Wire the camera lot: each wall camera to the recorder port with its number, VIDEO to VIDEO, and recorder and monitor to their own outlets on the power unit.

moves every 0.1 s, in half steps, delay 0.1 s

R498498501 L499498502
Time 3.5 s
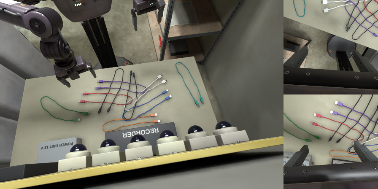C567 R429642329500600500592500539110e361555355 L505620389500600500408500461110e526539463

R498494501 L499494502
R499484502e504486499 L498484501e500484494
R499470504e505472497 L497470503e500468494
R499458504e504462499 L497460503e500458494
R497450503e504458501 L499450504e497456497
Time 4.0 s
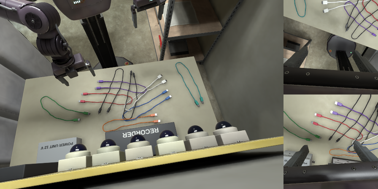C567 R429638329500600500592500539110e361552355 L505615389500600500408500461110e526536463

R499450502e504458501 L499450502e495456496
R499456502e504462499 L498456501e498458493
R499462502e505462497 L498460501e500460494
R498462501e505462497 L499462502e500460494
R498460501e504460499 L499460502e500460494
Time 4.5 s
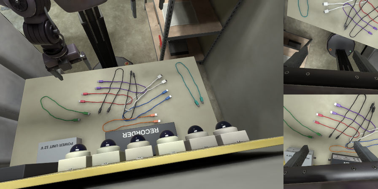C567 R429624329500600500592500539110e361538356 L505602389500600500408500461110e525522463

R499460502e504462499 L497460503e500460494
R499460504e505464497 L497460503e500460494
R497458503e505462497 L498458501e500458494
R498460501e505460497 L498460501e500458494
R498468501e506464495 L499468502e502460492
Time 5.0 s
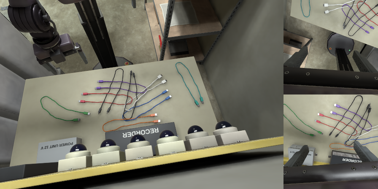C567 R429614329500600500592500539110e361529356 L505592389500600500408500461110e525513463

R499482502e506476495 L499482504e502474492
hold
hold
hold
hold
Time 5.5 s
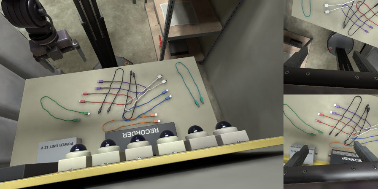C567 R429611329500600500592500539110e361523355 L505589389500600500408500461110e526507463

hold
R497498503 B501501499
B506505496
B514511492
B522517488
B528523484
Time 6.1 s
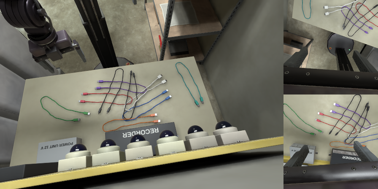C567 R430610327500600500593500537110e363523354 L507588386501600500407500462110e529507460

B534527480
B540531477
B543534475
B545535474
B547536473
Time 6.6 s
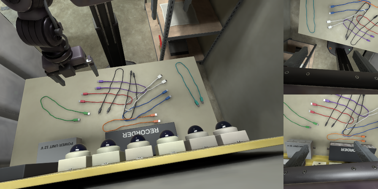C567 R444611312500600500596500529110e377523346 L526589364500600500404500470110e551507438

B548536473
B546536473
B544534474
B540531476
B535528480
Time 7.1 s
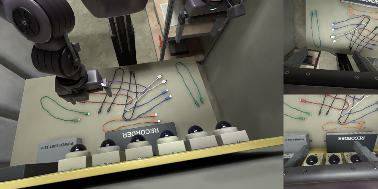C567 R457611293500600501598500519110e394523334 L544589337500600500402500480110e576507407

B529524483
B524518486
B517512490
B509507495
hold
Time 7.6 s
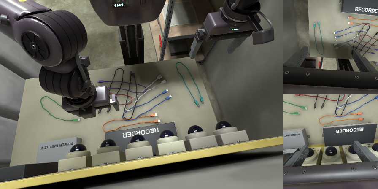C567 R463611283500600501599500514110e402523327 L552589321500600500401500486110e590507388

hold
hold
hold
hold
hold
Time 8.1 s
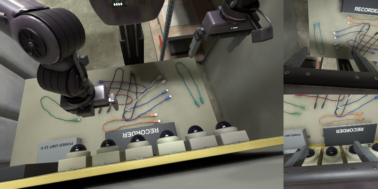C567 R462610284500600500599500514110e403523326 L551588322500600500401500486110e590507387

hold
hold
hold
hold
R492518512496486499460
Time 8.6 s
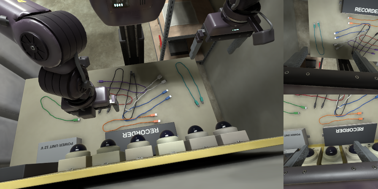C567 R463611283500600500599500514110e403523326 L551588322500600500401500486110e591507387

R486542521490468497460
R476564531486448498460
R471580541483432501500
R474582545483422508500e468540497
R477576541486420513500e482538490
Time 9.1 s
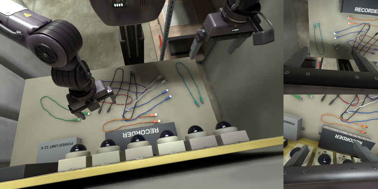C567 R458627291502599489583504556110e395528328 L551589322500600500401500486110e590507387

R481570536490422518500e495540482
R486566533494422521460e503550476
R487562531497422524460e514542475
R485560531498422527460e518542474
R484558533500422527460e524536474
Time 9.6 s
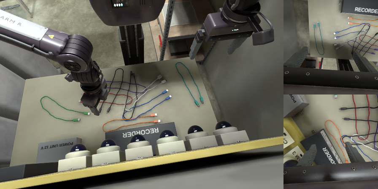C567 R453646300494598482518519596069e393540323 L551589321500600500401500486110e590507387

R483560535502422528464e531530474
R481562536502422528500e528542475
R477564537502422528500e518550480
R471570541503422526500e501568490 L499500502
R464576546501424523500e479584502
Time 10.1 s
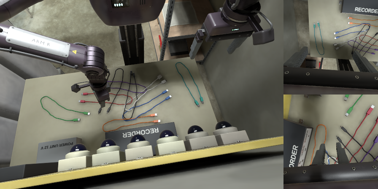C567 R447666311484595474436510576026e399556316 L552589322500600500401500486110e590508387

R457582546496428520500e458592521
R456584541493432517500e444582535
R464570525492448512500e452552536
R475548507493466508500e467526528
R489524501497482503500e478508517
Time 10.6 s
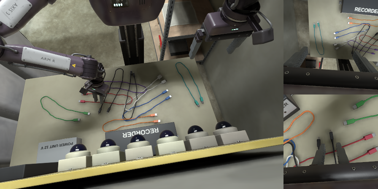C567 R437685319487592463406501534026e389573322 L551588322500600500401500486110e590507387

hold
R502498499498500499500
hold
hold
hold
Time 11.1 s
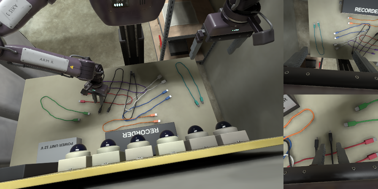C567 R436687318488591461404500530026e387574324 L552589321500600500401500486110e590507387

hold
R499498504
R499496504
hold
hold
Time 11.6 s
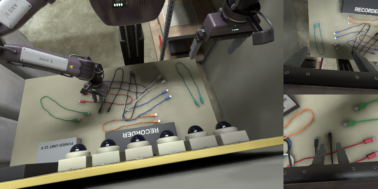C567 R436687319488591461404500530026e386574324 L551589322500600500401500486110e590507387

hold
R499510496e494510507
R497524489e488520513
R495540482e489530516
R495550475500498500500e491534516
R494548477e494532515
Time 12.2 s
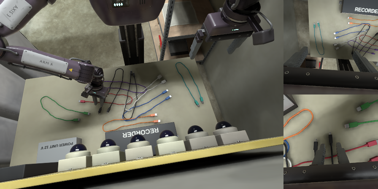C567 R436692316488591461405500530026e385578326 L551589322500600500401500486110e590507387

R496538486e495526511
R498524493e497520510
R499512498500500500474e496512507
Re496508507
R501502502
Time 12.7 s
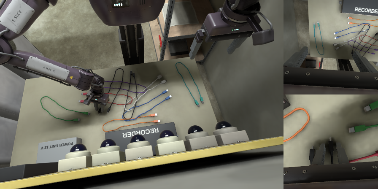C567 R434702312488591461404500529026e383585330 L551588322500600500401500486110e590507387

hold
hold
hold
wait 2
R499486502
R496470501502500499500
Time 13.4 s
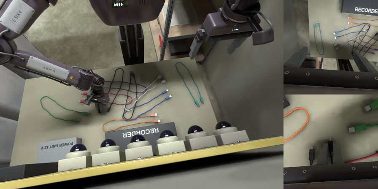C567 R435702312488591461404500529010e383585330 L551589322500600500401500486110e590507387

R481458492506502500500
R463456483510504501500
R432470469518504501500
R406486458524502503500
R396492450520492502500
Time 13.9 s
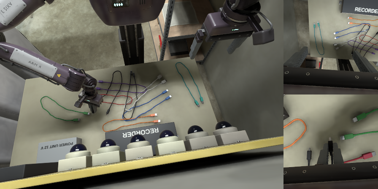C567 R426693308487594470405497531010e375578335 L551589322500600500401500486110e590507387

R394494450514478502500
R396494450504466499500
R396492450495460496500e460486563
R393490452485458494500
R397492453479460494500
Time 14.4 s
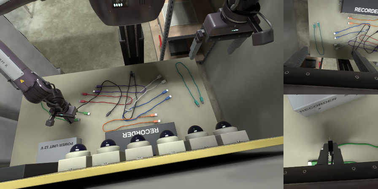C567 R394691292494597475400495504010e362570353 L551589321500600500401500486110e591507387

R416502452477472493500
R440512455481484492500
R471518464488492497500
R495518475
R503510488
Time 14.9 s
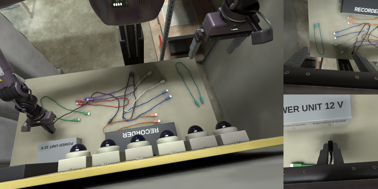C567 R376693280506592461401500485010e361571355 L551588322500600500401500486110e590507387

hold
R501498504
hold
hold
hold
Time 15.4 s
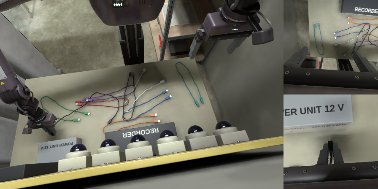C567 R376695279506592460401500486010e362572353 L551588322500600500401500486110e590507387

hold
R504498501
hold
hold
hold
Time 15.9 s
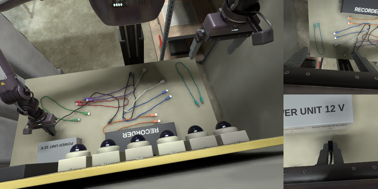C567 R377695279505592460401500486010e362572353 L551589321500600500401500486110e590507387

hold
R502496486498500499500
R502494471
R504496472
R504498478
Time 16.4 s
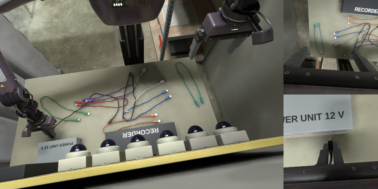C567 R377695275506591460401500486010e363573351 L551588322500600500401500486110e590507387

R503498482
R504496478498500499500
R506498466
R506498458
R505498454
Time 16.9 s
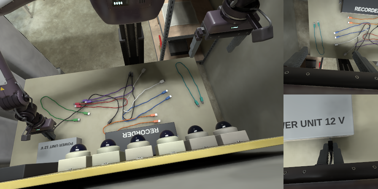C567 R377695273506592462401500486010e365574348 L551588323500600500401500486110e590507387

R505496454
R504496464
R504496474
R502500494
R503498503
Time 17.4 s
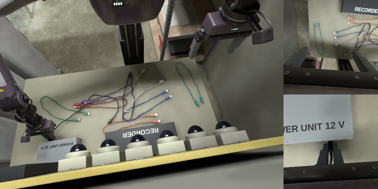C567 R377695271506592461401500486010e365574347 L551589322500600500401500486110e590507386

R503498505
hold
hold
hold
hold
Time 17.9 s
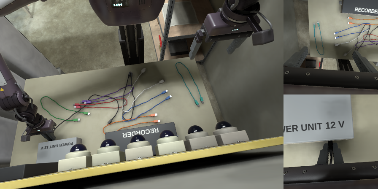C567 R377695271506591459401500486010e365574349 L551588321500600500401500486110e590507387

hold
R501498502500500500510
hold
R501498502
R501496504
R500486506
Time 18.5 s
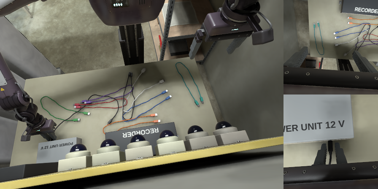C567 R377695271506591459401500486020e365574349 L551588322500600500401500486110e591507387

R501474511
R507458519501502498500
R517450526499508498500
R543458531496518493500
R571472534495526488505
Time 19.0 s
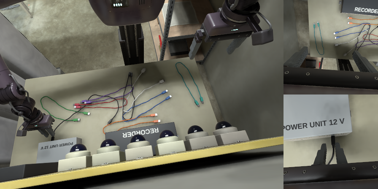C567 R380686276506591458400502491020e361570356 L551588322500600500401500486110e590507387

R594486536491534487500
R608496536489538486500
R611502539486538490500
R611502541483536495500e522524454
R606500544480532504500e533534437
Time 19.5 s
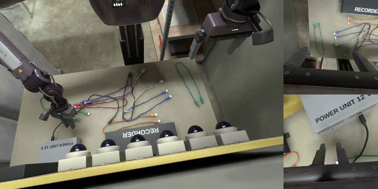C567 R408684286500585448404514523025e360571358 L551589321500600500401500486110e590507387

R604498543478526512500e547548424
R603500547480522517500
R602500545484522520500
R596500541490518518500
R587500536496516513500
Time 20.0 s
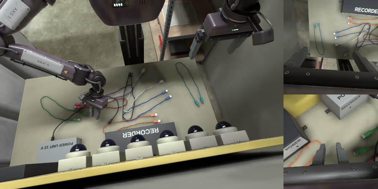C567 R437684298476574437410508543025e375588339 L551589321500600500401500486110e590507387

R578506532501518511500
R574514526505520506500
R556518515506518502500
R530520503504514499500
R511516497502508499500
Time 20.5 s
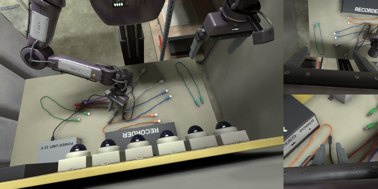C567 R456687304461574445419501558025e393615345 L552588322500600500401500486110e590507387

hold
hold
hold
hold
hold
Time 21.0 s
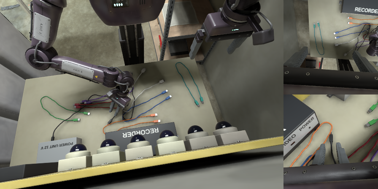C567 R457689303460574446420500560025e395617346 L551589322500600500401500486110e590507387

hold
R498500501
hold
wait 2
R490506491502502501492
R480516477502504501500
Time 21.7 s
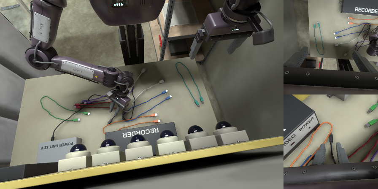C567 R457689303460574446420501560025e395617346 L551589322500600500401500486110e590507387

R472526467500504500500
R470530462500506500500
R478532475
R492530493
R500520500
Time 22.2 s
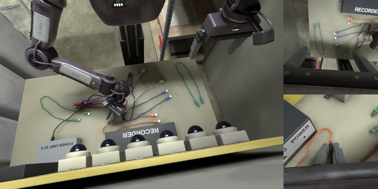C567 R450696295457575449423499563017e395617346 L551589321500600500401500486110e590507387

R501512502
R499508504
hold
R499500502
R499500502500500500483
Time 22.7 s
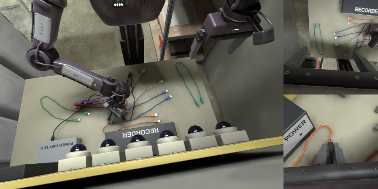C567 R450700295458575448422500563017e396617345 L552589322500600500401500486110e590507387

hold
hold
hold
hold
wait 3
R498488501
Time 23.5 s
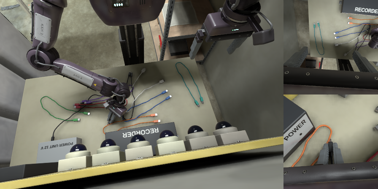C567 R450700295458575449422499563010e396618345 L551589322500600500401500486110e590507387

R496474499499500498500
R485462495498500493500
R469456491498496487500
R444460479496492478500
R422466468494490471500e406436543
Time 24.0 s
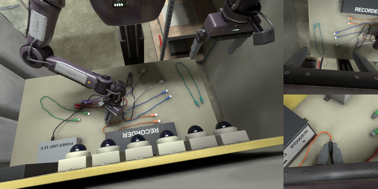C567 R447693294462576447422504562010e389614348 L552589322500600500401500486110e590507387

R408470460495488467500e405422553
R402472458493486467500
R400472456494484471500
R400474456494480477500
R399474453496480486500
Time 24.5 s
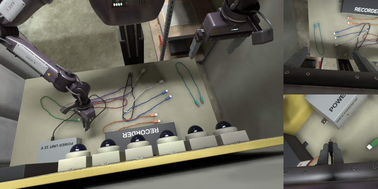C567 R422684282492580440420530552010e365591360 L551588322500600500401500486110e590507387

R400474452496478493500
R399474453494476498500
R397472453494476507500
R397470455494474513500
R398468457495472517500
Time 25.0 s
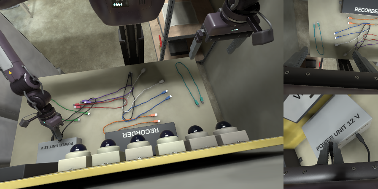C567 R393677268509577437412536532010e359576365 L551589322500600500401500486110e590507387

R395464459493468525500
R398462466491466529500
R403460469491466531500
R414464473492468533500
R438476469494474527500
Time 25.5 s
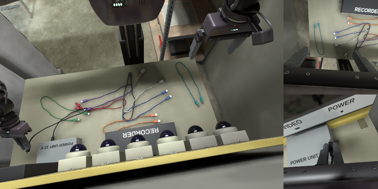C567 R361667256511575435401512497010e358572365 L551588322500600500401500486110e591507387

R465490464495484517500
R489498467498492508500
R501502475
R503500488499500502500
hold
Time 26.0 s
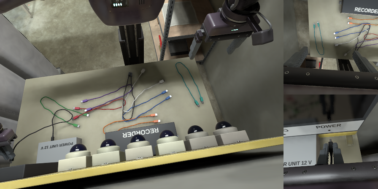C567 R354666248510575434401501486010e360577360 L551589321500600500401500486110e591507387

hold
hold
hold
hold
R504498501
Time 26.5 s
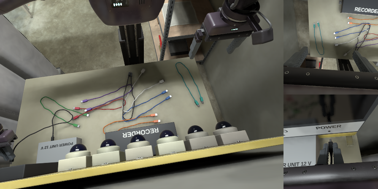C567 R354666248509575434401500486010e360578360 L551588322500600500401500486110e591507387

hold
R505496504
hold
hold
hold
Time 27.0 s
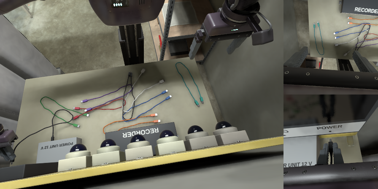C567 R355666248509575434401500486010e360577360 L551588322500600500401500486110e591507387

R503496490
R504496478
R505496475
R504496478
R505496485
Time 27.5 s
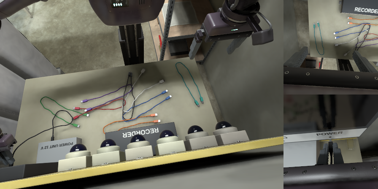C567 R355666242509575434401500486010e363581356 L551589321500600500401500486110e591507387

R505496491
R502496492
hold
R502498494498500499500
hold
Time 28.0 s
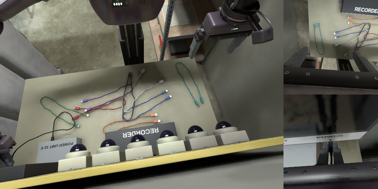C567 R355666242510575435401500486010e364581355 L551588322500600500401500486110e590507387

hold
R503498488
R503498482
R506500473
R506502464
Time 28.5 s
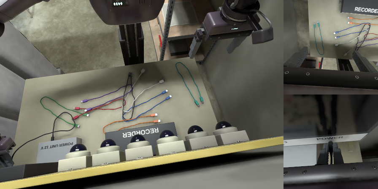C567 R355665241510575435401501486010e364582353 L551588322500600500401500486110e590507387

R506500466
R506498466
R502496478
R501496490
R501496498
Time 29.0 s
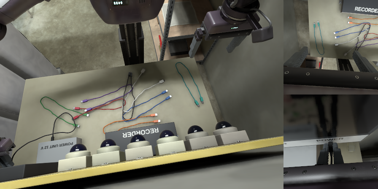C567 R355666240510577436401501486010e366583351 L551588322500600500401500486110e590507386

R503496505
R503496505
hold
hold
hold
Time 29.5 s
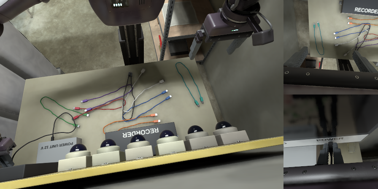C567 R356666240510575434401500486010e364582354 L551588321500600500401500486110e591507387

hold
hold
R503496503500500500510
R501496502
hold
R501494504
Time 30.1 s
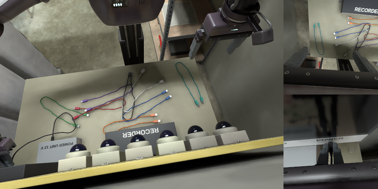C567 R356666240510575434401500486011e364582354 L551588322500600500401500486110e591507387

R500484513
R501472523
R505462539503504497500
R516460553507510490500
R543478567516524480500
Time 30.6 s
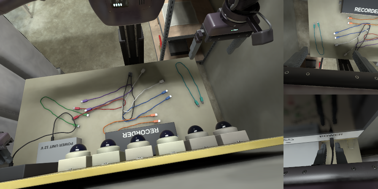C567 R356659246509576435401503489020e361577359 L551588321500600500401500486110e591507387

R570502579526540468505
R583516585532548463500
R587520586536554465500
R588522589535558467500
R588522591534560468500
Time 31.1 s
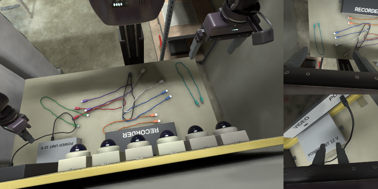C567 R376661268510588453411529534025e357567367 L551589322500600500401500486110e591507387

R587522593535562473500
R585520592536564475500
R585520592535566479500
R585520592534566483500
R585518594536568486500
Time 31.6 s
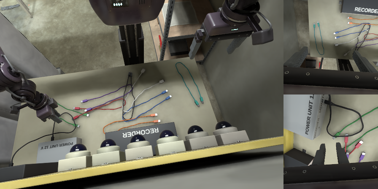C567 R400668294511597478456525587025e357568367 L551588322500600500401500486110e590507387

R585518594536570490500
R585518592535570496500e517546465
R585518592534570498500e522548461
R588516591535570502500
R588516589536568506500
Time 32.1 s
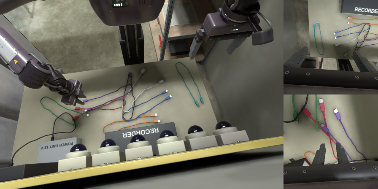C567 R423673319511599503522494597025e360577360 L551589322500600500401500486110e590507387

R591516587535568510500e546558443
R591516585533568514500e554542430
R593516582532566518500e566534419
R593516580533562522500e577530414
R596514578534560527500e590524414
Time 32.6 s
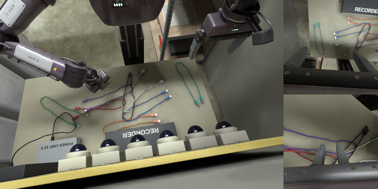C567 R449678343508595529577475559025e374591344 L551589322500600500401500486110e590507387

R596514576533560529500e600518421
R589520572532558532500e603516433
R578528567530554534500e599526454
R554530549523542528500e572534484
R528530531515528519500e542530500
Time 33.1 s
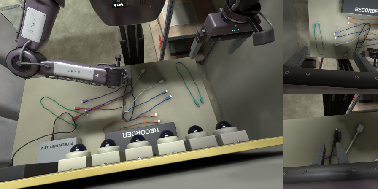C567 R473684362503585553600493506025e401598324 L552589321500600500401500486110e590507387

R510518515508514509500
R500504506503504503500
R498500501500502500500
hold
hold
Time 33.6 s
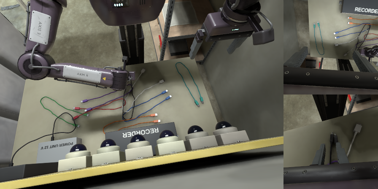C567 R475688365502582558600500496025e406602325 L551589322500600500401500486110e590507387

hold
hold
R498500501
R496500501
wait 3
R496510501500506500500
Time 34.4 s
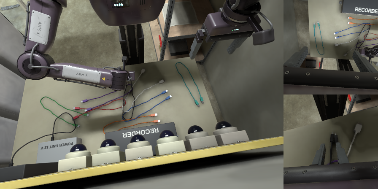C567 R475688365502582557600500496025e406602325 L552589322500600500401500486110e590507387

R491524502500512500500
R487538502500518500500
R485546502500520500500
R487542500498514499500
R494534500498508499500
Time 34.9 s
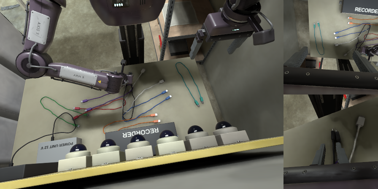C567 R473696364509582557599500484025e401605329 L552589322500600500401500486110e590507387

R498524501
R501514502
R508506500
R515504500
R516498501
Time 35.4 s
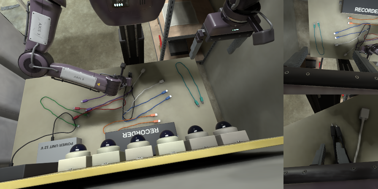C567 R472702364511582556598500480025e401607330 L551589322500600500401500486110e590507387

R517498505
R510498515
R503498526
R499498533
R498500535
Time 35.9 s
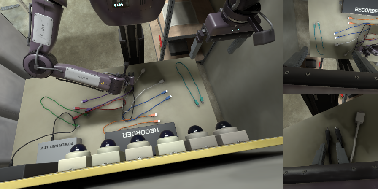C567 R476701367511582556598500480025e404609331 L552589322500600500401500486110e590507387

R500498529
R502498521501500498475e502498499
Re503496497
R501500504500500500500
hold
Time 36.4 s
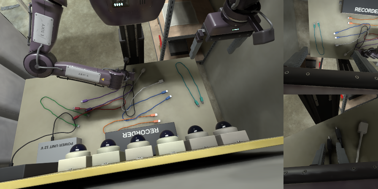C567 R476701373512582556598500480020e403609332 L552589322500600500401500486110e590507387

hold
R498500501
hold
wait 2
R499484502e493506508
R496466501498498499500e480510519
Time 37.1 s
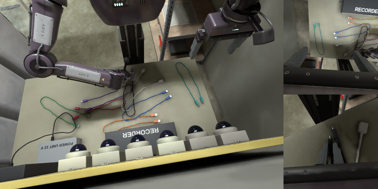C567 R476701373512582556598500480010e403609332 L552589322500600500401500486110e590507387

R480456490495492494500e465492513
R461456476489482486500
R435470453482468476500
R412486438474458469500
R403494434470452468500
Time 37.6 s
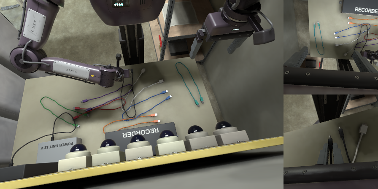C567 R465691365514586549599485499010e386600337 L552589322500600500401500486110e590507387

R405494434467448469500
R409494435466444473500
R414494437465442477500
R424494440464442481500
R433492445463442483500
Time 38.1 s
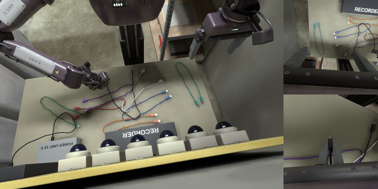C567 R442690348517594530581469549010e369586346 L551588322500600500401500486110e590507387

R441492447464440487500
R446494451462440493500
R455492453464440496500
R461492455465440498500
R466492454464438502500
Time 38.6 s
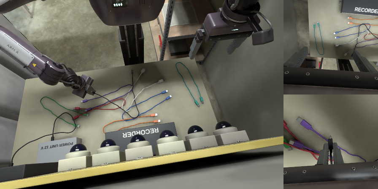C567 R425688333517598507537487592010e361576358 L551588322500600500401500486110e590507387

R469492457465438506500
R473492457468438509500
R475492457469438512500
R473492457469438514500
R473492457470438516500
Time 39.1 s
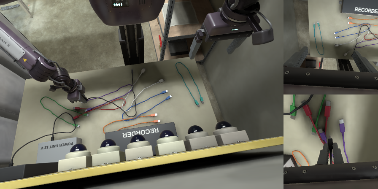C567 R417686320514598484478518596010e358571365 L551588322500600500401500486110e590507387

R474492455470438518500
R476490453471438521500
R476490453472440523500
R474492453474442526500
R474492453473442527500
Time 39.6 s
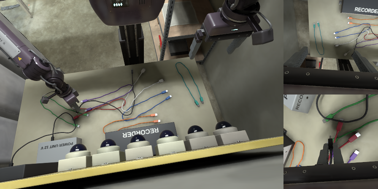C567 R408684305511592463421531554010e357569368 L551588322500600500401500486110e590507387

R475492451473442529500
R473502450473442534500
R475514451475444534500
R481532453481454530500e513528462
R486546454484464525500
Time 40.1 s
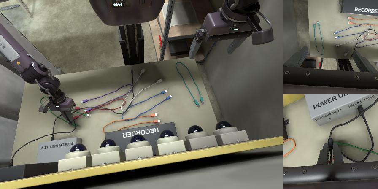C567 R402685292509585448401512503010e357570366 L551588322500600500401500486110e590507387

R494540458490480514500
R501532475496494505500
R503514488
hold
R501496504500500500500
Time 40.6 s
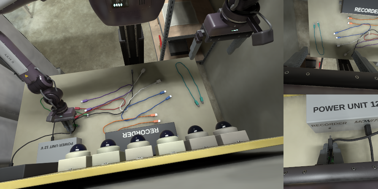C567 R400695283508582443401500486010e361578357 L551589321500600500401500486110e590507387

hold
hold
hold
hold
hold
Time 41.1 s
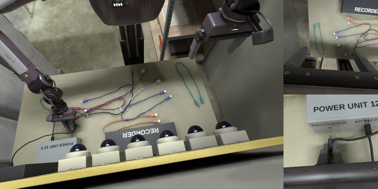C567 R400695283508582443401500486010e361577358 L551588322500600500401500486110e590507387

hold
R502496492
R504496480
R505496476
R506498479
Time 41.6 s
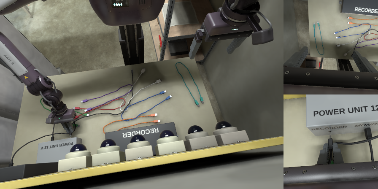C567 R400694279508582443401500486010e362578356 L551588322500600500401500486110e590507387

R505498483
R503496490
R502496492
hold
hold
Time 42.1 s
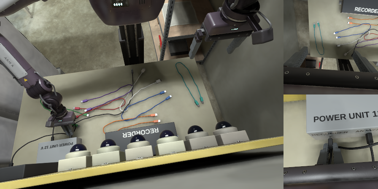C567 R401694277508582444401500486010e363579355 L551588322500600500401500486110e590507387

hold
R504496487
R504496480
R505498468
R507500462
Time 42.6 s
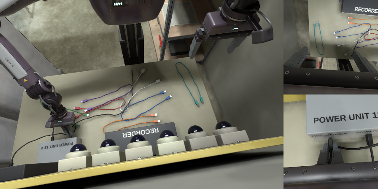C567 R401694276508583444401500486010e363579354 L551588322500600500401500486110e590507387

R506500466
R506496466
R505496476
R503496488
R502496499
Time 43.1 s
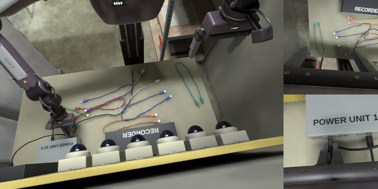C567 R401694276508583445401500486010e364580353 L551588322500600500401500486110e590507386

R503496505
R503496505
hold
hold
hold
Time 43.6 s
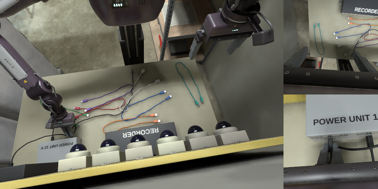C567 R401695276508582444401500486010e363579354 L551588321500600500401500486110e590507387

R503496503498500499510
hold
R503496503
R501494504
R500488508
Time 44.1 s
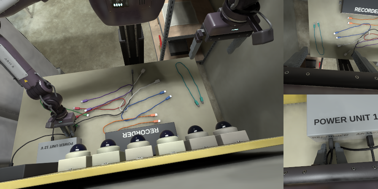C567 R401694276508582443401500486020e363579354 L551588322500600500401500486110e590507387

R500478515499498502500
R503462524503496503500
R509450534507492506500
R526450545510478515500
R545460553518464524505
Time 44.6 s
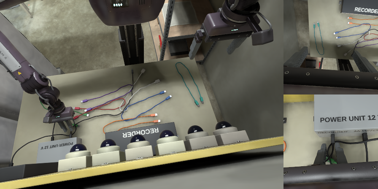C567 R402685282508584446402497480020e360574360 L551588321500600500401500486110e590507387

R562478560525448528500
R572494565529436527500
R578504567531428524500e522512448
R578508569530424519500
R577508571528424512500
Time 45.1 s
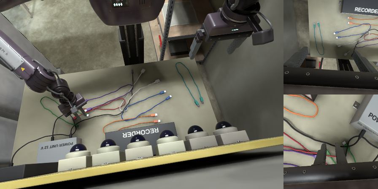C567 R421682299509596474432487428020e361573356 L551589321500600500401500486110e590507387

R577508573525422505500
R574506574521420500500
R573504576518420495500
R575504578515420490500e537514453
R577506579514420489500
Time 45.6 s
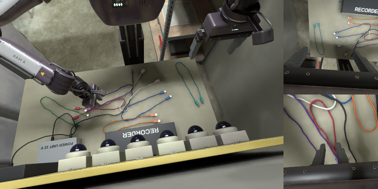C567 R442684319516599504502504400025e369578342 L551588322500600500401500486110e590507387

R577504579510420488500
R578504583508420488500
R579504586508420488500
R579504586508420488500
R579504586506420487500
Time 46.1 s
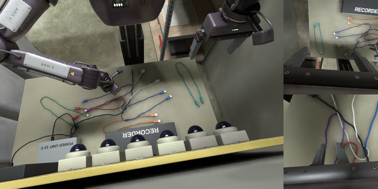C567 R463685342515595526573507432025e385584328 L551588322500600500401500486110e590507387

R575504585507422490500
R561504574509428492500e614520459
R548504562509436492500e611498464
R529502542506452493500e598464464
R511500526506470495500e578444469
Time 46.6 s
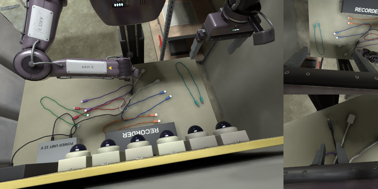C567 R481687362501592539600502494025e415590316 L552589322500600500401500486110e590507387

R499500510503486497500e542460483
hold
hold
hold
R499498502
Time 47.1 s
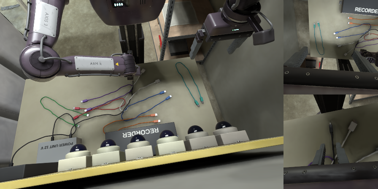C567 R481687364498591541600500504025e425582312 L551589322500600500401500486110e590507387

hold
R500502508498500499500
R499510516496498501500
R499518531492498500500
R499528546488498499500
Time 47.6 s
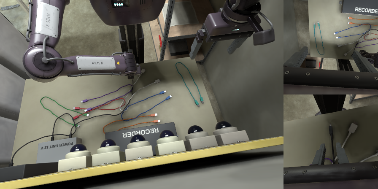C567 R481689366498592539600500505025e427584312 L552589322500600500401500486110e591507387

R499534552488496499500
R498536548488496499500
R499534533492498500500
R499530516496498501500
R499524504
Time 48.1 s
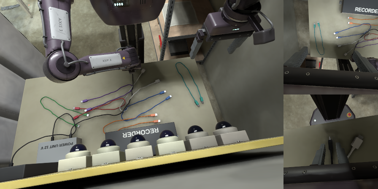C567 R482698378497595530600500507025e434593315 L552589322500600500401500486110e590507387

R498514501
R498506501501500498475
R498504501
hold
hold
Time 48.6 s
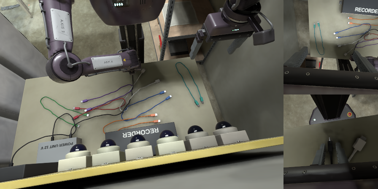C567 R482701378498596530600500508017e435595316 L552589322500600500401500486110e590507387

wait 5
R498500501
hold
R495500503
hold
hold
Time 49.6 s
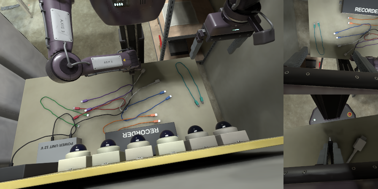C567 R481701378498596530600500508010e435595316 L552589322500600500401500486110e590507387

hold
R498484501
R497468497499502502500
R490460476501510504500
R481462453504518507500
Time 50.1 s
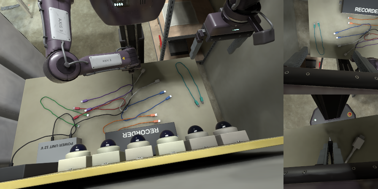C567 R481697377497595530600501506010e434593315 L552589322500600500401500486110e590507387

R472474425505534512500
R467488407503548518500
R468496409500558521500
R473498421496564522500
R481498436490566520500
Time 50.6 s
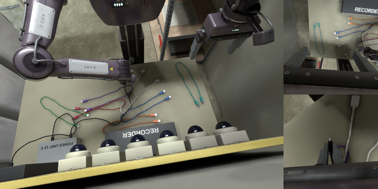C567 R473692354496594533592516465010e420584313 L551589321500600500401500486110e590507387

R484498447486564519500
R488498455485564516500
R489498459483566516500
R490498462481568513500
R490498464483568509500
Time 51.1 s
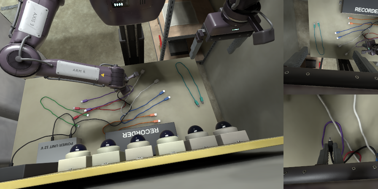C567 R470691339498598520543519412010e409584315 L552589322500600500401500486110e591507387

R491498466483566508500
R491498468482566505500
R491498468482568503500
R491498468483568501500
R491498466482566499500
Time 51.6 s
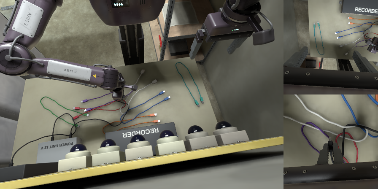C567 R467691329502600504479504402010e401586319 L552589322500600500401500486110e591507387

R490498464480566496500
R490496462481568492500
R487496459480568490500
R483496451481566488500e472502517
R481496444479564486500e472500517
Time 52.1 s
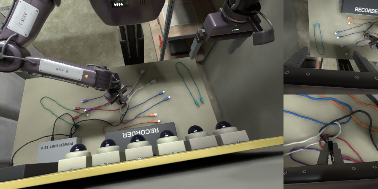C567 R465691319505599485428493431010e395587323 L551589322500600500401500486110e591507387

R477494431478562483500
R471496421476560482500
R471504416478550483500
R476512418483538487500
R488520440490520493500
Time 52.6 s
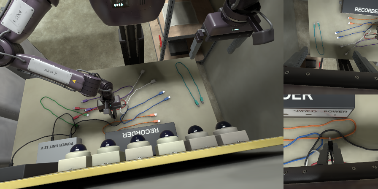C567 R458691297506593463402498480010e386588328 L551588322500600500401500486110e590507387

R499522466
R502512486498500499500
hold
hold
hold
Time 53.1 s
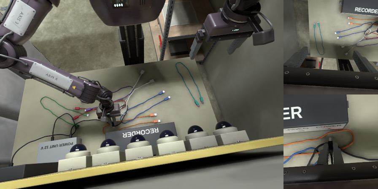C567 R457694290506591460401500486010e387589328 L552589322500600500401500486110e590507387

hold
R501500488
R503500476
R504500474
R504500478
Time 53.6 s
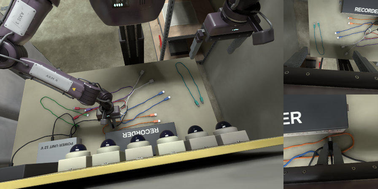C567 R457695287506591460401500486010e388589328 L551589322500600500401500486110e590507387

R503498484
R501496488
hold
hold
hold
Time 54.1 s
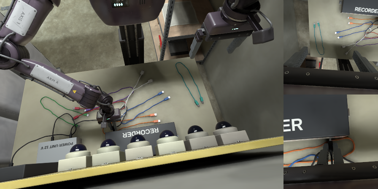C567 R458695284506592460401500486010e390590327 L551588322500600500401500486110e590507387

hold
R500500492
R501500488
R502500480
R505500468
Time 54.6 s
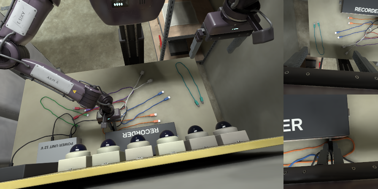C567 R458695284506592461401500485010e390590326 L551588322500600500401500486110e590507387

R507502456
R506502452
R503500468
R500500477
R499500489e496492499
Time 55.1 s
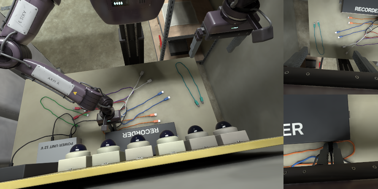C567 R458695282505592462401500485010e392590326 L551588322500600500401500486110e590507386

R499500498
R498500506
R498500506
hold
hold
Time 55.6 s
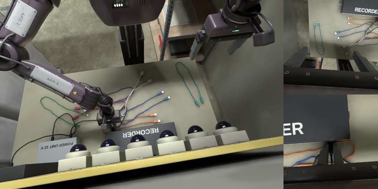C567 R458695282506591460401500486010e390589326 L552589321500600500401500486110e590507387

hold
R499498504500500500510
hold
hold
hold
R500486508
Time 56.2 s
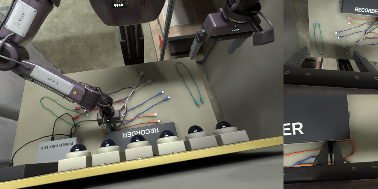C567 R458695282506591460401500486019e390589326 L551589321500600500401500486110e591507387

R500472515
R503458524500494500500
R510450536498488501500
R529460557497470503500
R548480577497450503514
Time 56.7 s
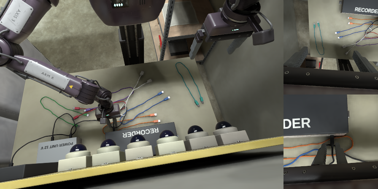C567 R459686288507591459402500481020e386586327 L551589322500600500401500486110e590507387

R561492591497434503500
R562500600497424503500
R560502601495418503500
R556500598494418500500e512490487
R553500597494418498500
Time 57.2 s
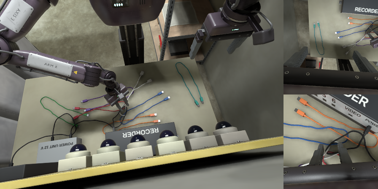C567 R475684313528590468433495426034e386584327 L551589322500600500401500486110e590507387

R546502597495418496500e512504493
R542502596493418494500e511514499
R538500597493416494500e510520501
R535500594493418494500e518520495
R531500593495418494500
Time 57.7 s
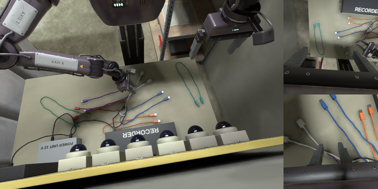C567 R488684339548588494505490401034e390586325 L551589322500600500401500486110e590507387

R525502591501418496500
R519504583507420498500
R508508571514424502500
R498512556519432506500
R492512533517448505500
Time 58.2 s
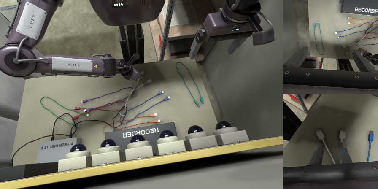C567 R494686364538585538577493437034e411586315 L552589321500600500401500486110e590507387

R491512516513468504500
R492506506508484502500
hold
R498500501
hold
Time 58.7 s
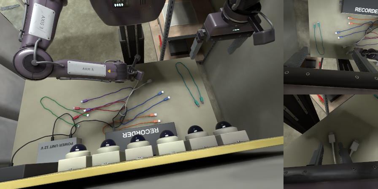C567 R493688367526582552589500455034e417586314 L552589322500600500401500486110e590507387

hold
hold
R502510507500498500500
R506520514498496499500
R512534524498494499500
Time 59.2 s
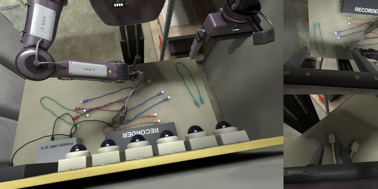C567 R494690369525582552590500456034e419588314 L552589322500600500401500486110e590507387

R517544528500492500500
R515542525500494500500
R511536520500496500500
R505524512
R500510506498500499466
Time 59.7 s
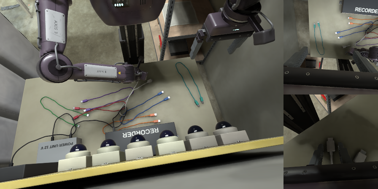C567 R497700374522582553592500461034e427595316 L552589322500600500401500486110e590507387

R497504503498500499500
R498502501
hold
hold
hold
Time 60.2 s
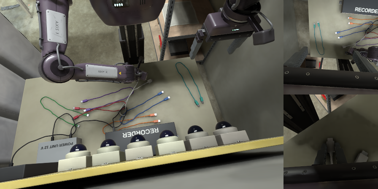C567 R497701375522582553592500461019e428596317 L552589322500600500401500486110e590507387

R498500501
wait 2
R498484501
R496466499499502502500
R491454481501510504500
R483454459500520508500
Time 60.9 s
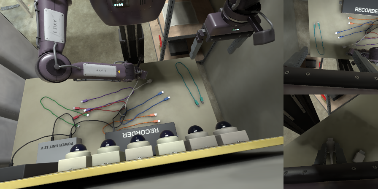C567 R497697374522582552591501459019e427594316 L552589322500600500401500486110e590507387

R471468429500538515500
R464484404499554518500
R465490400496564513500
R468492409495566509500
R475492422493568502500
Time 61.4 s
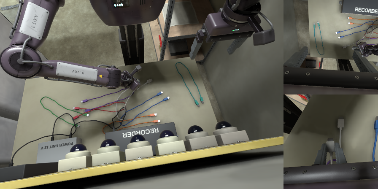C567 R489690351533587538562510422019e409586316 L552589321500600500401500486110e590507387

R481492436493568496500
R488492449493568489500
R494490457491566487500e436508546
R495490461494566486500e447510545
R494490463496566484500e455518547
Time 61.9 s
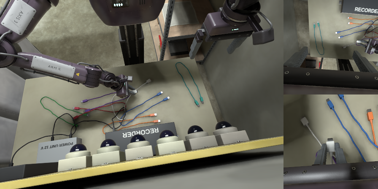C567 R485688334553585504502503400019e387586327 L551588322500600500401500486110e590507387

R492490462498566485500e465520542
R492488458500568487500e478520533
R489490453502568492500e492520521
R484492447503566497500e502518509
R482492440504566501500
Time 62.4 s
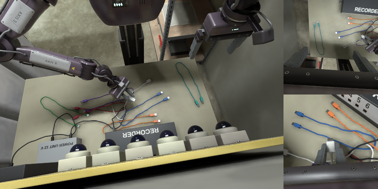C567 R482685321552579468441506419019e379591337 L551588322500600500401500486110e590507387

R478494435505568504500
R475498430504568507500
R473506429501564511500
R476524432497556510500
R481542436496544507500
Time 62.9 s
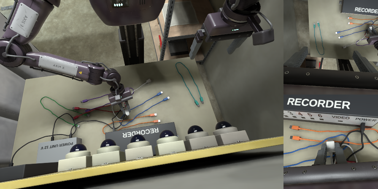C567 R476686302520582447405503470019e384598336 L551589322500600500401500486110e590507387

R491540453496524505500
R498530470499508502500
R500514487500502500500
R499502498
hold
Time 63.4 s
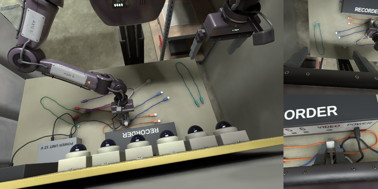C567 R474694292508582443401500486019e392605335 L552589321500600500401500486110e590507387

hold
R501500490
R503500476
R504498474
R504498478
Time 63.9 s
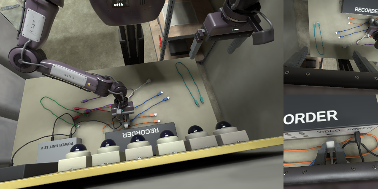C567 R475694288508582443401500486019e393606335 L551589322500600500401500486110e590507387

R503498484
R501498490
R500498492
hold
hold
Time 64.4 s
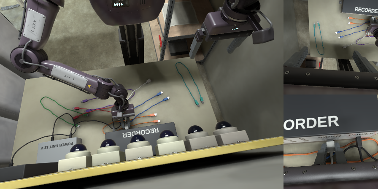C567 R475694286508582444401500486019e394606334 L551588322500600500401500486110e590507387

R500498485
R502498480
R503500470
R504502459
R504500457
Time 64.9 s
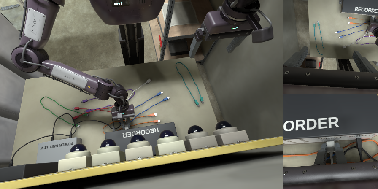C567 R475694285508583444401500485019e395606334 L551588323500600500401500486110e590507387

R502498465
R501496475
R500496487
R499496498
R499496504
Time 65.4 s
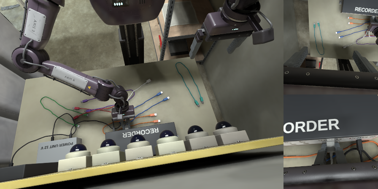C567 R476695285508583445401500485019e395607334 L551589322500600500401500486110e590507386

R498496506
hold
hold
hold
R499496504500500500510
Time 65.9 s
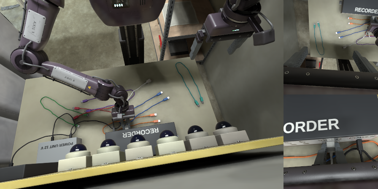C567 R476695285508582443401500486019e394606334 L552589321500600500401500486110e590507387

R499496502
hold
R499494504
R497486510
R497476516
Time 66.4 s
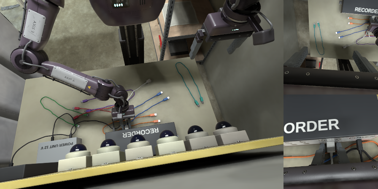C567 R476693285508582444401500486029e394606334 L551589322500600500401500486110e590507387

R502466521502496501500
R516458524503490503500
R540464518506474508500
R566474511511458514500
R580486505513442519500
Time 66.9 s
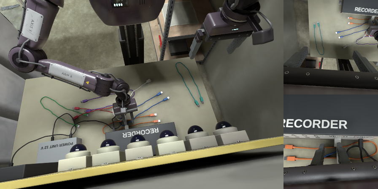C567 R482685290513585448404497471029e393606335 L551588322500600500401500486110e590507387

R580496503513428519500
R569498508512422516500
R553498511511420514500
R544496513510420509500
R541498516508420507500
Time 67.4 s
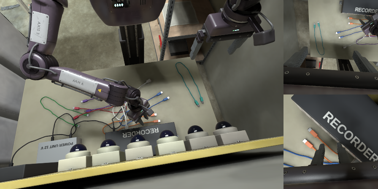C567 R501684291527592473448490415029e408603325 L552589321500600500401500486110e590507387

R537504515510424503500
R532510512512432501500
R522512509511450499500
R513510506507468498500
R503506505504484499500
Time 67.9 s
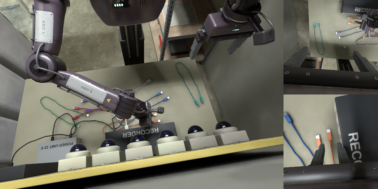C567 R510686294534594501506499400029e419597318 L552589321500600500401500486110e590507387

hold
hold
hold
R504510501
R510524503
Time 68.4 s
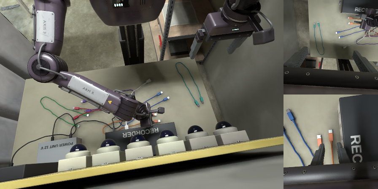C567 R510687294534594504511500401029e421597318 L552589322500600500401500486110e590507387

R515540505
R520552504
R515550505
R510538503
R506524502
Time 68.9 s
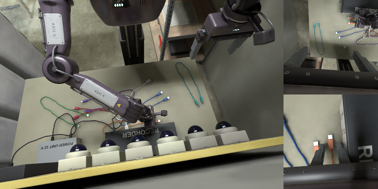C567 R515699295534594504511501401029e429602320 L552589322500600500401500486110e590507387

R501510502498502499471
R499504504
R498502501
R498500501
hold
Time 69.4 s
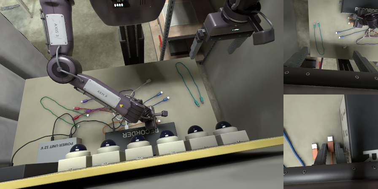C567 R516702295534594503510500400014e431603321 L552589322500600500401500486110e590507387

hold
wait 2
R498482501
R496464501500502500500
R493444504504512501500
R487432509506526502500
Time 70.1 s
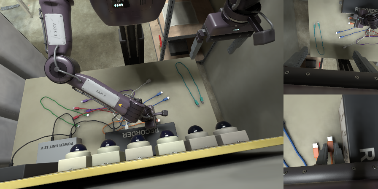C567 R515697295534594503508500400013e427601319 L552589322500600500401500486110e590507387

R482442511509544505500
R477462514511560505500
R480480511511568505500
R483492508509570505500
R488496505505570506500
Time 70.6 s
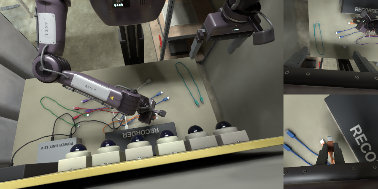C567 R511686297530595496464508407013e421602320 L552589322500600500401500486110e591507387

R490496499501570504500
R492498500497570503500
R487498500493568504500
R471498508489566503500e501530523
R453504517487562502500
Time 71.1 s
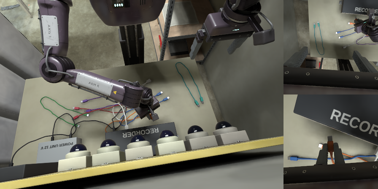C567 R508685297518596479414505450013e422608324 L552589322500600500401500486110e590507387

R447526516489546503500
R455544505491530503500
R476542491
R492530483500504500500
R500516487
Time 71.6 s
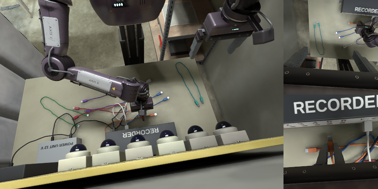C567 R498693298505594466401500485013e418613330 L551588322500600500401500486110e590507387

hold
hold
hold
hold
R498498501
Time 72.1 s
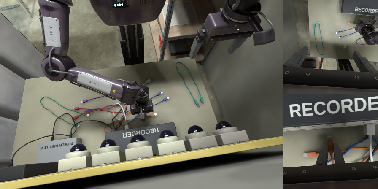C567 R498695297505594466401500486013e418613329 L552589322500600500401500486110e590507387

R498498491498500499500
R500498477496500499500
R502500471
R502498478
R501498482
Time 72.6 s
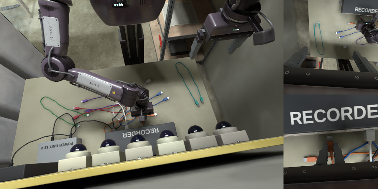C567 R498695292505593465401500485013e419612328 L552589322500600500401500486110e590507387

R503498476
R502500471
R504502466498502499500
R503502463
R502500465
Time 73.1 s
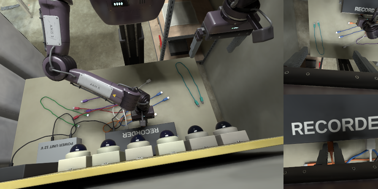C567 R499695288505594466401500485013e422611327 L551588323500600500401500486110e590507387

R502500471
R499498481
R498498491
R498500501
R496500505
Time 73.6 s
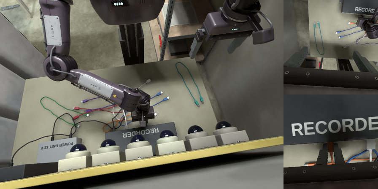C567 R499695288505594467401500486013e422611327 L552589322500600500401500486110e590507386

hold
R497498503
hold
hold
R497498503500500500510
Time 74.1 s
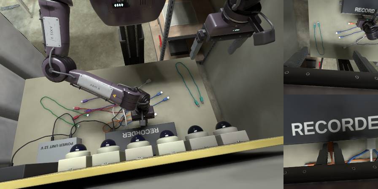C567 R499695288505593465401500486013e420611327 L552589321500600500401500486110e591507387

R498498501
hold
R497496503
R498482508
R498466514500498500500
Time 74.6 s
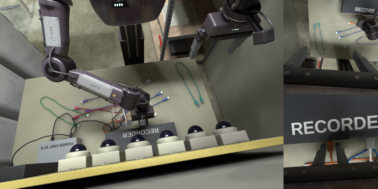C567 R499694289505593465401500486023e420611327 L552589322500600500401500486110e590507387

R497454518502492499500
R496448520507484498500
R494464521514464494500
R496486522519442487505
R496498526513430479500
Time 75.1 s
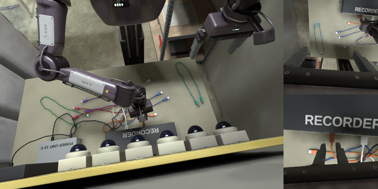C567 R498684294519596477409508459023e411607326 L552589322500600500401500486110e590507387

R499500533502426471500
R500502544487428465500
R500504550475432459500
R504514543462440458500
R506524529454450459500
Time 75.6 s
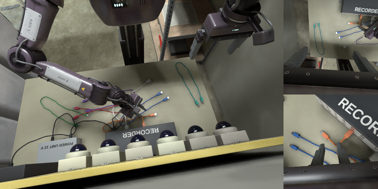C567 R499685305559580488458517411028e390604336 L551588322500600500401500486110e591507387

R506528516458466467500
R505526506468480476500
R501516502481490488500
hold
hold
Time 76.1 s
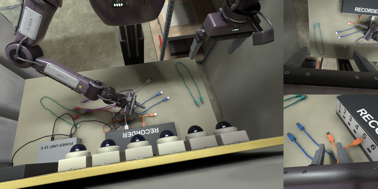C567 R499691306575564483478500402028e386607342 L551589321500600500401500486110e590507387

hold
hold
hold
R501498502
hold
hold
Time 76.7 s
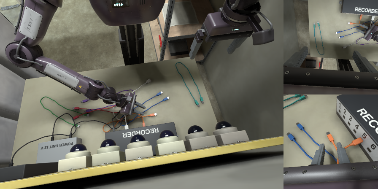C567 R499691307574564483477500403028e386607342 L551589322500600500401500486110e590507387

hold
R511506499500498500500
R522514496
R535524494500496500500
R546532493500494500500
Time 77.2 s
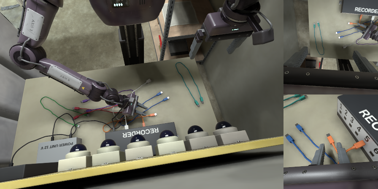C567 R504694306575564484479500402028e392610340 L551588322500600500401500486110e590507387

R542532492
R531528495500498500500
R517518499
R506508502500498500472
R499504502
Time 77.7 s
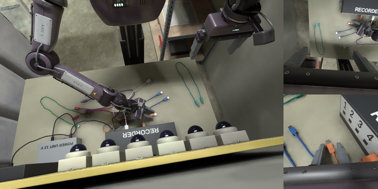C567 R512700304575564486482500402028e400614338 L552589322500600500401500486110e590507387

R499502502
hold
hold
hold
hold
hold
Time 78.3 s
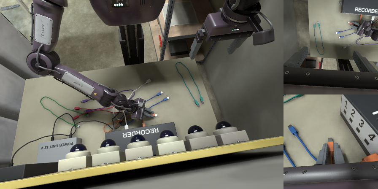C567 R512701304575564487482500402013e401614337 L552589322500600500401500486110e590507387

hold
R498482501
R500462500500502500500
R507440498502506501500
R514424496505514506500
R529422488511530512500
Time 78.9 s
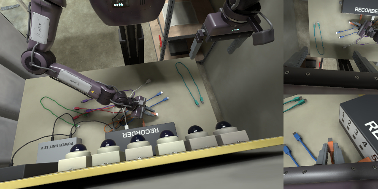C567 R513691304574565485479501402013e398612337 L551589322500600500401500486110e590507387

R543432481518546518500
R549440475518556522500
R548448472516562524500
R546454470512564522500
R547458468508566521500e630532503
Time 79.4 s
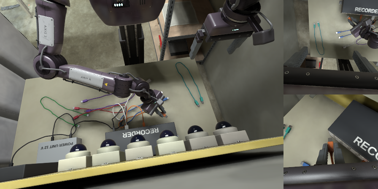C567 R526673296544582463430506429013e417614331 L552589321500600500401500486110e590507387

R555462468499566516500e642526513
R564466473490564512500e639502508
R568468481475558501500
R563472485463548491500
R547484476462530487500
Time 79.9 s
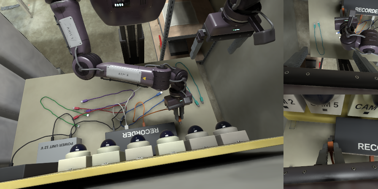C567 R542665289514578439403496474013e445615332 L552589322500600500401500486110e590507387

R531496465470516487500
R513504462484506491500
R503506468
R501504482
hold
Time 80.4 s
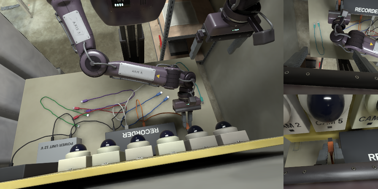C567 R549665280511564424401500486013e456605327 L552589321500600500401500486110e590507387

hold
hold
hold
hold
R496498501
R493498502
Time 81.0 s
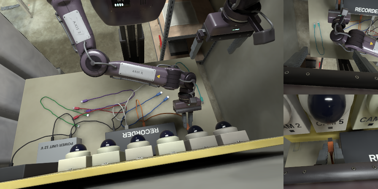C567 R549665280511565424401500485013e456605327 L552589322500600500401500486110e590507387

R495498503
hold
hold
R500498485
R503498470
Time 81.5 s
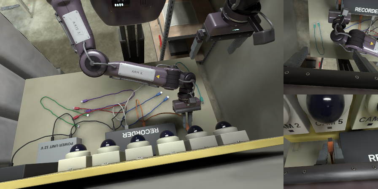C567 R549665279511565425401500485013e456605327 L552589322500600500401500486110e590507387

R503498468
R502498473
R502496480498500499500
R499496483
R500498479
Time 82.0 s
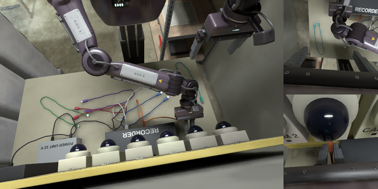C567 R550665271511564424401500486013e459602327 L552589322500600500401500486110e590507387

R502496473500500500500
R503498468
R503500461
R503498463
hold
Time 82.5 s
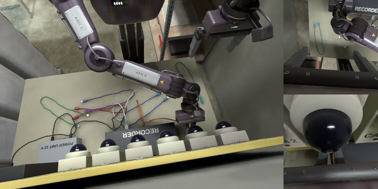C567 R550665268511566425401499485013e462601328 L551588323500600500401500486110e590507387

R501496475
R497496489
R496496499
R496496505
R496496505
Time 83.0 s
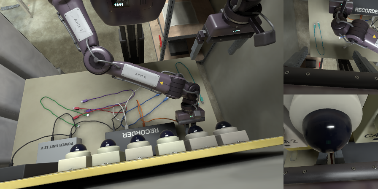C567 R550665268511565425401500485013e461601327 L552589321500600500401500486110e590507386

R496496505
hold
hold
R497496503500502500510
hold
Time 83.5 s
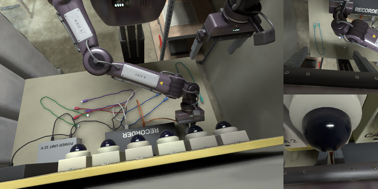C567 R550665268511564424401500485013e460601327 L552589321500600500401500486110e590507387

R497496503498500499500
R496494505
R493490517
R492482533
R490470549500498500500
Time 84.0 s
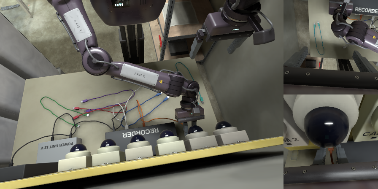C567 R550663271511564424401500486023e459602327 L552589322500600500401500486110e590507387

R482466559499492504500
R469480562499472510500
R457498560497450516505
R450510556493434523500
R453520555490428528500e424438454
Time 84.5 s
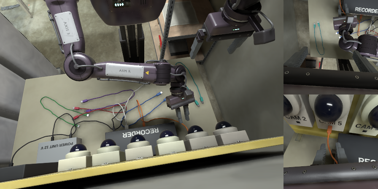C567 R543659287526564428409491459023e445602322 L552589322500600500401500486110e590507387

R461524553489426530500
R472524552489424530500
R479524550490424533500
R483524551493424531500
R483524551498424529500
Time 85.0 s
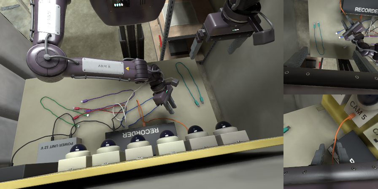C567 R535665301552569450465465413028e432581311 L552589322500600500401500486110e591507387

R480526553505424526500
R476534553514426523500
R471544556521428521500e496490499
R471560556533432516500e503526503
R473574550542438514500e529544507
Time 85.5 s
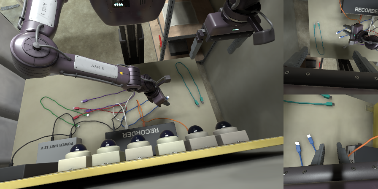C567 R529676316555584500538475411028e431570309 L552589322500600500401500486110e590507387

R481562536539454509500e550540508
R493540523530470505500e552532509
R498520514516484503500e531520507
hold
hold
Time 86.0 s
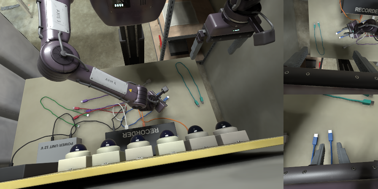C567 R526688322543582538566500425028e440579311 L552589322500600500401500486110e590507387

hold
R503508505
R511520512
R521532521
R526542526e530546519
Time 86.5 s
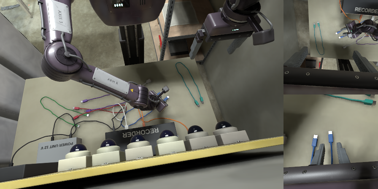C567 R527691324543582538566500425028e442581312 L552589322500600500401500486110e590507387

R522542523e523550521
R516534517e520540518
R505522510
R501510504500500500472
R499504502
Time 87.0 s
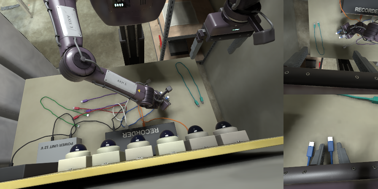C567 R532701328543582538566500425028e447591316 L552589322500600500401500486110e590507387

R499502502
hold
hold
hold
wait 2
R497482503
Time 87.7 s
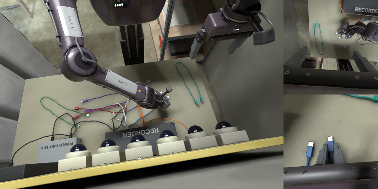C567 R533701328543582538566500425013e448591317 L552589322500600500401500486110e590507387

R496462501
R491438495495504503500
R484418489489508509500
R471412479482516518500
R463420470477528522500
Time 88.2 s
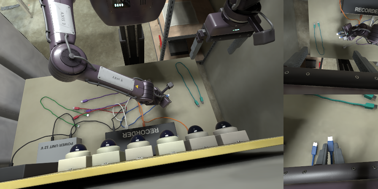C567 R531689327541585533563499423013e443582312 L552589322500600500401500486110e590507387

R463448468477544522500
R467474471479556521500
R473488477485562514500
R482492482491568508500
R487496486495570503500
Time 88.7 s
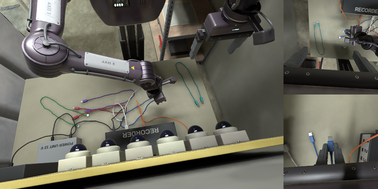C567 R522676319531595500525492403013e438571310 L552589322500600500401500486110e590507387

R491496489497570497500
R490496491498570493500
R491494489497570491500
R490494485495570490500
R488498484495568488500
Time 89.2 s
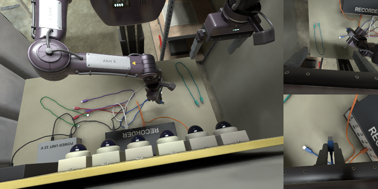C567 R520675314525594475453490413013e437579311 L552589322500600500401500486110e590507387

R485504481491568487500
R483514478490568485500
R480530475486566483500
R479546471484564483500
R481562467484554483500e517546522
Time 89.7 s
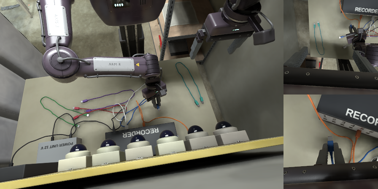C567 R516678308516588456411493454013e439588314 L552589322500600500401500486110e590507387

R486568464486542485500e517536520
R493554469490524491500
R499534477
R500514487
hold
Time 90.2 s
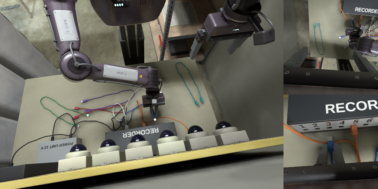C567 R514694299508582443401500486013e443597318 L552589322500600500401500486110e590507387

hold
hold
R500498485
R502500471
R502500473
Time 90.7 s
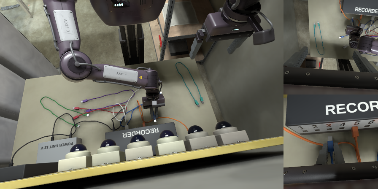C567 R514694296508582443401500486013e443596318 L552589322500600500401500486110e590507387

R501498482
R502496478
R502498473
R501498467
R503500461
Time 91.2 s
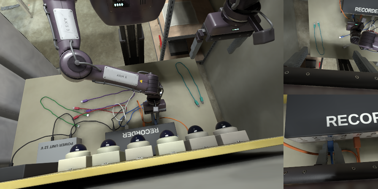C567 R515694292508583444401500485013e444595318 L551588322500600500401500486110e590507387

R503500461
R501498467496502499500
R500498477
R498496487
R497498497
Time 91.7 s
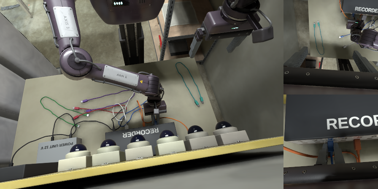C567 R515694291508583445401500485013e445595318 L551588322500600500401500486110e590507386

R496496505
R496496505
hold
hold
hold
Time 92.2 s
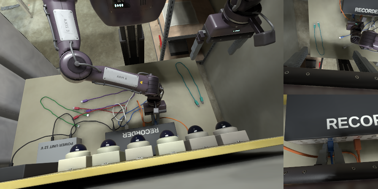C567 R515694291508582444401500485013e444595317 L552589321500600500401500486110e590507387

R497496503498500499510
hold
R497496503
R497494503
R495482511
R496466522500500500500
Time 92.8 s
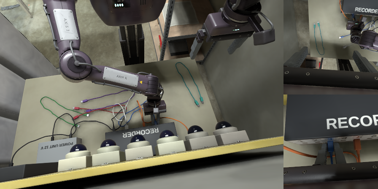C567 R515694291508582443401500485023e444595317 L552589322500600500401500486110e590507387

R493448531503494503500
R493432538507484504500
R492426541514462508500
R491434545521442513505
R491462545524428511500
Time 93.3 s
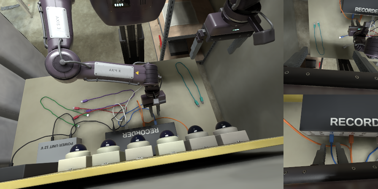C567 R514679299514586450405498470023e437588314 L552589322500600500401500486110e590507387

R493490546525422505500
R495504544523420499500
R497510545519420491500
R495514546516420482500e449484504
R492514550512420472500
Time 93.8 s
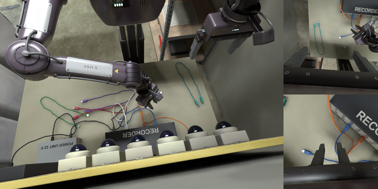C567 R512676311535593487448507415028e421577311 L552589322500600500401500486110e590507387

R490516553506424466500
R488522555501426461500
R493534552495430455500
R501544546491436453500
R502548536491450460500e506558516
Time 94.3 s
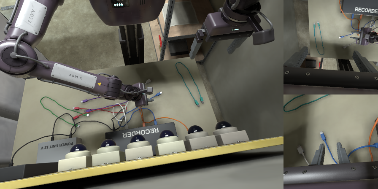C567 R510683326561575527528512405028e412582314 L551589322500600500401500486110e591507387

R503540526490468470500e506554516
R500522515494484484500
R500506506
hold
hold
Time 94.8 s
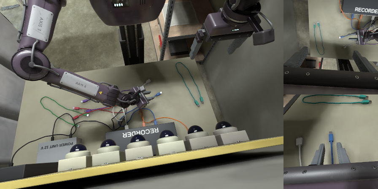C567 R511690331567564538549500413028e412590316 L552589322500600500401500486110e591507387

hold
hold
hold
R500498500
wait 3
R507506506
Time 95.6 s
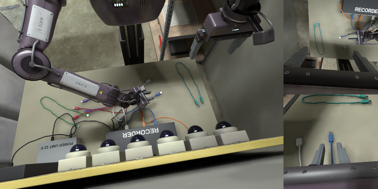C567 R511690331567564538549500413028e413589316 L552589322500600500401500486110e590507387

R519514514
R532524520
R541532525
R537532523
R528528519
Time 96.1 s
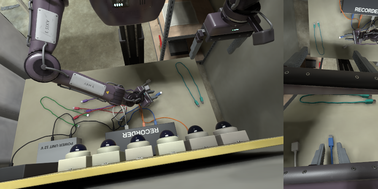C567 R518696334567564538549500413028e419595317 L552589322500600500401500486110e590507387

R516520511
R505510504498500499472
R499504502
R498502501
hold
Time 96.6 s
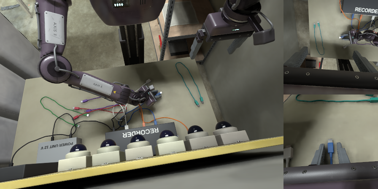C567 R522701337567564538549500413028e424599319 L552589322500600500401500486110e590507387

hold
hold
hold
hold
R492488512
R485476523
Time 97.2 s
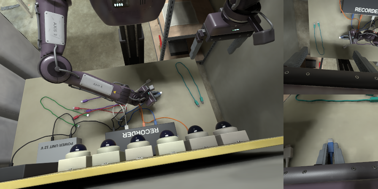C567 R522701337567565537549500413013e424599319 L552589322500600500401500486110e590507387

R469468535
R454464543
R446460540502502501500
R443462529503506503500
R447462489502518515500
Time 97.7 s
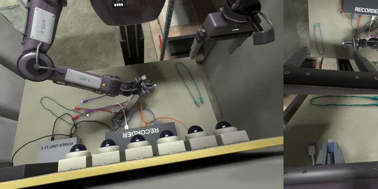C567 R512691346567565537548501412013e412594318 L552589322500600500401500486110e591507387

R451462446505532526500
R453462413504544535500
R452466400501554538500
R450470400497558537500
R449472406492560533500e487456496
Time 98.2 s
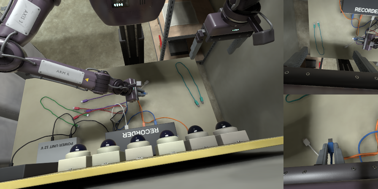C567 R496681324554584511502511401013e397579318 L552589321500600500401500486110e590507387

R448474414487560530500e495468496
R449476420484562526500e499480498
R449478426480564519500e502488499
R450476429475564514500
R453474432473562507500
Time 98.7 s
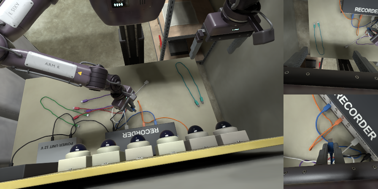C567 R483675303531592474450493414013e396573318 L552589322500600500401500486110e590507387

R453472432471562500500
R450472435470560489500
R449470439471558479500
R446470442472554469500
R449472441471548464500e462486522
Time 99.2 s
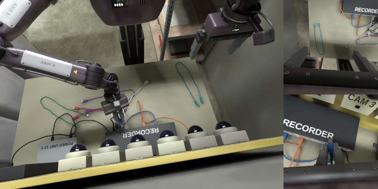C567 R470667285514578439410484460013e391575321 L552589322500600500401500486110e591507387

R460482438476536470500e481484509
R477492437484524476500e498492499
R493500446491512487500
R503506461
R505504483
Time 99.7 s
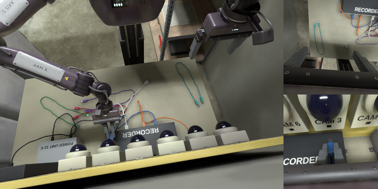C567 R463665267511564424401500486013e387573323 L551589321500600500401500486110e590507387

R501500498
hold
hold
hold
hold
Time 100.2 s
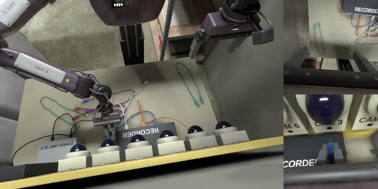C567 R463665267511564424401500485013e388573323 L551588322500600500401500486110e591507387

R503498484
R505498470
R505498468
R506498473
R504498480
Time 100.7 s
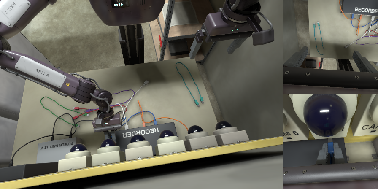C567 R464665260511564424401500485013e389574322 L551589321500600500401500486110e590507387

R501498484
R502498480
R504498474
R504500466500502500500
R504502457
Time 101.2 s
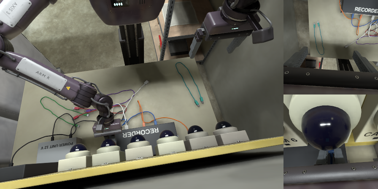C567 R465665256511565425401500486013e392575321 L551588323500600500401500486110e590507387

R504500459
R503498463
R502498473
R500498487
R499498498
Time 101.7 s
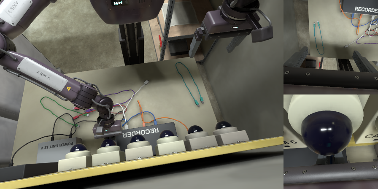C567 R465665255511566426401500486013e392575321 L551588322500600500401500486110e590507386

R499496504
R499496504
hold
hold
hold
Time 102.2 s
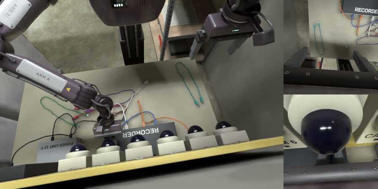C567 R465665255511565425401500486013e391575321 L552589321500600500401500486110e591507387

R499496502498500499510
hold
R499496502
R499496504
R497492516
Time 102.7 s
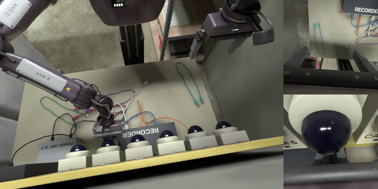C567 R465665255511565424401500486023e391575321 L551588322500600500401500486110e591507387

R495482532
R494472548501498502500e480486511
R496468563505494504500e475480514
R508484573516478511500
R518506578527462521511
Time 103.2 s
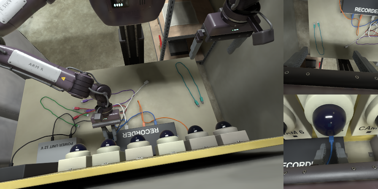C567 R464659267513567427402498481023e386571324 L551589322500600500401500486110e591507387

R529520579535446523500
R537532586537434522500
R540538591537428515500
R542538596535426508500
R543538600529424500500
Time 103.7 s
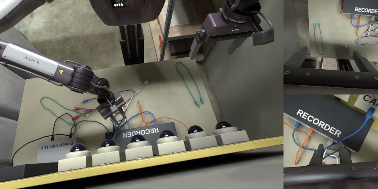C567 R475667293532590471435499424034e386568323 L551589321500600500401500486110e590507387

R543540607525424493500e523510486
R544540613519424487500e525514485
R543538617511424483500
R538536620504424478500
R534534618499428475500e520544496
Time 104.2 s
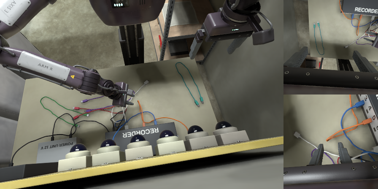C567 R486677321547587512497515401034e392571320 L551589322500600500401500486110e590507387

R531536613495430469500e523552499
R528538602493434469500e535548494
R522536573491448474500
R516528544494464479500
R508516521497482489500
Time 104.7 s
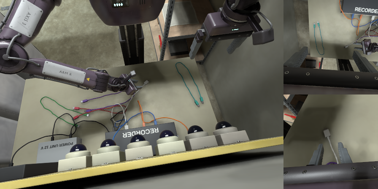C567 R493688347554576537555502416034e399583318 L551589322500600500401500486110e590507387

hold
hold
hold
R506504508500496500500
R516510515500492500500
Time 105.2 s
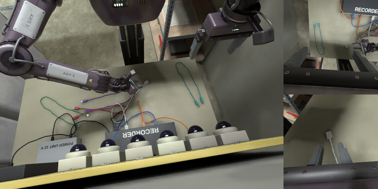C567 R494689349554574540559500419034e401585318 L551589322500600500401500486110e590507387

R528516525499486502500
R536524534498482501500
R536528534498484499500
R527530529500488500500
R514528517500492500500
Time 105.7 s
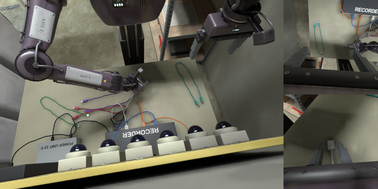C567 R503696356548575546570500428034e414590316 L552589322500600500401500486110e590507387

R504524507500496500500
R498518501
R498510501500500500466
R498504501
R498502501
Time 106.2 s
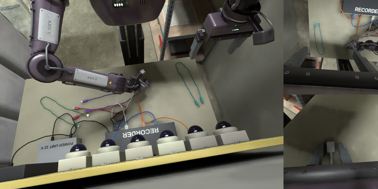C567 R504701357546574548572500430034e419594317 L552589322500600500401500486110e590507387

hold
hold
hold
hold
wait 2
R499480502
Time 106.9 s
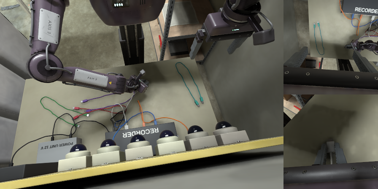C567 R504701357546574548572500430019e419595317 L552589322500600500401500486110e590507387

R499458502
R498434501
R499418502
R499410502
R499412502
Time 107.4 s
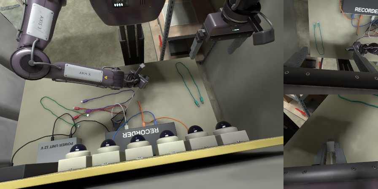C567 R504683357546575548571500430019e413584314 L552589322500600500401500486110e590507387

R499430502
R499452504
R499474504
hold
R499498502
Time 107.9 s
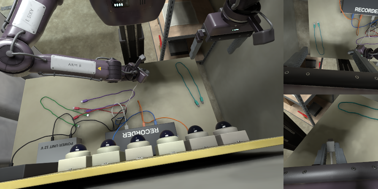C567 R504671358546575548572500430019e410577313 L552589322500600500401500486110e590507387

hold
B500499500
B500492500
B500480500
B500466500
B499455500
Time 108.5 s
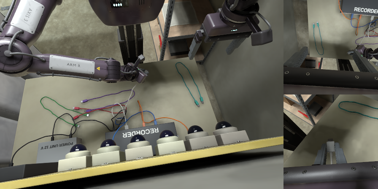C567 R500671357546575548572501430019e401577312 L548589321499600500401499486110e582507386

B499448500
B499447500
B499450500
B499458500
B500469500
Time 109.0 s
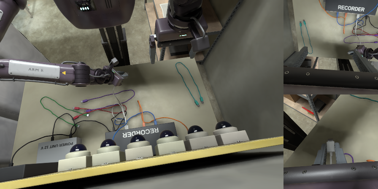C567 R472671353547574548571500430019e378577309 L519588317501600500401501486110e559507383

B500482500
hold
hold
hold
hold
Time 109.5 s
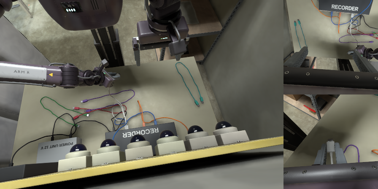C567 R464671352547574548572500430019e370577308 L511589316500600500401500486110e551507382

hold
hold
R479498479498510508500 B500500500
R465498456495524517500
R450498429493540525500
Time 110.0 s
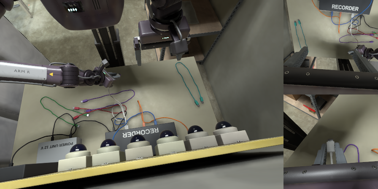C567 R462671350546576546569502428019e368576308 L511589316500600500401500486110e550507382

R435498410490552528500
R424498398490558528500
R422498398491562524500
R423496400492564521500
R426494403493566517500
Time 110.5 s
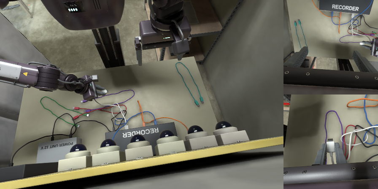C567 R445671325541589517525507403019e352569314 L512589317500600500401500486110e551507382

R430494404494568513500e460484528
R430494406495568509500
R431492411494568505500
R428492412495570503500
R425492415492570500500
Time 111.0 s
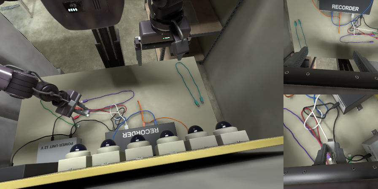C567 R423669296532594485454502411019e338566325 L512589316500600500401500486110e551507382

R422490418487568496500
R417488421481566492500
R414488423478564489500e468502538
R410488423472560488500e472504540
R413486428469554487500e474506538
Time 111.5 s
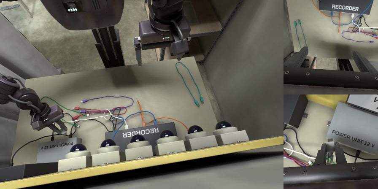C567 R403667275521588458412498452019e330566334 L511588317500600500401500486110e551507382

R445490461479532492500e485504523
Re496502505
R500498500498500501500
hold
R501498502
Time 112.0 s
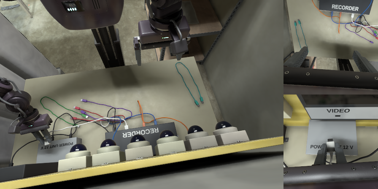C567 R390665265513579440403498477019e326567340 L511589316500600500401500486110e551507382

R501498498
R494498477496504501500
R488500457494510500500
R488504449490512497500
R491506452489510495500
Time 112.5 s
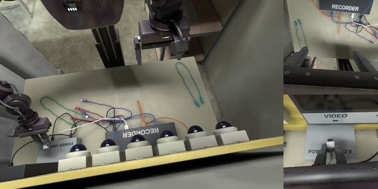C567 R389665259511578438402498480019e327568338 L511588317500600500401500486110e551507382

R494502471493506496500
hold
R497496503
hold
hold
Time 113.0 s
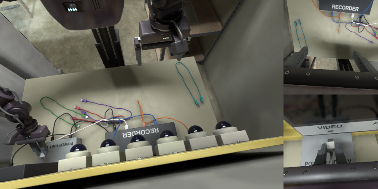C567 R388667252510574434401500485019e329570336 L511588317500600500401500486110e551507382

R501498498
R501498482
R503498470
R504498474
R502498480
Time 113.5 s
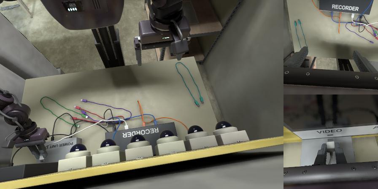C567 R388666249510574434401500485019e331570334 L511589316500600500401500486110e551507382

R501496482500500500500
R502496478
R505498468
R505500462
R504498464
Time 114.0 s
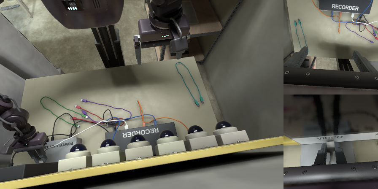C567 R389667245510576435401500485019e333570330 L511588318500600500401500486110e551507382

hold
R501496475
R500496487
R501496496
R501496502
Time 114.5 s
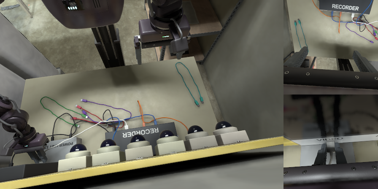C567 R389667245509576436401500485019e334570330 L511588317500600500401500486110e550507381

R501496504
hold
hold
hold
R501494502498500499510
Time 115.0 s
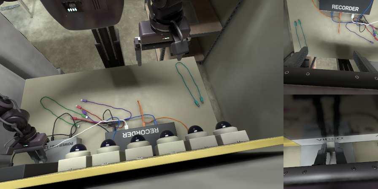C567 R389667245510575435401500485019e333571331 L511589316500600500401500486110e551507382

R502496501
Re507492490
R499492502
R500486513
R499474525
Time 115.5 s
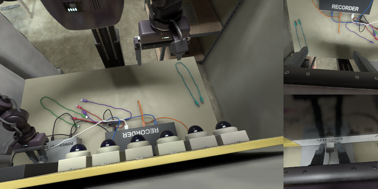C567 R389666245510575434401500485029e333569331 L511588317500600500401500486110e551507382

R499462537504506499500
R503460545509516497500
R514482550520536496500
R523506555528556496500
R530518555526568497500
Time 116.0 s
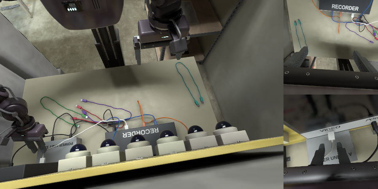C567 R390659256500581442400504506029e330567334 L511588317500600500401500486110e551507382

R528520554522572502500
R524518553515570506500
R520516554508566509500
R520518558505562510500e617486435
R520520566500566513500e645442432
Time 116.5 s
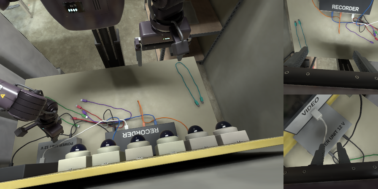C567 R397665270467588466424497564029e353573315 L512589316500600500401500486110e551507382

R514514567492572519500e666438447
R516516574487576521500e665464470
R521520583484580520500e653492489
R530528596481578513500e622514503
R536536604483576508500e586524511
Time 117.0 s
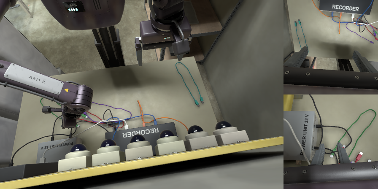C567 R403670291438578491484498599029e393562304 L512589316500600500401500486110e551507382

R536550598490572497500e548532508
R533562585497566489500e505542504
R518562558502550486500e481542501
R504552530503534488500
R498532514504518493500
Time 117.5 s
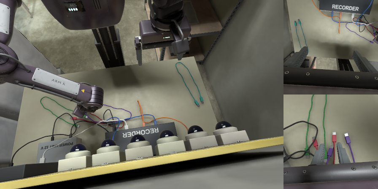C567 R411685312446581523541502591029e403571305 L512588317500600500401500486110e551507382

R498510506
hold
hold
hold
hold
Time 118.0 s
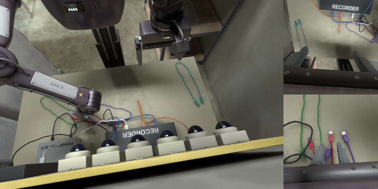C567 R411688313449582527546500589029e400574305 L512589317500600500401500486110e551507382

R486510506
R475524515498498499500
R464534523
R460540524
R473540515
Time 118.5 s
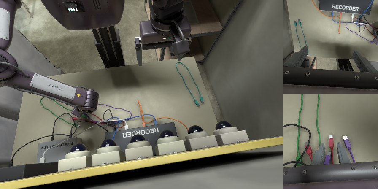C567 R405694316449582526545500589029e398577306 L512589317500600500401500486110e551507382

R489534507501498498500
R498522501
R500514500498500499471
R501508502
R499504502500500500500
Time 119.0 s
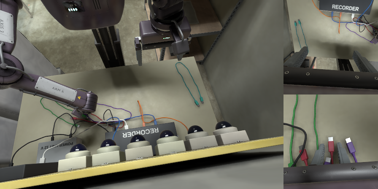C567 R403701318449582525544500590029e397583307 L512589316500600500401500486110e551507382

hold
hold
hold
hold
hold
hold
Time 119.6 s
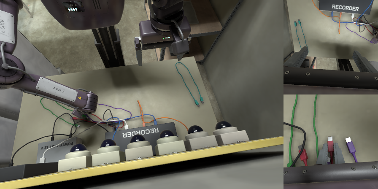C567 R403702317449582525544500590013e397583307 L512589317500600500401500486110e551507382

R499480502
R497458503e488466490
R497436503e485448487
R497418503
R498410501
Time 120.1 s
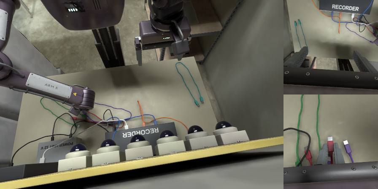C567 R403691318449582525544500590013e395576305 L512589316500600500401500486110e551507382

R498414501
R497430503
R497450503e498456499
R499474502e508472500
Re508492500
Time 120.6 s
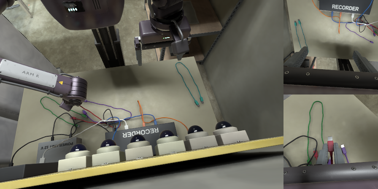C567 R403672317449582525544500590013e389561304 L512588317500600500401500486110e551507382

hold
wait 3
R497500503
hold
hold
hold
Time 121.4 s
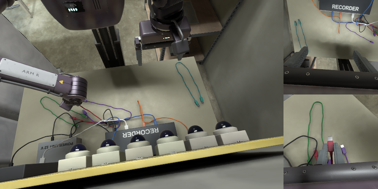C567 R403672318449582525544500590013e389560304 L512589317500600500401500486110e551507382

B500504500
B500515500
B500528500
B500537500
B500539501
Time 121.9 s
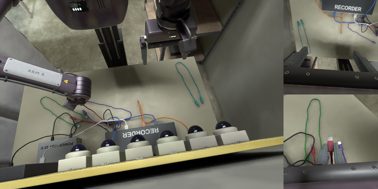C567 R409672319449582526545500590013e395560305 L518588317501600500401501486110e557507383

B500532501
B500518500
hold
hold
hold
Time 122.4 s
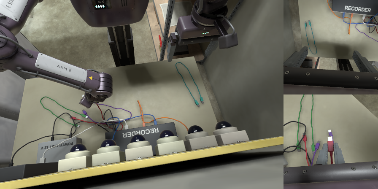C567 R423672321448582525544500590013e409560307 L533589320499600500401499486110e570507384

hold
hold
hold
R505498504
hold
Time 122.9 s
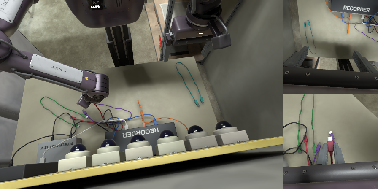C567 R423672320449582525544500590013e409560307 L532589319500600500401500486110e570507385

hold
hold
hold
hold
R530500498498488493500
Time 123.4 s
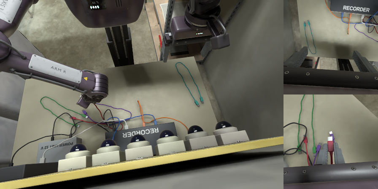C567 R422672320449582525544500590013e409560307 L531589319500600500401500486110e570507385

R558502494496474484500
R584504490497458476500
R603504484496444472500
R605504483496438472500e555482506
R598504485497436474500e555484510
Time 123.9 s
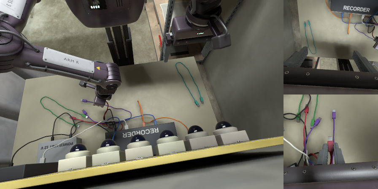C567 R443673317460591506508497600013e417558307 L531589319500600500401500486110e570507385

R590504485499434477500e539488508
R579504486497434480500e518504503
R572502484497432482500e510508501
R563502485496430486500e510514501
R563500485495432490500e515504505
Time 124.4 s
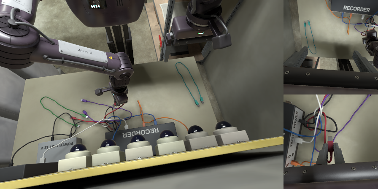C567 R468674312483597483441504580013e427557309 L531588319500600500401500486110e570506384

R564502488491432495500e525500507 L499500504
R567498484486432498500e531510507
R570500483481432501500e529520507
R574504482475434505500e535538510 Le498500493
R578506482472438510500e540550514
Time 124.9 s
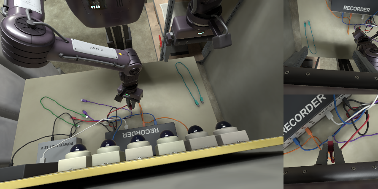C567 R488675307500593463404511526013e436562311 L531589320500600500401500486110e570507385

R576522483469446512500e544564521
R570542483471454514500e542578527
R553564482478466512500e527590529
R535576479484478506500e507592527
R515562477491490502500e492568519
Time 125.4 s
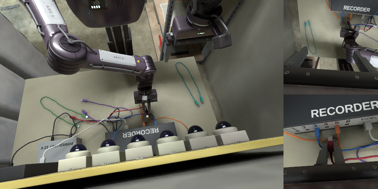C567 R505689301508582444401500487013e445584318 L532589320500600500401500486110e570507385

R502538478e489540509
R498518487e493516502
R497504497e498506501
Re500500500
hold
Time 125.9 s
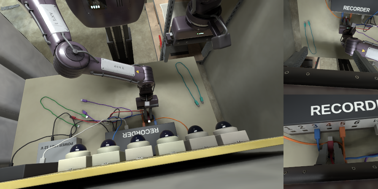C567 R506694298508582443401500486013e443589320 L531589319500600500401500486110e570507385

hold
hold
hold
R501500488500500500500e492510500
R503500476e485516500
R501500475e486510498
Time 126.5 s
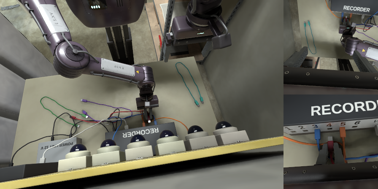C567 R506694296508582443401500486013e441590319 L531589319500600500401500486110e570507385

R500498477e492508500
R501498484e494508500
R499500489e496508501
Re498506501
R499498496
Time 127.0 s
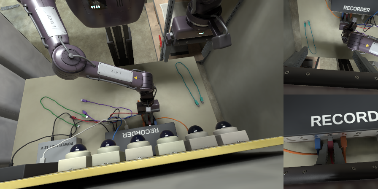C567 R507694292508582444401500486013e439592319 L531589320500600500401500486110e570507385

hold
hold
R500498487
R502500478e498506501
R503500470e495512503
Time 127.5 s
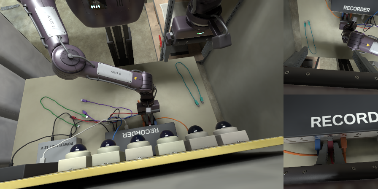C567 R507694291508582444401500486013e439592319 L531589320500600500401500486110e570507385

R503502461e499508504
R503502463e501502502
R503500463
R502498473
R500498485
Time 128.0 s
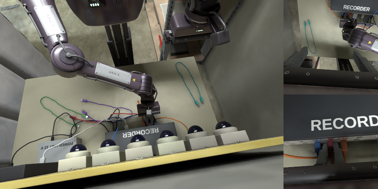C567 R507694289508583445401500485013e438594320 L531588321500600500401500486110e570507384

R499498496
R497498503
R499498504
R499498504
hold
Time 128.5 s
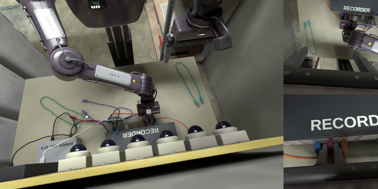C567 R507695289508582444401500486013e437594319 L532589319500600500401500486110e570507384

hold
R498498501500500500510
hold
hold
hold
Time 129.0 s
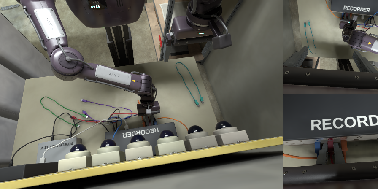C567 R507695289508582444401500485020e437594319 L531589319500600500401500486110e570507385

R498488508
R495476515
R491456522499502498500
R484440526500506494500
R468428524502512486500
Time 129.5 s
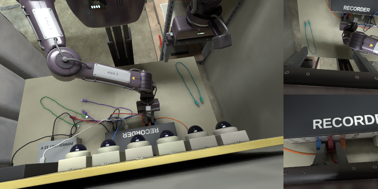C567 R506689292509582443401501486023e435592318 L532589319500600500401500486110e570507385

R449424518503520476505
R425436515504532464500
R404454513509544457500e373494485
R390472513513550456500
R381486515517552463500
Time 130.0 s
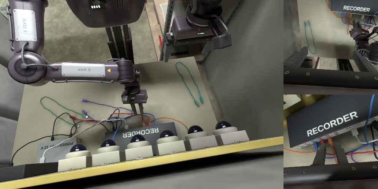C567 R490672297517581444405527511023e410589311 L531589319500600500401500486110e570507385

R376496516519554477500
R375504515523556492500e425512528
R373514513526558510500e480488503
R376518509526558524500e527452473
R381520507523556534500e562414454
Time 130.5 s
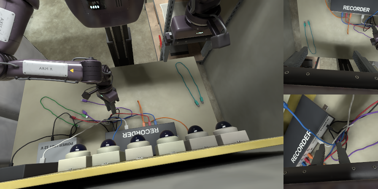C567 R456671301503589454430534562028e384590316 L531588320500600500401500486110e570507385

R384518503520554539500e578406456
R381518500514558544500e580430469
R377524499509560547500e587462482
R386536498503558547500e590494491
R407548496498550543500e585534502
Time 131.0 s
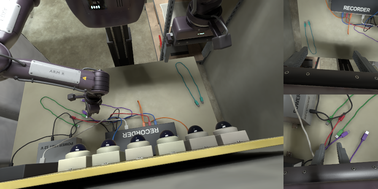C567 R424678302452586481468503595028e402571307 L531589319500600500401500486110e570507385

R437550496497536532500e568550510
R465542498498522520500e550548513
R484526499497510512500
R493510502
R498500501500500500500
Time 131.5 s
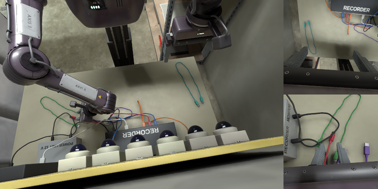C567 R409690301428569498498500600028e418582309 L531589319500600500401500486110e570507385

hold
hold
hold
hold
R499500502
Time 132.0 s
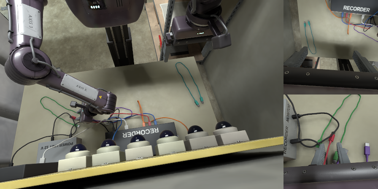C567 R409690301428569498497500600028e418582309 L531589319500600500401500486110e570507385

hold
R499498502
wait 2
R492508500505500497500
R484516499511500493500
R473526498514500489500
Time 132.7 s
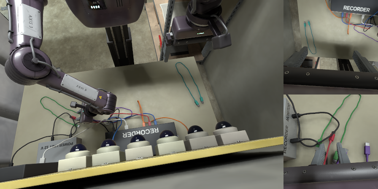C567 R408691300429571500497497600028e416582309 L531589319500600500401500486110e570507385

R467534499517500486500
R471536500514500489500
R479530500508498494500
R491520502505498497500
R495510503
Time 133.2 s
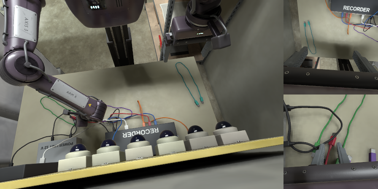C567 R401699300435576508496486599028e411584310 L531589319500600500401500486110e570507385

R491508508e486510504
R485506510e478510504
R478504510501502498500
R478502510
R485504508
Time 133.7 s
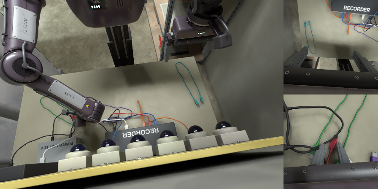C567 R399700300435576508496486599028e407586310 L532589319500600500401500486110e570507385

R493504504
hold
hold
R499500502500500500472
hold
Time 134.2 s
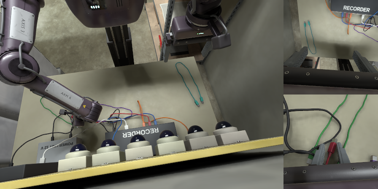C567 R397701301436576509497486599028e406586310 L531589319500600500401500486110e570507385

hold
R499498502
hold
hold
hold
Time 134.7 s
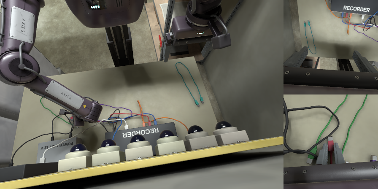C567 R397701301436576509496485599013e406586310 L531589319500600500401500486110e570507385

hold
R498482501
R499462502501498498500
R507436498505488497500
R516416494509474497500
R529412486513458491500
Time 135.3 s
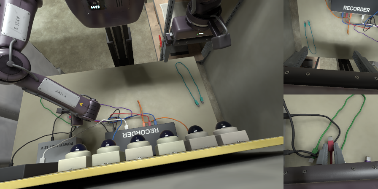C567 R398690300436577506489483598013e401575308 L531589319500600500401500486110e570507385

R540420476517444491500
R545440467519436493500e514438494
R550458458516434494500
R554466451512434493500
R556470446507434492500
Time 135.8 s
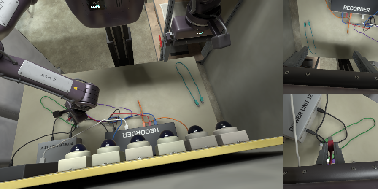C567 R409674293444581487442473577013e402561307 L531589319500600500401500486110e570507385

R554474445499432489500
R550478450491434487500e458476508
R548482456484436483500e423504513
R547486462478440481500e401516523
R537488473475448480500e400522527
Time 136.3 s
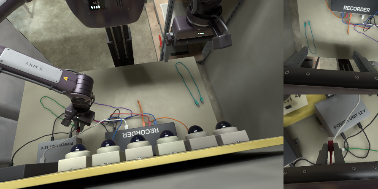C567 R426667277475584452404484522013e388555310 L531589319500600500401500486110e570507385

R530488484472456481500e404518536
R526492483474464484500e423514536
R521498471477472487500e453508526
R518502461482480490500e478512510
R512504460491490495500e491518503
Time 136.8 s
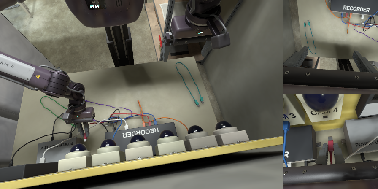C567 R434665269507571430401499489013e371558317 L531589320500600500401500486110e570507385

R504508472e493522502
R500506487
hold
hold
hold
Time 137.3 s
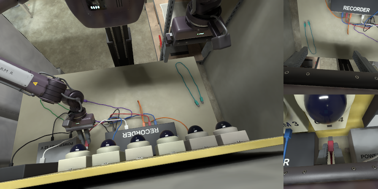C567 R435666263510570429401500486013e370561318 L531589319500600500401500486110e570507385

hold
hold
R501500502
R501498504
hold
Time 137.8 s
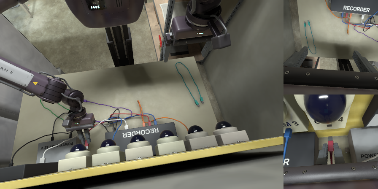C567 R435666264510570429401500486013e371561318 L531589319500600500401500486110e570507385

hold
hold
R500500492498500499500
R503500482496500499500e502512499
R504500472494498500500e495524503
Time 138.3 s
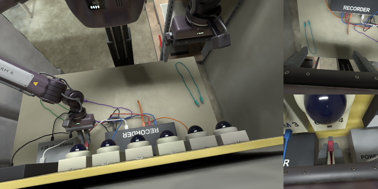C567 R435666262510569428401500486013e371561317 L531589319500600500401500486110e570507385

R503498463492498500500e496524501
R503498468494500498500e500520500 Le497498495
R504496478496500499500e502516501
R501498488e500510500
R501500490e498512501
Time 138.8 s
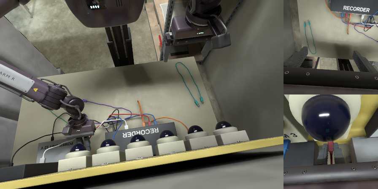C567 R436666255511566425401500486013e370566318 L531588320500600500401500486110e570507385

Re502510501
hold
R501500490
hold
hold
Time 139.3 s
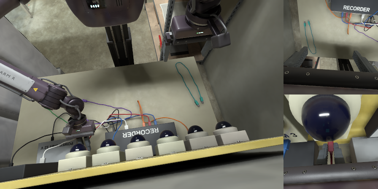C567 R436666255511566426401500486013e369568319 L531588320500600500401500486110e570507384

R500498500
R500500508e489510507
R499502518e486514511
R498504522e489514509
R499500512e492510506
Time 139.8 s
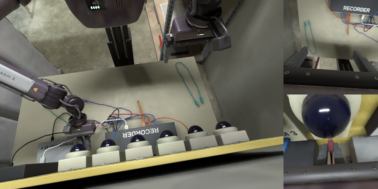C567 R436667256511566425401500485013e367569320 L531589319500600500401500486110e570507385

R499498502e497510503
R503498490e497514503
R502502486e502514501
R502500486e505506497
R501498488
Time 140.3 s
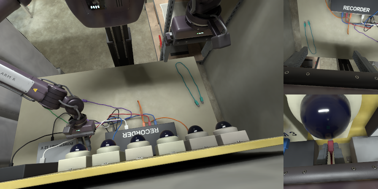C567 R436667255511566426401500485013e366573322 L531588319500600500401500486110e570507385

R501496488
hold
R501496488
hold
R501496490
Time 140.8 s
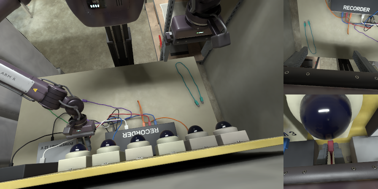C567 R436667255511566426401500485013e366573322 L531588320500600500401500486110e570507384

R501496498
R498494508
R498492514
R497490518
R499490512
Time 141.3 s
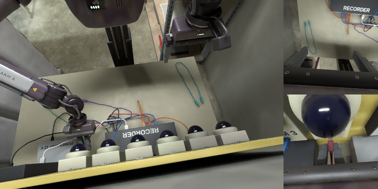C567 R436666257511566425401500485013e364572322 L531589319500600500401500486110e570507385

R499492502
R502496492
R502498486
R503500484
R502498486
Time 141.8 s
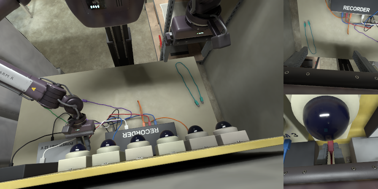C567 R436665255511566425401500485013e365572322 L531589319500600500401500486110e570507385

R502496492
hold
hold
hold
R503498482
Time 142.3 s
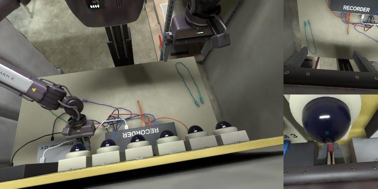C567 R436666255511566426401500485013e365572322 L531588320500600500401500486110e570507385

R504500472
R506502458
R508502446
R505500454
R505498456
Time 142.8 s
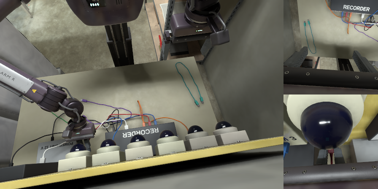C567 R436666253510567427401499485013e367573321 L531588321500600500401500486110e570507384

R503496468
R502496480
R501496490
R501496498
R502496499
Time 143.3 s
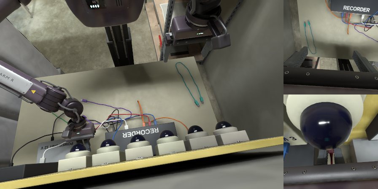C567 R436666253511567427401500485013e366573321 L531589319500600500401500486110e570507384

hold
hold
hold
R503498482
R505500470
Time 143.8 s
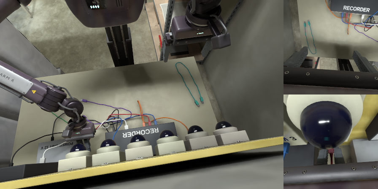C567 R436666253511566426401500486013e366573321 L531588319500600500401500486110e570507385

R506506460
R505508454
R506502452
R505496456
R503496468
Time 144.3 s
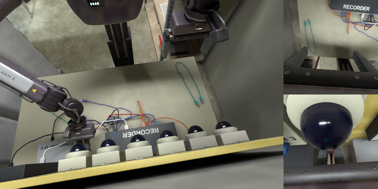C567 R436666253510568427401499485013e367574321 L531588322500600499401500486110e570507384

R501498482e503494497
R500500492
R501500498
hold
hold
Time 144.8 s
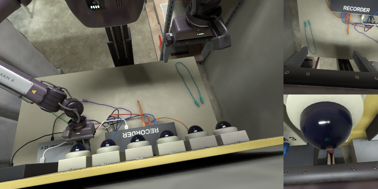C567 R436666253511566426401500486013e366572321 L531589319500600500401500486110e570507384

R505500485
R507500471
R508504461
R505508454
R505502454
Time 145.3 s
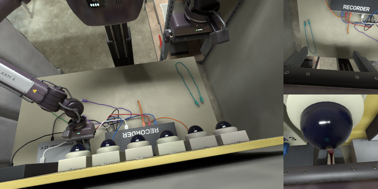C567 R436666253510567426401499485013e368573320 L530588322500600499401500486110e570507384

R505494456
R503496468
R503498484
R500498492
R501498498
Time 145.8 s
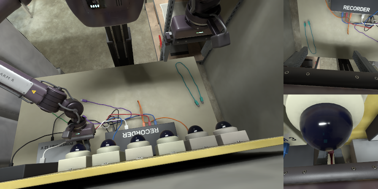C567 R436666252510567427401500485013e367573321 L531588320500600500401500486110e570507384

R502498499
hold
hold
hold
R502498501
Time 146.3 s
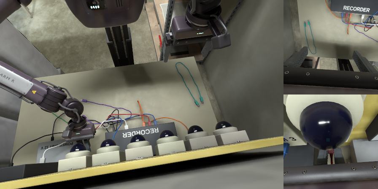C567 R436666252511566426401500486013e366573321 L531588319500600500401500486110e570507385

R502498501498500499510
R502498501498500499506
hold
hold
hold
R499500504
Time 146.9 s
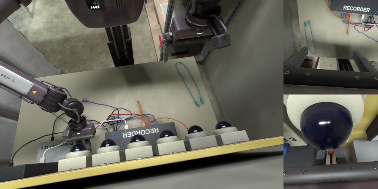C567 R437666252511566426401500486019e366573321 L531589319500600500401500486110e570507385

hold
hold
hold
R499498504
R500498506
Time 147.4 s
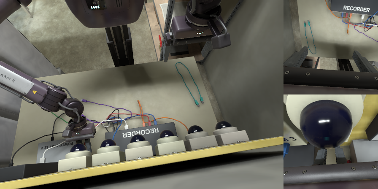C567 R436666253511566425401500486019e366573321 L531589319500600500401500486110e570507385

R500498506
hold
hold
R499498502500500500481
hold
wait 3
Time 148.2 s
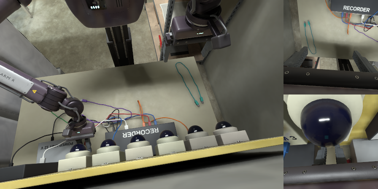C567 R436666253511566425401500486017e366573322 L531589319500600500401500486110e570507385

hold
hold
hold
R496500520
R494500542
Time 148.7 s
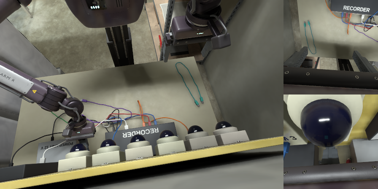C567 R436666253511566425401500486000e366573322 L531589319500600500401500486110e570507385

R490498564
R487498580e464508531
R479496586e455520545
R469494585e447522559
R464492581e450520562
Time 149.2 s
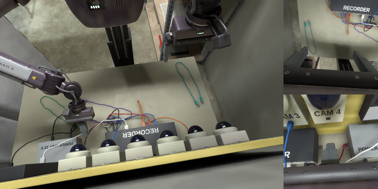C567 R432666273511566426401500486000e357574329 L531589319500600500401500486110e570507385

R461490576e453514565
R467492561e465512554
R477494541498500499530e478508537
R490496520
R498498506
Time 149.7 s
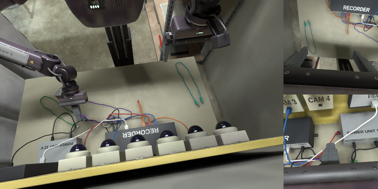C567 R423664289511566425401500486000e346578345 L531588320500600500401500486110e570507385

hold
R501500502
hold
hold
hold
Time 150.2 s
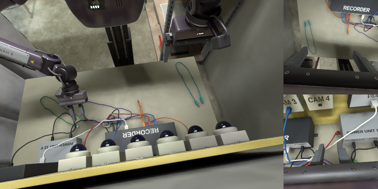C567 R423664289511565425401500486030e346578345 L531589319500600500401500486110e570507385

hold
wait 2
R503506490509506498488
R504514480518512497500
R501516475520516497500
R502516473521518498500
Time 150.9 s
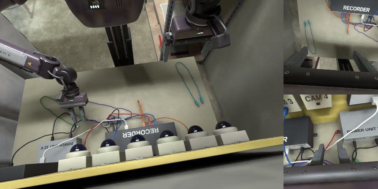C567 R424665287508570429400502490029e346578344 L531588319500600500401500486110e570507385

R499518475521518498500
R499518475521518498500
R499526466527524500500
R499536454535534502500
R500544456531534501500
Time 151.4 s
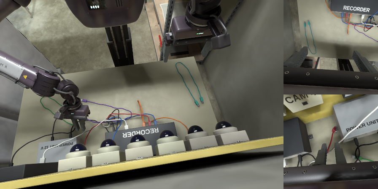C567 R424671277498583445401504510018e355584335 L531588319500600500401500486110e570507385

R500550471520524502500
R498544485512512503500
R497528495
R496516501
R498506501
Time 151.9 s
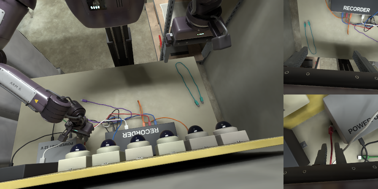C567 R424683269488592462404499529018e368591326 L531589319500600500401500486110e570507385

hold
hold
hold
hold
hold
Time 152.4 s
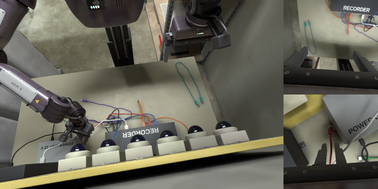C567 R424684269488591461404499529018e368591326 L531589319500600500401500486110e570507385

R499496504
hold
hold
R500500500
R500506500
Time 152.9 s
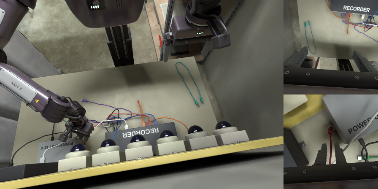C567 R424683269488591461404499529018e368591326 L531589319500600500401500486110e570507385

R500512500
R498520499
R499526498
R499522498499500498500
R498514499499500498482
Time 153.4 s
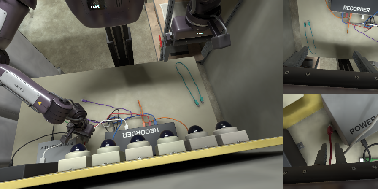C567 R424688268488591461404499529018e369593326 L531589319500600500401500486110e570507385

R498506501
hold
hold
hold
hold
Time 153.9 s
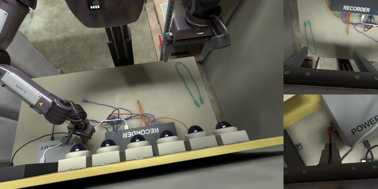C567 R424690268489591461404500529004e369593326 L531589319500600500401500486110e570507385

hold
hold
hold
R501488502
R503476503
R505460504
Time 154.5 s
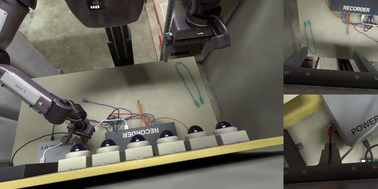C567 R424689268489591461404501529004e369593326 L531589319500600500401500486110e570507385

R506446508500502500500
R503434518500508500500e496480493
R500432527501516498500e496480493
R494436540499526496500
R492446550497534495500e500484492
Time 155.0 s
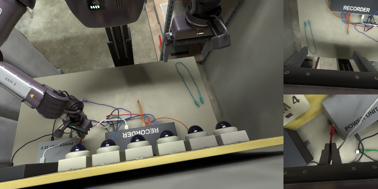C567 R425673273487592462407502537004e367589326 L531589319500600500401500486110e570507385

R488466555495546494500e510474480
R485486558496558493500e521464471
R483500558494564492500e532452463
R482508559492568491500e544442459
R480514559490570493500e549448460
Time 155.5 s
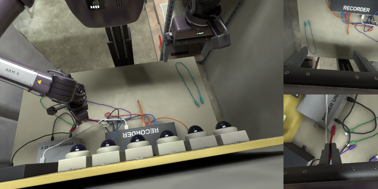C567 R421668289474591467442513581004e372577318 L531589319500600500401500486110e570507385

R480518559488568497500e557460463
R480530559487566500500e571478465
R482542559484562504500e576498468
R487554559486558506500e582520476
R489564557487554509500e588536484
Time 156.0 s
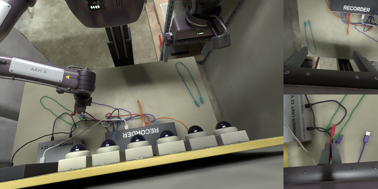C567 R416676304457587475493524597004e387572311 L531589319500600500401500486110e570507385

R492562548486546513500e586544492
R496556536488536513500e577544500
R500550523494522513500e569540506
R505544512499512512500e564532509
R507538504501508511500e555532512
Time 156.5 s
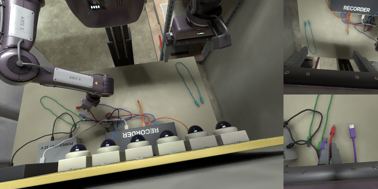C567 R415694313439578485522534591004e413584310 L531589319500600500401500486110e570507385

R508534500503504509500e544534515
R506526500502502507500
R504516501501502504500
R499508502
hold
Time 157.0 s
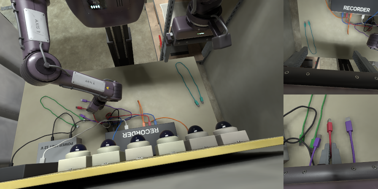C567 R417700313434574489523534591004e420591313 L531589319500600500401500486110e570507385

hold
hold
hold
hold
hold
R498500501
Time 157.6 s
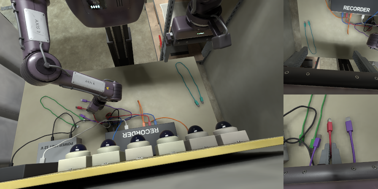C567 R417700313434574489523534591004e420591313 L531589319500600500401500486110e570507385

hold
hold
R498500501
hold
R498500501500500500516
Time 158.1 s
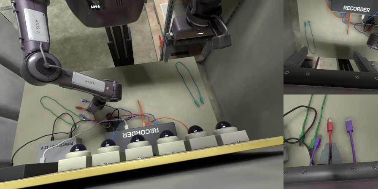C567 R417700313434574488523534591004e420591313 L531589319500600500401500486110e570507385

R498502501
R498504501
hold
R499494502500500500523
R500484508502500499500
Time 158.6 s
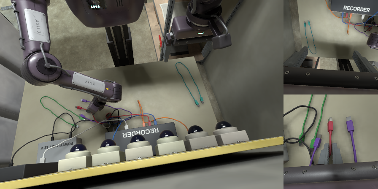C567 R417700312434574488522535591014e420591313 L531589319500600500401500486110e570507385

R495476511515502500500
R484468506534508504500e489474488
R479470506546512505500e501472490
R480478504546510505500e514482496
R486486504532506503500e516494501
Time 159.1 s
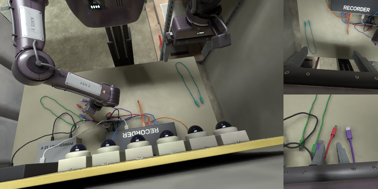C567 R414694314432573508527514595027e418586311 L531589320500600500401500486110e570507385

R494492505515504500500e508500500
R497498503e508502500
Re508502500
hold
hold
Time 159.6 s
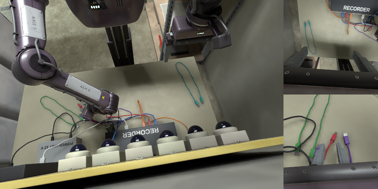C567 R413692314431570521530500596027e420584310 L531589320500600500401500486110e570507385

R492500506497508497500
R484502512492518491500
R472504517490532485500e428476489
R465506521489544480500
R467510521491544481500
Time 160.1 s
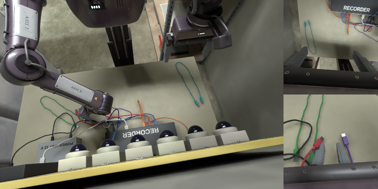C567 R410693316439575527543502590027e411581309 L532589319500600500401500486110e570507385

R474516517494538486500
R486520511496524493500
R496520505499510496500
R501516502
R502508501500500500473
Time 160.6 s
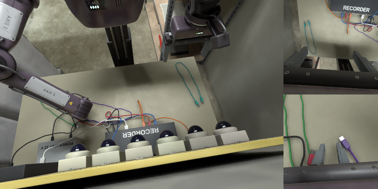C567 R404698319458582538567500574027e394581310 L531588319500600500401500486110e570507385

R499504502
R497502503
hold
hold
hold
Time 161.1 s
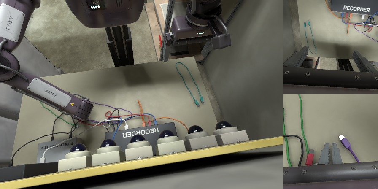C567 R404699319458582538567500574000e394582311 L531589319500600500401500486110e570507385

hold
hold
hold
R499488502
R499472502500500500525
R498454499
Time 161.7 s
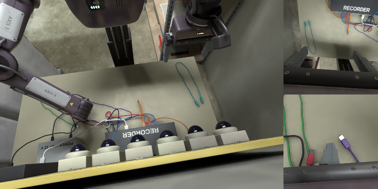C567 R404696319458582538567500574000e393580310 L531589319500600500401500486110e570507385

R500444494498500499500e485458495
R505452476497500497500
R509464457497500495500
R512474439495500494500
R512482431495500494500
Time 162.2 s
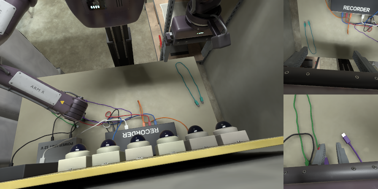C567 R405686312460584536567500575025e390572310 L531589320500600500401500486110e570507385

R508488444495500496500
R506492464497500497500
R503494484
hold
hold
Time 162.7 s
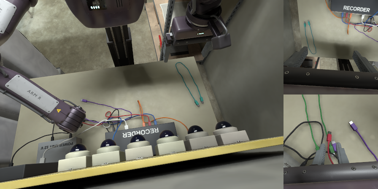C567 R407683300463586534567500574025e393570309 L531589319500600500401500486110e570507385

R499500502
R499502502498500501500
R496508507494504507500
R490516514490512514500
R481528522482520524500e521524500
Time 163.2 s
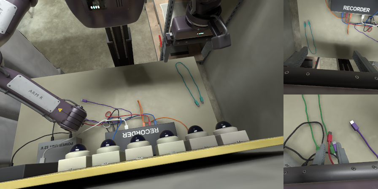C567 R407685301460586532569504573025e393571309 L531589319500600500401500486110e570507385

R476540526474526530500e527538500
R476544524475526528500e529544502
R478542517479522523500
R483534508485514514500
R489526501494506507500
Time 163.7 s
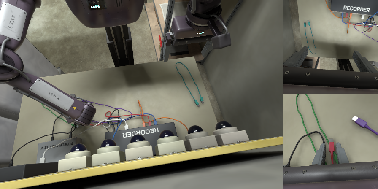C567 R401696306446581525578535552025e399580309 L531589319500600500401500486110e570507385

R495516496
R497508497
R496504499
R496506499498500499475
hold
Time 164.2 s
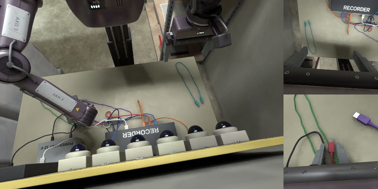C567 R400699306445580525578537551025e401584310 L531589320500600500401500486110e570507385

R498504499
hold
hold
hold
hold
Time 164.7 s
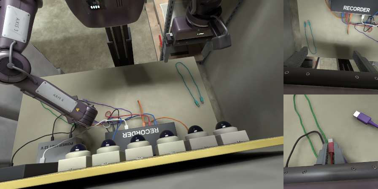C567 R400699305445580525578537550013e401584310 L531589319500600500401500486110e570507385

hold
hold
hold
R498484501
R498464499502496499500
R504444495508482494500
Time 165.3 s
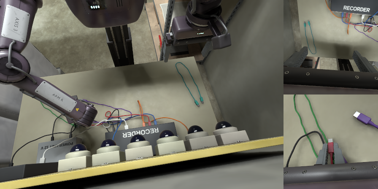C567 R400698305445580525578537550013e400583310 L531589319500600500401500486110e570507385

R509428490515468492500
R513426483520454487500e499436489
R516432480525442485500
R518450476525438485500
R520470475525438485500
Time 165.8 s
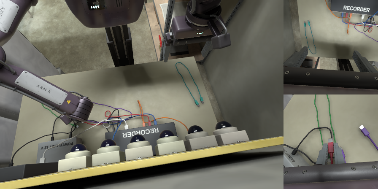C567 R403680301446582518557520580013e397567308 L531589319500600500401500486110e570507385

R522482475524436484500
R523486473522434483500
R523488473517434484500e508466500
R524488474515436484500e495474503
R529488473511434484500e467496507
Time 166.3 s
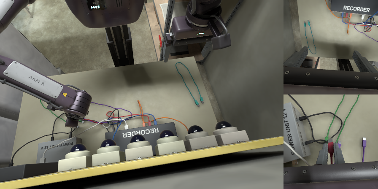C567 R409675293452588504500496600013e398558308 L531589319500600500401500486110e570507385

R531488472507432483500e458506508
R529490471503432484500e453508511
R529490473498432487500e440514518
R530488476491432489500e433528522
R533486474484434489500e432526526
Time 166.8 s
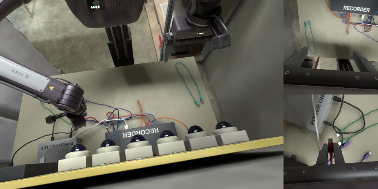C567 R418672285469594482439495579013e385558311 L531589319500600500401500486110e570507385

R531484474477434493500e443510525
R533482472471436498500e446514526
R535482473466440502500e450522529
R534482477461444505500e448526535
R528482481460452507500e451522533
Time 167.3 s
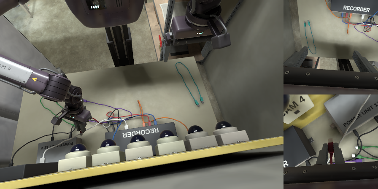C567 R428667276496584446403510522013e366565321 L531589319500600500401500486110e570507385

R521484485464460510500e470512524
R520486483466466511500e494496505
R518492468470472510500e516492488
R517498457477480508500e524504482
R512506458e513520491
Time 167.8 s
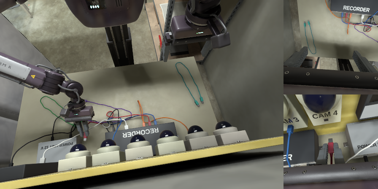C567 R433664270509565425401503490013e363566322 L531588320500600500401500486110e570507385

R507506471e502522501
R501502488e499514502
hold
hold
hold
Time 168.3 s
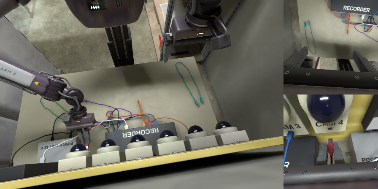C567 R435665263512562422401500486013e365569322 L531589319500600500401500486110e570507385

hold
hold
R501500502
hold
R501498502
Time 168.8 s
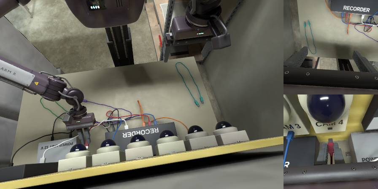C567 R435665263512562422401501486013e365569322 L531589319500600500401500486110e570507385

hold
hold
R500498492502500501500
R501498482506500502500e496514505
R502496471508498502500e491520510
R501496467510498503500
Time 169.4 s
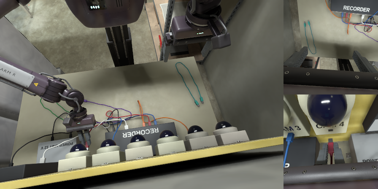C567 R436665261511563423401500486013e364570322 L531588319500600500401500486110e570507385

R502494471508500502500
R502496478
R502498486
R502498492
R500496492
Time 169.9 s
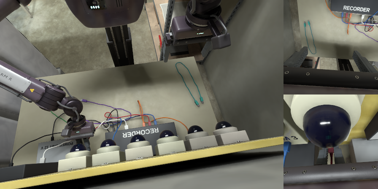C567 R436665254511567427401499485013e365572322 L531589319500600500401500486110e570507385

hold
hold
hold
R503496482
R504498472
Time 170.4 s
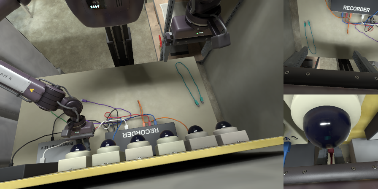C567 R436665254511568427401499485013e365572322 L531588320500600500401500486110e570507385

R506498458
R508500446
R507500448
R504496464
R503496476
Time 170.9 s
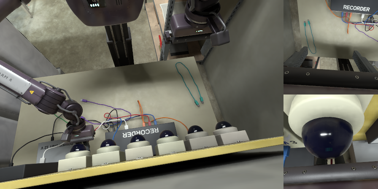C567 R437665251510569429401499485013e367573320 L531588321500600500401500486110e570507384

R501496488
R501496498
R500496506
R500496506
hold
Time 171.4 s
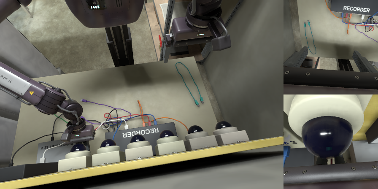C567 R437665251510568428401499485013e366572321 L531589319500600500401500486110e570507384

hold
hold
R501496504498500499510
hold
hold
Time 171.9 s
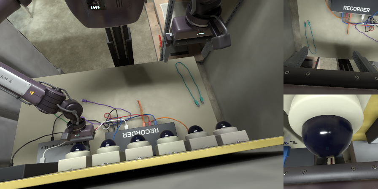C567 R437665251510568427401500485013e366572321 L531589319500600500401500486110e570507385

R500496506
R499488518
R495478532
R490468547501502498500
R490466555504506495500e471484521
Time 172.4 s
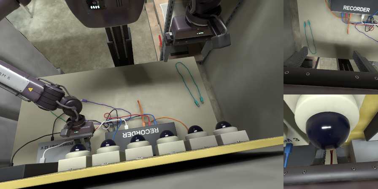C567 R436662255510567427401500486023e363571323 L531589319500600500401500486110e570507385

R488478549515522484500
R487496538527540473505
R485510531535552467500
R483516528539560466500
R485518531540566470500e525514478
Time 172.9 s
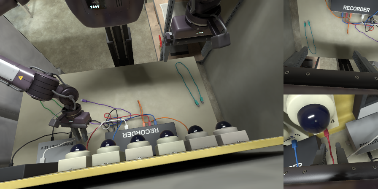C567 R432659267505580441405522521028e359573327 L531589319500600500401500486110e570507385

R486518533539570474500e531508474
R485516535537572480500
R484514539536574486500
R484516541535576494500e545500467
R486520542534576499500e556474458
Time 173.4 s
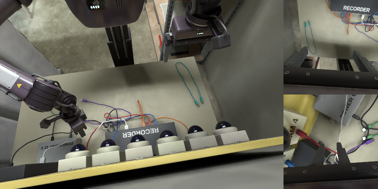C567 R428663275495595470441522577028e366576322 L531589319500600500401500486110e570507385

R484528541531576509500e567468455
R481540542528576519500e580478457
R481552542522576525500e594488459
R480558540518574532500e606498465
R477560535513572539500e621518473
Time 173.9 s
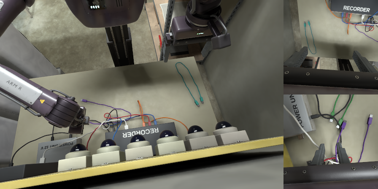C567 R423675288473596512516493598028e391570309 L531589319500600500401500486110e570507385

R477558527510566543500e627540487
R484546520506550535500e604554500
R490530514501534525500e577546506
R493514510500518515500e546526507
R496502505e522508502
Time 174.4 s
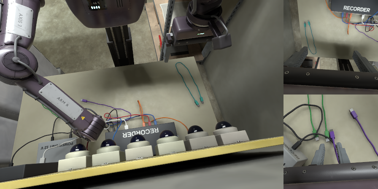C567 R419688293456583535561499579028e413579308 L532589319500600500401500486110e570507385

Re508504500
hold
R494502505498498499494
R486506511496494493500
R477510520492488485500
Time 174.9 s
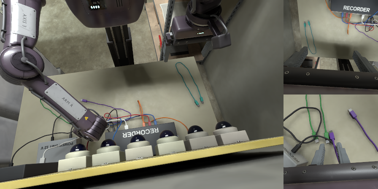C567 R418688294455582535562501578028e414580309 L531589319500600500401500486110e570507385

R466516530487482480500
R464522535484480476500
R476526526489488482500e431500513
R490528514494494492500e469524512
R499524504e491528508
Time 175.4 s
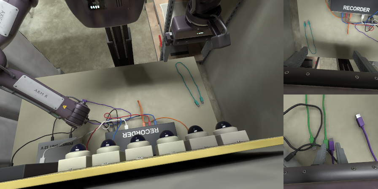C567 R411695301466592520551500586022e391577310 L531588320500600500401500486110e570507385

R504516501e498520506
R506506508e499514504
R508500517e496512505
R508500523
R508504523
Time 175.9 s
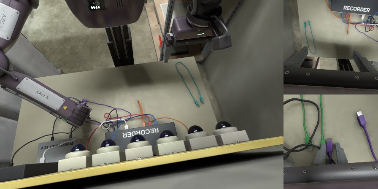C567 R412698302466592519550500587022e390580311 L531589319500600500401500486110e570507385

R506506514
R503508503
R500508500
R499504502501500498478
hold
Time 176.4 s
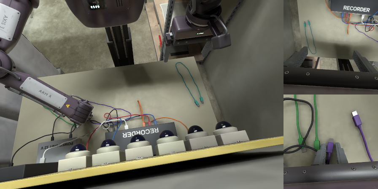C567 R413700305466592519550500587022e390582312 L531589319500600500401500486110e570507385

hold
hold
hold
hold
hold
hold
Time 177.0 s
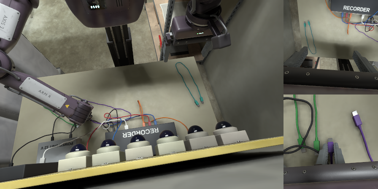C567 R413700305467592519550500587013e390582312 L531589319500600500401500486110e570507385

R499484504
R503466505
R517458505
R535458510
R556468516
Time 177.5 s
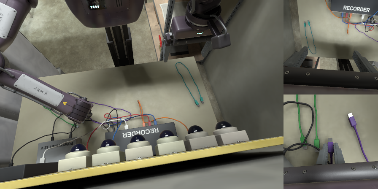C567 R416693306467592519550500587013e388579312 L531589319500600500401500486110e570507385

R572478519
R577486523e565500486
R577486521e575486485
R577486521e583478487
R573486520e575484493
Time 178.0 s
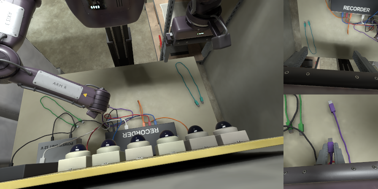C567 R436687311467592519550500587013e402577308 L531589319500600500401500486110e570507385

R566482517497492497500
R557476513492480491500
R541470504488462484500
R530464496483448480500
R527464493478440481500
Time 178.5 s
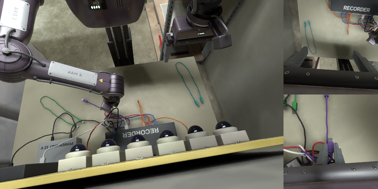C567 R452681313472596506530503595013e414572307 L531589319500600500401500486110e570507385

R529468492477436485500
R536478492478434489500
R545486490479434494500
R551490490479434500500
R555490491478434504500
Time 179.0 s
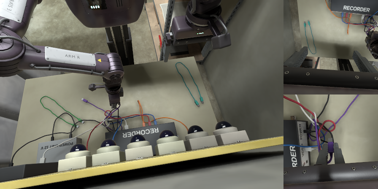C567 R464675310490595471464524590013e418562307 L531589319500600500401500486110e570507385

R553492489479434508500
R551492488477436514500
R548496487476438518500e552506513
R544500486475438522500e538524511
R540510485474440526500e529544509
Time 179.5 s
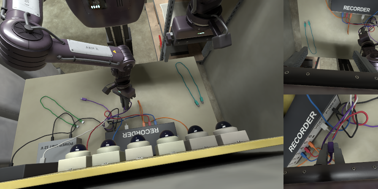C567 R479674306502586448416529546013e433563310 L532589320500600500401500486110e570507385

R536520484471442527500e521560513
R532538484470446531500e524572518
R528556483469450533500e525576522
R525564480473458529500e522570525
R518564474479468523500e514556523
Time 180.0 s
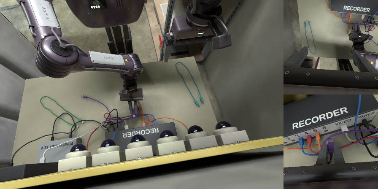C567 R487684301509572431400509497013e439578314 L531589319500600500401500486110e570507385

R510548474488482513500e502536513
R502532478496492505500e493520504
R500516487500498500500e494508500
hold
hold
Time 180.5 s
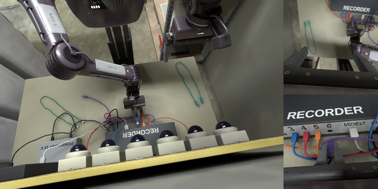C567 R490694295511567426401500485013e440588318 L531589319500600500401500486110e570507385

hold
hold
hold
R495498503
hold
hold
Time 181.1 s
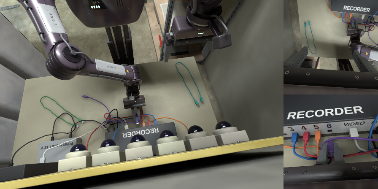C567 R490694296511567427401500485013e439588317 L531589319500600500401500486110e570507385

hold
R499500496
R500500487e493498496
R502498480e481502492
R503498476500500500500e481502492
R502498478e487502496
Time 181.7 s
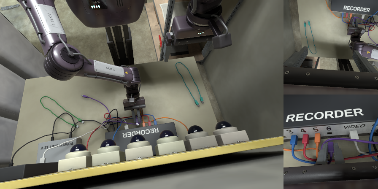C567 R490694293511567427401500485013e437588317 L531589320500600500401500486110e570507385

R503498484e490502497
R501500490e492502498
R500498494e492504498
hold
hold
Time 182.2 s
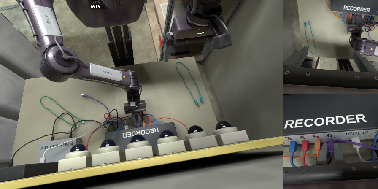C567 R491694289511567427401500485013e434589316 L531589320500600500401500486110e570507385

hold
hold
R500498487
R500498477e494500498
R503500470e486504498
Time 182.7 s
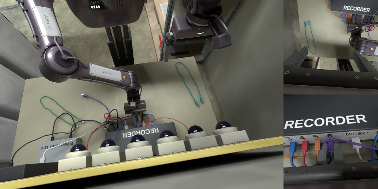C567 R491694288511567427401500485013e434589316 L531589320500600500401500486110e570507385

R503500461e486506498
R503500461e490502497
R502498465e492502498
R500498477
R497498489
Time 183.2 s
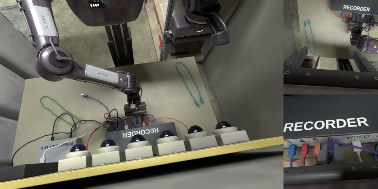C567 R491694286511568428401499485013e430591315 L531588321500600500401500486110e570507384

R497498497
R496498505
R496496505
R496496505
hold
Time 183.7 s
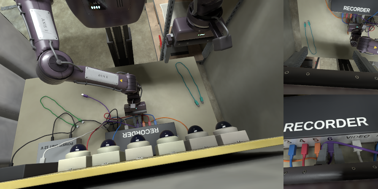C567 R491694287511567427401500485013e429592315 L532589319500600500401500486110e570507385

hold
R497496503500500500510
hold
hold
R496496505
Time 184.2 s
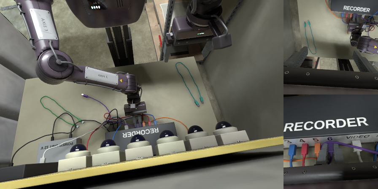C567 R491694287511567427401500485013e429592315 L531589319500600500401500486110e570507385

R496486513
R495474524
R492454533502502499500
R484436539505502497500
R469422535512504495500
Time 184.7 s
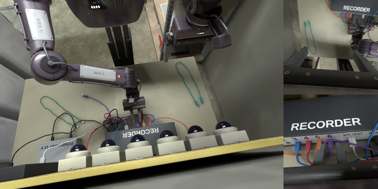C567 R490686292511568428401501486023e425591314 L532589319500600500401500486110e570507385

R454418530523508494505e415496490
R432438534535518487500e402498498
R414466543543530481500e393502508
R407498552547544483500e411504513
R408518558548558485500e440484505
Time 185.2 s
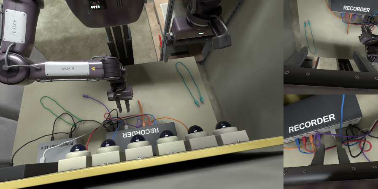C567 R473671302510585449401514505028e400591313 L531589319500600500401500486110e570507385

R416526559543570490500e475462493
R425526557534576498500e505452483
R430524554527578508500e529454479
R429522550522580517500e546456480
R429520544514580525500e560456480
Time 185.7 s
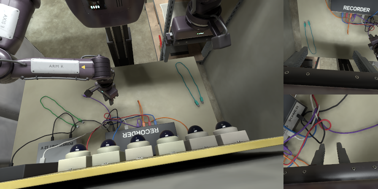C567 R452678317489597480429506570028e395582311 L531589319500600500401500486110e570507385

R427518541509578532500e574460484
R428516537503574538500e582472491
R430516531497570545500e586484498
R432522526493566550500e604498508
R443528516491558552500e603516518
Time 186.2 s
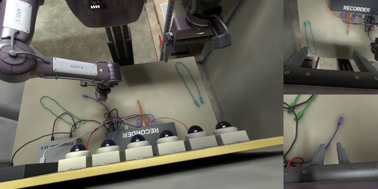C567 R432683327450586505494490599028e414573307 L531588319500600500401500486110e570507385

R460528507489542543500e579538523
R475526505491526529500e548546522
R486516504495512515500
hold
hold
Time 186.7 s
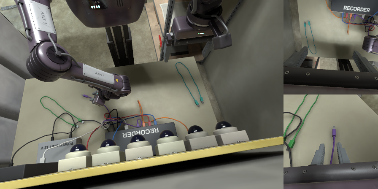C567 R425690328430569517524500597028e432581312 L531589319500600500401500486110e570507385

R498500501
R498498501501498498500
R488486507507492490500
R474476511515484477500
R457478519523470463500
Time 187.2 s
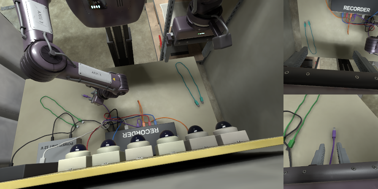C567 R423688329433572517519495598028e430579311 L532589319500600500401500486110e570507385

R449486525529458452500
R451494525530450448500e356458495
R460502524527446450500e335488516
R470506518521442450500e327504541
R475506514516440453500e333514565
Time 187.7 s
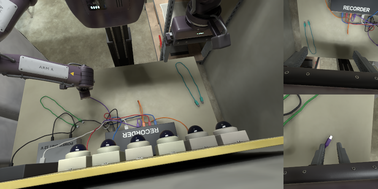C567 R411686335468594514461473588028e384567311 L531589319500600500401500486110e570507385

R481504509511436455500e348514582
R484504506509432457500e377498585
R491502503504430457500e396498592
R498502501497430460500e409512602
R499502502492428464500e419516605
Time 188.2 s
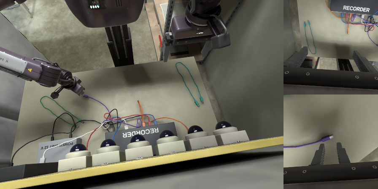C567 R407687336500599510410496543028e350569336 L531589319500600500401500486110e570507385

R498500499487426465500e439512601
R494500500482424468500e452508598
R491500502477424470500
R486500504473426473500
R484500506468426474500
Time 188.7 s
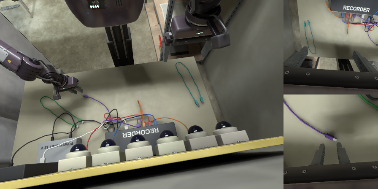C567 R405687336526597502407525472028e338569361 L531588319500600500401500486110e570507385

R476500510464426479500
R468500516460428482500
R470500516456430485500
R475500514453434490500
R486500511460446494500
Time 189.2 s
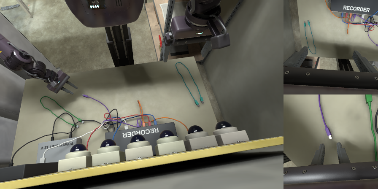C567 R398688338542590491446517417028e335564374 L531588319500600500401500486110e570507384

R491500508470460497500
R497500503482478499500
R501498502494492498500
hold
hold
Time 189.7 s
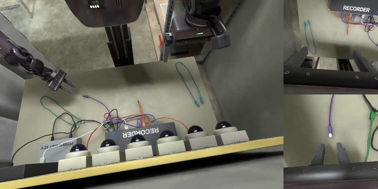C567 R396688339548586485470501405028e335562377 L531589319500600500401500486110e570507384

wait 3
R504498501
hold
hold
R510510501
R518522497
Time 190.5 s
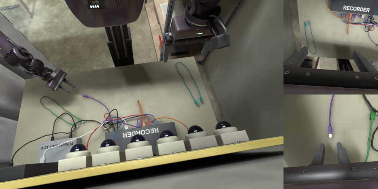C567 R397688339548586485469501405028e335563376 L531589319500600500401500486110e570507384

R525536495499498502500
R529546492
R528544491
R520536496
R513522500
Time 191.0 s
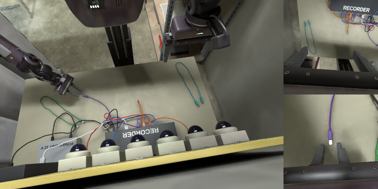C567 R403699337548587485470500404028e338573362 L531589319500600500401500486110e570507384

R505512504
R501506502
hold
hold
R502498501500498500472
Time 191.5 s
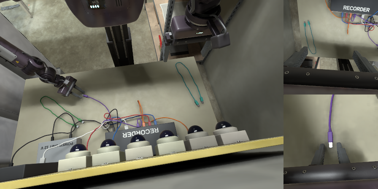C567 R404702337548587485470500405028e339574360 L531588320500600500401500486110e570507385

hold
hold
hold
hold
hold
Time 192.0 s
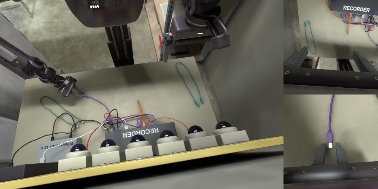C567 R405702337548587486471500404016e339574360 L531589319500600500401500486110e570507385

hold
hold
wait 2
R506482502 L506520500495494511460
R513464500 L509544498491486524460
R530444503508502500500 L509570498488476540460
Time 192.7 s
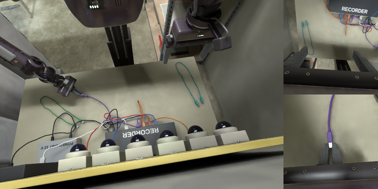C567 R405699337548587486471500404007e338573361 L531592319494600497402494482110e573509385

R548430508517504499500 L502590499485468552500
R566430511527506493500 L487594502488466555500
R578436513535508487500 L471590506492468554460
R572444509533508487500 L454588507496470555460
R556454502524508488500 L434586512499472560460
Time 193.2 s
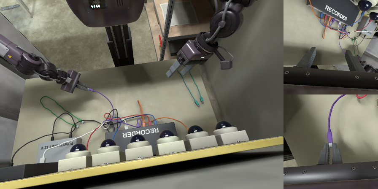C567 R422681339553585502466523409007e337569364 L528616319451585480426447459070e595547398

R537468501515506490500 L422584518503476561460e484668560
R516484501 L415578525503482555500
L411570526500488548500
L408566529500494542500
L406564529497498532500
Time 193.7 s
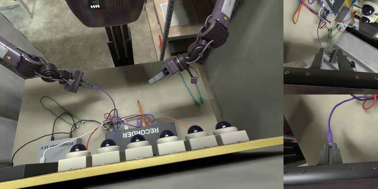C567 R428676338557582509465534413007e338570360 L505639324419550470470420447030e591587413

L404562530495502525500
L401558531492504521500
L401556533492504514500
L401554533488504511500
L400554535487506509500e448558493
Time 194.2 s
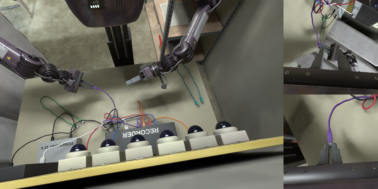C567 R428676338557582509465534413007e338570360 L474657333409528470487412455030e573614416

L402554534486508504500
R501498502 L405554532485506502500
L414546529487506500500
L437534523490504499500
L464520516494504500500
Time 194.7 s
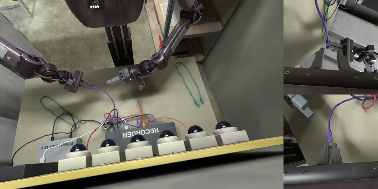C567 R428676338557581509465534413007e338570360 L451670340407523472488407466030e560625414

L487508509498502499500
L501500502
hold
hold
hold
hold
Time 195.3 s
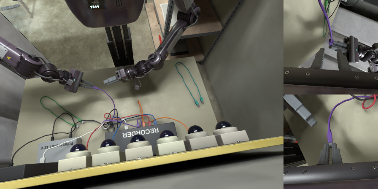C567 R428676338557581509465534413007e338570360 L447672341406523473487406468030e557627414

L505498504
hold
hold
hold
L498502499498500501500
L491504495
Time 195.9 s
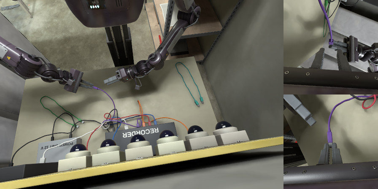C567 R428676338557581509465534413007e338570360 L448672341406523473487406468030e558626414

L481504492
L471506491
L465508492
L461506491
L463508491
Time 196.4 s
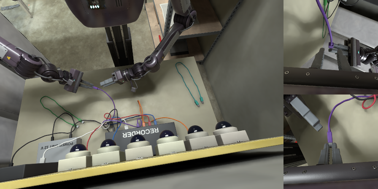C567 R428676338557581509465534413007e338570360 L441673339406522473487406469030e552630411

L468508495
L478504496
L486502498
hold
hold
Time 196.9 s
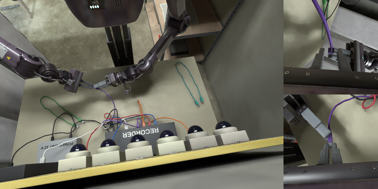C567 R428676338557581509465534413007e338570360 L433675336406522473487406469030e546633408

L502500501500498500470
hold
L501498502500500500500
hold
hold
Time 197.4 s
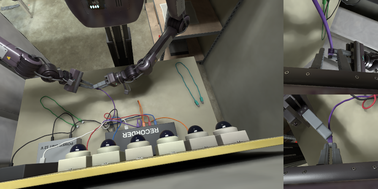C567 R428676338557581509465534413007e338570360 L433675336407522472487406469030e545633408

hold
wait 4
R502498501500500500522
hold
hold
R499498502
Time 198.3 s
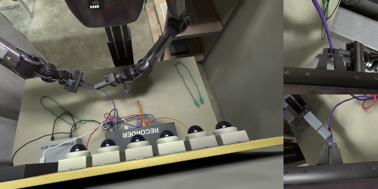C567 R428676338557581509465534413015e338570360 L433675336407522472487406468013e546633408

R495492503
R487482500
R475466499
R461456497
R442450493
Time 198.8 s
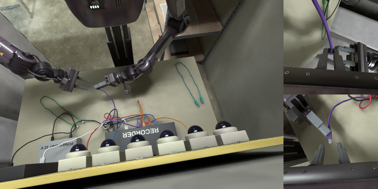C567 R423670338557581509465534413029e336568365 L433675336406522472487406468013e546633408

R426448491
R414450489
R408452487
R408452487
R415456490
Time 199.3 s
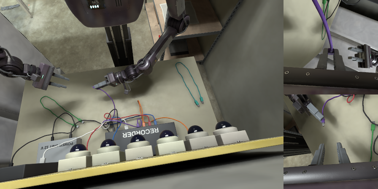C567 R400657334557581508465534413029e335559385 L433675336407522472487406469013e546633408

R439468494e503498524
R461480497
R484490497
R498496501
hold
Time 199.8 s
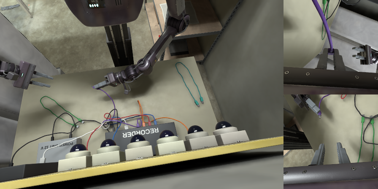C567 R387650332558581509465534413029e335557392 L433675336407522472487406469013e545632408

hold
L509500497492502491500
L518500489482506478500
L527498479471512464500
L536496471463518456500
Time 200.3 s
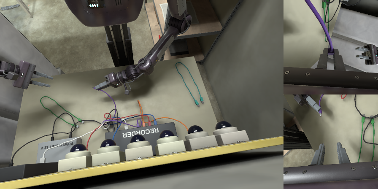C567 R388650332557581509465534413029e335558392 L436675334410533473471406482013e549631405

L541496466460524451500
L543498467461528449500
L547496468463530449500
L548494466464534452500
L549494462466540452500
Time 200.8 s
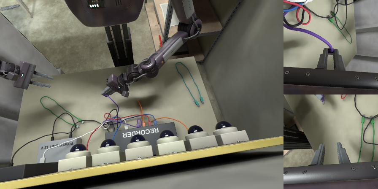C567 R388650332557581509465534413029e335558392 L447675325424561477435428523013e556628393

L548492456469542455500
L549490448471544458500
L548488443470548460500
L549486446468550461500
L550486450467550465500
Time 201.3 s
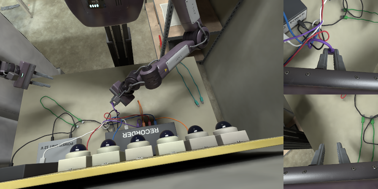C567 R388650332557581509465534413029e335557392 L461672310446583483434471569013e558621370

L546488457466550467500
L542488462463550468500
L537488465462548468500
L530488469462548468500
L527488473464548466500
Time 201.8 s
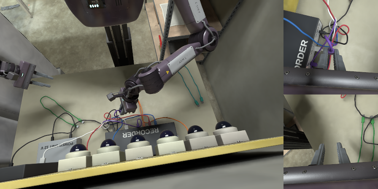C567 R388650332557581509465534413029e335557392 L472669299465590474473517595013e560611357

L526488474464548466500
L526490476465546464500
L527492479465546463500e511472478
L527492479468546459500
L525490480469544457500
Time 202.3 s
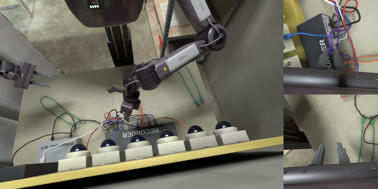C567 R388650332557581509465534413029e335558392 L479667291481588456528548583013e564604352

L523490480471544456500
L522492482472542454500
L522492482473542450500
L524492482475540449500
L522494482478538448500
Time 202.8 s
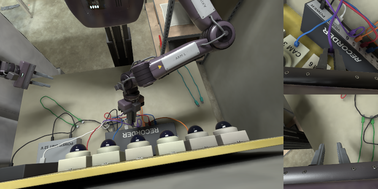C567 R388650332557581509465534413029e335558392 L485665285497579438578541548013e564596346

L522494482478536448500
L520496481481532451500
L520498481486526456500
L512498489493516473500
L505498497498504491500
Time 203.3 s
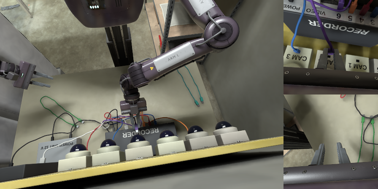C567 R388650332557581509465534413029e335558392 L491664279510565425598505517013e559584337

hold
hold
hold
hold
L503500482499504498500
L506502464498506493500
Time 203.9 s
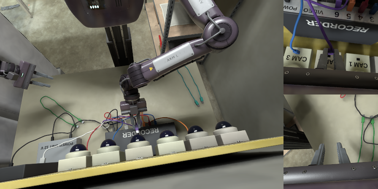C567 R388650332557581509465534413029e335558392 L491664279511565425599503517013e558584336

L508502465
L507500477
L503498490
L502498499
hold
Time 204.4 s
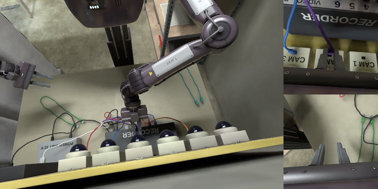C567 R388650332557581509465534413029e335558392 L492665271511564424599500514013e556581334

hold
L502498492
L504498480
L507498471
L508498467e486488490
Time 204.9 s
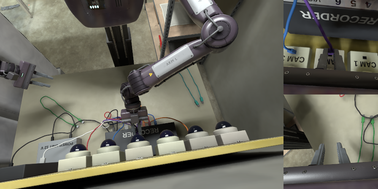C567 R388650332557581509465534413029e335558392 L492665269511564424599500514013e555580333

Re501492490 L507498471
L506498479
L506498487
L504498493
hold
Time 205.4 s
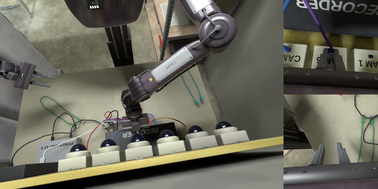C567 R388650332557581509465534413029e335557392 L493665262511564424599500514013e553578331

hold
hold
L504498487
L505498476
L507498471
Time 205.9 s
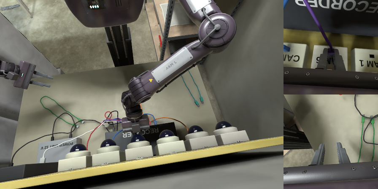C567 R388650332557581509465534413029e335557392 L493665260511565424599500514013e553578331

L508500461
L509498463
L509498463
L507496475
L505496489
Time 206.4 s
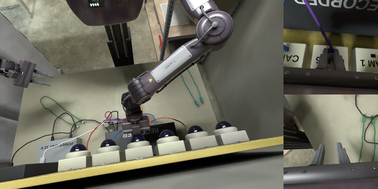C567 R387650334557581508465534413029e335557391 L494665259511566425599500514013e552578331

L502496499
L501496504
L500496506
R500498506500500500500
hold
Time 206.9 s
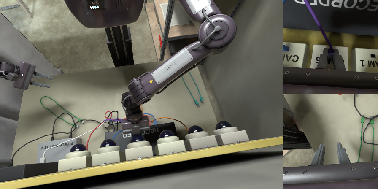C567 R388650332557581509465534413029e335557392 L494665259511565424599500514013e553578331

hold
L501496504500500500510
L501496502
hold
L502496507
L501492517
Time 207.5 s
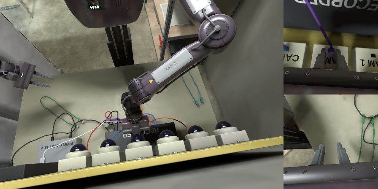C567 R387650332557581509465534413029e335557392 L493665259511565424599500514023e553578331

L500484527
L499474546
L505468560504498501500
L531478565510492503500
L560494566517488505505
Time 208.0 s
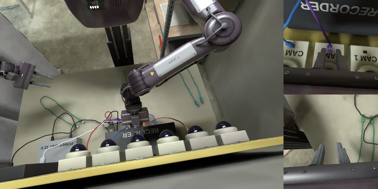C567 R387650332558581509465534413029e335557392 L493660269511566425599500515023e558579334

L586510567525484505500e558510544
L602520570531480507500e559500549
L606526573535480508500e559492553
L603528576537480509500
L598526579533484508500
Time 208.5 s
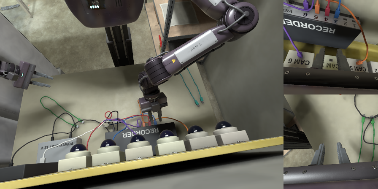C567 R388650332557581509465534413029e335557392 L519663290516584449595501531028e578580351

L593526582525488507500
L595524582515492505500
L593524580506496502500
L592524575496498499500
L593526573490498497500
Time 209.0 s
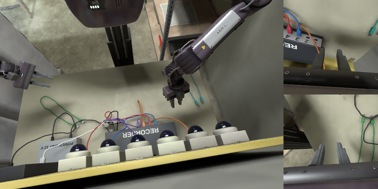C567 R388650332558581509465534413029e335557392 L542670310516592465592499539028e591576372

L592528571487498496500
L589530566483500495500
L585542552481500492500
L573554536483500493500
L551552519487500494500
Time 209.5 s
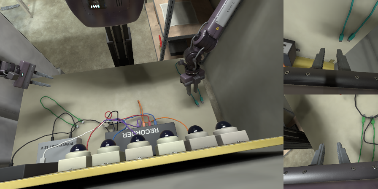C567 R388650333557581509465534413029e335557391 L567679328521586454591500540028e596568403

L526540504491500495500
L511522499494500498500
L501506502
hold
hold
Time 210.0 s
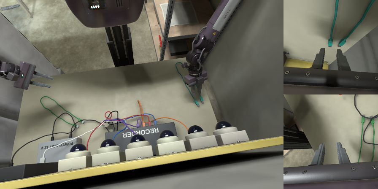C567 R388650332557581509465534413029e335557391 L575688330523582448591500540028e596571402

hold
hold
hold
L498500499
hold
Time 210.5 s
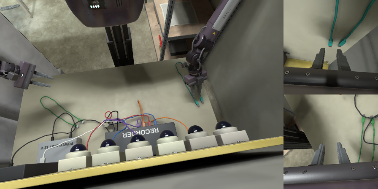C567 R388650332557581509465534413029e335557391 L574688330523582448591500540028e596571402

hold
hold
L504508495
L506520485
L511534476
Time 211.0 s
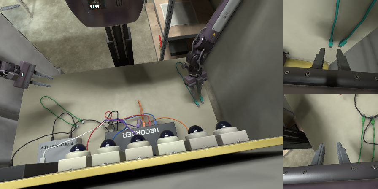C567 R388650332557581509465534413029e335557391 L575690328523582448591500540028e595573399

L515542471e495528455
L512542472
L508534479
L504522493
L502510499500500500472
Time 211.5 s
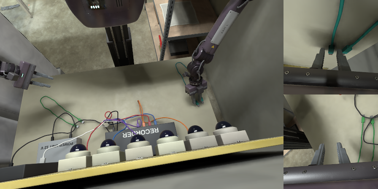C567 R388650332557581509465534413029e335557391 L578700322523582448592500540028e594579391

L502504501
hold
L499500502
hold
hold
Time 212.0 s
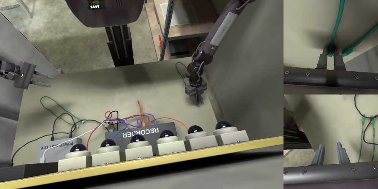C567 R388650332557581509465534413029e335557391 L578701322523582448591500540014e594580389

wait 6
L501500504
hold
hold
L499500502
L499498502
L499490502
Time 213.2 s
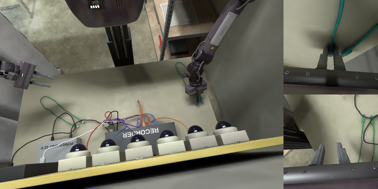C567 R388650332557581509465534413029e335557391 L578701322523582448591500540013e594580389

L499476502500498500500
L495454503501494502500
L489438503505488510500
L474424505511476518500
L455418505517468522500
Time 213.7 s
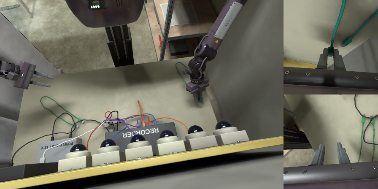C567 R388650332557581509465534413029e335557391 L576690322522585452588504547013e595574395

L430428502519468520500
L411444497518474518500
L397462488514488510500e491518416
L388478484507504504500
L384490476497522497500
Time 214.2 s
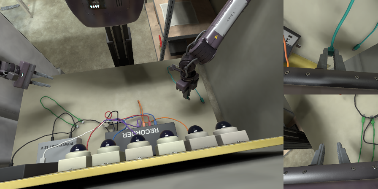C567 R388650332557581509465534413029e335557391 L553674321517593468576508564013e595572388

L387504473490536493500
L396524469484546489500
L411544469479550486500e470532445
L437560467479546486500e469524449
L464566460483536487500e465520448
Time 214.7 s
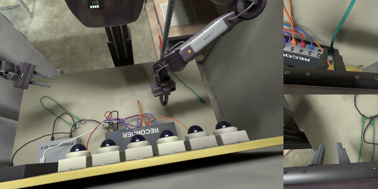C567 R387650332557581509465534413029e335557392 L525681312511587452595505530013e587582367

L486558456486524490500
L498544456491514495500
L504528466496506499500
L506514479
L505504491
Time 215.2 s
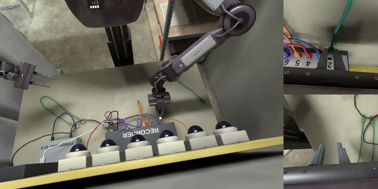C567 R388650332557581509465534413029e335557391 L521694301508582443599500514013e579587356

L502500499
hold
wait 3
L504500501
hold
hold
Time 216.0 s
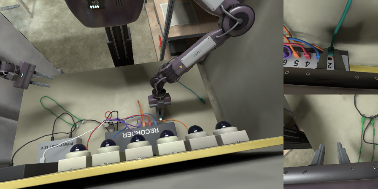C567 R387650332557581509465534413029e335557392 L522694300508582443599500514013e578587356

hold
L505498485
L507498469
L507498471
L504498480
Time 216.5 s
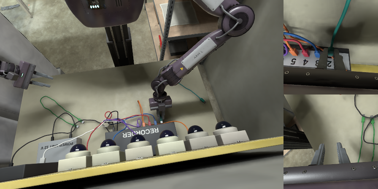C567 R388650332557581509465534413029e335557392 L523694296508582443599500514013e578587355

L505498475
L511498462
L516498453
L522502448
L522500446
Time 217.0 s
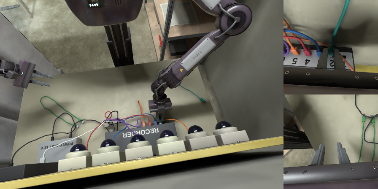C567 R387650334558581509465534413029e335557391 L521694294506584446599500512013e577588354

L522498446
L519498456
L518496466
L518496476
L515496484
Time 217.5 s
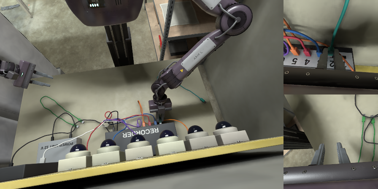C567 R387650333558581509465534413029e335557391 L521694294506584446599501512013e577588354

L515496484
hold
hold
hold
L509496497
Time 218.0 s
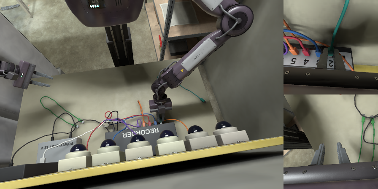C567 R387650332558581509465534413029e335557391 L522694294507583445599501513013e577588354

L507496512
L502498528
L497500539
L496498526
hold
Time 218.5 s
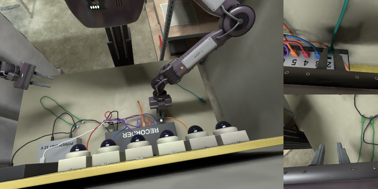C567 R388650332557581509465534413029e335557391 L522694299508582443599500514013e579588356

hold
hold
hold
hold
L495492494
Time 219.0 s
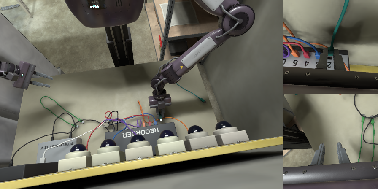C567 R388650332557581509465534413029e335557391 L522694299508582443599500514013e579588356

L492486485e491496487
L496490480
L502496480
L506502487
R503498503 L509504497
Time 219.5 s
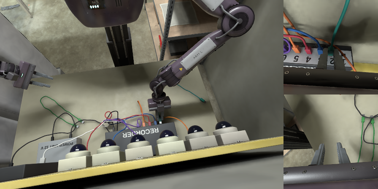C567 R387650332558581509465534413029e335557391 L521692294508582443599500514013e577587354

L509506505
L509506505
L506504500
L505502497
L502500492
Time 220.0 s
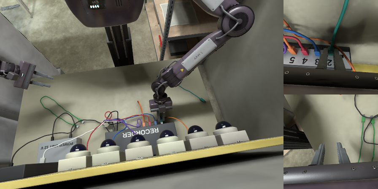C567 R388650332557581509465534413029e335557392 L523694294508582443599500514013e577587355

L503500490
hold
hold
hold
L504498487
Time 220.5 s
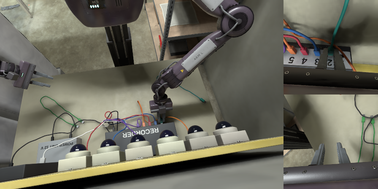C567 R388650332557581509465534413029e335557391 L523694293508582444599500514013e577587354

L505498476
L507500469
L509500461
L509500461
L508498467
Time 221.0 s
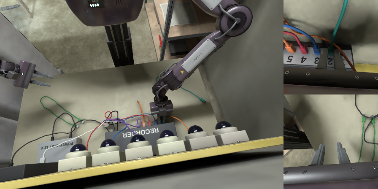C567 R387650333558581509465534413029e335557391 L523694291508583445599500513013e576588353

L507498475
L506498487
L503498497
L503498505
hold
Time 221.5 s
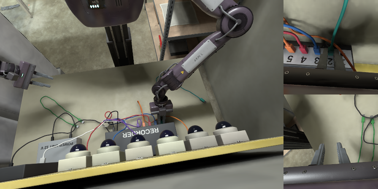C567 R388650332557581509465534413029e335557391 L523694291508583444599500514013e577588354

hold
hold
hold
L501498502498500499510
hold
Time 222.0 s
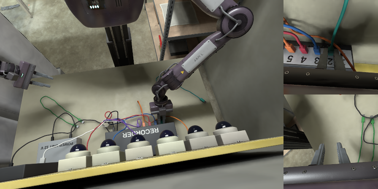C567 R388650332558581509465534413029e335557392 L523694291508582444599500514013e577588354

hold
L503496503
L502490507
L500480515
L498466520
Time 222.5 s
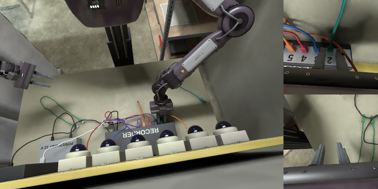C567 R388650332557581509465534413029e335557392 L523693292508582443599500514023e577587354

L496454526
L497450530
L498452529
L500464523
L500476515
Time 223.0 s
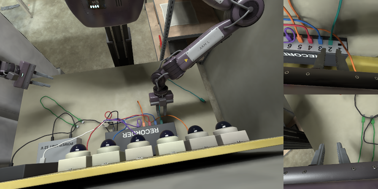C567 R388650332558581509465534413029e335557392 L522680299508582443599500514023e583582360

L500488506
hold
hold
L508484509504498501505
L518470518507494504500
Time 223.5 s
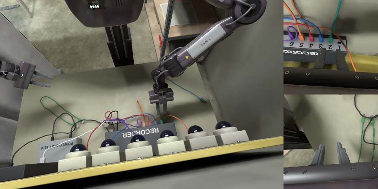C567 R388650332557581509465534413029e335557391 L522678300508582444599500514023e584581361

L538466534513490506500e522476532
L558468551519486508500e529470548
L575486564521488508500e539468574
L589506574517494507500e536466598
L595518574508498502500
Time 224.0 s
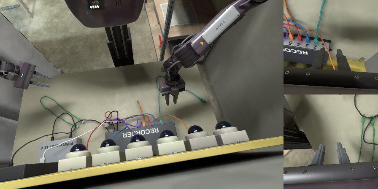C567 R388650332558581509465534413029e335557392 L536671313507590457597503524028e591575374

L598522571499500498500
L599524567492498493500
L601524559484496491500
L604526552476490489500
L605528546472484488500
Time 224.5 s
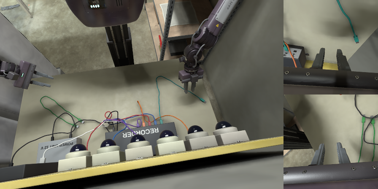C567 R388650332557581509465534413029e335557391 L564678331513586451596501527028e596566405

L593534530470482487500
L577540514470482487500
L550538500478486491500
L523530492485492495500
L507516496
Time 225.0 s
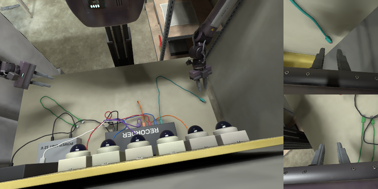C567 R388650332557581509465534413029e335557391 L585688336529571436591499540028e596570403

L500504500
hold
hold
hold
hold
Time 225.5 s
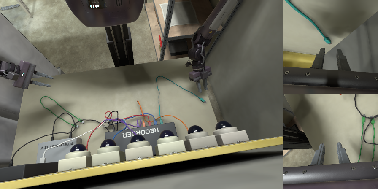C567 R388650332557581509465534413029e335557391 L585689336530570435591499541028e595573400

hold
L498500501
L498500501
hold
hold
L504508487499482502500e498516487
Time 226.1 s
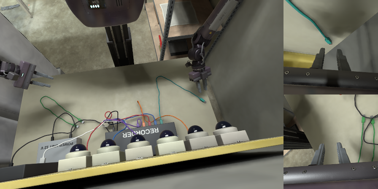C567 R388650332557581509465534413029e335557391 L585689335530570435591499541028e595574400

L509518471501462502500e495530474
L509526463502450501500e491540453
L510528459501448498500
L507528471499462498500
L501528490498482499500
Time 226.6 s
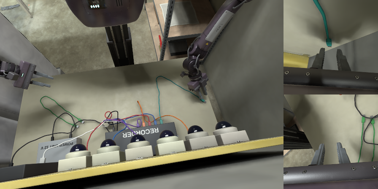C567 R388650332557581509465534413029e335557391 L587695327550570449572500570028e593582391

L499522502498494499500
L498516506500498500472
L499508504
L500504500
hold
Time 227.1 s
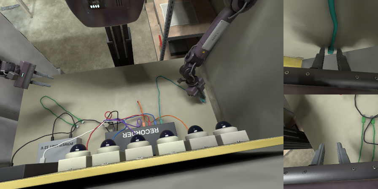C567 R388650333557581509465534413029e335557392 L587700326554569453565500576028e591587387

hold
hold
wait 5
L501498504
hold
hold
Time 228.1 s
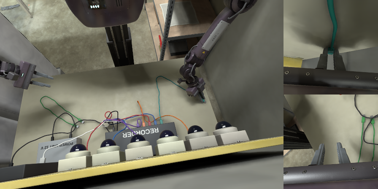C567 R388650332557581509465534413029e335557391 L587701326554570453565500576013e591587387

hold
L499482502
L498462499
L497438495499504502500
L493418488501508504500
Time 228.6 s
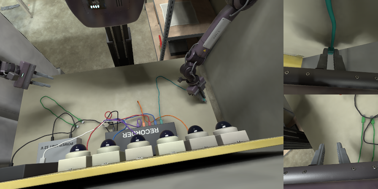C567 R388650332557581509465534413029e335557391 L587697326554570453565500576013e592585388

L486408469503514509500
L480410448506524514500
L474426426507540512500
L470442412505554510500
L471450408499562502500
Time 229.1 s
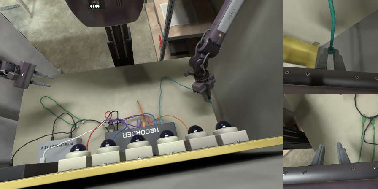C567 R388650332557581509465534413029e335557391 L583674314537576446580504560013e596570400

L478454412492560493500
L485466416486548490500
L492480422486532490500
L498492437492516493500
L502502459
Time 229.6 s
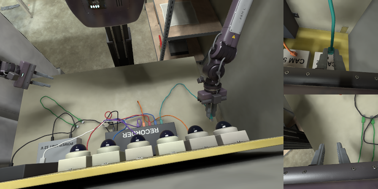C567 R388650332557581509465534413029e335557391 L577664289511571430599501516013e596571396

L502504480498500499500
hold
hold
hold
hold
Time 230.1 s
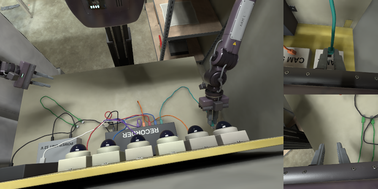C567 R388650332557581509465534413029e335557392 L578664283511569429599500514013e595573392

hold
L503498484
L505498470e496504470
L503498468
L502498471
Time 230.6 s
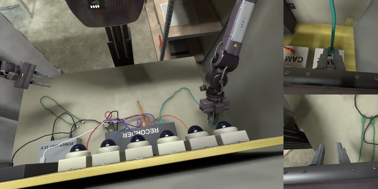C567 R388650332557581509465534413029e335557392 L578664280511569429599500514013e595573389

L502500480
L503498484
L504498480
L505498475
L505500468
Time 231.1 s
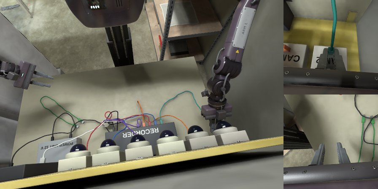C567 R388650332557581509465534413029e335557392 L579665273510570429599500514013e594575384

L508500461
L508500465
L508498465
L507496477
L505496489
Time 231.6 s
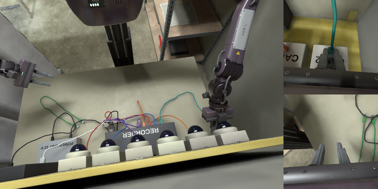C567 R387650334558581509465534413029e335557391 L579665272510571430599500514013e593576381

L502496499
L501496504
L499496504
L499496504
hold
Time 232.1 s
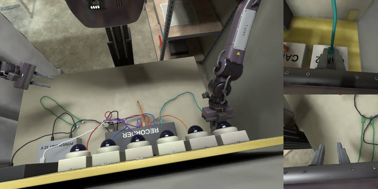C567 R388650332557581509465534413029e335557391 L579665272510570429599500514013e594575383

hold
R496502478500500506500 L499496502499500502510
R494506448502502513500
R491508416503506518500
R490510393500510523500 L501494504
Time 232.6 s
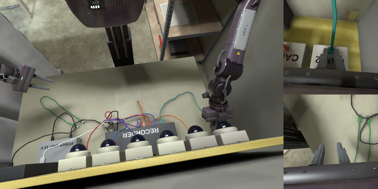C567 R387651326553584509463533413029e335559386 L579665272510570429599501514013e594576383

R490512380495516525500 L499486518
R490512378489522524500 L497480532
R493510377479534521500 L496470549502498501500
R493510375468546516500 L493466565507498504500
R497510376462558510500 L496486578525492516500
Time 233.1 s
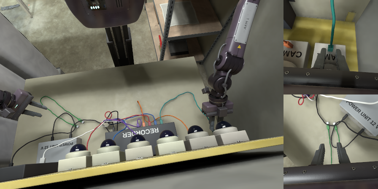C567 R385654293535594494441517421029e337565364 L578660278510570430599501515023e595572389

R502508380458566502500 L499512587541486523508
R512506383458570494500e509512469 L503528601546484520500
R515504392460568488500e513514462 L505536616544484513500
R515498415465554485500 L505534625532490503500
R510498445474538488500 L502532626522500496500
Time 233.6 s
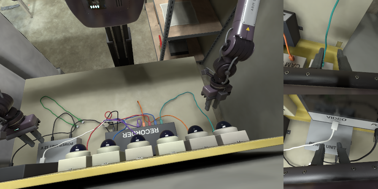C567 R387657260516583446406497467029e339568356 L578663304505590457596508528031e596567398

R503498476485522494500 L500530627515512492500
L500528619509520492500
L499522594505520497500
L500516563504516501500
L501510532502510501500
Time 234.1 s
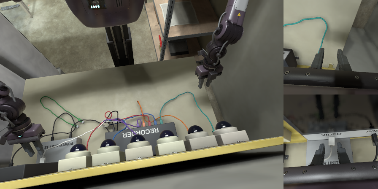C567 R388657252510574434401500485029e341571353 L579671335506595468598500518031e594560415

hold
hold
hold
hold
hold
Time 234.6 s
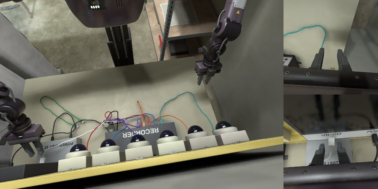C567 R388657252510575434401500485029e341571353 L579672339504595469599500514031e594558417

hold
R498498501
hold
hold
hold
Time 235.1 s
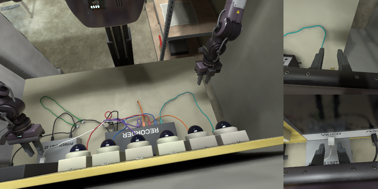C567 R388657252510575434401500485029e341571353 L579672339504595469599500514031e594558417

R500502500
R501506498
R500514494
R501518488
R503522484
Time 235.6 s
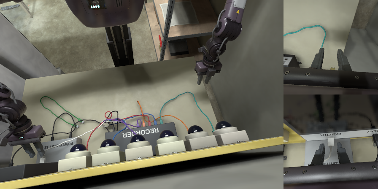C567 R388659250509575434401500485029e341571352 L579672339504595469599500514031e594558417

R501524484
R500524485
R501520488
R500512492
R499506496
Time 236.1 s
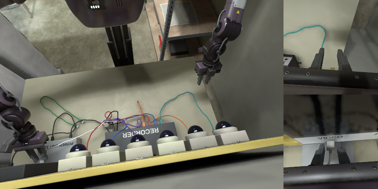C567 R389666246510575434401500485029e344575347 L579672339504595469599500514031e594558417

R500502500
R499500502
hold
R499498502500500500472
hold
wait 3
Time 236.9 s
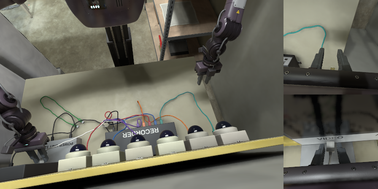C567 R389667245509575434401500485028e345575346 L579672339504595469599500514031e594558417

R500498500
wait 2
R501498496
R503500490
R504500480
R505502468
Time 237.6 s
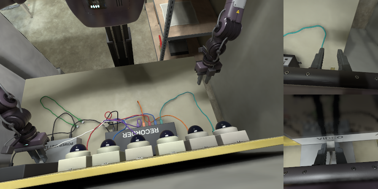C567 R389667245509575434401500486019e345576345 L579672339504595469599500514031e594558417

R506500466
hold
R502500478
R501500490
R501500498
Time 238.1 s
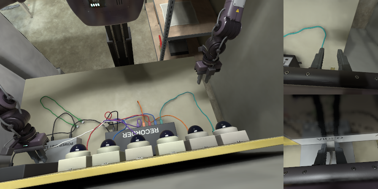C567 R389667245509576436401499485019e346576344 L579672340504595469599500514031e594559416

R503498505
R503498505
R503498505499500498500
hold
hold
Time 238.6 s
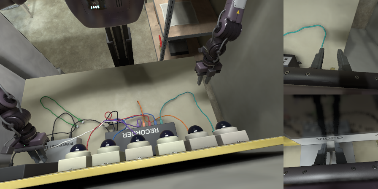C567 R389667245510575434401500486019e345576346 L579672339504595469599500514031e594558417

R503498503500500500510
hold
hold
R503496505
R500486513
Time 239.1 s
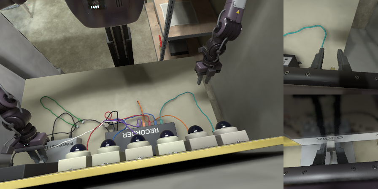C567 R389667245510575434401500486029e345576346 L579672339504595469599500514031e594558417

R496474522
R491466537504502495500
R486466554510502488500
R480490575520506483500
R472516594529508479503
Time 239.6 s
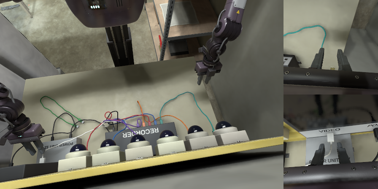C567 R387660255513578438401507488029e341571353 L579672339504595469599500514031e594558417

R466528607529504486500
R464530614524500497500
R465530619519496508500
R465526619516494515500
R465526617518492518500
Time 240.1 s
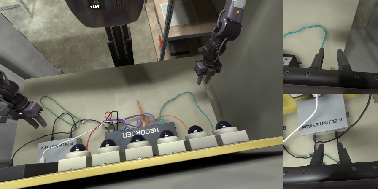C567 R376668289513590459401511491032e335563372 L579672339504595469599500514031e594558417

R469524612518490518500e494482542
R476520589514492515500
R485514558509494511500
R492508533
hold
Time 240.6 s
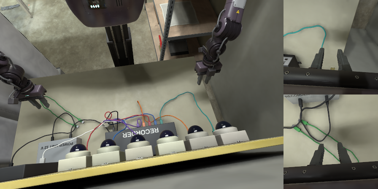C567 R371673309505595469401500486032e335559379 L579672339504595469599500514031e594558417

hold
hold
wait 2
R500500500
hold
hold
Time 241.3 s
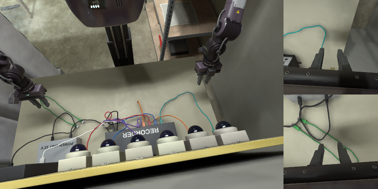C567 R371673309505595470401500486032e335559380 L579672339504595469599500514031e594558417

hold
B499503500
B498512500
B495525500
B493537500
B491547501
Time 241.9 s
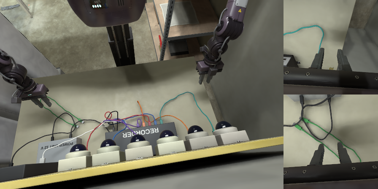C567 R374674311505595470401501486032e340559381 L582672340505595469599499514031e599558418

B490552501
B489554500
B490553500
B491549500
B492541500
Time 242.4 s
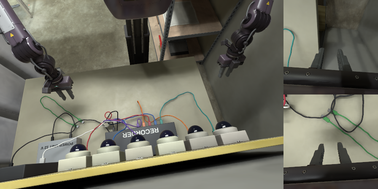C567 R404672321504595469401500485032e367559391 L612673351504595469599500514031e626558428

B493530500
B496518500
B499507500
hold
hold
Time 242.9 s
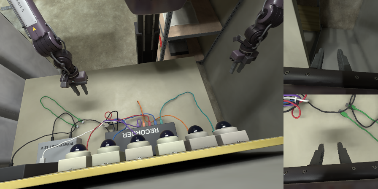C567 R418672326504595469401500485032e381559396 L626673356504595469599501514031e640558433

hold
hold
hold
hold
hold
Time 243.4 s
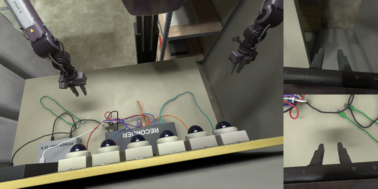C567 R417673325505595469401500485032e381559396 L625672355504595469599500514031e640558433

hold
R496500499501498498496
R487502488500492494500
R474506474499482489500
R465508456496462484500
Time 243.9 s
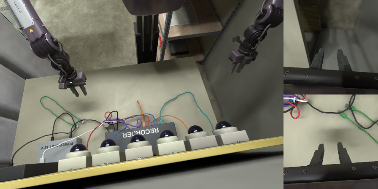C567 R416673324507595470402502483032e381559396 L625672355504595469599500514031e640558433

R463510443492442483500
R465514442485430487500
R467520449478426491500
R460534451473436492500
R457546456472450490500
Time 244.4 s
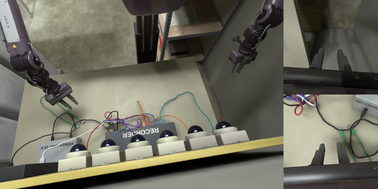C567 R407677310535589473426509433028e382564386 L625672355504595469599500514031e640558433

R467548471479470492500
R479542486487486494500
R489522495
R498504501
hold
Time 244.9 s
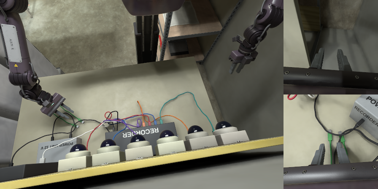C567 R399689302549582470447501415028e386574374 L625672355504595469599500514031e640558433

hold
R504508499
R509520497
R521538494499500502500
R528550490
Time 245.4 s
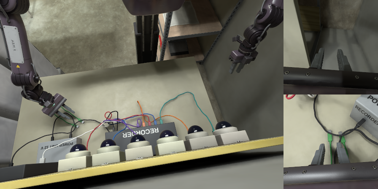C567 R400691301549582470447501415028e386576373 L625672355504595469599500514031e640558433

R526544489
R522530490
R517516491
R514508494500500500472
R511504497
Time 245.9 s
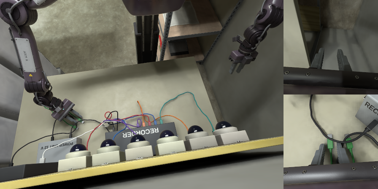C567 R406701298548582469447500415028e390583368 L625672355504595469599500514031e640558433

R509504498
hold
hold
hold
hold
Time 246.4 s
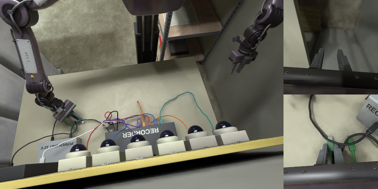C567 R407701297548582470447500415013e391584367 L625672355504595469599500514031e640558433

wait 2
R496500505
R490498512
R484494526
R481486536
R486474546
R496464557
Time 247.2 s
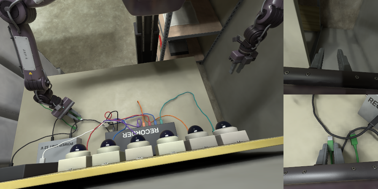C567 R405700302548582470447500415013e389581370 L625672355504595469599500514031e640558433

R514460565
R536462569 L501500502
R562468566
R580476561
R595482559
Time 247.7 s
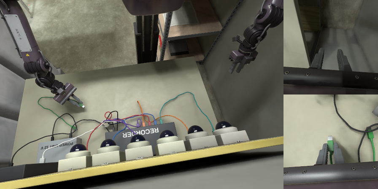C567 R411691319548582469447500415013e383568383 L625672356504595469599500514031e640558433

R602488555
R609492549500502500500
R612494544500504500500
R614496536500506500500
R614498532502506501500
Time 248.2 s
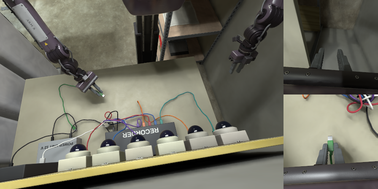C567 R440688333547582469445500416013e382566386 L625672355504595469599500514031e640558433

R614498530502506501500
R614498530500508500500e517550455
R614498530500508500500
R613498527499506502500
R612500529501508502500
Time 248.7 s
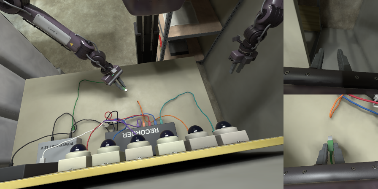C567 R473687341545583466440500420013e386578376 L625672355504595469599500514031e640558433

R608498524502508501500
R602496522502508501500
R599496517500508500500
R596496514499508502500
R594494513499510502500
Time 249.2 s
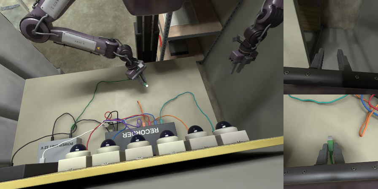C567 R503687348541584464434501425013e400599363 L625672355504595469599500514031e640558433

R594494513502510501500
R595494511500508500500
R592494513500508500500
R592494513500510500500
R591494510500510500500
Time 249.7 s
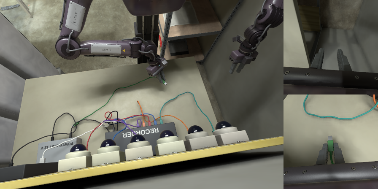C567 R530686351537585461427500431013e424617357 L626673355504595469599500514031e640558433

R590492506500512500500
R587490501500512500500
R584490498500512500500
R576490497500512500500
R563492498500510500500
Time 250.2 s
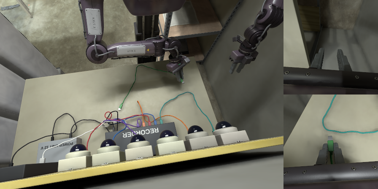C567 R556684351531585458420499440013e450627359 L626673356504595469599500514031e640558433

R545494497501508498500
R528494498
R512496501500502500500
hold
hold
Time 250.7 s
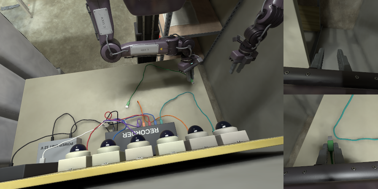C567 R568683351528585456416500446013e463628362 L625672355504595469599500514031e640558433

hold
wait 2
R496498501
R494498500
hold
hold
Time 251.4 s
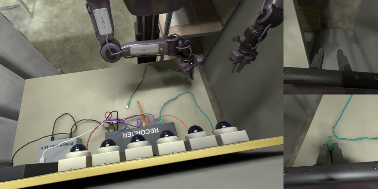C567 R567683350528585456416500445013e462628361 L626673355504595469599500514031e640558433

hold
R485496487495498488500
R470490468491496472500e437478465
R451482446492494456500e399462453
R439474430492494443500e380450454
R435466422499502446500e383454480
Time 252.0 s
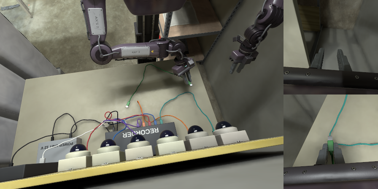C567 R561681343545576453419513443013e448623354 L626673356504595469599500514031e640558433

R438464421512510458500e401464502
R440472428520522489500
R437484438521532521500
R432502442513538539500
R427522449507538548500
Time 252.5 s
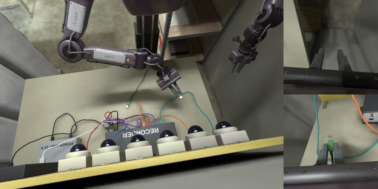C567 R544673322554569452416536459013e427614352 L625672356504595469599500514031e640558433

R433554457501532546500
R445578461496526541500
R467574457496516526500
R488556450499508512500
R496538457
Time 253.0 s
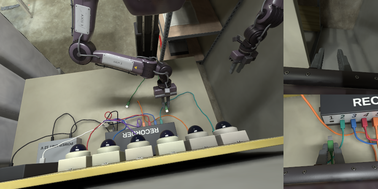C567 R529688309511582443401502484013e437619351 L626672356504595469599500514031e640558433

R500520471
R501508488
R499500498
hold
hold
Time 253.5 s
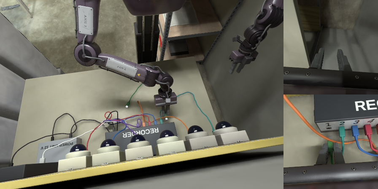C567 R529694301509582443401500485013e441619350 L626672355504595469599500514031e640558433

R499500496
R501500488
R504498480499500502500
R505496476
R504496478
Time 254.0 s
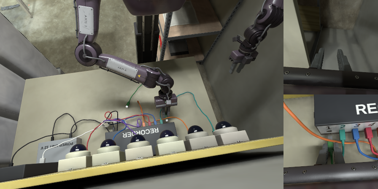C567 R530694299508582443401500485013e442619350 L626673356504595469599500514031e640558433

R501498484
R500498487
R499498489
hold
hold
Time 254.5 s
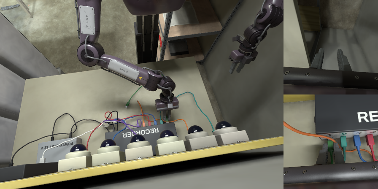C567 R530694295508582444401499485013e444619349 L625672356504595469599500514031e640558433

hold
R499498496
R500498494
R500498485
R503498476
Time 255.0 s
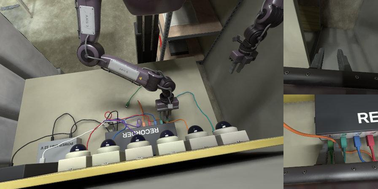C567 R531694295508582444401499485013e445619349 L625672356504595469599500514031e640558433

R504500466
R504502457
R504500459
R503498461
R502496471
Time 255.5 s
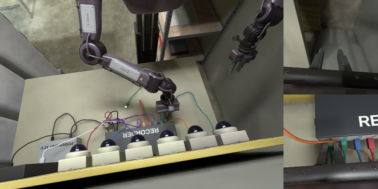C567 R531694293507583445401498485013e447619349 L625672357504595469599500514031e640559433

R501496484
R498496493
R498498499
R498496501
hold
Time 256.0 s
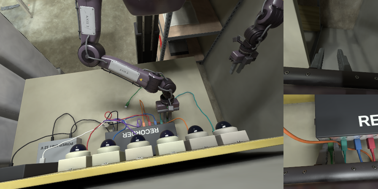C567 R531694293508582444401499485013e445619349 L626673355504595469599500514031e640558433

hold
hold
R501498482
R505500468
R507504456
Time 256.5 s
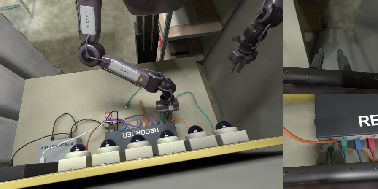C567 R531694293507583444401499485013e446619349 L625672356504595469599500514031e640558433

R507508450
R505502447
R504494451
R504496466
R501498482
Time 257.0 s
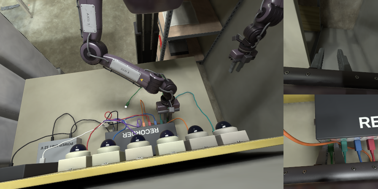C567 R531694292506584446401498485013e448619349 L625672357504595469599500514031e640559433

R500498492
R501498498495500496500
R501498498
R501498498
hold
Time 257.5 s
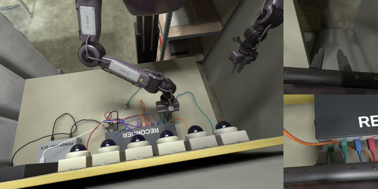C567 R531695292507582444401499486013e446619348 L626673355504595469599500514031e640558433

hold
R503498484
R505498470
R505504462
R507508454
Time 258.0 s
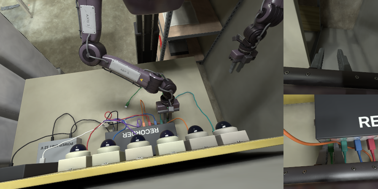C567 R531695292507583445401499486013e447619349 L625672357504595469599500514031e640558433

R506500452
R505494454
R503496468
R503498482
R500498492
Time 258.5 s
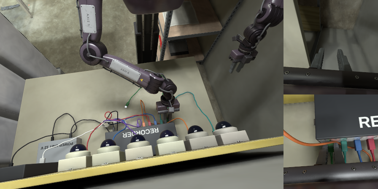C567 R531694292507584446401499486013e448619349 L625672356504595469599500514031e640559433

R501498498
hold
hold
hold
R500498500
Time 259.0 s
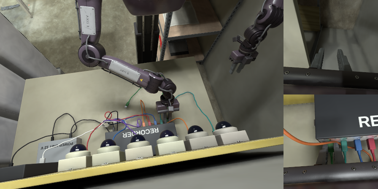C567 R531695292507583444401499486013e446619348 L626672355504595469599500514031e640558433

R501498502
hold
hold
hold
R499498502498498499510
hold
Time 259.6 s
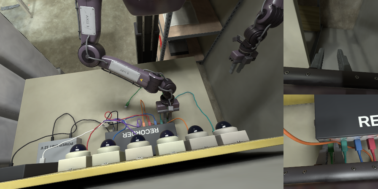C567 R531695293507582443401499486013e446618348 L626672355504595469599500514031e640558433

hold
R499496502501500498500
R496490507
R494480513
R492464521499500502500
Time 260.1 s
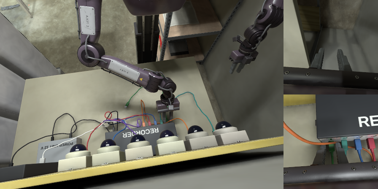C567 R531693293508582443401500486023e445618348 L626673356504595469599500514031e640558433

R490446528499502504500
R478430533500504508500
R469428535500508513500
R477454522e495522530
R491484508499502504500e501514519
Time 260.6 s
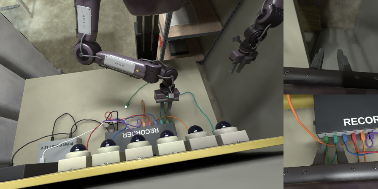C567 R526677301501582443401494489023e440621353 L626672356504595469599500514031e640558433

R493498504499502504505e502506509
R467484521498510514500
R433470543496520526500
R408480558491526531500
R395500565485530531500
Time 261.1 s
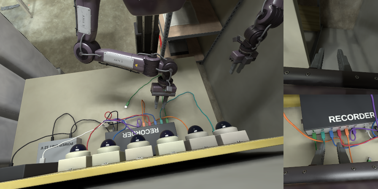C567 R516672307483580442402479500028e438623357 L626673355504595469599500514031e640558433

R393514564479530521500
R397522566476528510500
R405534566476524495500
R418544565476520482500
R436552554478514475500
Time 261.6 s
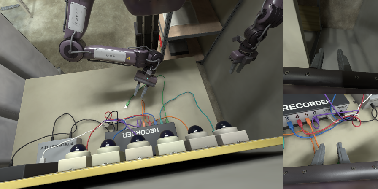C567 R489679325461565435408475529028e427616353 L626673355504595469599500514031e640558433

R453554540482510470500
R468544522489508474500
R483532508495504482500
R493518502497502491500
R497506503
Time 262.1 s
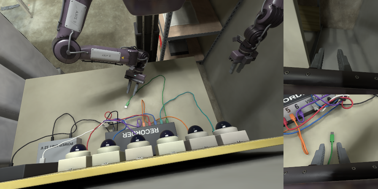C567 R480690332471564429407499538028e425606345 L626673355504595469599500514031e640558433

hold
hold
R492506491502502501500
R487514480502504501500
R479524467500506500500
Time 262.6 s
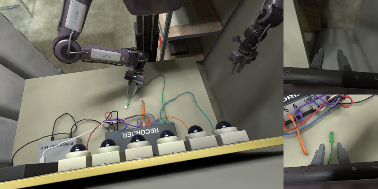C567 R479691331470564430408499539028e425606345 L626672356504595469599500514031e640558433

R477532458501508498500
R478532460501508498500
R483530472500504500500
R490520485
R495510494500500500472
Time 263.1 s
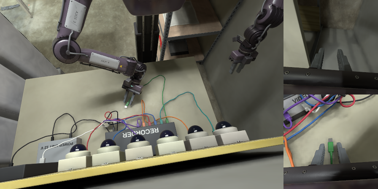C567 R474700321466564432410499544028e425607345 L626672355504595469599500514031e640558433

R498504499
R498502501
hold
hold
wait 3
R498490501
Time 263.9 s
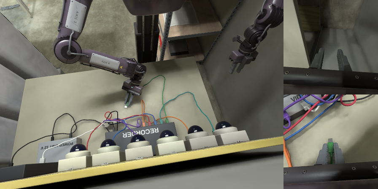C567 R474701321466565432410499544013e426607345 L626673356504595469599500514031e640558433

R498476501
R502456499502498499500
R507438496504496499500
R520422489509490497500
R533416481512482493500
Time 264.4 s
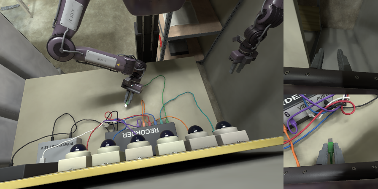C567 R476690320468567433409499542013e417603348 L626673355504595469599500514031e640558433

R550418465512474489500
R565428450507470483500
R578442433497470480500
R587452424491472483500
R591462418486472490500
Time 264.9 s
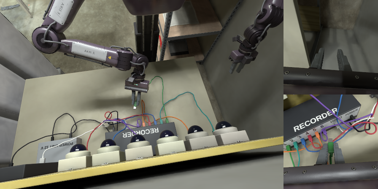C567 R494670306495573431402509517013e414599347 L625672356504595469599500514031e640558433

R588470420484472497500e556464437
R580476421485472508500
R570484427489472516500
R553492434493478517500
R535500444497486512500
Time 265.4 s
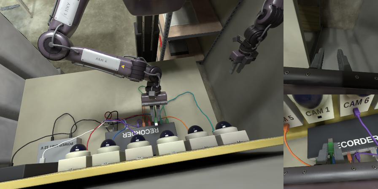C567 R517664283510565424401504490013e430593334 L626673355504595469599500514031e640558433

R516504461500492506500
R503502476
R499502489
hold
hold
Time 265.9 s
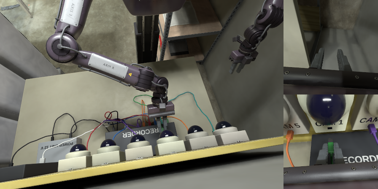C567 R520665275511565425401500485013e434592333 L625672355504595469599500514031e640558433

R497498503
hold
R498498493
R500498479
R503498470
R503498470
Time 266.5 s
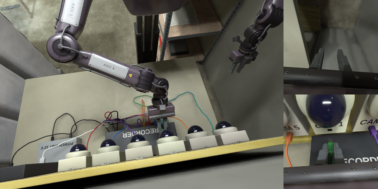C567 R521665272511565425401500485013e435592332 L626672356504595469599500514031e640558433

R501498475
R501498482
R501498484498502499500
R500496477
R503498470
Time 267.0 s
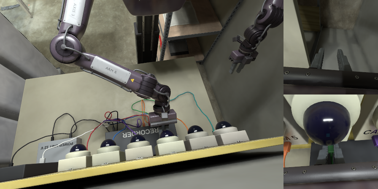C567 R522665266510565424401499486013e438592331 L625672355504595469599500514031e640558433

R503500463
R502500459499500498500
R503498463
R501498469
R499498483
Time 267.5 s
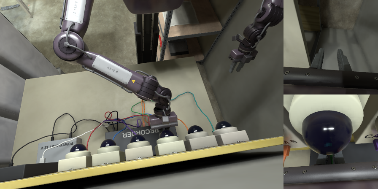C567 R522665263511566426401499485013e440593331 L625672357504595469599500514031e640558433

R498498493
R497498503
R496498505
R496498505
hold
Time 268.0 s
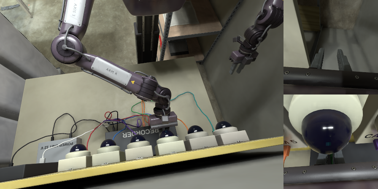C567 R522665263511565425401500485013e438592331 L626673355504595469599500514031e640558433

hold
hold
R499498504500500500510
hold
R497498503
R496496505
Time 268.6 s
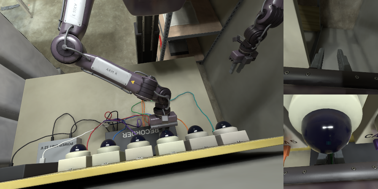C567 R522665263511565425401500485013e438592331 L626673355504595469599500514031e640558433

R495488517
R493480531
R486470548499502498500
R477462558500504492500
R451466552504514472500
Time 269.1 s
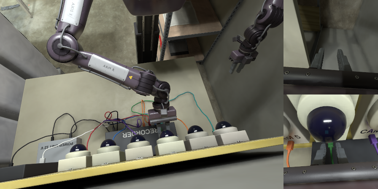C567 R520660272512564424401502486023e431592333 L626673355504595469599500514031e640558433

R425474542508522452532
R407478531507524440500
R398480526504522437500
R397478532493512452500
R398474543482500478500
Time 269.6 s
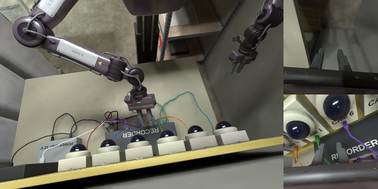C567 R500653281526560425410544505034e406586347 L625672355504595469599500514031e640558433

R402476556472494510500
R406482570468490538500
R410486580469490555500
R414490579472492560500
R431494565481494551500
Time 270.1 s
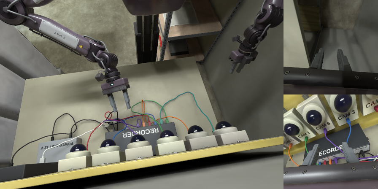C567 R473647298523545414405530490055e390579367 L625672356504595469599500514031e640558433

R451496546487498538500
R476500524491498522500
R493502508
hold
hold
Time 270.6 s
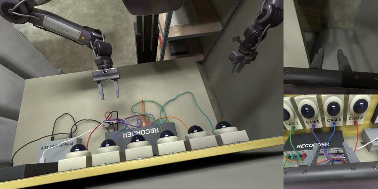C567 R462646308513540410401500485055e388581371 L625672355504595469599500514031e640558433

hold
hold
hold
R501500502
hold
hold
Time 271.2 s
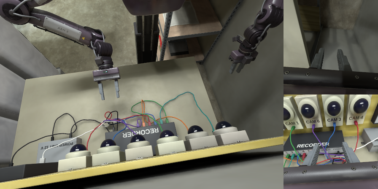C567 R463646308514540410401500485055e389581371 L625672356504595469599500514031e640558433

hold
hold
hold
hold
hold
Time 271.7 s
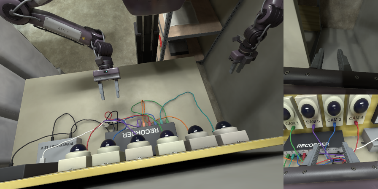C567 R463646308513540410401500485055e389581371 L625672355504595469599500514031e640558433

hold
hold
hold
hold
hold
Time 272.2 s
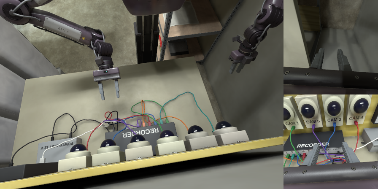C567 R463646308513540410401500485055e389581371 L625672355504595469599500514031e640558433

done
